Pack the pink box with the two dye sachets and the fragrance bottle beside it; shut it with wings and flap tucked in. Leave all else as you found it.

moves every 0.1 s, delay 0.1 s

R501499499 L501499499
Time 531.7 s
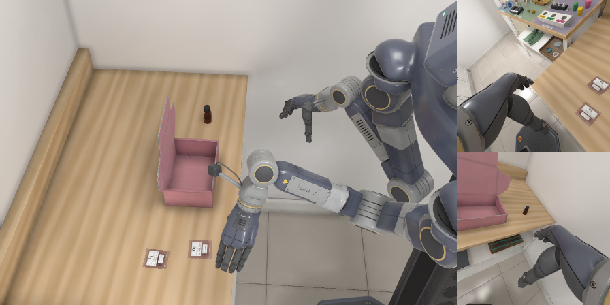C547 R548778537484599493444497582096t515488623i521606624m504606625r487607622l472604602e618773475 L498777435490597521536484592096t515512623i521394624m504394625r487393622l472396602e584757443

hold
L501500498 B500499500
L501500496 B499498499
L501500495 B499498499
L501499495 B499497499
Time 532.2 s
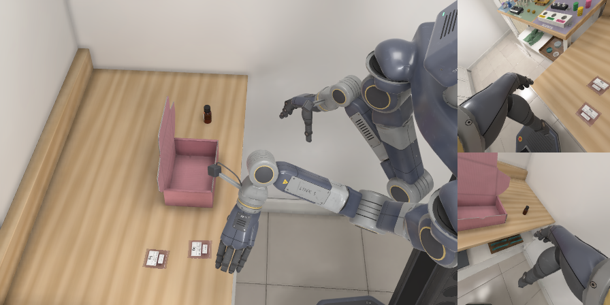C547 R548778538484599493444497583096t515488623i521606624m504606625r487607622l472604602e618773476 L498777435490597521536484592096t515512623i521394624m504394625r487393622l472396602e584757443

L501499494 B499496499
L500500493 B498495498
L500500493500499500500 B498494498
L500499492 B498494498
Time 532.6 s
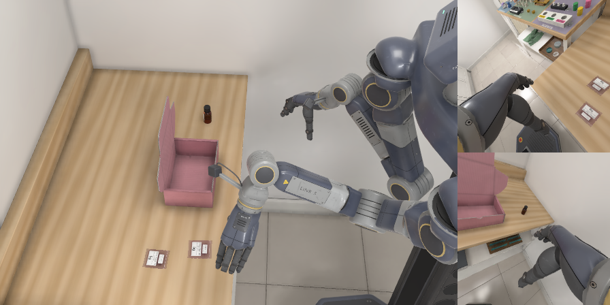C547 R549778540484599493444497583096t515488623i521606624m504606625r487607622l472604602e618773478 L498777435491597521536484592096t515512623i521394624m504394625r487393622l472396602e584758445

L500499491 B498493498
L499499489 B498492497
L499499488 B498491497
L499500488500499500500 B497491497
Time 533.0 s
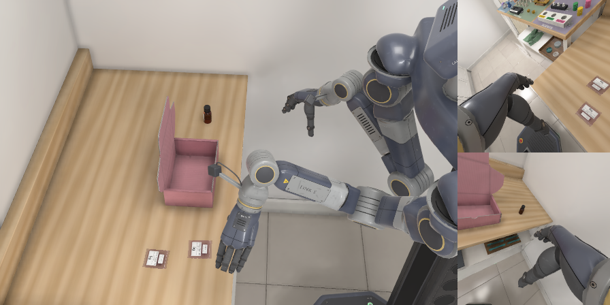C547 R551778543484599493445497583096t515488623i521606624m504606625r487607622l472604602e619773481 L498777435491597521536484592096t515512623i521394624m504394625r487393622l472396602e583758447

L499500487 B496491497
L500499486 B496490497
L500499484500499501500 B497489496
L499500484 B497488496
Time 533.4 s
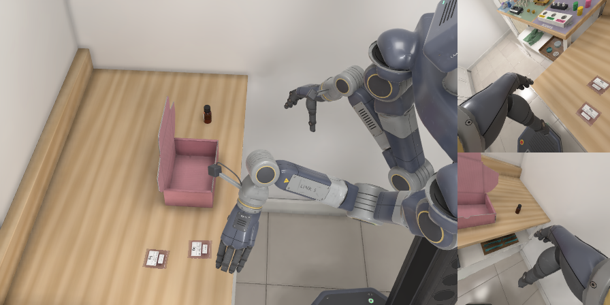C547 R553778549484599494445497584096t515488623i521606624m504606625r487607622l472604602e620773485 L498777435491597521536484592096t515512623i521394624m504394625r487393622l472396602e583759451

L498500485500499500500 B496488496
L498499484 B496487496
L499499482500499500500 B496487496
L499500482 B496487495
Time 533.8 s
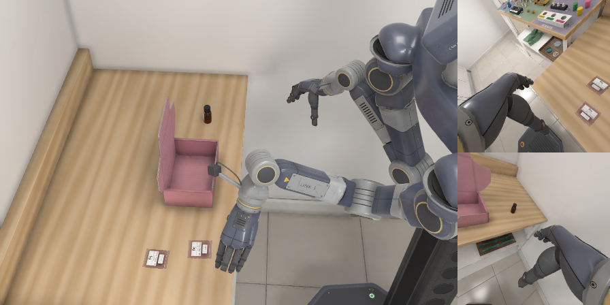C547 R555778555484599494447497584096t515488623i521606624m504606625r487607622l472604602e622773491 L498777435490597521536484592096t515512623i521394624m504394625r487393622l472396602e582759455

L499500481500499500500 B495486495
L499499480e495499499 B495485495
L498499481500499500500 B495485495
L498499482 B496485495
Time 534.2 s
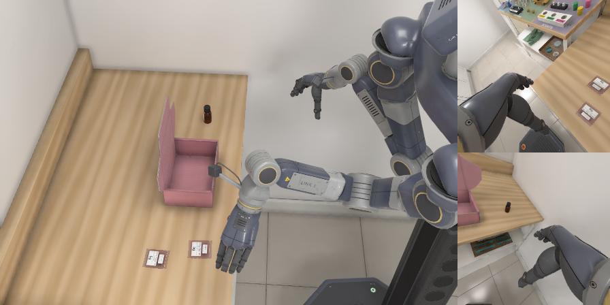C547 R559778563484599494448497585096t515488623i521606624m504606625r487607622l472604602e624773497 L498777435491597521536484592096t515512623i521394624m504394625r487393622l472396602e582760460

L498500480500499500500 B495485495
L498500479 B495485495
L498499478500499501500 B495484495
L498499478500498501500 B495484495
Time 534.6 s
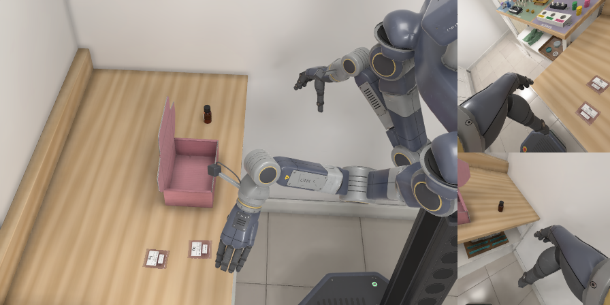C547 R561778570484599494449497586096t515488623i521606624m504606625r487607622l472604602e627773504 L498777435491597521536483592096t515512623i521394624m504394625r487393622l472396602e580760466

L498500479 B495484494
L498500479500499500500 B495484494
L498500478 B495483495
L498499479500499500500 B495484495
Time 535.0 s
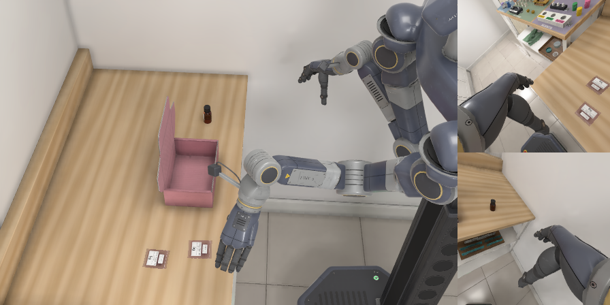C547 R566778579484599495451497587096t515488623i521606624m504606625r487607622l472604602e629773511 L498777435491597521536484592096t515512623i521394624m504394625r487393622l472396602e578760472

L498499479 B495484494
L498499479500499500500 B495484494
L498500479 B495484495
L498500479500499501500e491497497 B495484495
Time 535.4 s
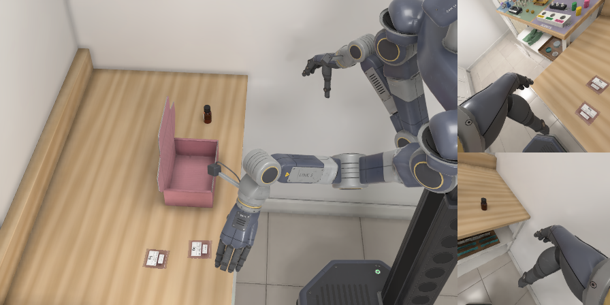C547 R570778587484599495452497588096t515488623i521606624m504606625r487607622l472604602e632773518 L498777436491597521536483592096t515512623i521394624m504394625r487393622l472396602e576759477

L498499479 B495484495
L498499480499498500500 B495484495
L499500480 B495485495
L499499480500499500500 B495485495
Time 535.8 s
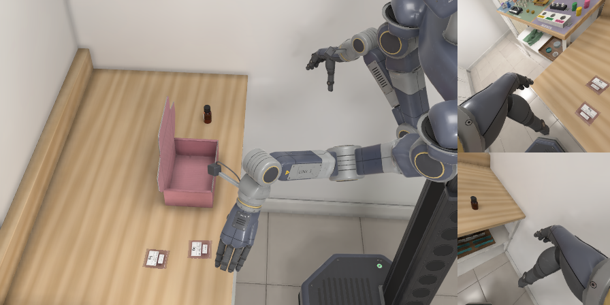C547 R574778595484599495454497589096t515488623i521606624m504606625r487607622l472604602e635773525 L498777436491597521536484592096t515512623i521394624m504394625r487393622l472396602e574758483

L498499480 B495485495
L498500481 B495485495
L498500482500499500500 B496486495
L498499483 B496487495
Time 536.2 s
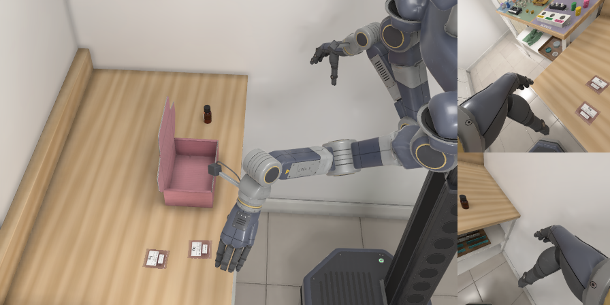C547 R577778602483599495455497589096t515488623i521606624m504606625r487607622l472604602e638773532 L498777436491597521537484592096t515512623i521394624m504394625r487393622l472396602e572757487

L498499483500499501500 B496487496
L499500483500499501500 B496488496
L500500484500499500500 B496488496
L499499485 B496488496
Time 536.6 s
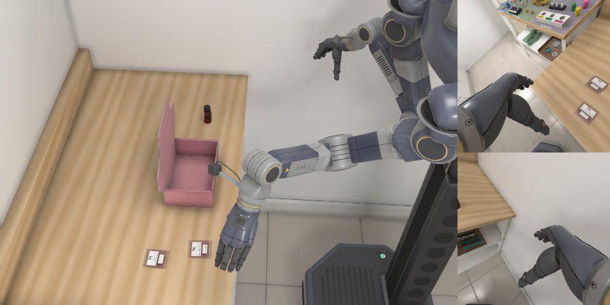C547 R581778609483599496456497590096t515488623i521606624m504606625r487607622l472604602e640773537 L498777436490597521537484592096t515512623i521394624m504394625r487393622l472396602e570756491

L499499486500499500500 B496489496
L499499487 B497490496
L499500487 B497491497
L499500488 B497491497
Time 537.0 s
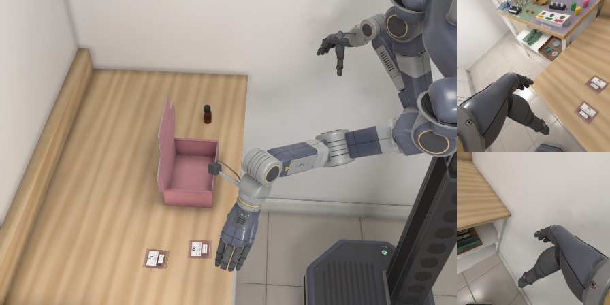C547 R584778614483599496457497590096t515488623i521606624m504606625r487607622l472604602e642773542 L498777436491597521537483591096t515512623i521394624m504394625r487393622l472396602e568755494

L499500489500499500500 B497492497
L500499490 B498492498
L500499491 B498493498
L499499492 B498494498
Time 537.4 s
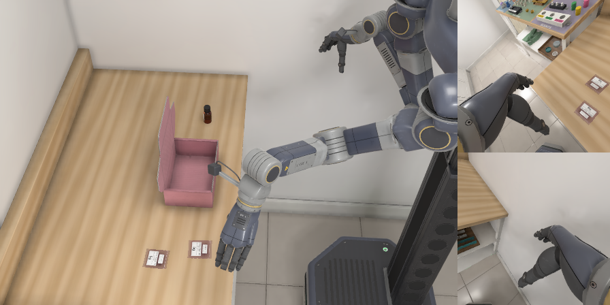C547 R586778618483599496458497591096t515488623i521606624m504606625r487607622l472604602e644773546 L498777436491597521537483592096t515512623i521394624m504394625r487393622l472396602e567755496

L500499493 B498495498
L501500493500499501500 B499495498
L500500495e498497501 B499496499
L500499496 B499497499
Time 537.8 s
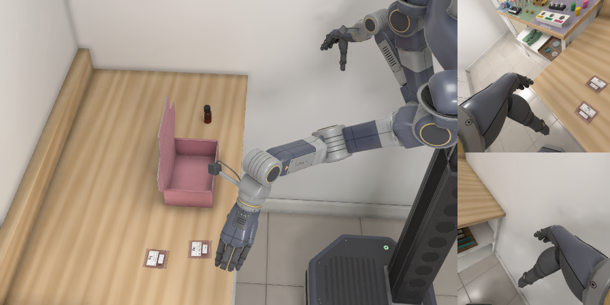C547 R588778621483599496459497591096t515488623i521606624m504606625r487607622l472604602e645773548 L498777436490597521537483592096t515512623i521394624m504394625r487393622l472396602e567754497

L500499497 B499498499
B500498499
hold
hold
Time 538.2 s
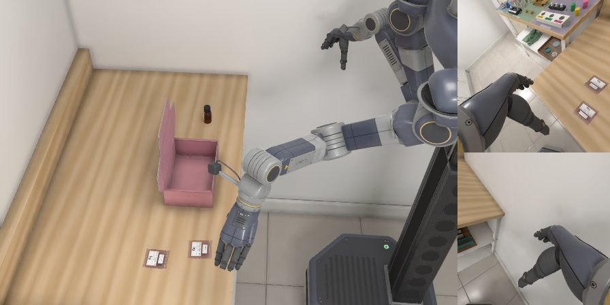C547 R588778622483599496459497591096t515488623i521606624m504606625r487607622l472604602e646773549 L498777437490597522537483592096t515512623i521394624m504394625r487393622l472396602e566753498

R501500500
hold
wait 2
Li499500500m500510500r500504501
Li497500500m500534493r500524499l501512505
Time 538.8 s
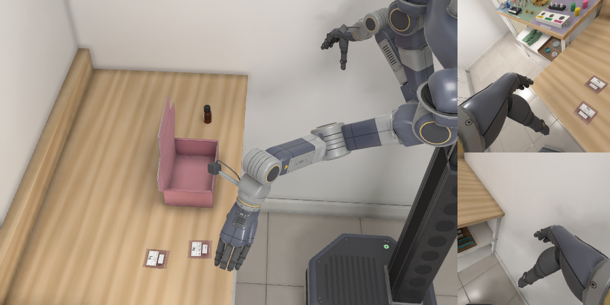C547 R588778622483599496459497591096t515488623i521606624m504606625r487607622l472604602e646773549 L498777437490597521537483592096t515512623i521394624m504394625r487393622l472396602e566753498

Li495500500m501554471r501557481l505543504
Li495500500m502548457r502559455l507562480
Lm502525462r502536452l505549456
Lm501507481r501510469l502520460
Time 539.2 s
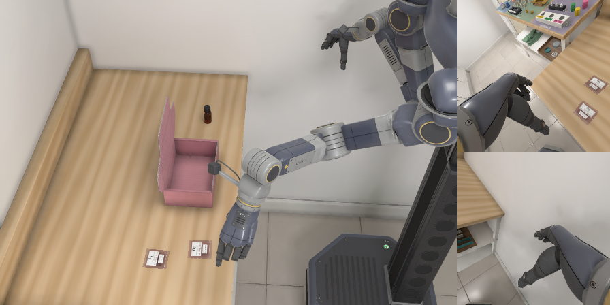C547 R588778622483599496459497591096t515488623i521606624m504606625r487607622l472604602e646773549 L498777437490597521537483592078t515512623i517395624m505442607r488439612l475427609e566753498

Lm500502493l500501478
Lm500501495r501500498l501500494
Lr501500498l501500498
Rm500499500 Lr500500498l501500498
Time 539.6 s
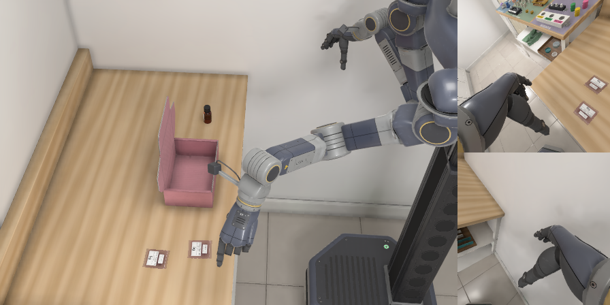C547 R588778622483599496459497591096t515488623i521606624m504606625r487607622l472604602e646773549 L498777437490597521537483592071t515512623i515395624m506457577r490460571l478461563e566753498

Ri498500500m500488501r500494501l500499500 Lr500500498
Ri496500500m500457488r500467498l502482507 Lr500500498l500500498
Ri495500500m502442464r502439474l505451500 Lr500500498
Rm502458455r502446453l507438474
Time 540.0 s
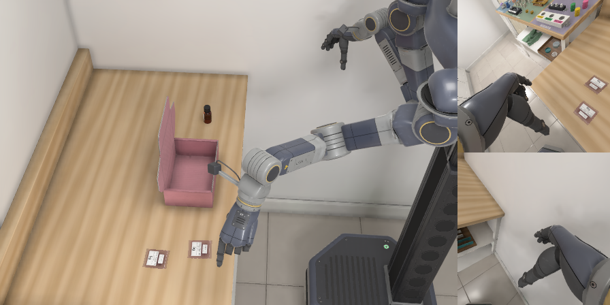C547 R588778622483599496459497591093t515488623i519605624m504587624r487594623l472599605e646773549 L498777437490597521537483592071t515512623i515395624m506457574r490460568l479461561e566753498

Ri498500500m502482466r504471452l505458454 Lr500500499l500499499
Rr502494474l503487462
Rm500498493r500499492l501500483
Rr500500495l501500494
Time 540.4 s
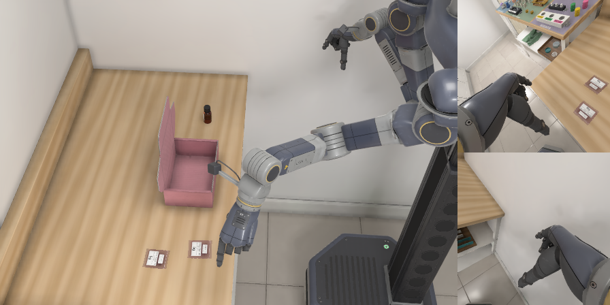C547 R588778622483599496459497591072t515488623i515605624m506544578r490540571l478539566e646773549 L498777437490597521537483592071t515512623i515395624m506457574r490460567l479461559e566753498

Rl500500496
Rr500500498l500500498
Rr500501499l500500499
hold
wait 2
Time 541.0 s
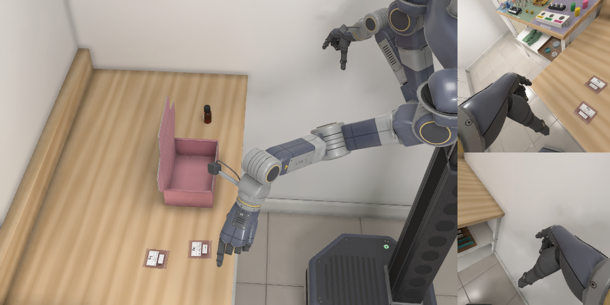C547 R588778622483599496459497591072t515488623i515606624m506543575r490540567l479539560e646773549 L498777437490597521537483592071t515512623i515395624m506457574r490460567l479461559e566753498

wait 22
R493496498499500502500t500507502i500493502 L499495503500498502500t500493502i500513502
R484492496499501504500t500512501i500489501 L497490508500497505500t500488502i500517502
R474487494498502505500t500511501i500488501 L495485512499495508500t500489501i500515501
R466484492497503507500t500511500i500488500 L494482515499493510500t500489500i500511500
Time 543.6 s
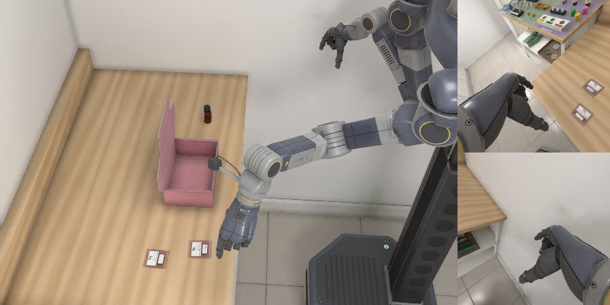C547 R583775620480598495460496592058t515497625i515596626m506543575r490541566l479539560e645774552 L496774439485597521534485593055t515503625i515409626m506457574r490460567l479461559e567753499

R461482491497503508500t500510500i500488500 L493480517499493511500t500491500i500511500
R458480490497503509500t500511500i500488500 L493479517499493511500t500490500i500511500
R457479489497503509500t500511500i500495500 L493479517499492511500t500490500i500511500
R457479489497503509500t500508500i500495500 L492479517499492511500t500491500i500512500
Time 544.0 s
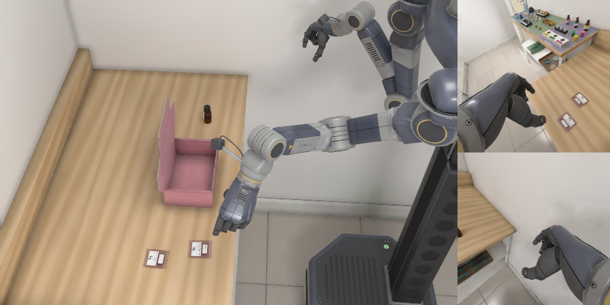C547 R564767616467594492465496593038t515510625i515581625m506543575r490541566l479539560e635779566 L492765446467593516526492596036t515491625i515423626m506457574r490460567l479461559e570753505

R457480489496502509500t500502500i500495500m500500499r500500499 L493479516499492512500t500491500i500512500
R457480489496502509500t501512498i501482497m500500497r500500497l500501498 L493480517500492512500t500491500i500506500
R457480489497503509500t500501500i500498500m501500500r500499500l501500500 L492480517499493511500t500490499i500504499
R458480489497503509500i499504500m500500501r500500501l500500501 L492480517499493511500t500492499
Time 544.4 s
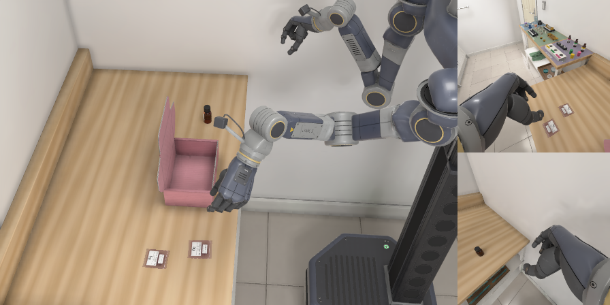C547 R544758611455589489469496595022t516520624i516569624m506543573r490540565l479539559e619780580 L487756454449585510514497599019t515480625i515434626m506457574r490460567l479461559e575753509

R457479489497503510500i499508501 L493481516499493511500t500493498i501510497m500500499r500499498
R457479489497503510500t500499500 L494482514500493510500t500499500i500500501m500499500r500499499
R457480489497503509500 L495486511500495508500t500498501i500498501
R458480489497503509500 L497491507500497505500i499496501m500500501e502497505
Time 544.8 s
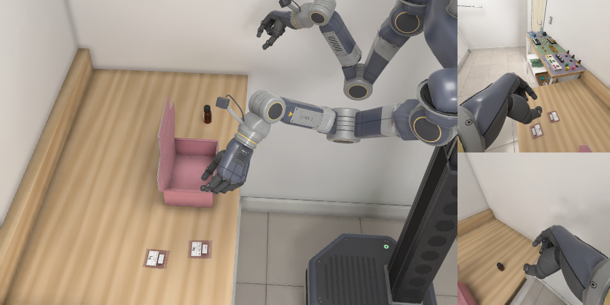C547 R524749607442581487474497597029t515516625i515577625m506543574r490540566l478539560e603776586 L483748460436577503504499600011t515473624i516438625m506456574r490460566l479461559e577753512

R458480488497503510500 Lt500495499i500505498m500500499e501497504
R458480488496503510500 L501498500500499501500t500498500i500499500m500501500
R461481489497502509500 L501499499
R465483491498502507500e477486502 Lm500500501
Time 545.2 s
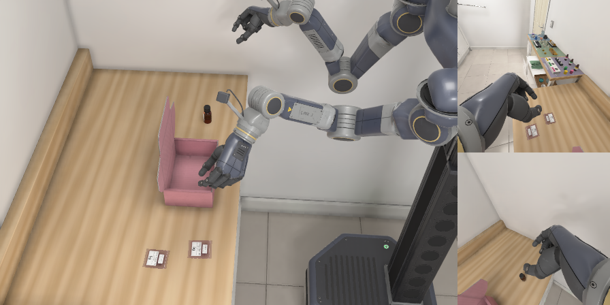C547 R504740602431571486479499598028t515517624i515577625m506543574r490540566l478539560e590770587 L482746462433574501502500600008t515470624i516438625m506457574r490459566l479461559e578752514

R475487493498502505500
R485492495498501504500
R493496497
R498497499
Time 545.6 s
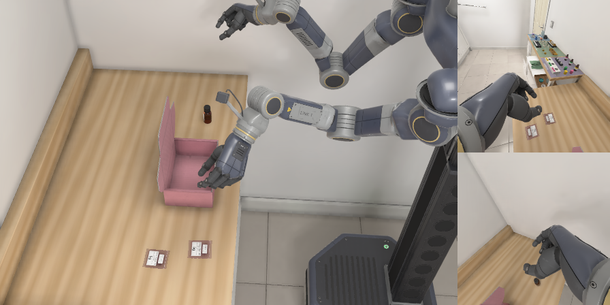C547 R493735599426566486481500598028t515517624i515577625m506543574r490540566l478539560e582765587 L482746462433574501502500600009t515471625i516436625m506457575r490459566l479461559e578752514

R501498500500500501500
hold
hold
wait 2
R502499499
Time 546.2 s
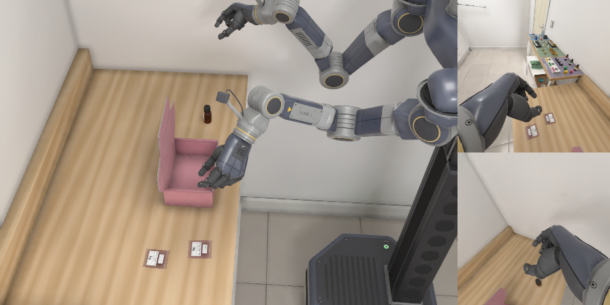C547 R493735600426566486481500598028t515517624i515577625m506543574r490540566l478539560e582765587 L482746462433574501502500600009t515471625i516436625m506457575r490459566l479461559e578752514

R503498498 L503499499
hold
hold
hold
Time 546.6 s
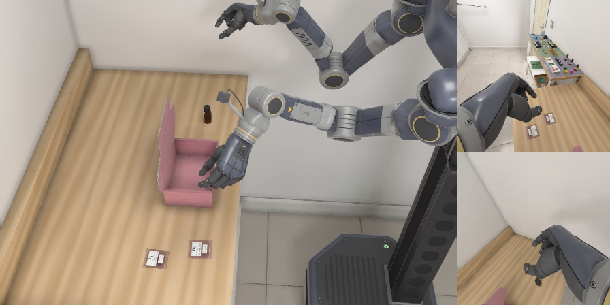C547 R493735599426566486481500598028t515517624i515577625m506543574r490540566l478539560e582765587 L483746462433574501502500600010t515471625i516436625m506457575r490459566l479461559e578752514

L501499499e498504494
Le496511483
Le495516476
Le494515473
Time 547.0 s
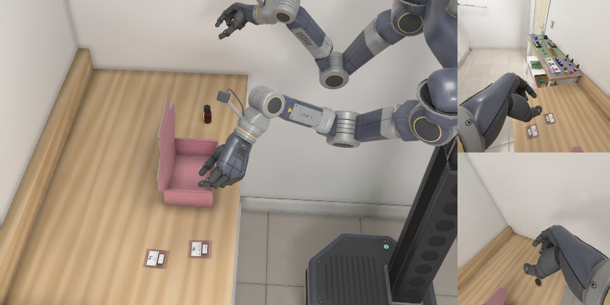C547 R493735599426566486481500598028t515517624i515577625m506543574r490540566l478539560e582765587 L483746462433574501502500600009t515471625i516436625m506457575r490459566l479461559e577755511

Le494513473
Le494511474
Le494510474
Le494508474
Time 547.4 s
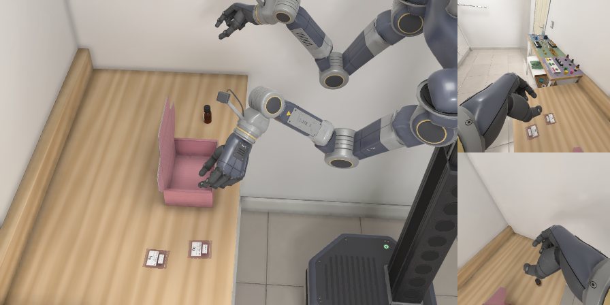C547 R493735599426566486481500598028t515517624i515577625m506543574r490540566l478539560e582765587 L483746462433574501502500600009t515471625i516436625m506457575r490459566l479461559e575761499

Le495506474
Le495504475
Le495503475
Le495502478
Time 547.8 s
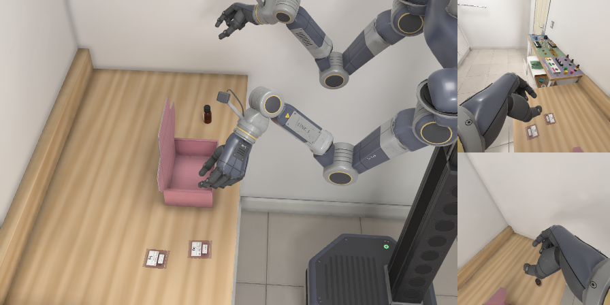C547 R493735599426566486481500598028t515517624i515577625m506543574r490540566l478539560e582765587 L483746462433574501502500600009t515471625i516436625m506457575r490459566l479461559e573764488

hold
hold
hold
R501500500 L501500500
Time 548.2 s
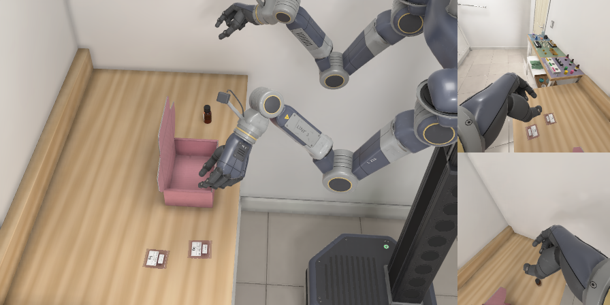C547 R493735599426566486481500598028t515517624i515577625m506543574r490540566l478539560e582765587 L483746461433574501502500600009t515471625i516436625m506457575r490459566l479461559e572765482

R501503500e499503501 L501503500e499503499
R502507500e499508501 L501507500e499508499
R502511500e499512500 L501511499e499512500
R501515500e499515500 L501515499e499515500
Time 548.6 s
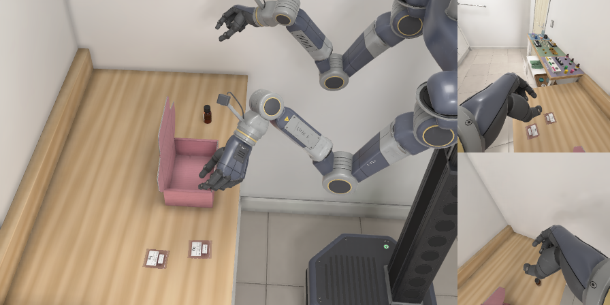C547 R493737599426566486481500598028t515517624i515577625m506543574r490540566l478539560e582767587 L483748462433574501502500600009t515471625i516436625m506457575r490459566l479461559e572766482

R501519499e500519500 L502519499e500519500
R501523499e502522500 L502523500e501521499
R501524500e503522499 L501525500e502522499
R501522500e501521500 L501522499e501520500
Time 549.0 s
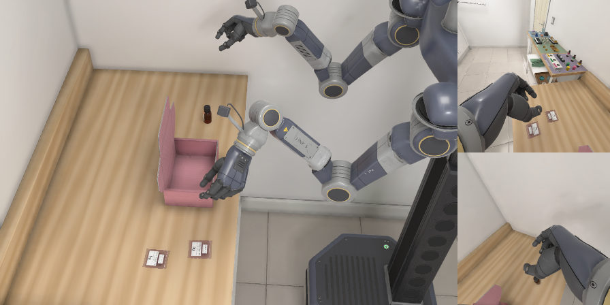C547 R493747599426566486481500598028t515517624i515577625m506543574r490540566l478539560e583775587 L483758462433574501502500600009t515471625i516436625m506457575r490459566l479461559e573775481

R502519499e499519500 L501518499e499519501
R502518500e499519500 L501518500e498519500
R501519500e499519500 L501519500e499519500
R501518500e499519500 L501518500e499519500
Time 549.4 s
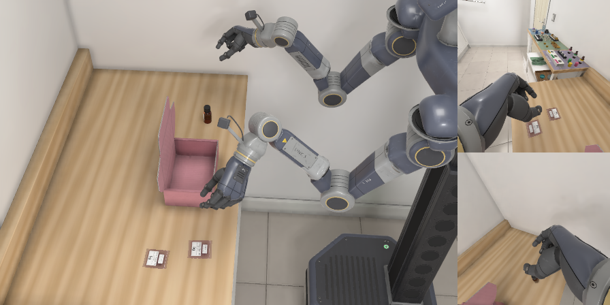C547 R493756599426566486481500598028t515517624i515577625m506543574r490540566l478539560e583785587 L483767462433574501502500600009t515471625i516436625m506457575r490459566l479461559e573784481

R501519500e499519500 L501519500e499519500
R501519499e499519500 L501519499e499519500
R501520499e500520500 L502520499e500520500
R501519500e499520500 L502519500e499520500
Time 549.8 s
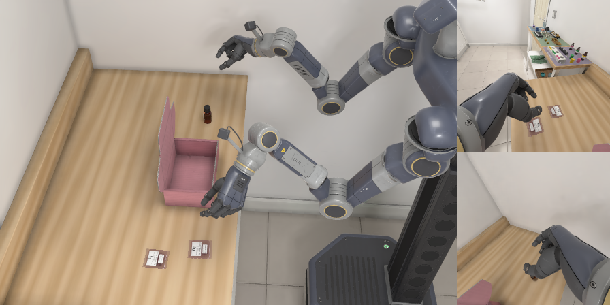C547 R493765599426566486481500598028t515517624i515577625m506543574r490540566l478539560e583793587 L483776461433574501502500600009t515471625i516436625m506457575r490459566l479461559e573793481

R501520500e499520500 L501520500e499520500
R501519500e499520500 L501519500e499519500
R502519499e500520500 L501520499e499519500
R502518499e499519500 L501519499e499519500
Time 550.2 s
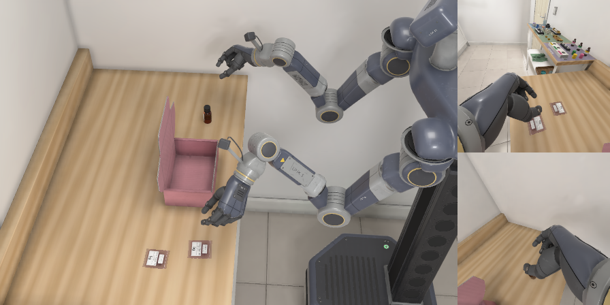C547 R493774599426566486481500598028t515517624i515577625m506543574r490540566l478539560e583803587 L483785462433574501502500600009t515471625i516436625m506457575r490459566l479461559e573802481

R501519500e499520500 L501519500e499519500
R501520500e500520500 L501519500e499520500
R501520500e500520500 L501520500e499520501
R501519500e499519500 L501519499e499520501
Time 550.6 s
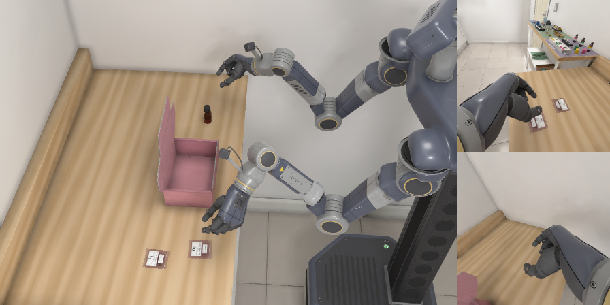C547 R493783599426566486481500598028t515517624i515577625m506543574r490540566l478539560e583812587 L483794461433574501502500600009t515471625i516436625m506457575r490459566l479461559e573811481

R501519500e499520500 L501519500e499520500
R501519499e499520500 L501519500e499520500
R501520499e499520500 L501520500e500520500
R501519500e499520500 L501519500e499520500
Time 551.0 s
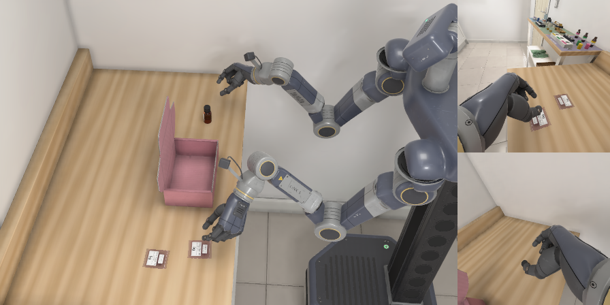C547 R493792599426565486481500598028t515517624i515577625m506543574r490540566l478539560e583821587 L483803461433574501502500600009t515471625i516436625m506457575r490459566l479461559e573820481

R501519500e499520501 L501519500e499520500
R501517499e498519501 L501517499e498519500
R501513500e495517501 L501514499e496517501
R501509500e496512500 L501509500e497512501
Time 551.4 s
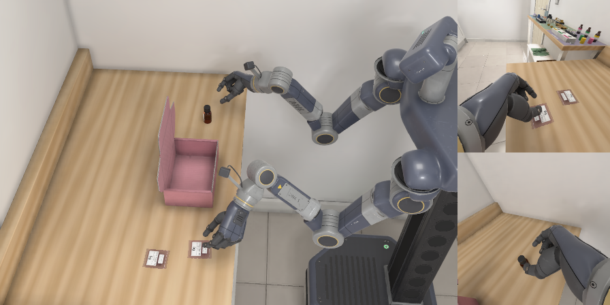C547 R493800599426566486481500598028t515517624i515577625m506543574r490540566l478539560e583829587 L483811461433574501502500600009t515471625i516436625m506457575r490459566l479461559e573829481

R501505500e499506500 L501505500e499506500
hold
hold
hold
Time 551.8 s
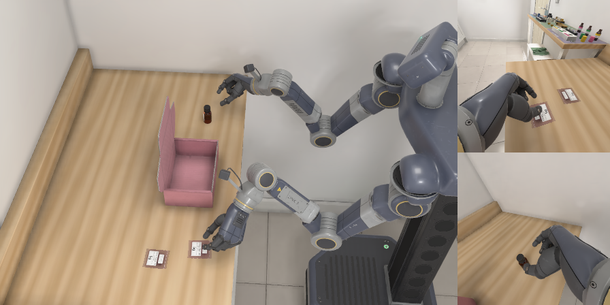C547 R493802599426565486481500598028t515517624i515577625m506543574r490540566l478539560e582833587 L483813461433574501502500600009t515471625i516436625m506457575r490459566l479461559e572832482

hold
L494505501500500499500
L487510503
L481514505500500498500
L478517506500500498500
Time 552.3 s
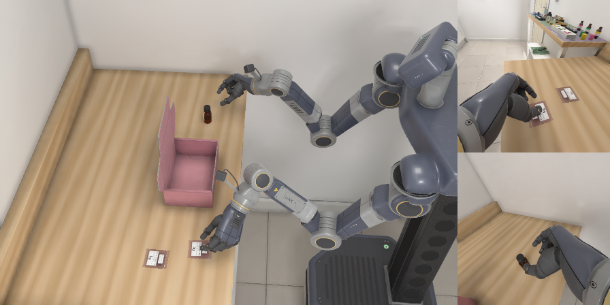C547 R493802599426566486481500598028t515517624i515577625m506543574r490540566l478539560e582833587 L480816462434575501502500600009t515471625i516436625m506457575r490459566l479461559e571832482

L482516505500500498500
L490514503500501498500
L496512501500501498500
L500511500500500497500
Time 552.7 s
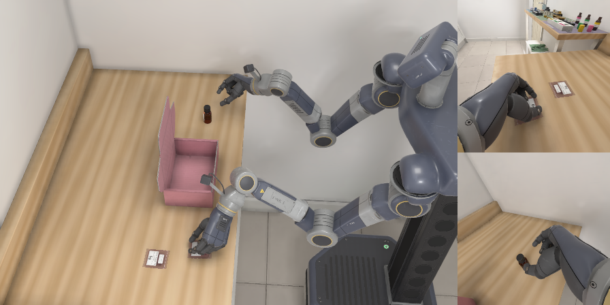C547 R493802599426566486481500598028t515517624i515577625m506543574r490540566l478539560e582833587 L472822464436577501502500600009t515471625i516436625m506457575r490459566l479461559e569829482

L504506500500503498500
L509501500500506500500
L519501499i499500500
L527500497t499500500
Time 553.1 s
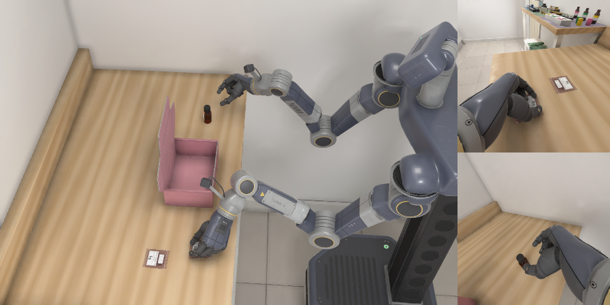C547 R493802599426566486481500598028t515517624i515577625m506543574r490540566l478539560e582833587 L473826465439579504507500600009t516470625i516436625m506457575r490459566l479461559e571831482

L531500497t498500500
L531501498t499500500
L525501499
L519501499
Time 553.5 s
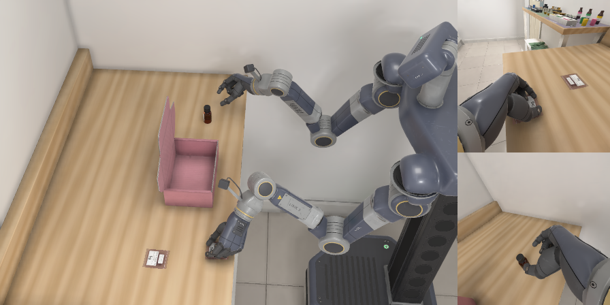C547 R493802599426566486481500598028t515517624i515577625m506543574r490540566l478539560e582833587 L486826464438579505508500600009t515470625i515436625m506457575r490459566l479461559e579837480

L514501499
L511499499t500504499i500495500
R501499499 L505493499499501500500t500512499i500487500
L501485500497503500500t499512500i500490500
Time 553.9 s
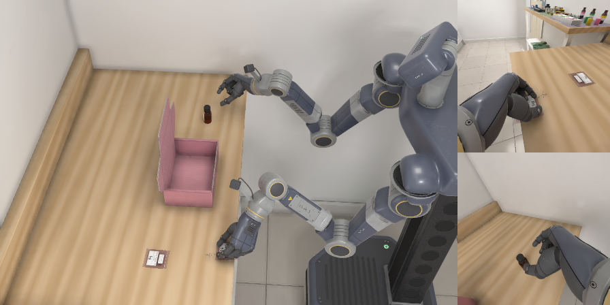C547 R493802599426566486481500598028t515517624i515577625m506543574r490540566l478539560e582833587 L492826463439579505508500600010t516471624i515435625m506457575r490459566l479461559e583839480

L501482500492507501500t500507500i500495500
L504485500488510502500t500501500
L509489500487511502500t500499500
L513491500487512502500
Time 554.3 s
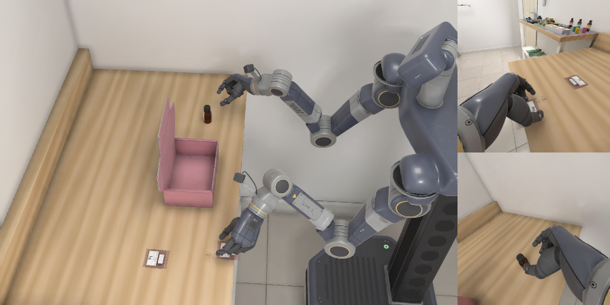C547 R493802599426566486481500598028t515517624i515577625m506543574r490540566l478539560e582833587 L493820463438578502517511598025t515481624i515425625m506457575r490459566l479461559e583840479

L517494499486512502500
L520497498486512502500
L522498499486512501500
L522497499487511501500
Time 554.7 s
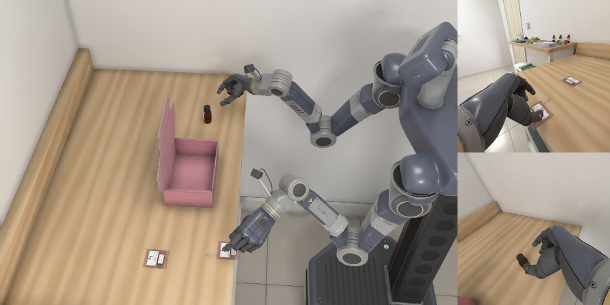C547 R493802599426566486481500598028t515517624i515577625m506543574r490540566l478539560e582833587 L500817463436577497534532589024t515481624i515426625m506457575r490459566l479461559e594844475

L518497499489509502500
L514498499492507501500
L508499499495504500500
L504500499498502500500
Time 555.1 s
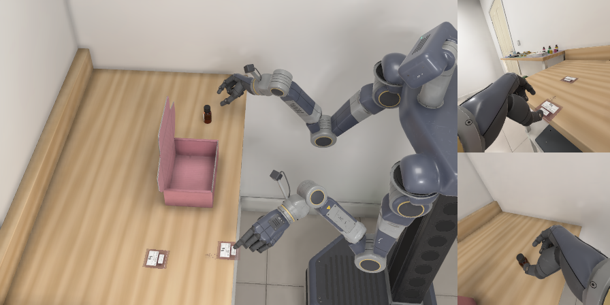C547 R493802599426566486481500598028t515517624i515577625m506543574r490540566l478539560e582833587 L507816462434575494545546576024t515481624i515426625m506457575r490459566l479461559e606847471

hold
hold
hold
L501502500495503502500
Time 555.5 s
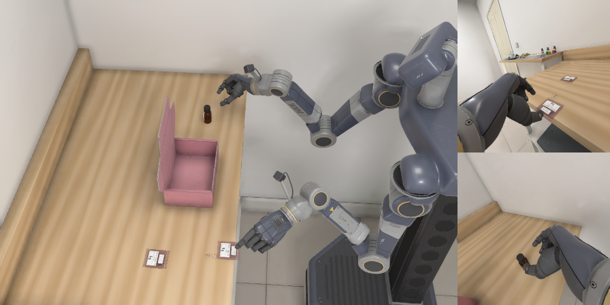C547 R493802599426566486481500598028t515517624i515577625m506543574r490540566l478539560e582833587 L508816462434575493547548574024t515481624i515426625m506457575r490459566l479461559e608847471

L502505499489507503500
L502507498486509503500
L502507497485510503500
L502508498484510504500
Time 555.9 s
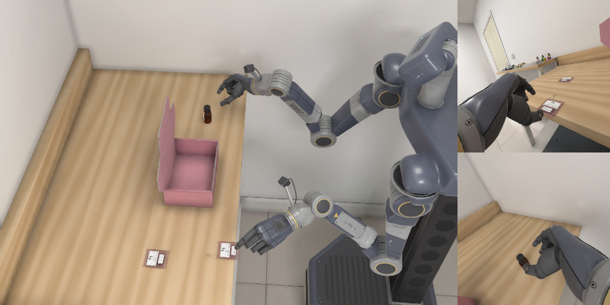C547 R493802599426566486481500598028t515517624i515577625m506543574r490540566l478539560e582833587 L508818461430571488552561560024t515481624i515426625m506457575r490459566l479461559e616848469

L502509498484510504500
L501514500484510503500
L499518501484509502500
L496521503484508501500
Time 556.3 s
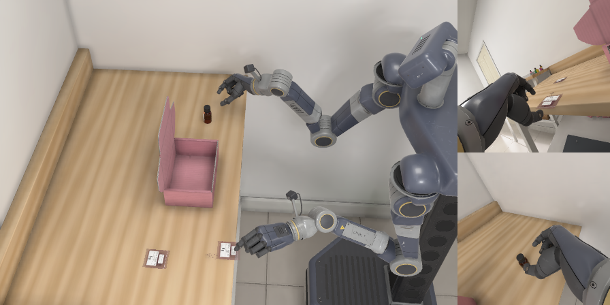C547 R493802599426566486481500598028t515517624i515577625m506543574r490540566l478539560e582833587 L508823461425564483556575535024t515481624i515426625m506457575r490459566l479461559e630847468

L492520505485507501500
L487512504491505501500
L485502502t500497500i500503500
L490496501t500499500i500501500m500500499
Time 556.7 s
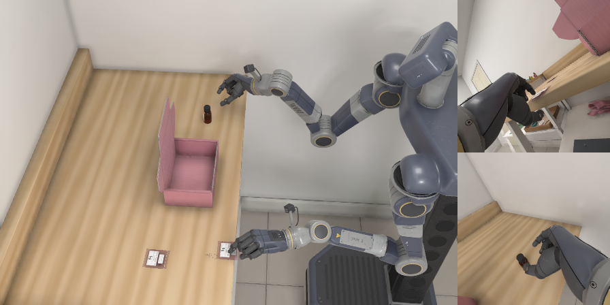C547 R493802599426566486481500598028t515517624i515577625m506543574r490540566l478539560e582833587 L504830462423560478557580516024t515481624i515426625m506457575r490459566l479461559e633846468

L498493501t500498500i500503500
L503492501t500496500i500505500
L504492501
L503493500t500496500i500505500
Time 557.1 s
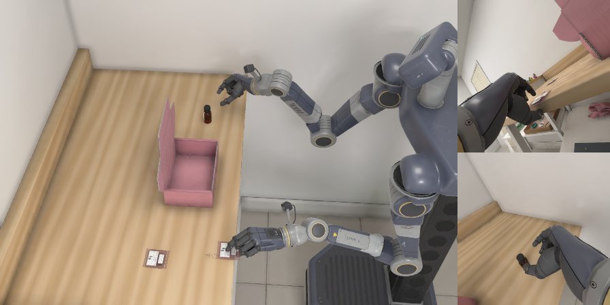C547 R493802599426566486481500598028t515517624i515577625m506543574r490540566l478539560e582833587 L502827463423560479557580516019t515477624i515430625m506457574r490459566l479461559e630847468

L502494500t500496500i500505500
L502495500i500505500
L503495500t500496500i500505500
L503497500t500496500i500504500
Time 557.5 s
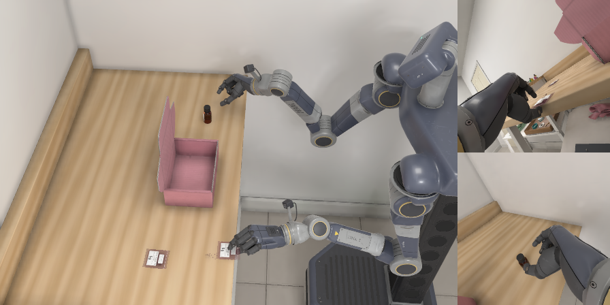C547 R493802599426566486481500598028t515517624i515577625m506543574r490540566l478539560e582833587 L503825463423560479557580516011t515473624i516436626m506457574r490459566l479461559e629847468

L503500501t500496500i500505500
Lt500496500i501505500
L502501500t500496500i501506500
L503501500t500496500i501506500
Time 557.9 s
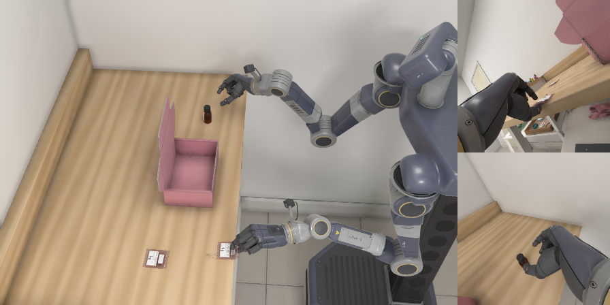C547 R493802599426566486481500598028t515517624i515577625m506543574r490540566l478539560e582833587 L504825463423560479557580516004t515468624i516442626m506457574r490459566l479461559e630847468

L503501500t499496500i500506500
L502501500t499496500i500506499
L502502500t500496500i501506498
Lt500495500i501505498
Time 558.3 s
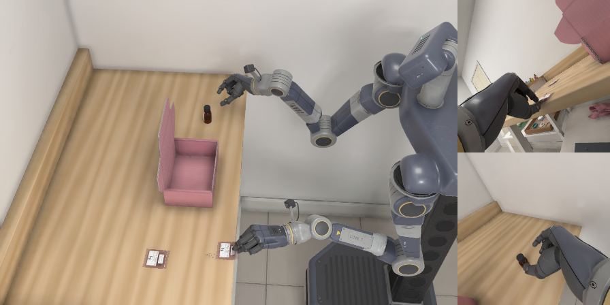C547 R493802599426566486481500598028t515517624i515577625m506543574r490540566l478539560e582833587 L504825463423560479557580516000t515464625i517448626m506457574r490459566l479461559e631846468

Lt501494500i501504499
Lt500493499
Lt501495498i500502499
Lt501494498i500504499m500500499r500500499l500500499
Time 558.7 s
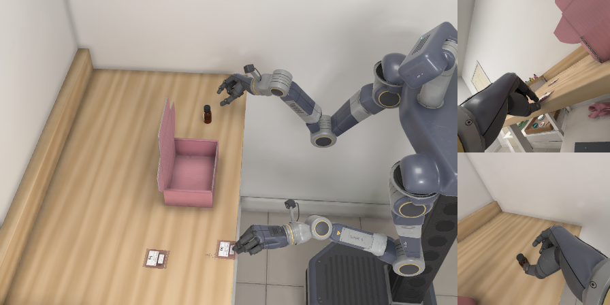C547 R493802599426566486481500598028t515517624i515577625m506543574r490540566l478539560e582833587 L505826463423560479557580516000t514463626i517448626m506457574r490459566l479461559e631846468

hold
hold
L499493500500500499500m500500499
L498488500
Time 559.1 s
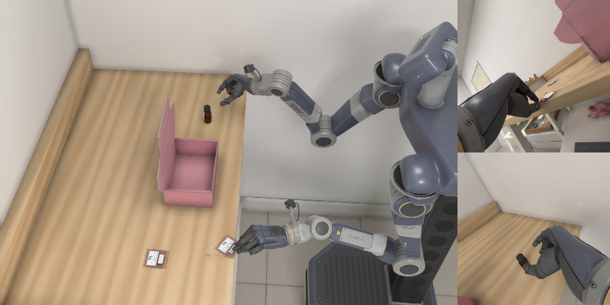C547 R493802599426566486481500598028t515517624i515577625m506543574r490540566l478539560e582833587 L504826463423560479558580516000t514463625i516448626m506457573r490460565l479461558e631846468

L497488500501500498500
L497489500501500498500
L496490501500500498500
L495490500500500498500
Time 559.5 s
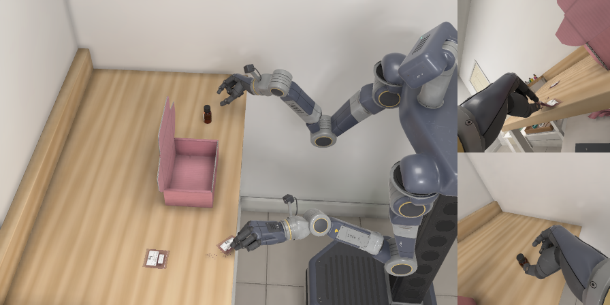C547 R493802599426566486481500598028t515517624i515577625m506543574r490540566l478539560e582833587 L503821463425562479560578517000t514463625i516448626m506457572r490460565l479461558e626847468

L495491500501500497500
L494492500501500497500
L493490501501500498500
L493488501501500498500
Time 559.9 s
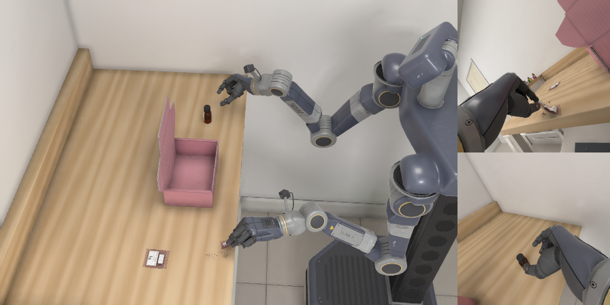C547 R493802599426566486481500598028t515517624i515577625m506543574r490540566l478539560e582833587 L500817463427566480563576517000t513463625i516448626m506457572r490460565l479461558e619848469

L493485503500501498500
L493481506500502498500
L492478512500507499500
L490477518500512499500
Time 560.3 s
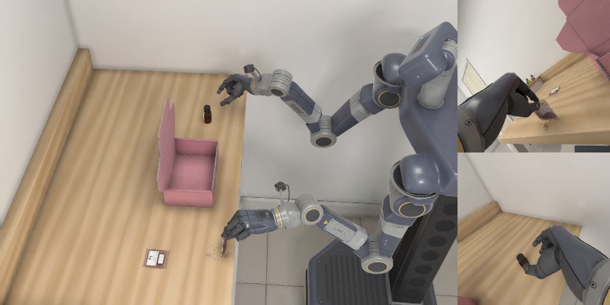C547 R493802599426566486481500598028t515517624i515577625m506543574r490540566l478539560e582833587 L497811465429568481566574517000t514461625i517448626m506457572r490460565l479461558e609848471

L488477522500516498500
L487476526500518498500
L487476528500519498500
L485477531500519498500
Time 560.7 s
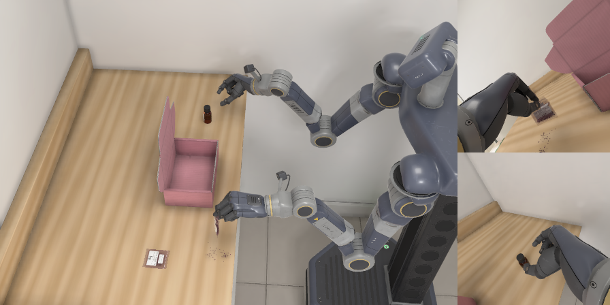C547 R493802599426566486481500598028t515517624i515577625m506543574r490540566l478539560e582833587 L490800477429570500570571499000t514460624i517449626m506457572r490460565l479461558e595845471

L481478535500518497500
L477481540500516496500
L473487542500513496500
L471493544499509496500
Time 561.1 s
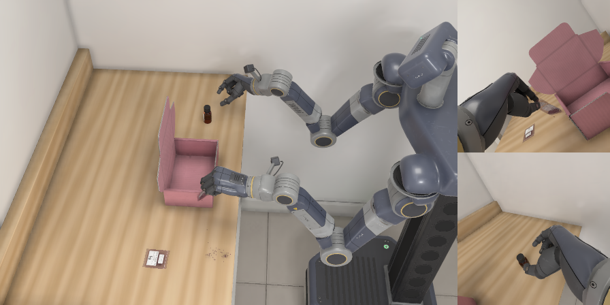C547 R493802599426566486481500598028t515517624i515577625m506543574r490540566l478539560e582833587 L482792492434573516571568482000t514461625i516447626m506457572r490460565l479461558e577837471

L470497545499506496500
L470501543499504495500
L472510539498502493500
L475519534498499492500
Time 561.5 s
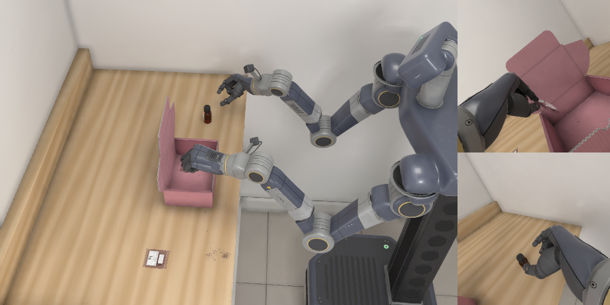C547 R493802599426566486481500598028t515517624i515577625m506543574r490540566l478539560e582833587 L469791511442579521574562472000t514462625i516447626m506457572r490460565l479461558e564827476

L482530522497495491500
L489538511497492490500
L496539504497490489500
L502535501497489488500
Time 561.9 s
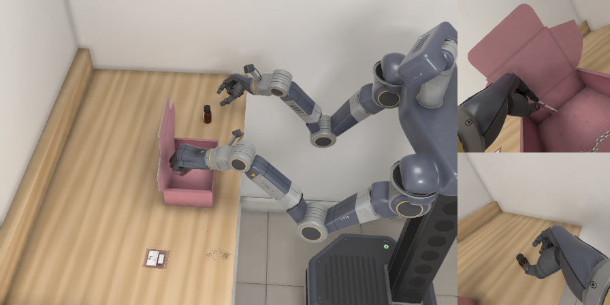C547 R493802599426566486481500598028t515517624i515577625m506543574r490540566l478539560e582833587 L461806522455588513585547476000t514462625i516447626m506457572r490460565l479461558e561822482

L509527500497489486500
L514519499497490486500
L516513498498491487500
L515511499498493489500
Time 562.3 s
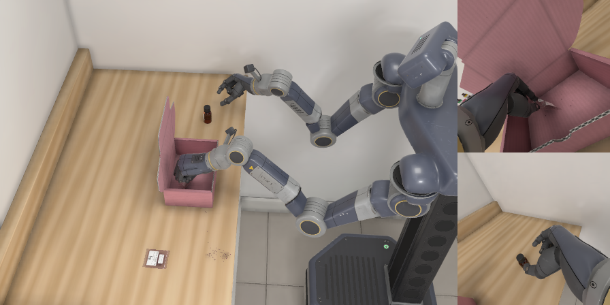C547 R493802599426566486481500598028t515517624i515577625m506543574r490540566l478539560e582833587 L465818521472596503595528488000t514462625i516448626m506457572r490460565l479461558e561821486

L509506499499496493500t502498500i500501500
L504501500t501503499i499494500m500500501r500500501l500500501
Lt501507499i499489500m500500502
Lt500507499i498486500
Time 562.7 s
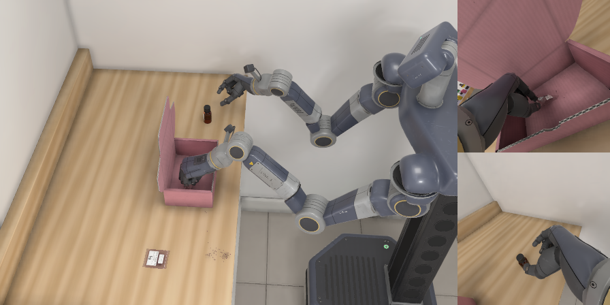C547 R493802599426566486481500598028t515517624i515577625m506543574r490540566l478539560e582833587 L469820521481598501598519493000t515463625i516446626m506457573r490460565l478461559e561820488

Lt500505500i499491499
Li500497499
L501499499
L502496499t500501500
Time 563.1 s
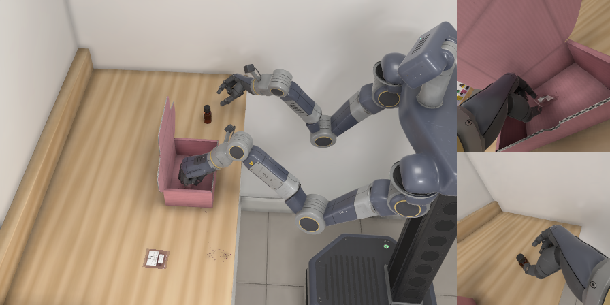C547 R493802599426566486481500598028t515517624i515577625m506543574r490540566l478539560e582833587 L469820521481598501598519493008t515470624i515436625m506456574r490460566l478461559e561820488

L503491499500500499500t500501500i500499500
L503483499500500501500
L501476500501499506500
L500472499501497510500
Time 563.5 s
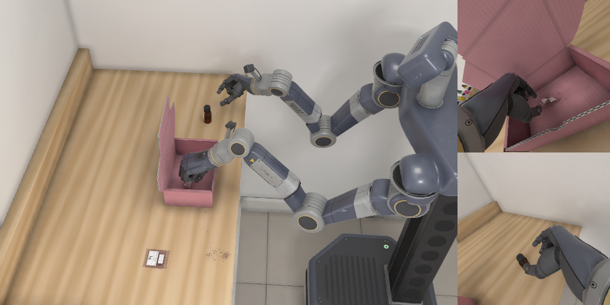C547 R493802599426566486481500598028t515517624i515577625m506543574r490540566l478539560e582833587 L469816521480598501598520493009t515470624i516436625m506456574r490460566l478461559e560818489

L501473497502491511500
L502476495504486510500
L502480495504484509500
L503483493504483508500
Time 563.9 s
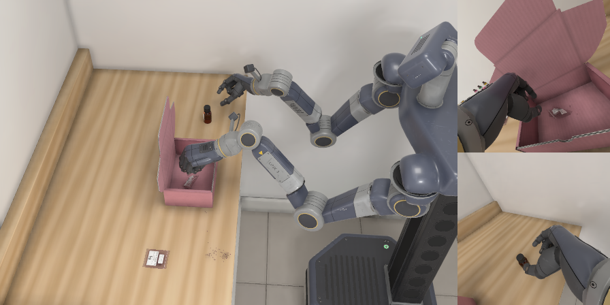C547 R493802599426566486481500598028t515517624i515577625m506543574r490540566l478539560e582833587 L469803520464593501593536509009t515470624i516436625m506456574r490460566l478461559e560818490

L503486490504483507500
L502489484505483506500
L502492478506483506500
L502496473507483505500
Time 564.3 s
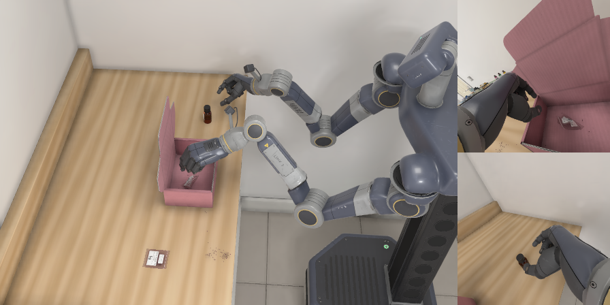C547 R493802599426566486481500598028t515517624i515577625m506543574r490540566l478539560e582833587 L469798514455589497583543535009t515470624i516436625m506456574r490460566l478461559e561818492

L501499470507483505500
L500500468507483505500
L500500468507483504500
L500500468507483504500
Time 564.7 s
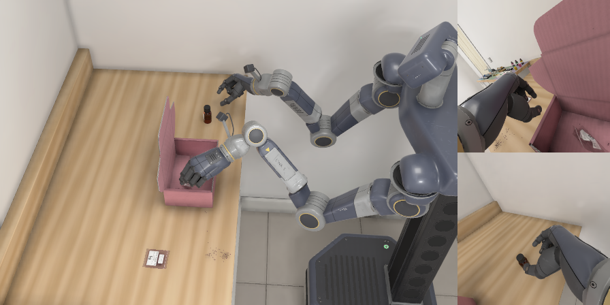C547 R493802599426566486481500598028t515517624i515577625m506543574r490540566l478539560e582833587 L469797501449586494567544560009t515470624i516436625m506456574r490460566l478461559e562820491

L500501467507483505500
L498503467508484505500
L495506466510485505500
L491509464512486505500
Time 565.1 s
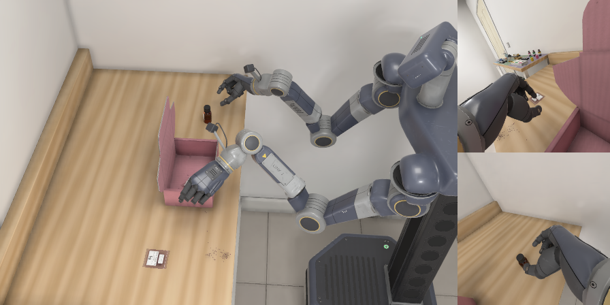C547 R493802599426566486481500598028t515517624i515577625m506543574r490540566l478539560e582833587 L467798486445583491546539580009t515470624i516436625m506456574r490460566l478461559e561820489

L487513464513488505500
L485515464514489505500
L484517464515490505500
L483517464515490505500
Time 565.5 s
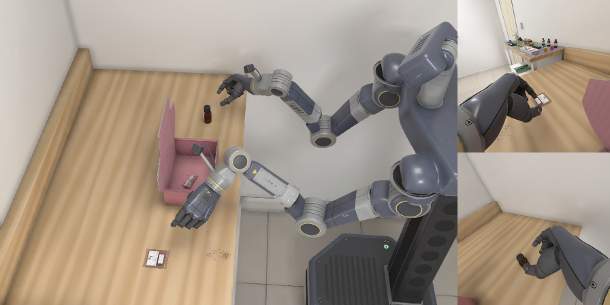C547 R493802599426566486481500598028t515517624i515577625m506543574r490540566l478539560e582833587 L461804471440580498528523593009t515470624i516436625m506456574r490460566l478461559e560820486

L483517465514490505500
L485516469513491505500
L489512477510494504500
L494506485506496502500
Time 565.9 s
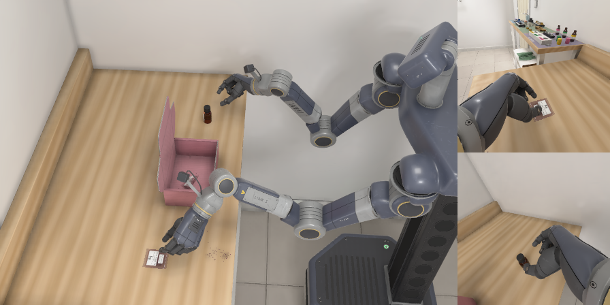C547 R493802599426566486481500598028t515517624i515577625m506543574r490540566l478539560e582833587 L453812457434575505513504599009t515470624i516436625m506456574r490460566l478461559e557818481

L498502493503498501500
L500500497
L501500499
hold
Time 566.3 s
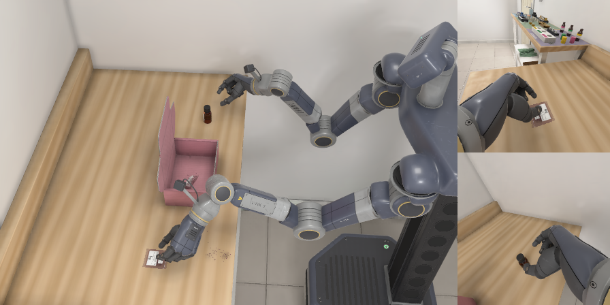C547 R493802599426566486481500598028t515517624i515577625m506543574r490540566l478539560e582833587 L452813454433574507511500599009t515470624i516436625m506456574r490460566l478461559e556817480

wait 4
L501499500
hold
hold
L494504503
L487509505500500499500
L481514506500500498500
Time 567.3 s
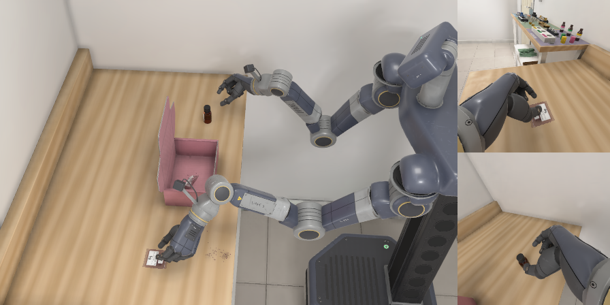C547 R493802599426566486481500598028t515517624i515577625m506543574r490540566l478539560e582833587 L450814454433574507511500599009t515470624i516436625m506456574r490460566l478461559e556816480

L478516507500500498500
L483515506500500498500
L490513503500500497500
L496512501500500497500
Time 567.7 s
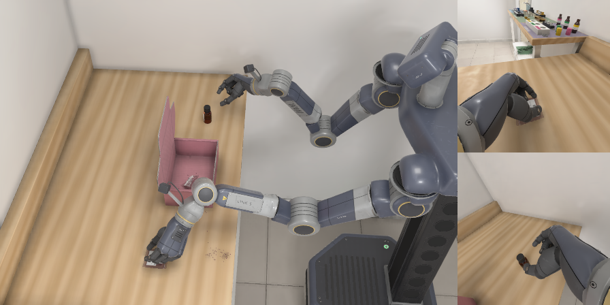C547 R493802599426566486481500598028t515517624i515577625m506543574r490540566l478539560e582833587 L442821457436577507511500599009t515470624i516436625m506456574r490460566l478461559e552810480

L500510501500501498500
L507506500500505499500
L514502498500510500500
L520500497500511500500
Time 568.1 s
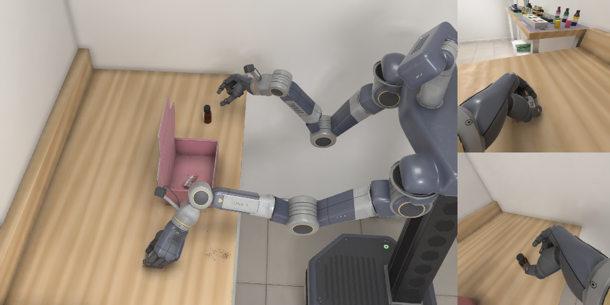C547 R493802599426566486481500598028t515517624i515577625m506543574r490540566l478539560e582833587 L441826458439579509514500599009t515470624i516436625m506456574r490460566l478461559e552810479

L523499496500510500500
L527499494500507500500i499499500
L531500492
L533500491
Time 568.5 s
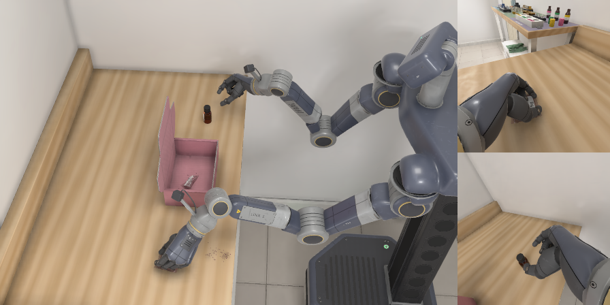C547 R493802599426566486481500598028t515517624i515577625m506543574r490540566l478539560e582833587 L451826456441579517528500596009t515470624i515436625m506456574r490460566l478461559e560822478

L533500490500499500500
L531500491500494500500
L529500492500488500500
L529500493500486499500
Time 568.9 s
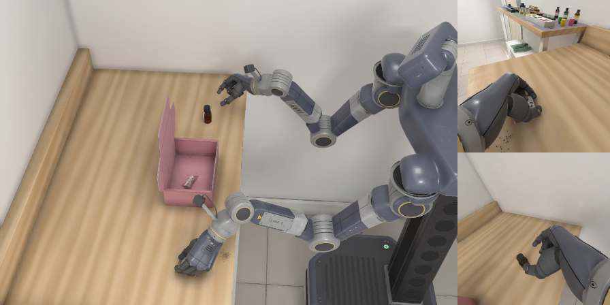C547 R493802599426566486481500598028t515517624i515577625m506543574r490540566l478539560e582833587 L465826452440578515525500597009t515470624i515436625m506456574r490460566l478461559e568830478

L530500494500487499500
L532500495i500499501
L534500496500498500500
L531500497
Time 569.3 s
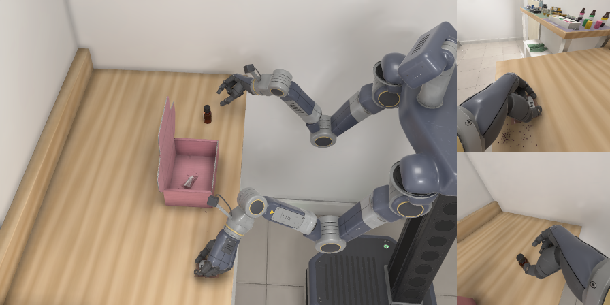C547 R493802599426566486481500598028t515517624i515577625m506543574r490540566l478539560e582833587 L478826449438579505508500600009t515470624i515437625m506456574r490460566l478461559e574834479

L526500498
L519500499
L513498499t500504500i500496499
L506492499t500512500i500490500
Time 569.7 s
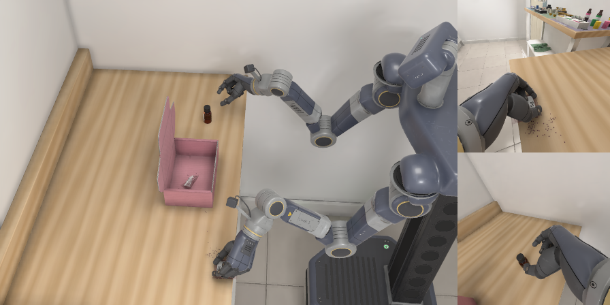C547 R493802599426566486481500598028t515517624i515577625m506543574r490540566l478539560e582833587 L490826448438579505508500600009t515470624i515436626m506456574r490460566l478461559e582839479

L501485500498502500500
L501483500492505501500t500506500
L504485500488508502500
L509488500486510502500
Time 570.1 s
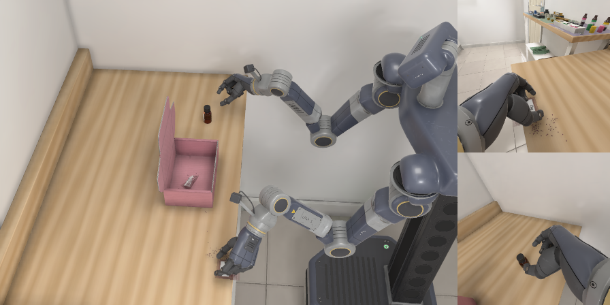C547 R493802599426566486481500598028t515517624i515577625m506543574r490540566l478539560e582833587 L491821448438579503511505599024t515481624i515426626m506456574r490460566l478461559e581839479

L513491500486510502500
L517494500486510501500
L520496499486510501500
L521498499487510501500
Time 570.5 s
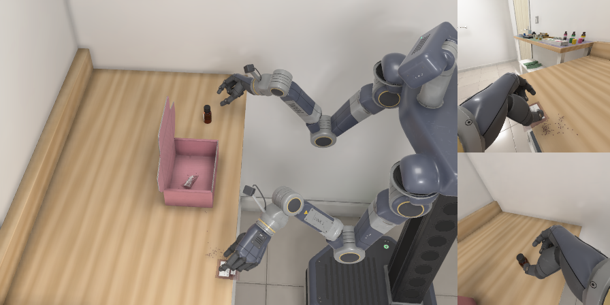C547 R493802599426566486481500598028t515517624i515577625m506543574r490540566l478539560e582833587 L496817448437577496526526593024t515481624i515426626m506456574r490460566l478461559e590843476

L521498499487510501500
L518498499489509501500
L514498500492506501500
L508498500495503500500
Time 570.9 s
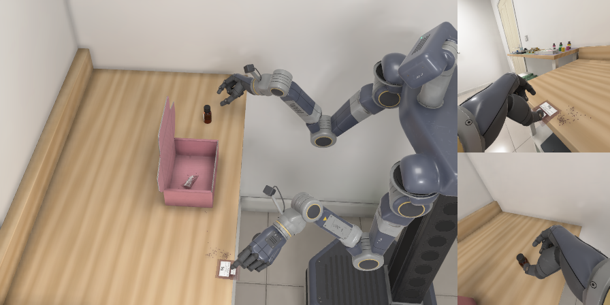C547 R493802599426566486481500598028t515517624i515577625m506543574r490540566l478539560e582833587 L505816447434575491538544581024t515481624i515426626m506456574r490460566l478461559e603847472

L504499500498502500500
hold
L501500499500500500500
hold
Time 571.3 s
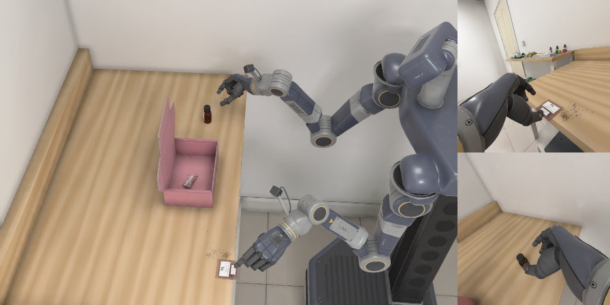C547 R493802599426566486481500598028t515517624i515577625m506543574r490540566l478539560e582833587 L507816447434574490541548578024t515481624i515426626m506456574r490460566l478461559e607847472

hold
L502503499494502501500
L503506498489505501500
L503507497486508501500
L503507496484508502500
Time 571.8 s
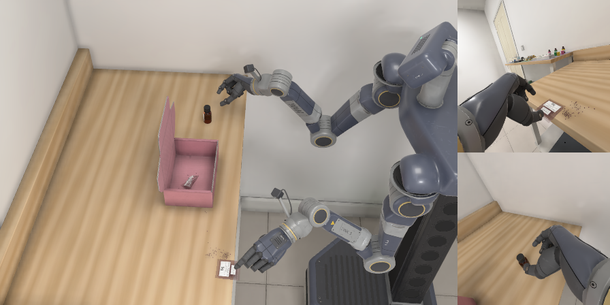C547 R493802599426566486481500598028t515517624i515577625m506543574r490540566l478539560e582833587 L507817446433573486544554572024t515481624i515426626m506456574r490460566l478461559e612848471

L503509496483508502500
L503510496483508502500
L501514498483508501500
L499519501483508500500
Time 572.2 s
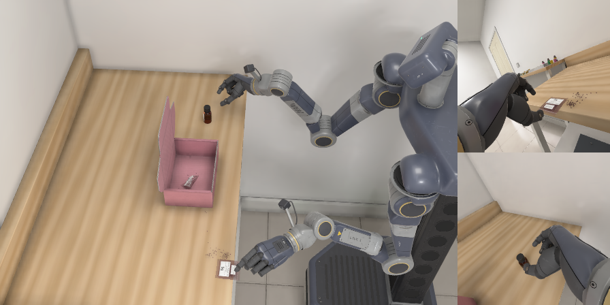C547 R493802599426566486481500598028t515517624i515577625m506543574r490540566l478539560e582833587 L508821444429566476550571550024t515481624i515426626m506456574r490460566l478461559e625847469

L495521503484507499500
L490519505487506499500
L486511504493503500500
L484501503498501500500t500496500i500503500
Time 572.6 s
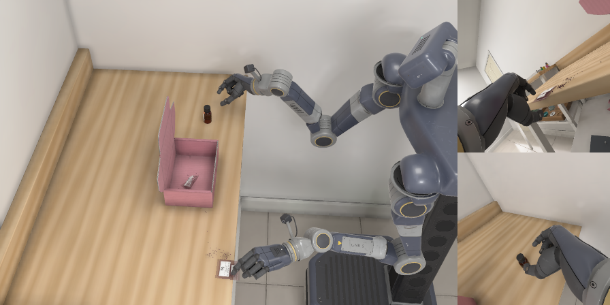C547 R493802599426566486481500598028t515517624i515577625m506543574r490540566l478539560e582833587 L505829445427561469555579526024t515481624i515426626m506456574r490460566l478461559e631846469

L491495502t500498500i500503499m500500499
L499494501500500500500t500497500i500504500m499500500
L503492501i500502500m499500500
L503492501m500500499r500500499l501500499
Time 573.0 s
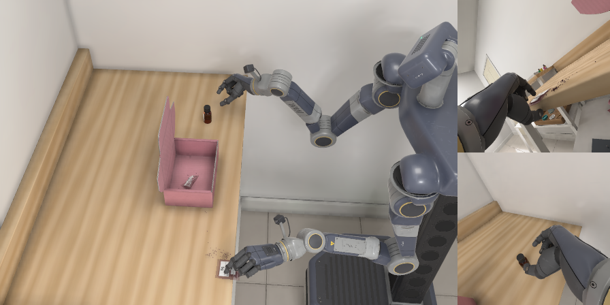C547 R493802599426566486481500598028t515517624i515577625m506543574r490540566l478539560e582833587 L501829446427560468555580524020t515478624i516429625m506457574r490460566l478461559e626847469

L502492501t499496500i499505500m500500501r500500501l501500500
L502493500t499495500i499506500r500500501
L503495500t500495500i500506500m500500501
L503497501t500496500i500507500
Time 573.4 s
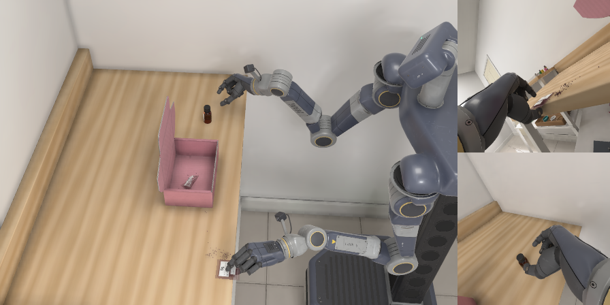C547 R493802599426566486481500598028t515517624i515577625m506543574r490540566l478539560e582833587 L502826446427560468555580524014t515475624i515433626m506457574r490460566l479461559e626847469

L503498501t500496500
Lt500496500i501507500
L502500501t500496500i501507500
L502501501t500495500i501507500
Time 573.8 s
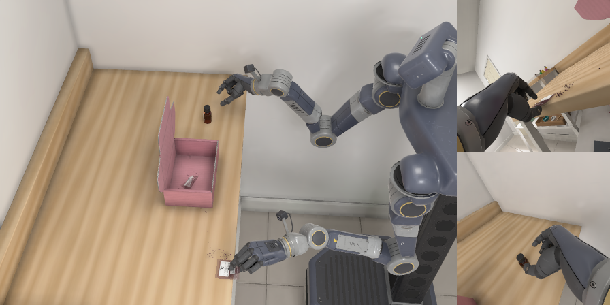C547 R493802599426566486481500598028t515517624i515577625m506543574r490540566l478539560e582833587 L502825447427560468555580524007t515470624i515439626m506457574r490460566l479461559e626847469

L503501501t500495500i501507499
L502501500t500495500i501507498
L502501500t500495500i501506498
L502502500t500493500
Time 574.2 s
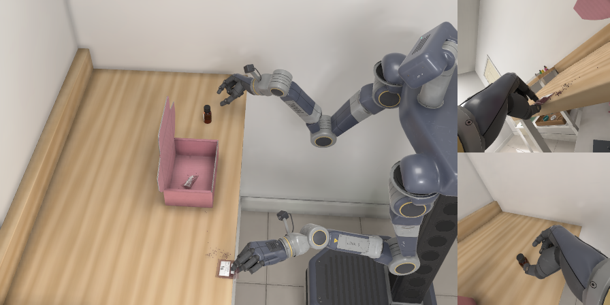C547 R493802599426566486481500598028t515517624i515577625m506543574r490540566l478539560e582833587 L503825447427560468555580524000t515466625i517448626m506457574r490460566l479461559e627847469

Lt500492499
Lt500494498i500502499m500500499r500500499
Lt501494498i501503499l500500499
Lr500500498
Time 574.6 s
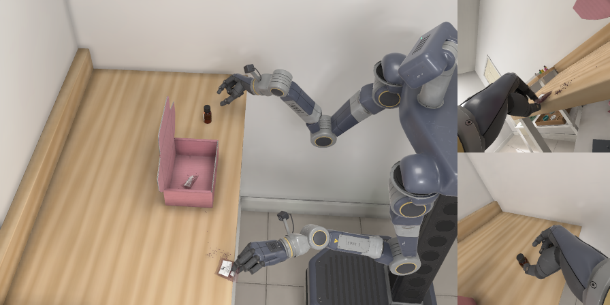C547 R493802599426566486481500598028t515517624i515577625m506543574r490540566l478539560e582833587 L503826447427560468555580524000t514464626i517447626m506457574r490460566l479461559e628847469

Lm500500499
Li500504499
hold
L501497500
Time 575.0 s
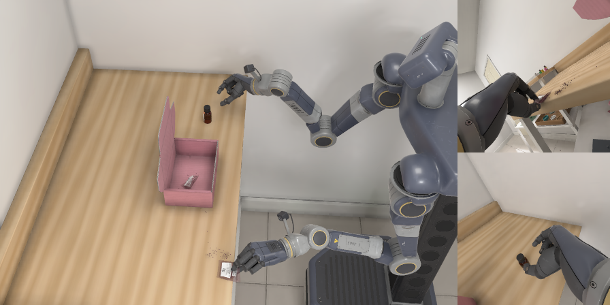C547 R493802599426566486481500598028t515517624i515577625m506543574r490540566l478539560e582833587 L503826447427560468555580524000t514463625i517448626m506457573r490460564l479461558e628847469

L499492500500500499500
L497488500
L497488500501500499500
L497489501501500498500
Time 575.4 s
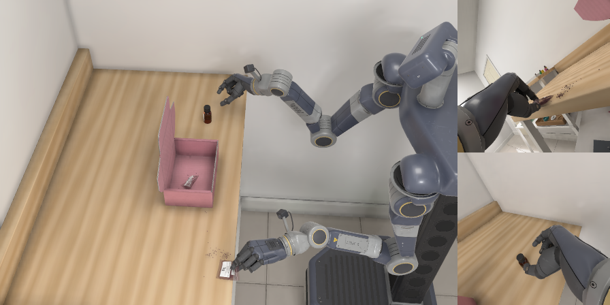C547 R493802599426566486481500598028t515517624i515577625m506543574r490540566l478539560e582833587 L503823447427561468556579524000t514463625i517448626m506457573r490460564l479461558e625847469

L496489501501500498500
L495491500501500498500
L494492500501500497500
L493491500501500497500
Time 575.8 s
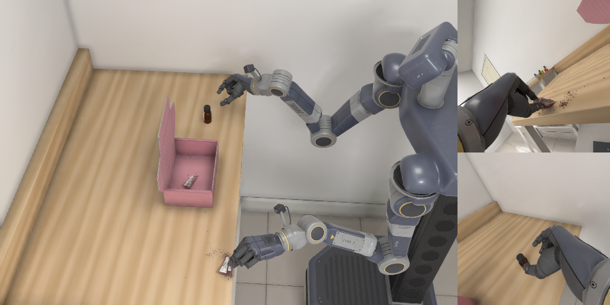C547 R493802599426566486481500598028t515517624i515577625m506543574r490540566l478539560e582833587 L500819447429564469558577525000t515463625i516448626m506457573r490460564l479461558e619848470

L493489501501500498500
L493487502501500498500
L493484504501501498500
L493481509501504499500
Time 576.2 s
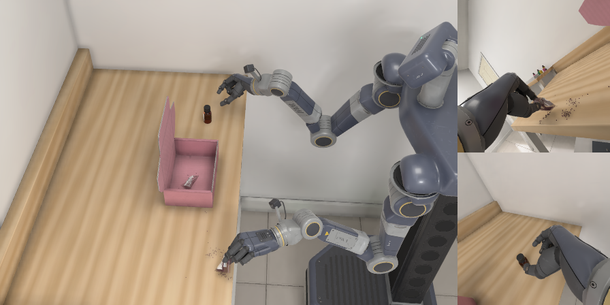C547 R493802599426566486481500598028t515517624i515577625m506543574r490540566l478539560e582833587 L497815448432567470562574526000t515463625i517448626m506457573r490460564l479461558e610848471

L493480519500509499500
L493480527500514499500
L492480533500517499500
L492480536500519498500
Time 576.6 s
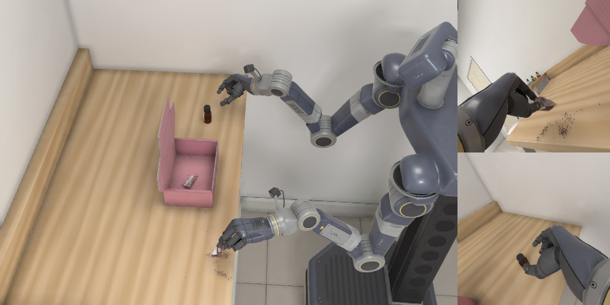C547 R493802599426566486481500598028t515517624i515577625m506543574r490540566l478539560e582833587 L493807456430569480566573519000t515462625i517448626m506457573r490460564l479461558e601846471

L492480536500519498500
L491480537500519499500
L489481539501519499500
L486482541501518498500
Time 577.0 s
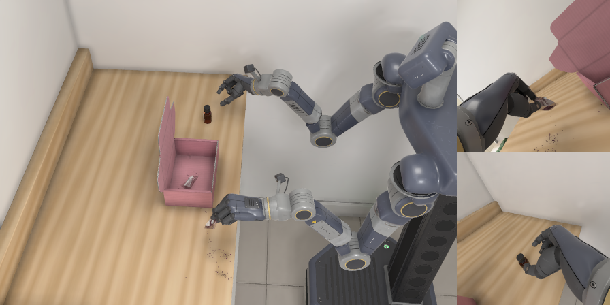C547 R493802599426566486481500598028t515517624i515577625m506543574r490540566l478539560e582833587 L490799471429570497570571501000t515462625i517448626m506457573r490460564l479461558e589843471

L483484544500517497500
L479488547499514496500
L476492547499510496500
L474496546499507496500
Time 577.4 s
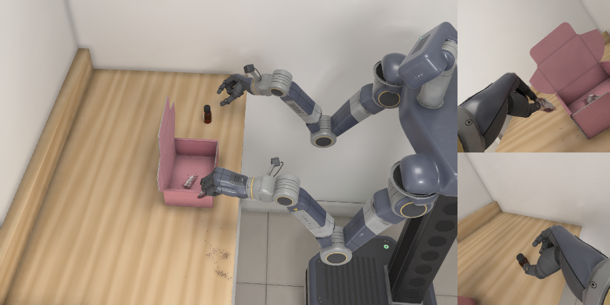C547 R493802599426566486481500598028t515517624i515577625m506543574r490540566l478539560e582833587 L481792493435574517571567480000t515462625i517449626m506457573r490460564l479461558e575836473

L472499546499505496500
L472502545499504495500
L473509541498502494500
L476518534498498493500
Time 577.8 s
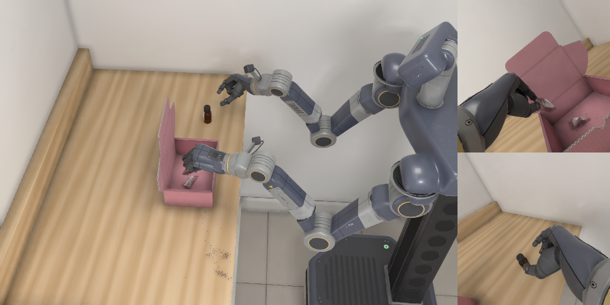C547 R493802599426566486481500598028t515517624i515577625m506543574r490540566l478539560e582833587 L470791512442578521574562473000t515462625i517449626m506457573r490460564l479461558e564826479

L483530521497494491500
L491537510497491489500
L497538503497490488500
L503533500497489487500
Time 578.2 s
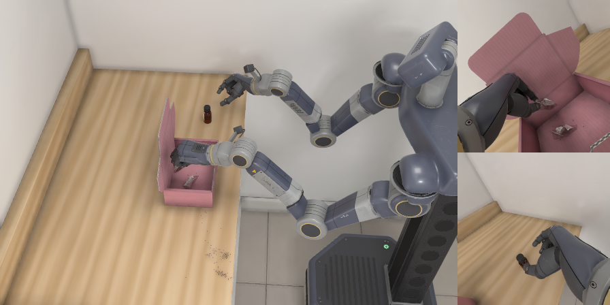C547 R493802599426566486481500598028t515517624i515577625m506543574r490540566l478539560e582833587 L461804525454588514584548475000t515462625i517449626m506457573r490460564l479461558e561821485

L510525499497489486500
L515517499497490486500
L516513499498492487500
L513508499499494490500t500497499i500502499
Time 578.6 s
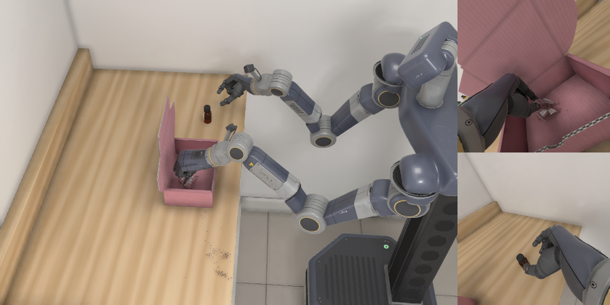C547 R493802599426566486481500598028t515517624i515577625m506543574r490540566l478539560e582833587 L465816525472596504595528488000t515462625i517449626m506457573r490460564l479461558e561820489

L508503499499497494500t500501499i499497500
L504500499t500505499i499491500m500500501r500500501l500500501
Lt500507500i498489500r500500502
Lt500506500i499491500m500500501
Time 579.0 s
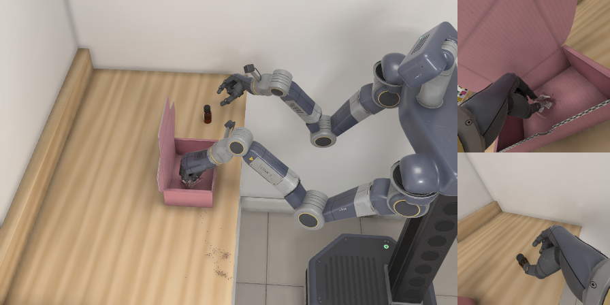C547 R493802599426566486481500598028t515517624i515577625m506543574r490540566l478539560e582833587 L469819524481598501598519493000t515463624i516446625m506457573r490460565l479461558e561818491

hold
hold
hold
hold
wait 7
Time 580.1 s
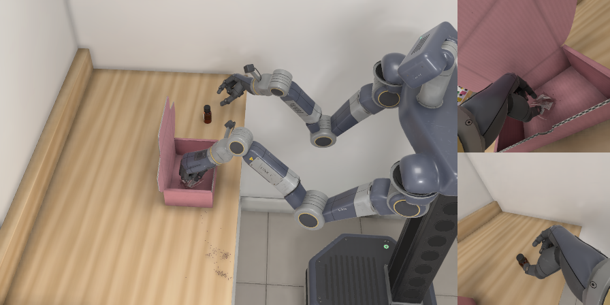C547 R493802599426566486481500598028t515517624i515577625m506543574r490540566l478539560e582833587 L469819524481598501598519493007t515469624i515437625m506457574r490460566l479461559e561818491

hold
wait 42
R496504499t500502500i500499500 L503494499t500504500i499497500
R490509498t500506499i500495499m500500499r500500499l501500499 L504487499
R485513496501500500500t500501500i500498500m500501500r500499500 L502481499501500504500i500497500
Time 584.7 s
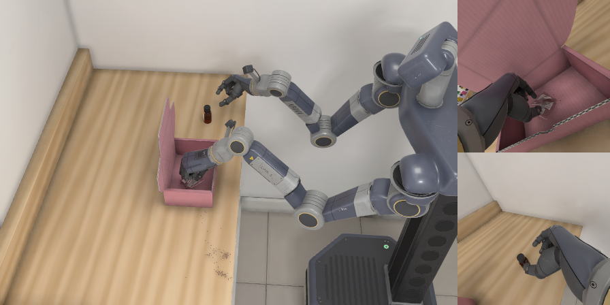C547 R492804599426566486481500598027t515518624i515576625m506543574r490540566l478539560e582833587 L470817524481598501598519493010t515471624i515436625m506457574r490460566l479461559e560818491

R482515496t500504500i500497500r500500499l500500499 L499476498501500509500
R484514496t500501500m500500501r500500501 L500473495502502513500
R488510497t500503500i500497500m501500500r500501500 L502472492502504515500
R491508498t500508499i501492499m500500497r500500498l500500498 L504473487502506515500
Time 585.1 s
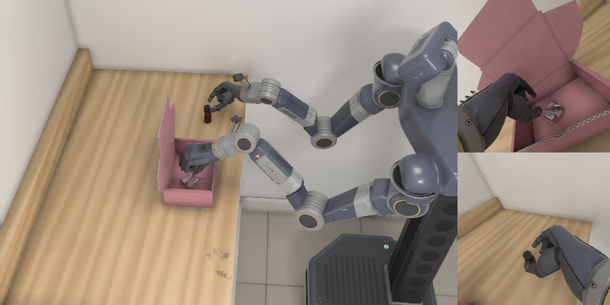C547 R484810598426566486481500598022t515521624i515573625m506544574r490540566l478539559e582833586 L469806523467594504594533491012t515473624i515434625m506457574r490460566l479461559e560819490

R493507498t500501500i500499500m500500499r499500500l500500501 L505474483502507515500
R496504498t500505499i500495499r500500499l501500500 L506474473502506515500
Rt499502501i499498501m500500502r500500501l501500501 L506474464503505514500
L506475459503505513500
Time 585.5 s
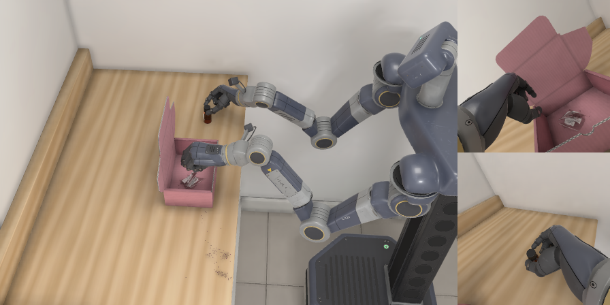C547 R481813597426566486481500598015t515526624i516568625m506543573r490540565l479539559e582833585 L470794514447584510583554484013t515473624i515434625m506457574r490460566l479461559e564824484

Rt500502501i500498501r500500501l500500501 L506476457503505512500
Rt500505500i500495500 L506476457503504512500
Rt500506500i500494500 L506476457503504511500
Rt500506500i500494500 L506477460503504510500
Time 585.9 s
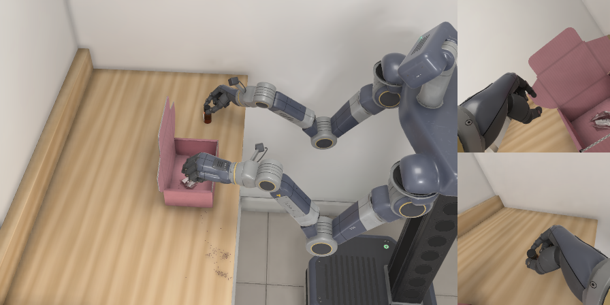C547 R481813597426566486481500598010t515530625i515565626m506544574r490540566l479539560e582833585 L472783495433572518570569482013t515473624i515434625m506457574r490460566l479461559e566829475

Rt501504498i501495498 L506480465503504510500
Rt501510496i502490496m500500497r500500497l500500498 L504486474502503507500
R501498500t501515495i502485495l501500497 L503490483501502505500
R501490500m500500497r500500497 L502495492
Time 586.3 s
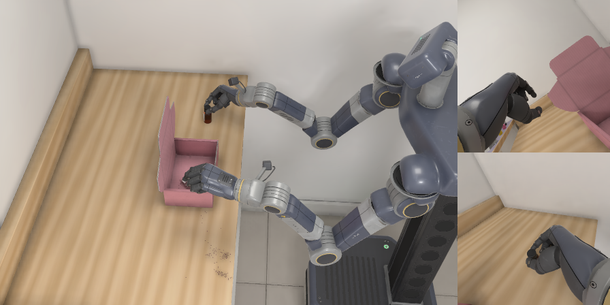C547 R481813597426566486481500598008t515531624i516563625m506544573r490540565l479539559e582833585 L473775482426563524560578481013t515473624i515434625m506457574r490460566l479461559e567829467

R501481499m500500497r500500497l501501497
R500473497t502514496m500500497r500500497
R498469495m500500497r500500497l500500498 L501499500
R498472495m500500497r500500497l500500498 L501499500
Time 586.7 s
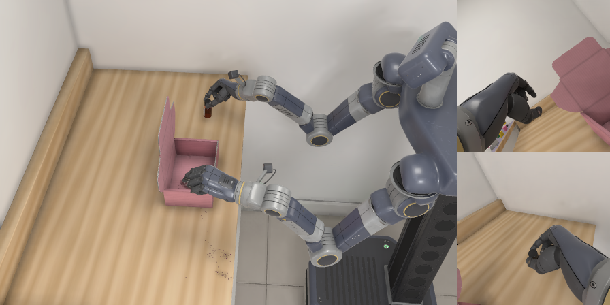C547 R481804596426566486481499598006t515532624i515562625m506544569r490540561l479540555e578830585 L473775480425562524558579481013t515473624i515434625m506457574r490460566l479461559e567829466

R499479495
R500488497m500500497r500501497l500501498
hold
Rm500500497l500501498
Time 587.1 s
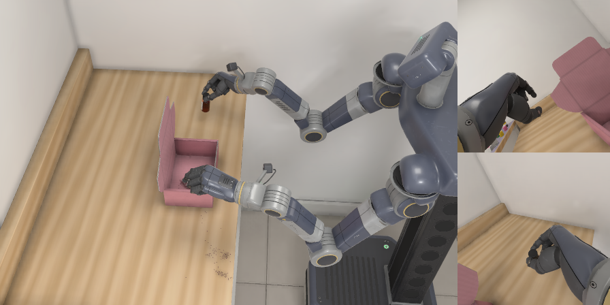C547 R480796594426566486481499598006t515532624i515562625m507544566r490541558l479541553e572824585 L473775480425562524559579481013t515473624i515434625m506457574r490460566l479461559e567829466

Rm500501498r499501499
hold
hold
Rr500502499
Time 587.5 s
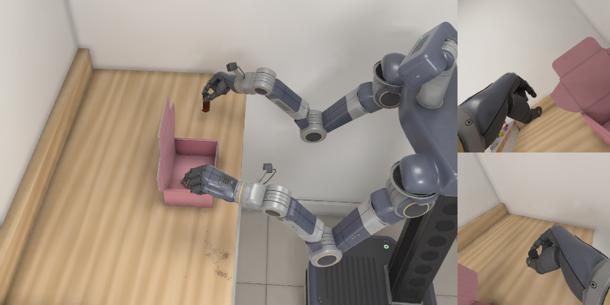C547 R480797595426566486481500598007t515532624i515562625m507545563r490542557l478541551e572824585 L473775480425562524559579481013t515473624i515434625m506457574r490460566l479461559e567829466

R501499501
hold
hold
hold
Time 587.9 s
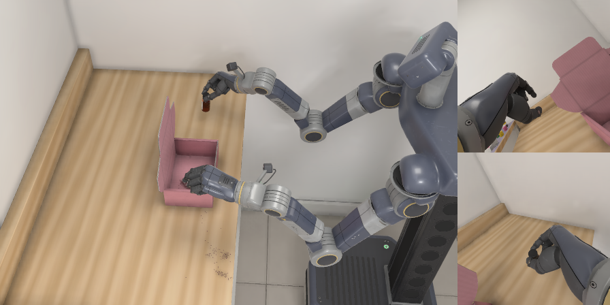C547 R480797595426566486481500598007t515532624i515562625m507545563r490543556l478541551e572824585 L473775480425562524559579481013t515473624i515434625m506457574r490460566l479461559e567829466

R498496491e496495500
R495492481
R492487471
R489484462
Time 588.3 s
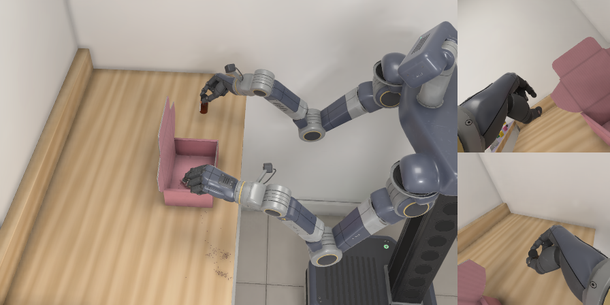C547 R479795591426566486481500598007t515532624i515562625m507545563r490543556l478541551e570823584 L473775480425562524559579481013t515473624i515434625m506457574r490460566l479461559e567829466

R487483455
R487485452
R487489451
R487494450
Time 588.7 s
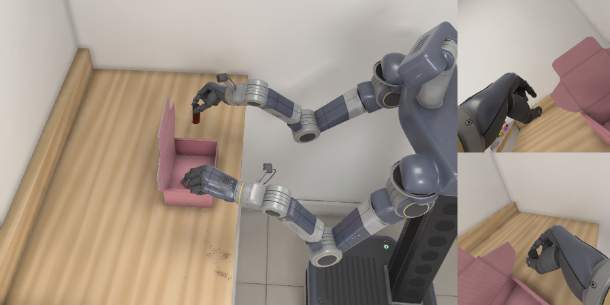C547 R472788569426566486481499598007t515532624i515562625m507545563r490543556l478541551e563814575 L473775480425562524559579481013t515473624i515434625m506457574r490460566l479461559e567829466

R487497450e490479475
R487501452
R489511459
R491522468
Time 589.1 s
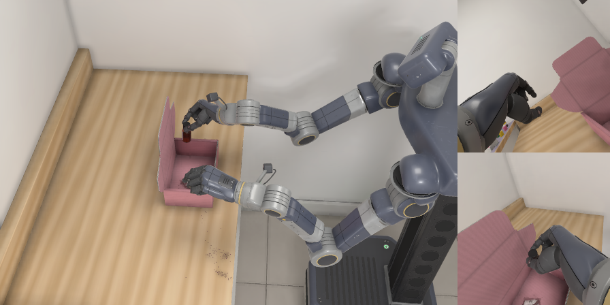C547 R466788548426566487482499598007t515532624i515562625m507545563r490543556l478541551e559805563 L473775480425562524559579481013t515473624i515434625m506457574r490460566l479461559e567829466

R494532483
R497536495
R500532500
R501525501
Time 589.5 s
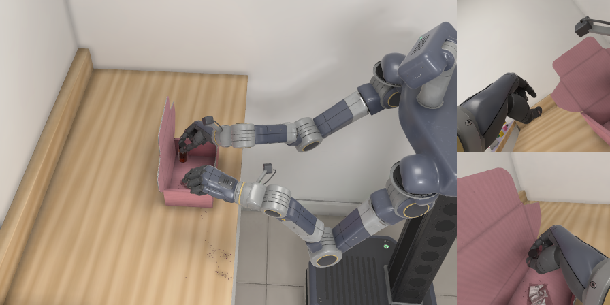C547 R463802541426566486481499598007t515532624i515562625m507545563r490543556l478541551e561808559 L473775480425562524559579481013t515473624i515434625m506457574r490460566l479461559e567829466

R501518501
R501514501
R501510501
R501509501t501510497i501490497
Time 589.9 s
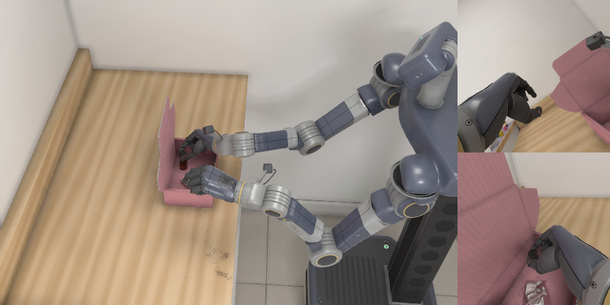C547 R463811541426566486481499598007t515532624i515562625m507545563r490543556l478541551e564813560 L473775480425562524559579481013t515473624i515434625m506457574r490460566l479461559e567829466

Rt500503499i500497499
R501501500t500499500i500501500
Rt500498500i500502500
Rt500497500i500503500
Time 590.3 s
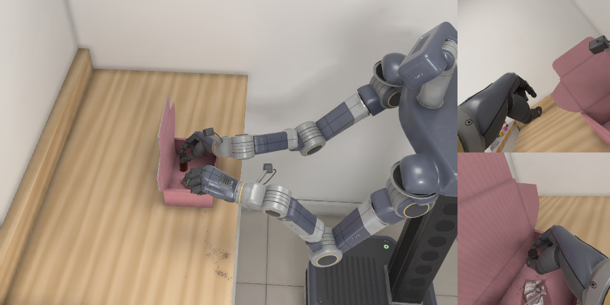C547 R463812541426566486481499598009t515530624i515564625m507545563r490543556l478541551e564814560 L473775480425562524559579481013t515473624i515434625m506457574r490460566l479461559e567829466

Rt500496500i500504500
R502499501500501500500t500492500i500507500m500498503r500498504l500500503
Rm500498507r500499503l500499503
Rm500498508r500498506l501498506
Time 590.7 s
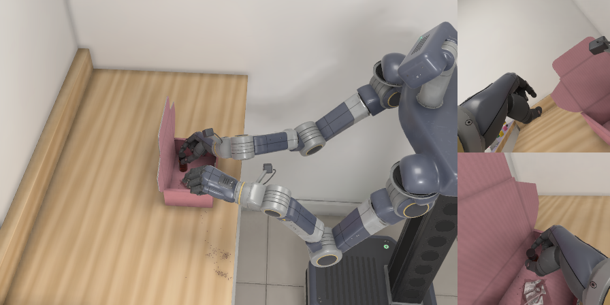C547 R463813541426566487482499598018t515524624i515570625m507544565r490542558l478541553e564814560 L473775480425562524559579481013t515473624i515434625m506457574r490460566l479461559e567829466

Rm500500506r500499504
Rm500501504r500500504l500500503
Rr500500502l500500502
Rr500500502l500500502
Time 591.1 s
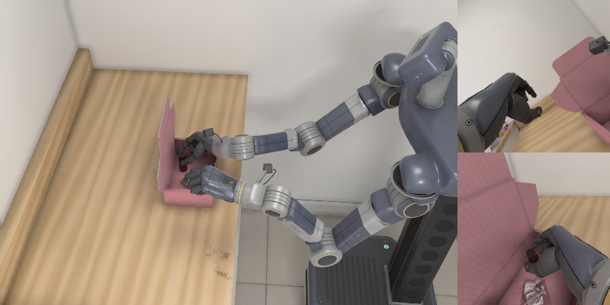C547 R463812541426566487482499598021t515521624i515572625m507543573r490541563l478540558e564814560 L473775480425562524559579481013t515473624i515434625m506457574r490460566l479461559e567829466

Rm500500501
Rr500500502
Rr500499501
Rr500499501
hold
L501499502
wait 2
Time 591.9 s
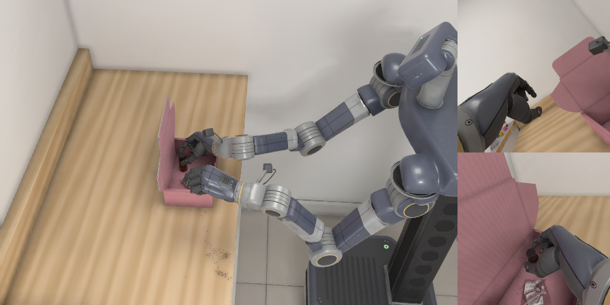C547 R463812541426566487482499598022t515521624i515572625m507543574r490540566l478539559e564814560 L473775480425562525559579481013t515473624i515434625m506457574r490460566l479461559e567829466

hold
R503491501
R506482502
R509474502
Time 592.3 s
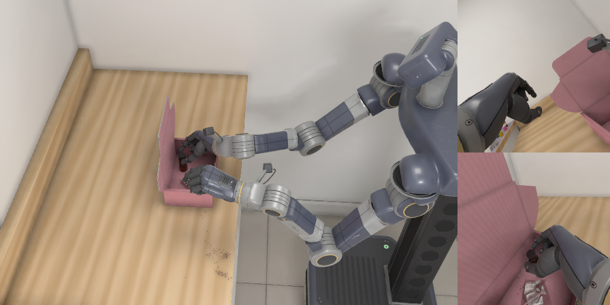C547 R463810541426566487482499598022t515521624i515572625m507543574r490540566l478539559e564813560 L473775481425562524559579481013t515473624i515434625m506457574r490460566l479461559e567829466

R511469503500499500500t500504500i500496500
R513463509500497501500t500505500i500495500e494493508
R513462517500494502500i500495500 L501499502
R509472526501489503500t500501500 L498495509501500498500
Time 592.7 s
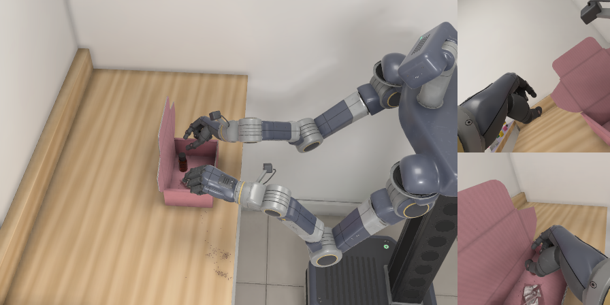C547 R468796543426565484479499598016t515525624i515568625m507543574r490540566l478539559e562811561 L473775480425562525559579481013t515473624i515434625m506457574r490460566l479461559e567829466

R506483533502485504500t500506499i500493499m500500499r500500499l501500499 L494490518502500496500
R503489537502483504500t500501500i500498500m499500500r500501500l501500500 L489484529503499494500
R503491537502482504500t500506499i501494499m500500499r500500499l500500499 L485480538504499492500
R503492537502483505500t500499500i500503500m500500501r500500501l500500501 L484477542504499491500
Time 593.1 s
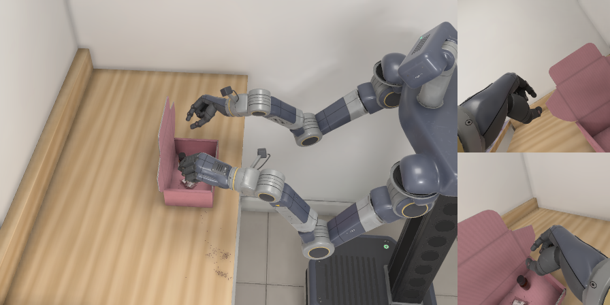C547 R470788557428562469457495590010t515528624i515564625m506543573r490540566l479539559e564816572 L469770490430566527564575484013t515473624i515434625m506457574r490460566l479461559e562824469

R503492536502483505500 L483476544504499491500
R502492535501483505500t500497501e509507530 L483476544505499491500
R502491534501484505500e508503529 L483476544505499490500
R503493528502486504500 L484477542504499491500
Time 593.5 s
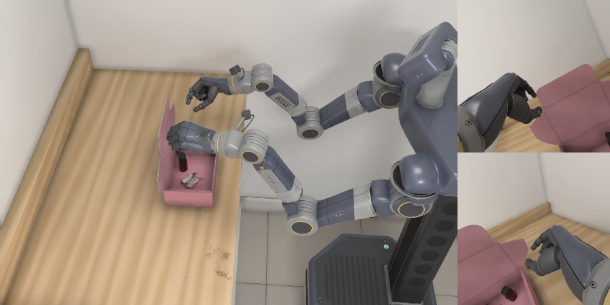C547 R471785572434558452436489576012t515527624i516566625m507543574r490540566l479539560e569821585 L462760510440574531575565490013t515473624i515434625m506457574r490460566l479461559e551809479

R503494519501490503500 L485479537504499492500
R501497509500495502500 L489485527503500494500
L493490517502500497500
R501500499 L497495507
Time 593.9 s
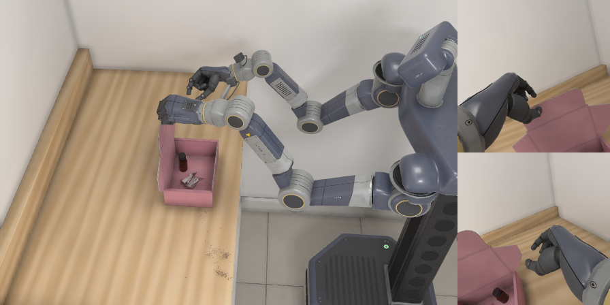C547 R471783580438556445427485567013t515527624i516566625m507543574r490540566l479539560e571821592 L456753525449579534582556493013t515473624i515434625m506457574r490460566l479461559e546792488

L500498501501500500500
L501499499
R501499499
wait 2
L501500498
R501499498 L501500497
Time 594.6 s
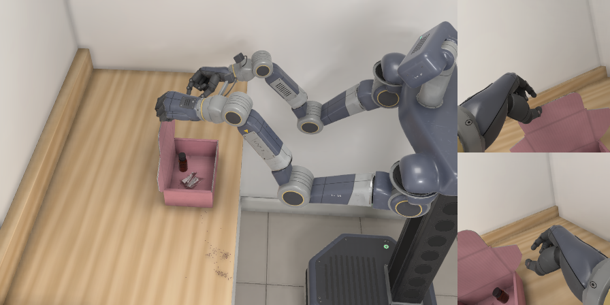C547 R471783579438556445428485567013t515527624i516566625m507543574r490540566l479539560e571821592 L455752526449579535583556494013t515473624i515434625m506457574r490460566l479461559e546789490

hold
hold
hold
L498505501500500499500
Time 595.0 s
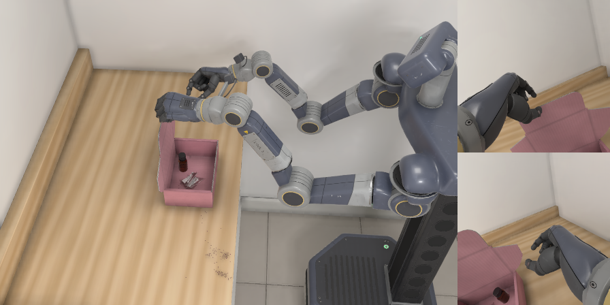C547 R471783579438556445428485567013t515527624i516566625m507543574r490540566l479539560e571821592 L455752525449579535583556494013t515473624i515434625m506457574r490460566l479461559e546790489

R501499500 L494511501500500497500t500498500i499502500
L494515501t500496499i500504499r500500499
L496516500500500499500t500498500i500502500r499500500
L499515499500500499500t501497500i501504499r500500499
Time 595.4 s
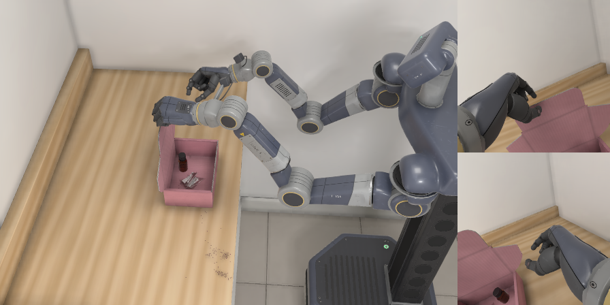C547 R471783579438556445428485567013t515527624i516566625m507543574r490540566l479539560e571821592 L452758526452580535584553494009t515471624i515436625m506457574r490460566l479461559e546790489

L501512499t500500501i500499501r500500501
Lt500498499i500503499r500500499
L501502500t500501500i499498500r500500501
Lr499500500
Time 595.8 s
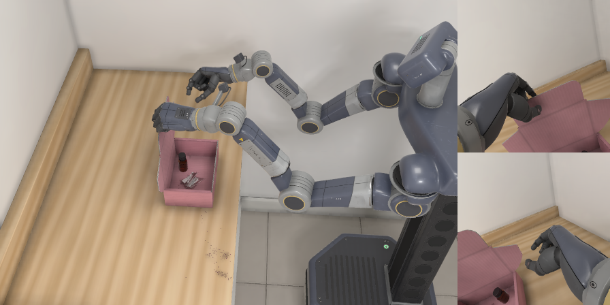C547 R471783579438556445428485567013t515527624i516566625m507543574r490540566l479539560e571821592 L452762526452581535585553494007t515469624i516437625m506457574r490460566l479461559e547794489

Lt500498501i500502501r500500501
hold
Lt500496500i501504500
Lt500495500i501506500
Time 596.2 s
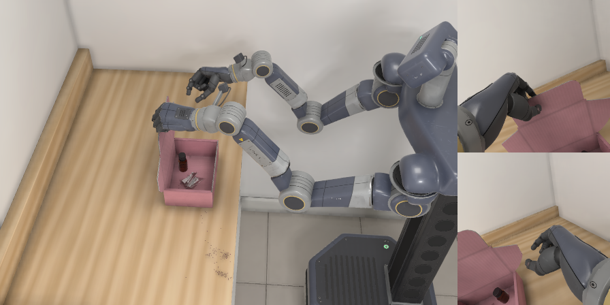C547 R471783579438556445428485567013t515527624i516566625m507543574r490540566l479539560e571821592 L452762526452581535585553494005t515468624i516439626m506457574r490460567l479461559e547794489

Lt500495500r500500499
Lt500496500i500505500
Lt500495500i501506500
Lt500497499i500504499
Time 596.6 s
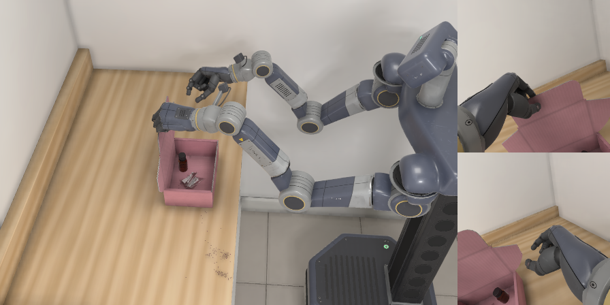C547 R471783579438556445428485567013t515527624i516566625m507543574r490540566l479539560e571821592 L452762526452581535585553494000t515464625i516444626m506457574r490460566l479461559e547794489

L501499499t500492497i501509496m500500499r500500498l500500499
Lt501487495i502513494m500500497r500500497l500500497
L503500499500500503500t501486495r500500497l501500497
L506500499500500509500m500500497r500500497
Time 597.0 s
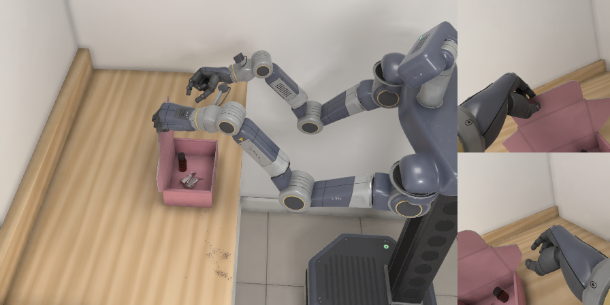C547 R471783579438556445428485567013t515527624i516566625m507543574r490540566l479539560e571821592 L452762526452581535585553494000t515462624i517447625m506457572r490460564l479460557e547794489

L509500499501500514500m500500497r500500497l501499498
L510501499502500516500m500500497r500500497l500500498
L511503499501500517500m500500497r500500497l500500498
L511504499501500518500t501488496i502511496m500500497r500499497l500500498
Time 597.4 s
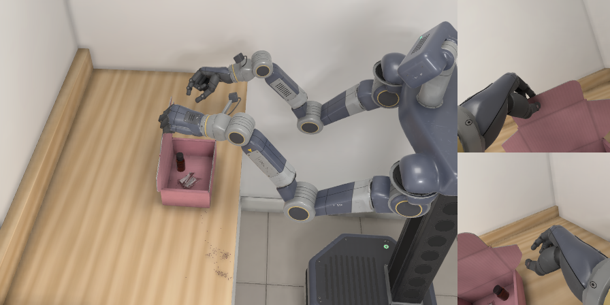C547 R471783579438556445428485567013t515527624i516566625m507543574r490540566l479539560e571821592 L455763526437569536572569495000t515462624i516446625m506456568r490460560l479460555e551805488

L511505498501500518500
L511506498502500517500m500500497r500499498l500499498
L512509499502500517500
L513513499501500518500
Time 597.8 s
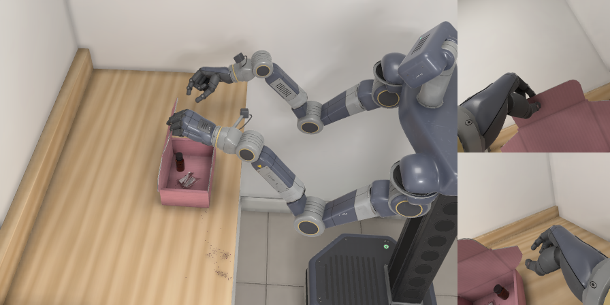C547 R472783579438556445428485567013t515527624i516566625m507543574r490540566l479539560e571821592 L459764526421549537552586497000t516462624i516445625m506456565r490459557l479459552e559819485

L513518499501500516500m500499498r499499499l500499499
L511523499501500513500
L507527500500500510500
L502529500500500510500t500493497r500498499
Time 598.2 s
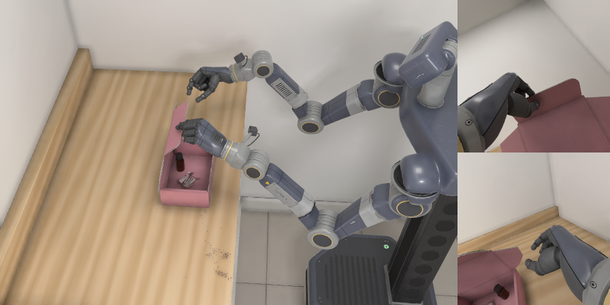C547 R472783579438556445428485567013t515527624i516566625m507543574r490540566l479539560e571821592 L465769525412529537530595498000t516458623i516445625m506455563r490458556l478458551e570830482

L498529500500500509500t499495498i502514495
L496527500500500507500t499496499
L496520500500500505500t500497499i501507498r500501500
L497511500500500502500t501498499i500499500
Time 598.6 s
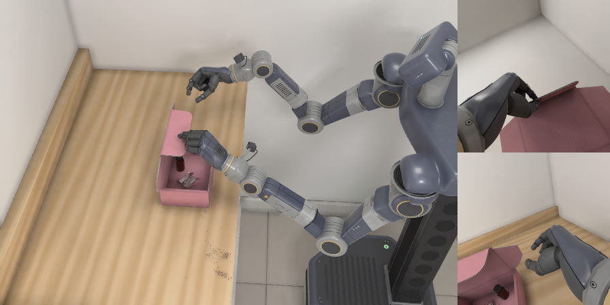C547 R471783579438556445428485567013t515527624i516566625m507543574r490540566l479539560e571821592 L465778525409516538516599499000t515460624i516445625m506455563r490457556l478458551e577836479

Lt501499499i500497500
Lt501501499i500497500
Li500499500
Li500501499
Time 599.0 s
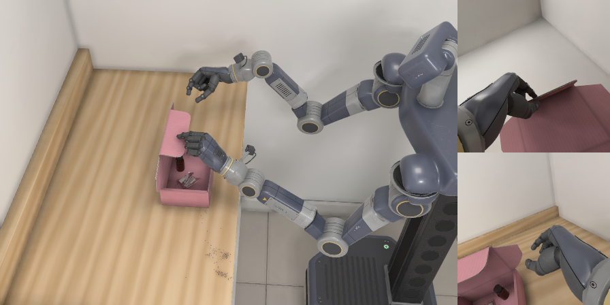C547 R471783579438556445428485567013t515527624i516566625m507543574r490540566l479539560e571821592 L465779525408514538515599499000t516459622i516438626m506455563r490458556l478458551e577836479

hold
hold
Li500504499
Li501505498
hold
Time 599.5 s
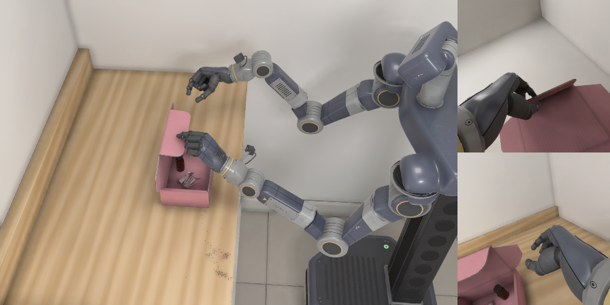C547 R471783579438556445428485567013t515527624i516566625m507543574r490540566l479539560e571821592 L465779525408514538515599499000t516460622i515437626m506455563r490458556l478458551e577836479

Li501506499
hold
L501500499t500510501i500498499m500501505r500502503l500502504
L504496499t499512502i499497499m500501504r500502506l500501503
L509491496500500497500i499496499m500501508r500501505l501502505
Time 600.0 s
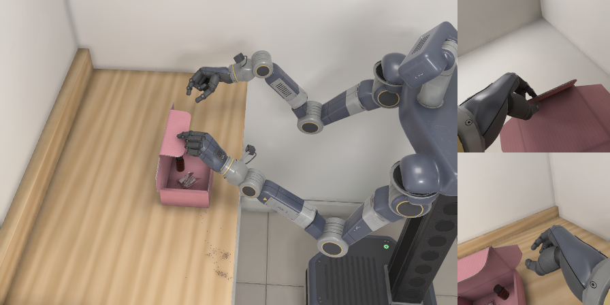C547 R471783579438556445428485567013t515527624i516566625m507543574r490540566l479539560e571821592 L465779525408514538515599499001t516463623i516437626m506456564r490459557l478459552e577836479

L516488492500501495500t499505501r500500503l501500503
L521487486501502492500i500501499m500499504r500500502l500500503
L523488480503502488500i500503499m500500502r500500502l500500502
L516493478506501486500m500500502r500500502
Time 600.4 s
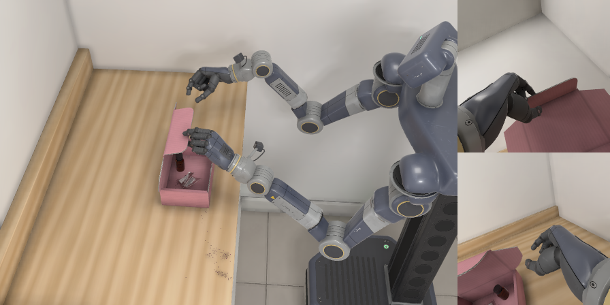C547 R471783579438556445428485567013t515527624i516566625m507543574r490540566l479539560e571821592 L471775522410521539522597499013t515472624i515432625m506457571r490460562l478460557e579837476

L505499479509499486500i500502500m500500502r500500502l500500501
L496502480511498486500i500500501m500500502r500500502l500500501
L493503480512498485500r500500502
L493503479512498485500
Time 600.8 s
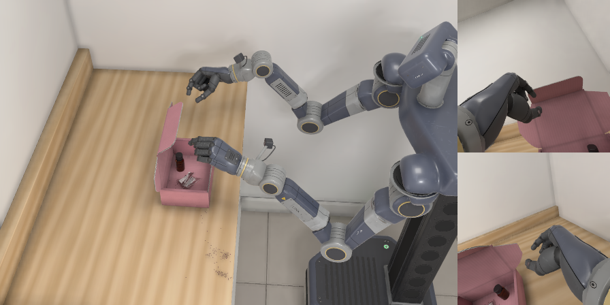C547 R471783579438556445428485567013t515527624i516566625m507543574r490540566l479539560e571821592 L474774513416535542543590511012t515473624i515434625m506457573r490460565l478460558e579837476

L493503479512497486500l501501501
L493504479511497486500
L493504480511498486500
L493504479511498486500
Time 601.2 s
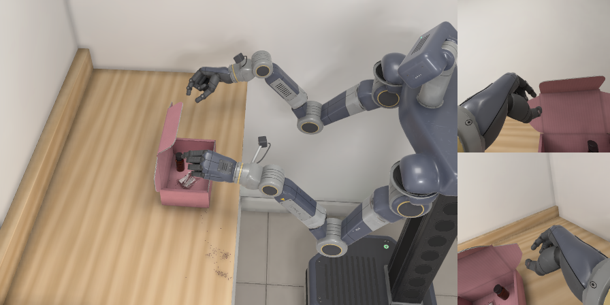C547 R471783579438556445428485567013t515527624i516566625m507543574r490540566l479539560e571821592 L471777504424545547561574528012t515473624i515433625m507457574r490460566l479461560e575835478

L493504479511497486500
R496499500500499499500 L493504479512497485500e484488497
R488499502498497497500 L493504479512498485500
R478500504497494495500 L492504479511498486500
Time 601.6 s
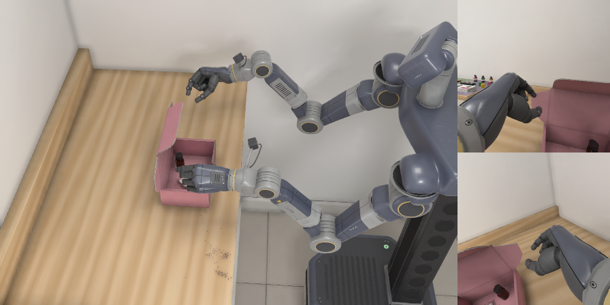C547 R471783579438556445427486567013t515527624i516566625m507543574r490540566l479539560e570820592 L468779495433552553574553542012t515473624i515433625m507457574r490460566l479461560e569830478

R470501506496492494500 L492504479511498486500
R470500507495492494500 L489504480511499486500
R477499505496494495500 L483504481510500485500
R487499502498497497500 L476504485509503485500
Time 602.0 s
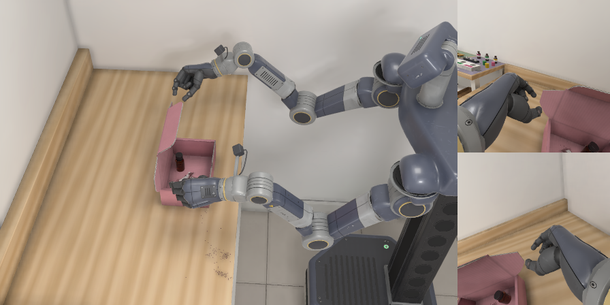C547 R459784581450557435420497559013t515527624i516566625m507543574r490540566l479539560e563810595 L464782486443555561582527551012t515473624i515433625m507457574r490460566l479461560e561824476

L469503488508506487500
R500499500 L469502493506507490500
L475501497504506493500
L484500499501504496500
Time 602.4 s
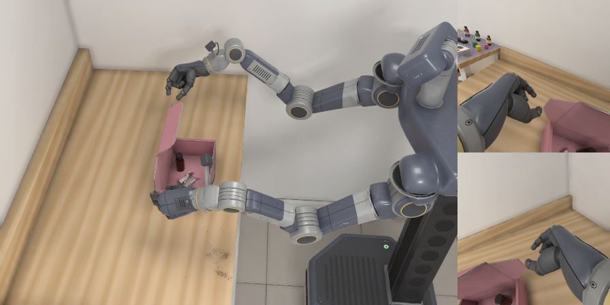C547 R455784582453558433418500557013t515527624i516566625m507543574r490540566l479539560e561806595 L451784482460557572589504546012t515473624i515433625m507457574r490460566l479461560e551810472

hold
L500499500
hold
hold
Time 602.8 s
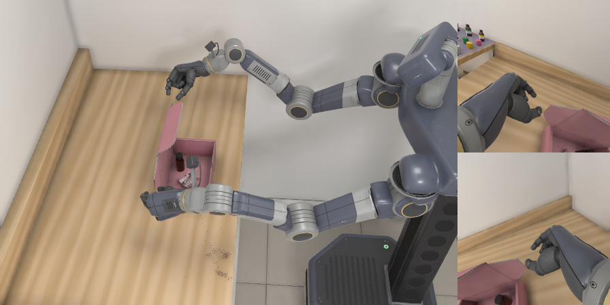C547 R455784582453558433418500557013t515527624i516566625m507543574r490540566l479539560e561806595 L447784482465558574590500543012t515473624i515433625m507457574r490460566l479461560e548804470

hold
hold
R501500501
L501499501
hold
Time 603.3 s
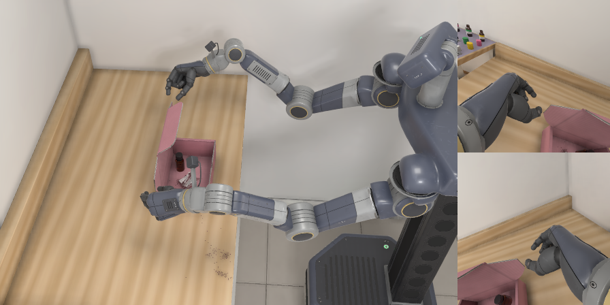C547 R455784582453558433418500557013t515527624i516566625m507543574r490540566l479539560e561806595 L447784482465558574590500543012t515473624i515433625m507457574r490460566l479461560e548805471

hold
hold
R501499493 L501499506501501501500
R500499486500500501500t500502500i500498500 L500499513
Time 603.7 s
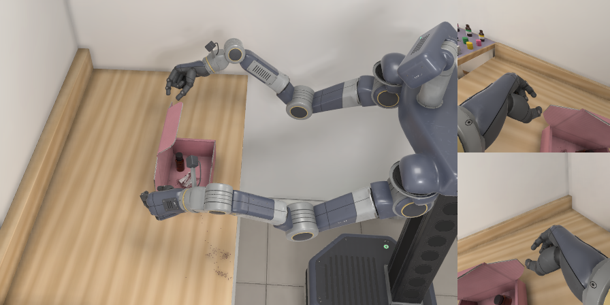C547 R455784582453558433418500557013t515527624i516566625m507543574r490540566l479539560e561806595 L447784482465558574590500543012t515473624i515433625m507457574r490460566l479461560e548805471

R499499482t500506499i500497500m500500499r500500499l500500499 L500500517t501495499i501505499m500499499r500500499l500500499
R499499480t500502500i500498500m499500500l500499500 L500500520t500498500i500502500m500499500r499500500l500499500
R499499479t500504499i500498499l500500499 L501499521t500496499i500503499r500500499
R500499480t500499500i499500500l501500500 L503498519t500502500i499498500r500500501
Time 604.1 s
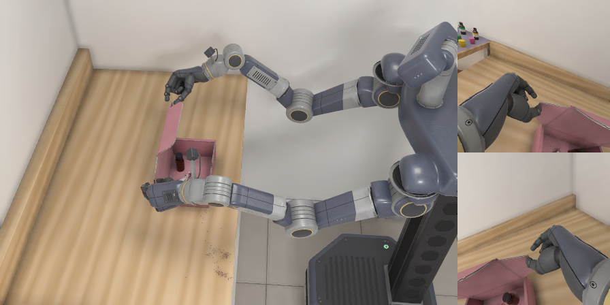C547 R454784574453557433418499557008t515531624i516564625m506543574r490540566l479539559e561806592 L447784490465557574591500542009t515470624i516436625m507456574r490460566l479461559e549805474

R500499483r500500501 L503499516t500497499i500503499r500500499
R500499487l500500501 L503499513t501493499i501507499m500500497r500500497l500500498
R501499492 L502499508t501490498i502510498
Lm500500497r500500497l501500497
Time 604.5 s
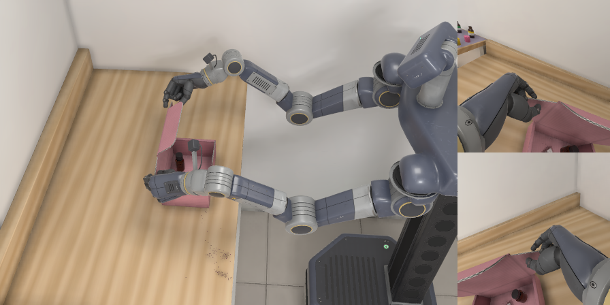C547 R454784567453557433418499557009t515530624i515564625m506543574r490540566l479539560e560807588 L447784497465557574591500542002t516465623i516441624m507456572r490460564l479460558e549806477

R501500500t500499500 Lt499507502i498493502m500500502r500500502l500500501
Rt500503500i501497500 Lt499506502i498494502m500500503r500500503l500501502
Rt500504500i501496500 Lt500499500i499500500m500500502r500500502l500501501
Ri500496500 Lt501491497i502509497m500500497r500499498l500500498
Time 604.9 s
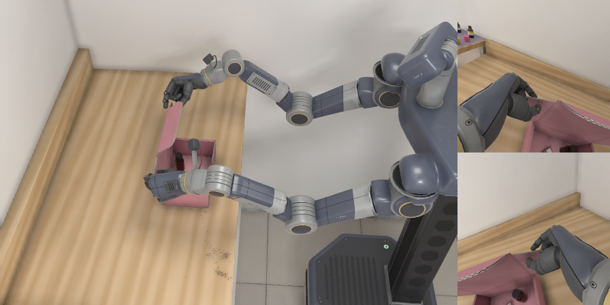C547 R454784567453557433418499557007t515531624i516563625m506543574r490540566l478539560e560807588 L447784497465557574591500542005t515468624i515438625m507456573r490460565l478461559e549806477

Rt500504500i500496500 Lt500497500i500502500m500500501r500500501l500500501
Ri500496500m501500500 Lt500500502i500499502
Rt500503500i501495500 Lt499502501i499497501
Rt500504500i501495500 Lt501494498i501506498m500500498r500499498l501500499
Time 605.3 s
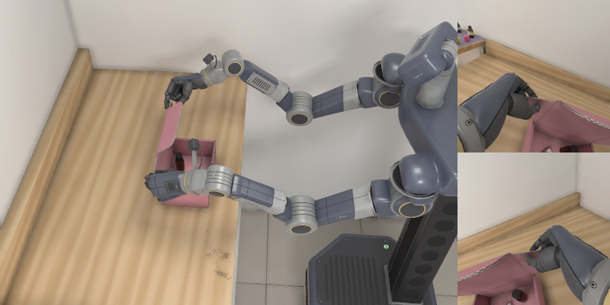C547 R454784567453557433418499557001t515535624i516558625m506543574r490540566l478539560e560807588 L447784497465557574591500542000t515464624i516442625m507456574r490460566l478461560e549806477

Ri500495500 Lt501488496i502511496m500500497r500500497l501499497
Rt499504500i500495500 Lt500498501i500501501m499500501r500500501l501500500
Rt500503499i500497499r500500499l500500499 Lt500501500i500498500m499500502r500500502l500500501
Rt500507497i501493496m500500498r500500497l500500498 Lt500497499i500503499m500500499r500499500l500500499
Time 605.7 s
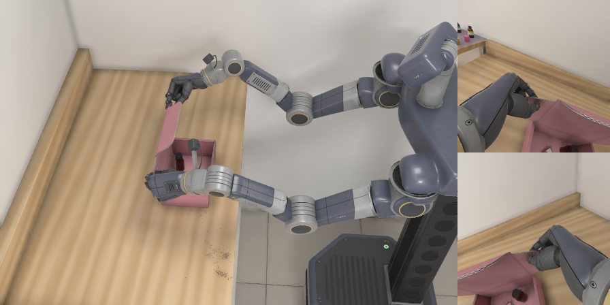C547 R454784567453557433418499557000t515537625i516554626m507543574r490540566l478539560e560807588 L447784497465557574591500542000t515461624i516444625m506456573r490460565l479461558e549806477

Rt501512495i502489495m500500497l501500497 Lt501493497i501508497m500500497r500500497
R502499500500501500500t501511496m500500497r500500497 Lm500500497r500500497l501500497
R504499499500506500500i501491497m500500497r500500497l501501497 L504499500500494500500t501492497i501507497m500500497r500500497l501499498
R507499498500512500500m500500497r500500497 L507499501500488500500m500500497r500500497l501499498
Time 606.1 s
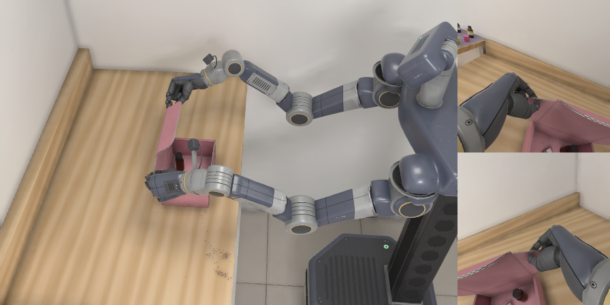C547 R454784567452557434419500559000t515538624i517553625m507543571r490540563l479539557e560807588 L447784497464557574590500543000t515460623i516445624m506456571r490460563l479461556e549806477

R509499497500516500500m500500497r500500497l500500498 L510499502500484501500m500500497r500500497l500500498
R509499496500518500500i502491496m500500497r500500497l500500498e502507491 L510499502500482501500m500500497r500500497l500500498
R509500496500519500500e501505490 L510500503500481500500
R509500495500519500500m500500497r500501497l500501498 L509500504501481499500t502493498i501508497m500500497r500499497l500499498
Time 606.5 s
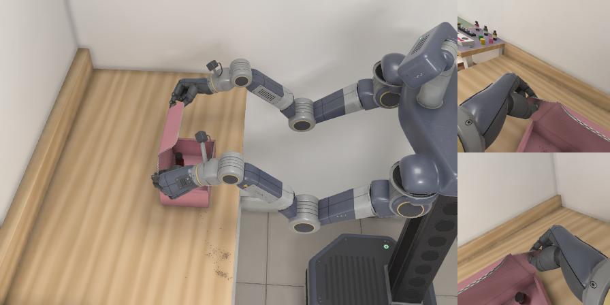C547 R456784566437557447436500577000t514538624i517553625m507544567r490540559l479540554e561810585 L450784497447557563577501564000t514460623i516444624m506456567r490460559l479460554e553811482

R509499493500519500500 L510499505501481500500
R510499490500518501500t503509497m500500497l500501498 L512499507500482500500m500500497l500499498
R512499485500513501500m500501498r499501499 L515500512500487500500t503494498r499499499
R514501481500507501500 L516500517500493501500
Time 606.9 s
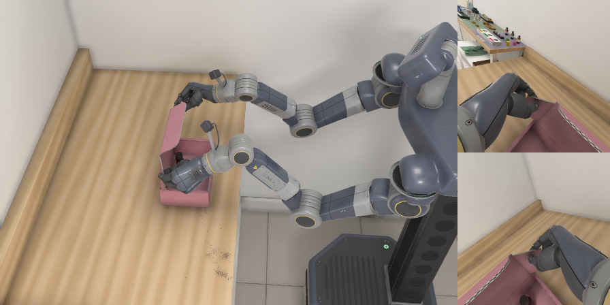C547 R460784564425556466459500591000t514540623i517554625m507544564r490541557l478541552e561811578 L454784499432556546556500583000t514458622i516443624m506456564r490459557l478459551e556814489

R513502478501500502500t503506498i501489496m500501499r499501499l500501499 L516502519500501503500
R513504478501495504500 L517505519500506504500t503497500i502511497m500499499r500498499
R515509482501494507500 L518509515500506507500t501497499
R517514487502495510500 L519513510500505510500t500495498i501509497
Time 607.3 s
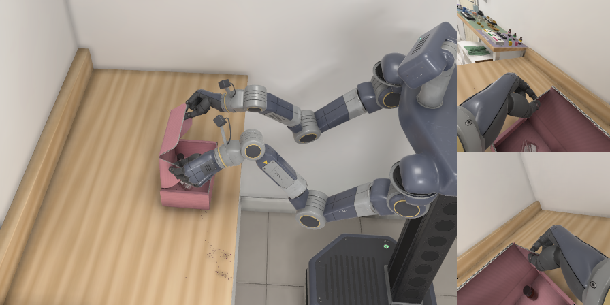C547 R466785557421552467460497591000t516540623i516554625m507545563r490542556l478542551e563815575 L461785505429552547556503583000t517460623i516444624m506455563r490457556l478459551e561819492

R518517492502496511500 L519517505501504511500t499493497i501508497
R517520495501496511500 L518519504501504511500
R515522496501497511500 L516521503500503511500
R513524497502497511500 L514523502500503511500
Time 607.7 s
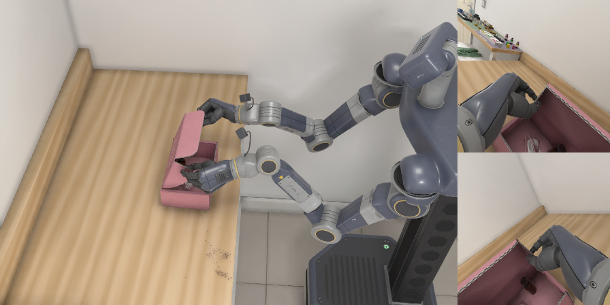C547 R474790554415538465457487589000t517539624i516554625m507545563r490542556l478542551e575828577 L469790505422538550558512581000t517461623i516443625m506455562r490457556l478459551e573832488

R511526498502497511500 L512525502501503511500
R510527500501498510500 L511525501501503511500
R509524500501499509500t498510497r500501500e530515504 L509523500500502510500
R507521499501499508500 L507519500500501508500
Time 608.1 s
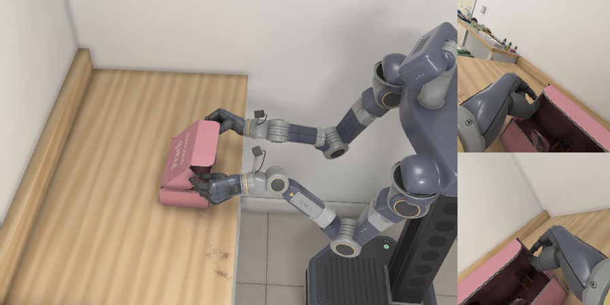C547 R479799554410524464458478588000t518538624i516554625m507545563r490542556l478542551e590839579 L474799505418524552556522580000t517460623i516444625m506455562r490457556l478459551e588842482

R504514500501499505500 L504512501501501505500
L501506502
hold
Lt499493498i502509497
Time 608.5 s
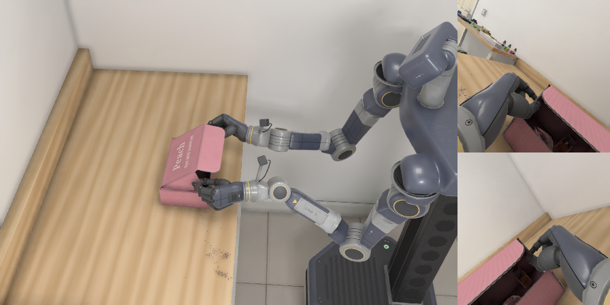C547 R480802554409518464460474588000t517537624i516554625m507545563r490543556l478542551e597842579 L475803504417518552555525580000t516460623i516444624m506455562r490457556l478459551e595844480

hold
Rt499506498i501494498
Rt500501500i500499500
Rt500499500i500501500
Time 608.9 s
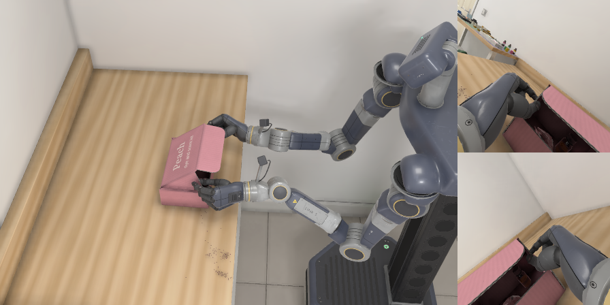C547 R480803554409518464460474588000t517537624i516554625m507545563r490543556l478542551e597842579 L475803504417518552555525580000t516460623i517444625m506455562r490457556l478459551e595844480

Rt500498500i500502500
Rt500496500i500503500
Rt499493500i499507500m500500502r500499501l500499501
Rt499495500i499508500r500497503
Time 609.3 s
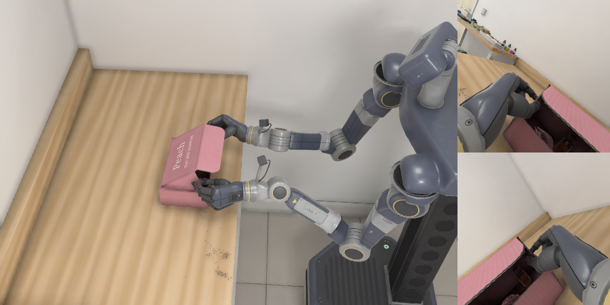C547 R480803554409519463459474588003t517534624i516558625m507545563r490543556l478542551e597842579 L475803505417518552555525580000t516460624i517444625m506455562r490457556l478459551e595844480

Rt499497500i499507500m500499507r500498506l501498505
Rt499499500i500503500m500499504r500499504l501499503
Rm499499506r500500503l501499506
R504499500i500499500m499500505r500500502
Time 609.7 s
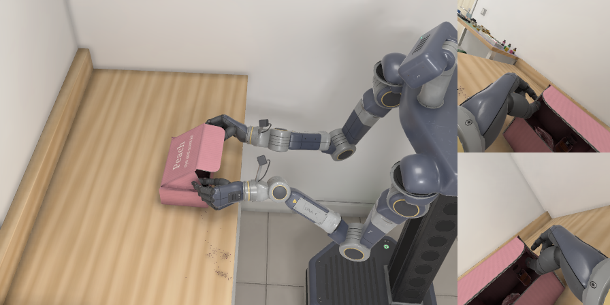C547 R480803554409519463459474588010t516530624i515565625m507544569r490540561l478540555e597842579 L475803505417518552555525580000t516460624i517444625m506455562r490457556l478459551e595844480

R512500500500501500500m500500505r500500502l500499504
R520500501500502500500m500500502r500500502
R526500504m500500501r500500502
R526497510501501500500t499493500i499506500r500500502
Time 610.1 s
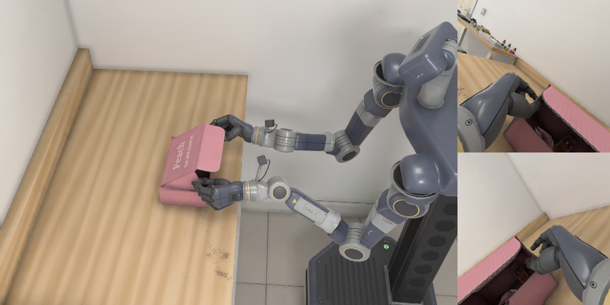C547 R486803555408519465461474588010t516529624i515565625m506543574r490540564l478539559e600843579 L475803505417518552555525580000t516460624i517444625m506455562r490457556l478459551e595844480

R522491518503500499500t499484500i499515500r500500502l501500500
R516483519507499498500t500484500i500515500
R512474509513499497500
R510467499517499496500t500496500
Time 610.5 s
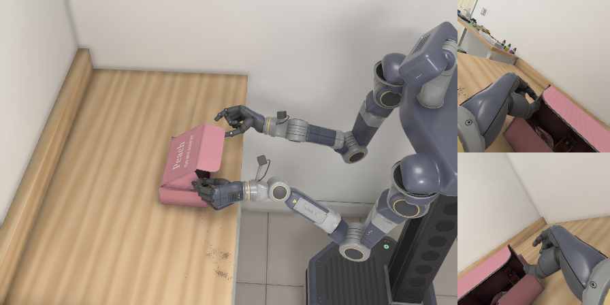C547 R494800561409523466460470587029t515517625i515577626m506543574r490540566l479539559e608845579 L475803505417518552555525580000t516460624i517444625m506455562r490457556l478459551e595844480

R509464496518498496500
R508465494518497496500
R506468493519497496500e465484510
R504471490518497496500e465482510
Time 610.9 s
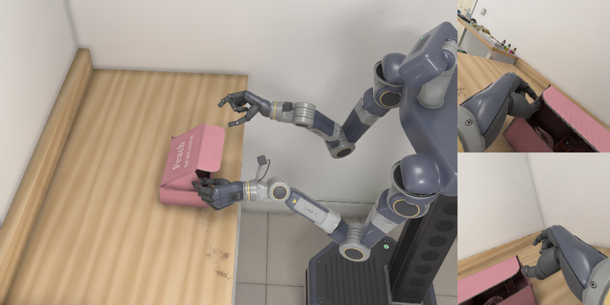C547 R498784559412538472454449573035t515512625i515581625m506543574r490540566l479539559e597842582 L475803505417518552555525580000t516461624i517444625m506455562r490457556l478459551e595844480

R500477486518495496500
R496483480517493496500
R492490476516491497500
R489495473515489497500
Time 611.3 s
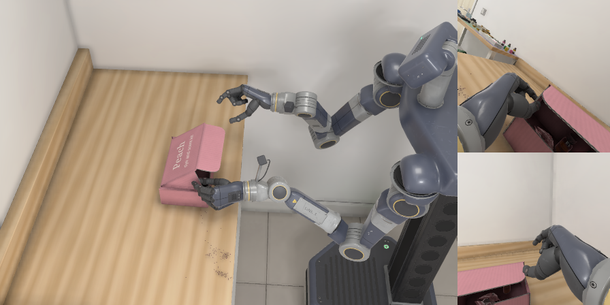C547 R497775552417550476446435553035t515512625i515581625m506543574r490540566l479539559e583834585 L475803505417518552555525580000t516461624i517444625m506455562r490457556l478459551e595844480

R486499472515488497500
R485500470514488498500
R485501470514488498500
R486501471513489497500e483481504
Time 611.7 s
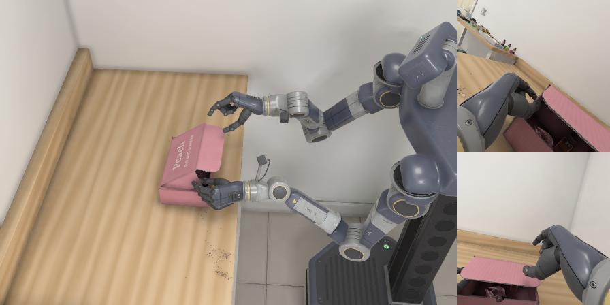C547 R491776540424560475435428526035t515512625i515581625m506543574r490540566l479539559e575827586 L475803505417518552555525580000t516461624i517444625m506455562r490457556l478459551e595844480

R489501476511491498500
R493500484507493499500
R497500493503497499500
hold
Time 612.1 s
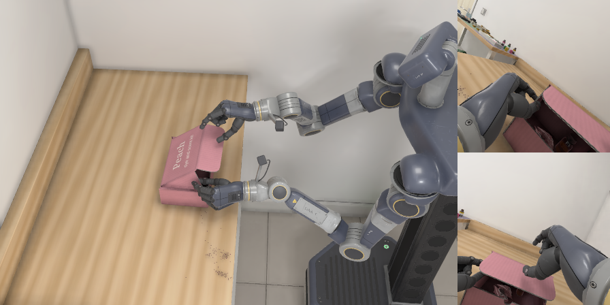C547 R486776531429566475431428508035t515512625i515581625m506543574r490540566l479539559e569820587 L475803505417518552555525579000t516461624i517444624m506455562r490457556l478459551e595844480

hold
R500506501
R498512502 Lt499494498i501507498
R497514502 Lt500498499i500502499
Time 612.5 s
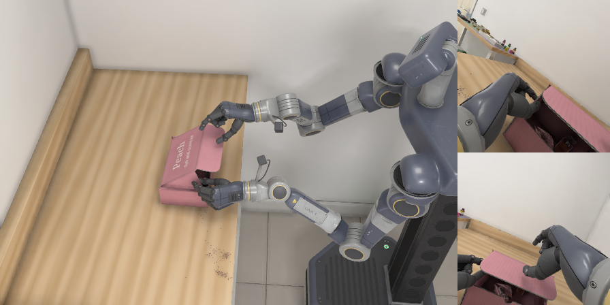C547 R486778531429566475431428508035t515512625i515581625m506543574r490540566l479539559e569820587 L475803505417518552555525579000t516461624i517444625m506455562r490457556l478459551e595844480

R498513502 L502500499t500501500i500499500
R500508501 L508500497499501500500t500502500i500498500
L516500493499502500500t500503500i500497500
L522499488t500504500i500496500
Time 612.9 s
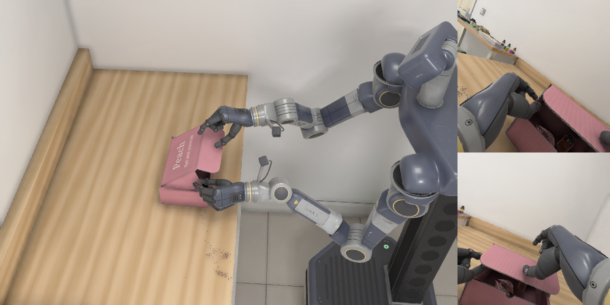C547 R485783531429566475431428508034t515513625i515581625m506543574r490540566l479539559e572824588 L477804504417519553556525579000t517463624i517442625m506455562r490457556l478459551e596844479

L522499483501501500500t499504500i499498500m500500502r500501502l500501501
L512498479501503498500m500503504r500500503l501502503
L501497478500506496500t499502500i499499500m500502507r500501504l500502505
L491498486500510494500m500500504r500503504
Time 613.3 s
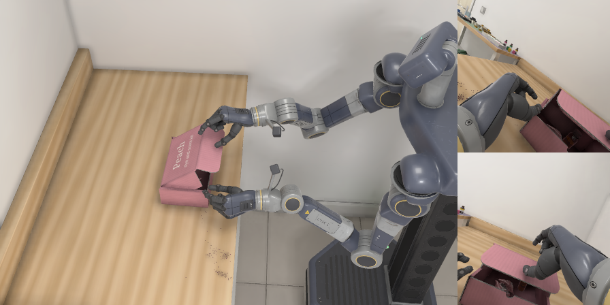C547 R485783531429566475431428508034t515513625i515581625m506543574r490540566l479539559e572824588 L484803497420520556560523577004t516467624i516439625m506457565r490457558l479460553e603846475

Rt500499500 L485499497500514492500i499499501m500500503r500503504l500500502
L482500503500516490500m500500502r500500503l501500502
R500500499 L482500504501516490500m500500502r500499504
R500499492 L483500504501516490500m500500502r500500502l500500502
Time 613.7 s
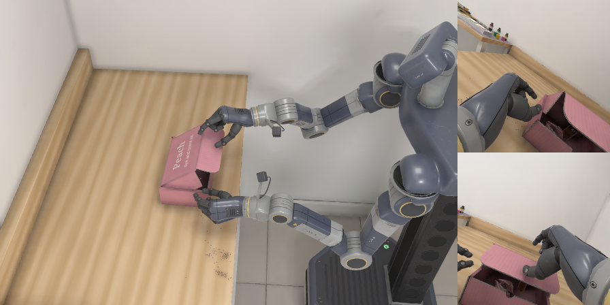C547 R485783531429566475431428508035t515513625i515581625m506543574r490540566l479539559e572824588 L478804496437530572577514562005t516468624i515438626m506457570r490459563l479461557e593844472

R500499485500499501500 L483500503500516490500m500500502r500500502l500500502
R499499480 L483501505500514492500m500500502r500501501
R499500478500500500500 L484503507501511493500m500500502
R499500478 L488506508500506496500m500500502r500500501
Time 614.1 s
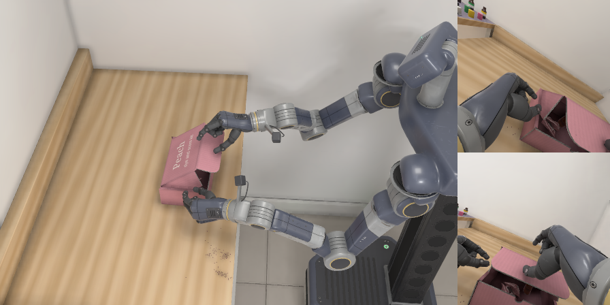C547 R484783526429565475431428507035t515513625i515581625m506543574r490540566l479539559e571823585 L471805498457536583589503545005t516468624i515438626m507457572r490460565l478461559e578837468

R499499478e492493489 L493508507500502499500
R499499481 L497508504
R499499485t500499500 L500506502
R500500491 L501503501t499501501
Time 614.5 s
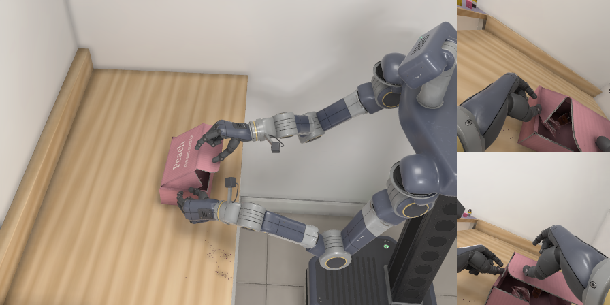C547 R483783515429566475431428507035t515513625i515581625m506543574r490540566l479539559e567820579 L467808500463537585592500540005t516468624i515438626m507457574r490460566l478461559e575836468

R501500498
Lt497501501
Lt496502500
hold
Lt495502500
hold
R500500502 Lt494502500
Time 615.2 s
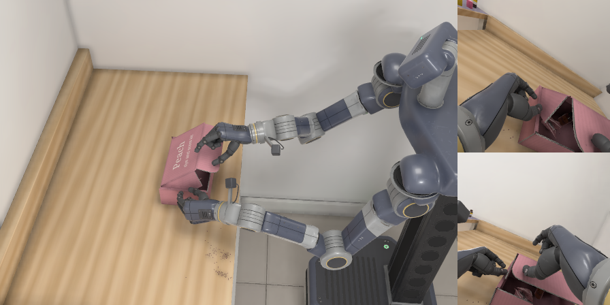C547 R483783514429566475431428507035t515513625i515581625m506543574r490540566l479539559e567820578 L467808500463536585592500540005t517468624i515438626m507457574r490460566l478461559e575836468

hold
hold
Lt494503500
Rt499499499
R500503501 Lt493503500
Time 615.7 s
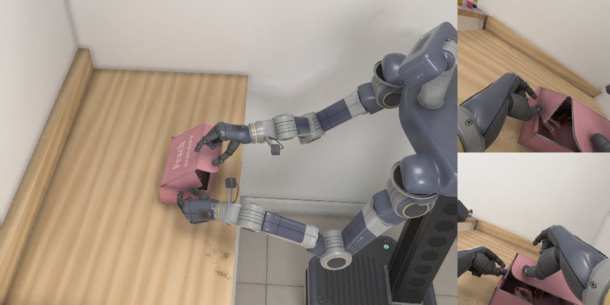C547 R483783514429566475431428507035t516512624i515581625m506543574r490540566l479539559e567820578 L467808500462536585592500540005t517468624i515438626m507457574r490460566l478461559e575836468

R498508501
R496513501t498499500
R495514502 Lt493503500
R493514502t499502501i500498500
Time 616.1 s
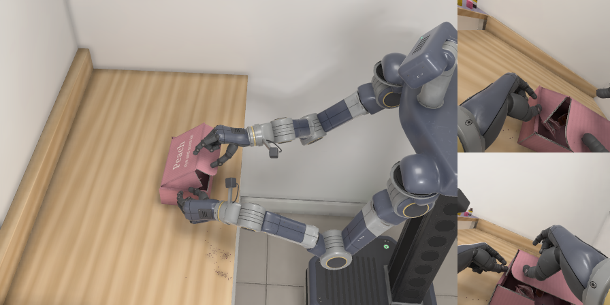C547 R482787514429566475431428507034t516513624i515581625m506543574r490540566l479539559e568821578 L467808500462536585592500540005t516468624i515438626m507457574r490460566l478461559e575836468

R492514502t499507500i500493499m500500499r500500499l500500499 Lt492504500
R491513501501501500500t500510499i501490499m500500497r500500497l500500497
R492512501502502502500t500511499i501489499l501500497
R495512500503502507500t499499501i500502501m500500502r500500501l500500501
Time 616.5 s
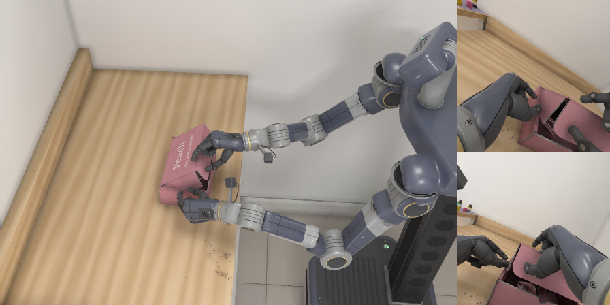C547 R478792515429566476431428507023t516520624i516573625m506543572r490540564l479539558e570823578 L467808500462536585591500540005t516468624i515438626m507457574r490460566l478461559e575836468

R499512500502501514500t498495501i499506501m500500503l500500502
R502513501502501517500t498496501i499503501e521519504
R504514501502501517500i499500500l500500501 Lt492505501
R506514499501500513500t499504499i500495499
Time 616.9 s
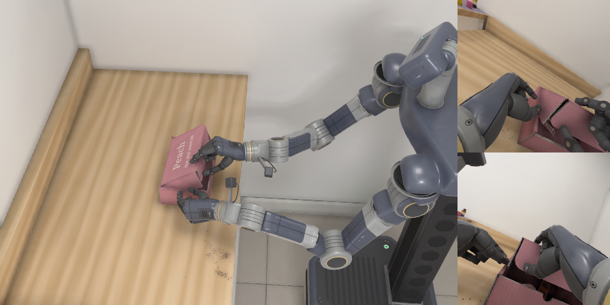C547 R478797515416551480447416506028t516518625i515577626m506543574r490540566l479539559e576829579 L467808500462536585591500540005t515468624i515438626m507457574r490460566l478461559e575836468

R507514499t500508499i501491499m500500498r500501499l500500499
R506509499500499502500t500512498i501487498m500500497r500500497l501500497 Lt492505500
R503504499t500512498i501487498m500500497
Rt500510498i501488498m500500497r500500497l501501497
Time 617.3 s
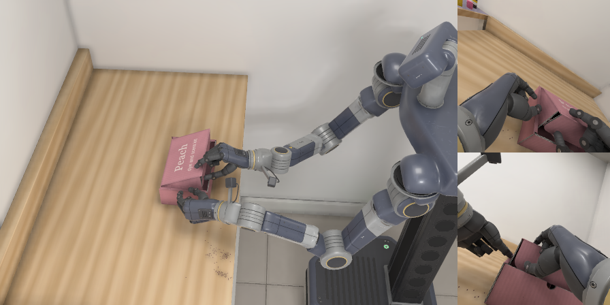C547 R480801515413544480454411505021t516523624i515574625m506543572r490540564l479539557e583834579 L467808500462536585591500540006t515468625i515438626m507457574r490460566l478461559e575836468

Rt500506499i501492499m500500497r500500497
Rt500502500i501495499m500500497l500501498
Rt499500500i500497499r500500498
R502499500500501498500t499500500i500499500m500500499r500500499
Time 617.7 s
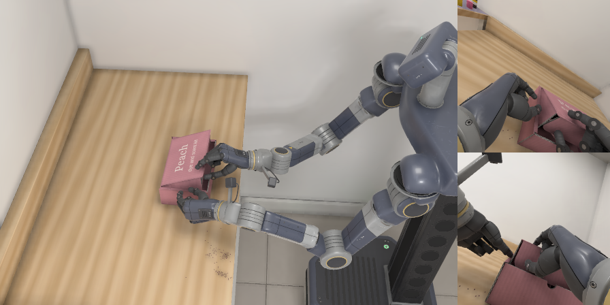C547 R480802515413544479454411505018t516525624i515572625m506543568r490540561l479540555e583834579 L467808500462536585591500540006t515468624i515438626m507457574r490460566l478461559e575836468

R505499499501502494500t500500499i500500501m500500502r500500501l500500501 Lt491505500
R507502499501502494500t500499500i500501500
R507507499501502497500t500497500i500501499
R506511500t500496500i500502499
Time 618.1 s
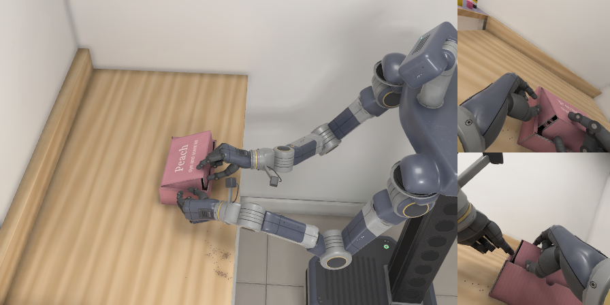C547 R482802514415550482448415505021t516524623i514576626m506543570r490540561l478540555e582834579 L467808500462536585591500540006t515468624i515438626m507457574r490460566l478461559e575836468

R506513500500500499500t500489501i501506500m500500502r500500502l500500501
R506515500t499484501i501505500m500500503l501499503
R505519500t499478502i501502500m500500503r500500503 Lt492506500
R503523500t497472502m500500502l500499502
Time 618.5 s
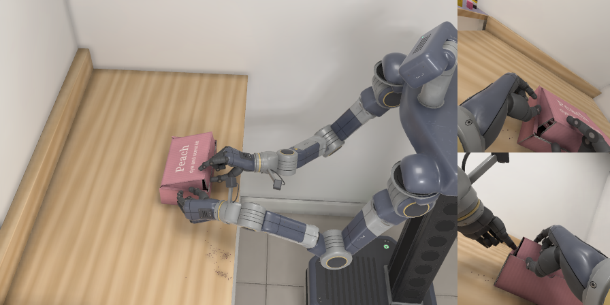C547 R484805514415550482448415506019t517530621i515585625m506543572r490540563l479540557e585836578 L467808500462536585591500540006t515469624i515438626m507457574r490460566l478461559e575835468

R501526499t497466503i500496500r500500502l500500502
R500527499t496458503i500494500m500500501
R499516500500500500500t498480501i500493501
R501507501t500506500i500494500 Lt492502500
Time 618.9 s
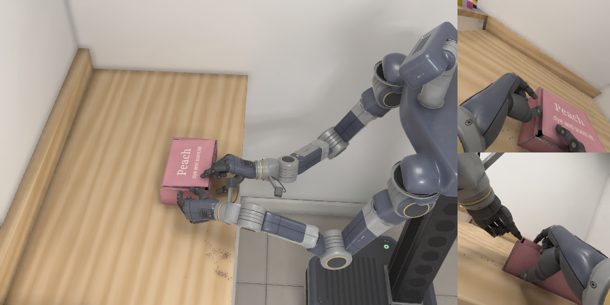C547 R486814514416551482447415505047t514503624i515586625m506543574r490540565l479539559e589838578 L467808500462536585591500540009t515471624i515438626m507457574r490460566l478461559e575836468

R501505501t501513501
R500504500t501511500i500495500 Lt492501500
Lt492501500
R501500501 Lt492500500
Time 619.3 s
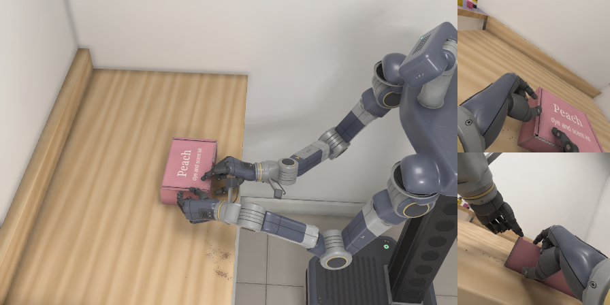C547 R486816514416551482447415505038t515510624i515583625m506543574r490540566l479539560e591839578 L467808500462536585592500540008t515471625i515438626m507457574r490460566l478461559e575836468

R501500501
Ri500496500
R502495502 L501500500t493500499
R505487504 L503493498
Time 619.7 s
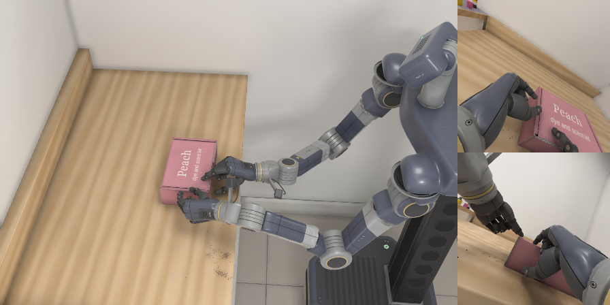C547 R486816514416551482447415505036t515512624i515583625m506543574r490540566l479539560e591839578 L467808500463536585592500540008t514470625i515438626m507457574r490460566l478461559e575835468

R511480508 L509485492t494500499
R520476512i500502500 L516479486t498500499i500499499
R525474520502500500500i500503500e510504511 L519477480498496501500t505508500i500491500
R525473529504499500500e511504515 L519477474495492501500t506516500i499482500
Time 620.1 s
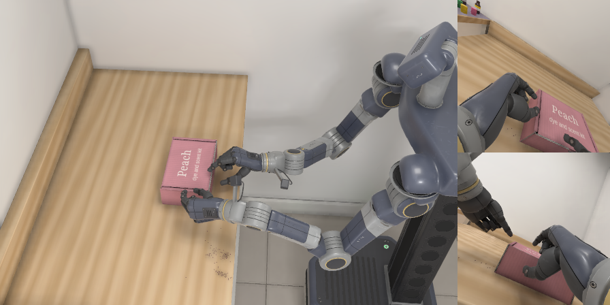C547 R492807518416551483447415505035t515512624i515580625m506543574r490540566l479539560e593840580 L472801496462537585591500541008t509470624i515438625m507457574r490460566l478461559e574835467

R523473536505499499500 L517480471493489501500t505517500i499482500
R521473538506499499500 L513483471492487502500i500489500
R519475537506499499500 L511486472492487502500t501505500
R517478534505499499500 L510486473492487502500
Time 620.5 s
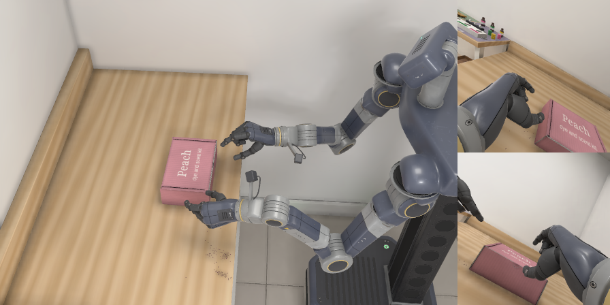C547 R501796534417554486446416498036t515512624i515582625m506543574r490540566l479539560e598842586 L478793482447544572582507556035t515488624i515419626m507457574r490460566l478461559e575835465

R514483526504500499500 L509488477493489501500
R510488518503500499500 L507492483495492501500
R505493510502500499500 L504495491497495501500
R502497504 L502498497
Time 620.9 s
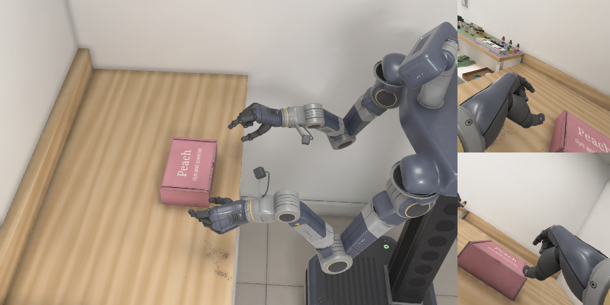C547 R507789544418556488445417493036t515512624i515582625m506543574r490540566l479539560e599841591 L480789472436549559573514567036t515489624i515418626m507457574r490460566l478461559e574835464

hold
hold
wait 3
R501499499
hold
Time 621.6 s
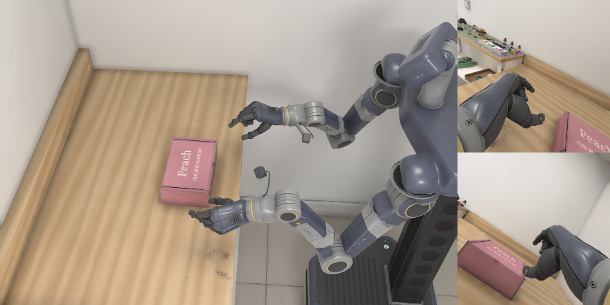C547 R507789545418556488445417492036t515512624i515582625m506543574r490540566l479539560e598841592 L480789472436550558572515567036t515489624i515418626m507457574r490460566l478461559e574835464

hold
hold
hold
hold
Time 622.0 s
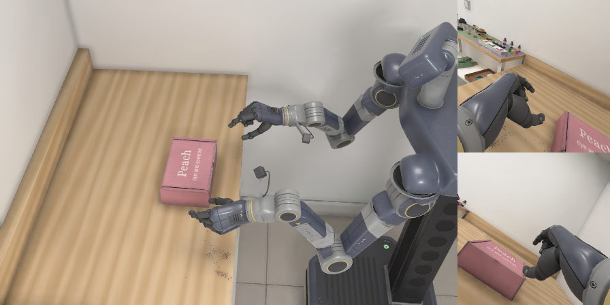C547 R507789544418556488445417492036t515512624i515582625m506543574r490540566l479539560e598840592 L480789472436550558572515567036t515489624i515418626m507457574r490460566l478461559e574835464

hold
hold
hold
hold
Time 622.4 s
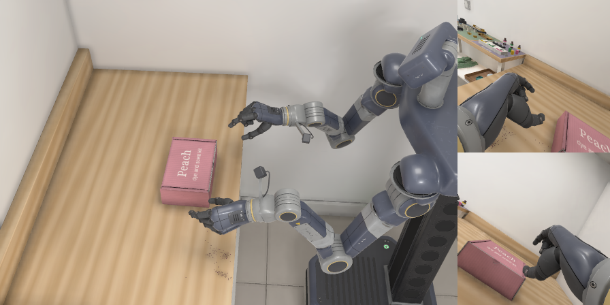C547 R507789544418556488445417492036t515512624i515582625m506543574r490540566l479539560e598840592 L480789472436550558572515567036t515489624i515418626m507457574r490460566l478461559e574835464

done
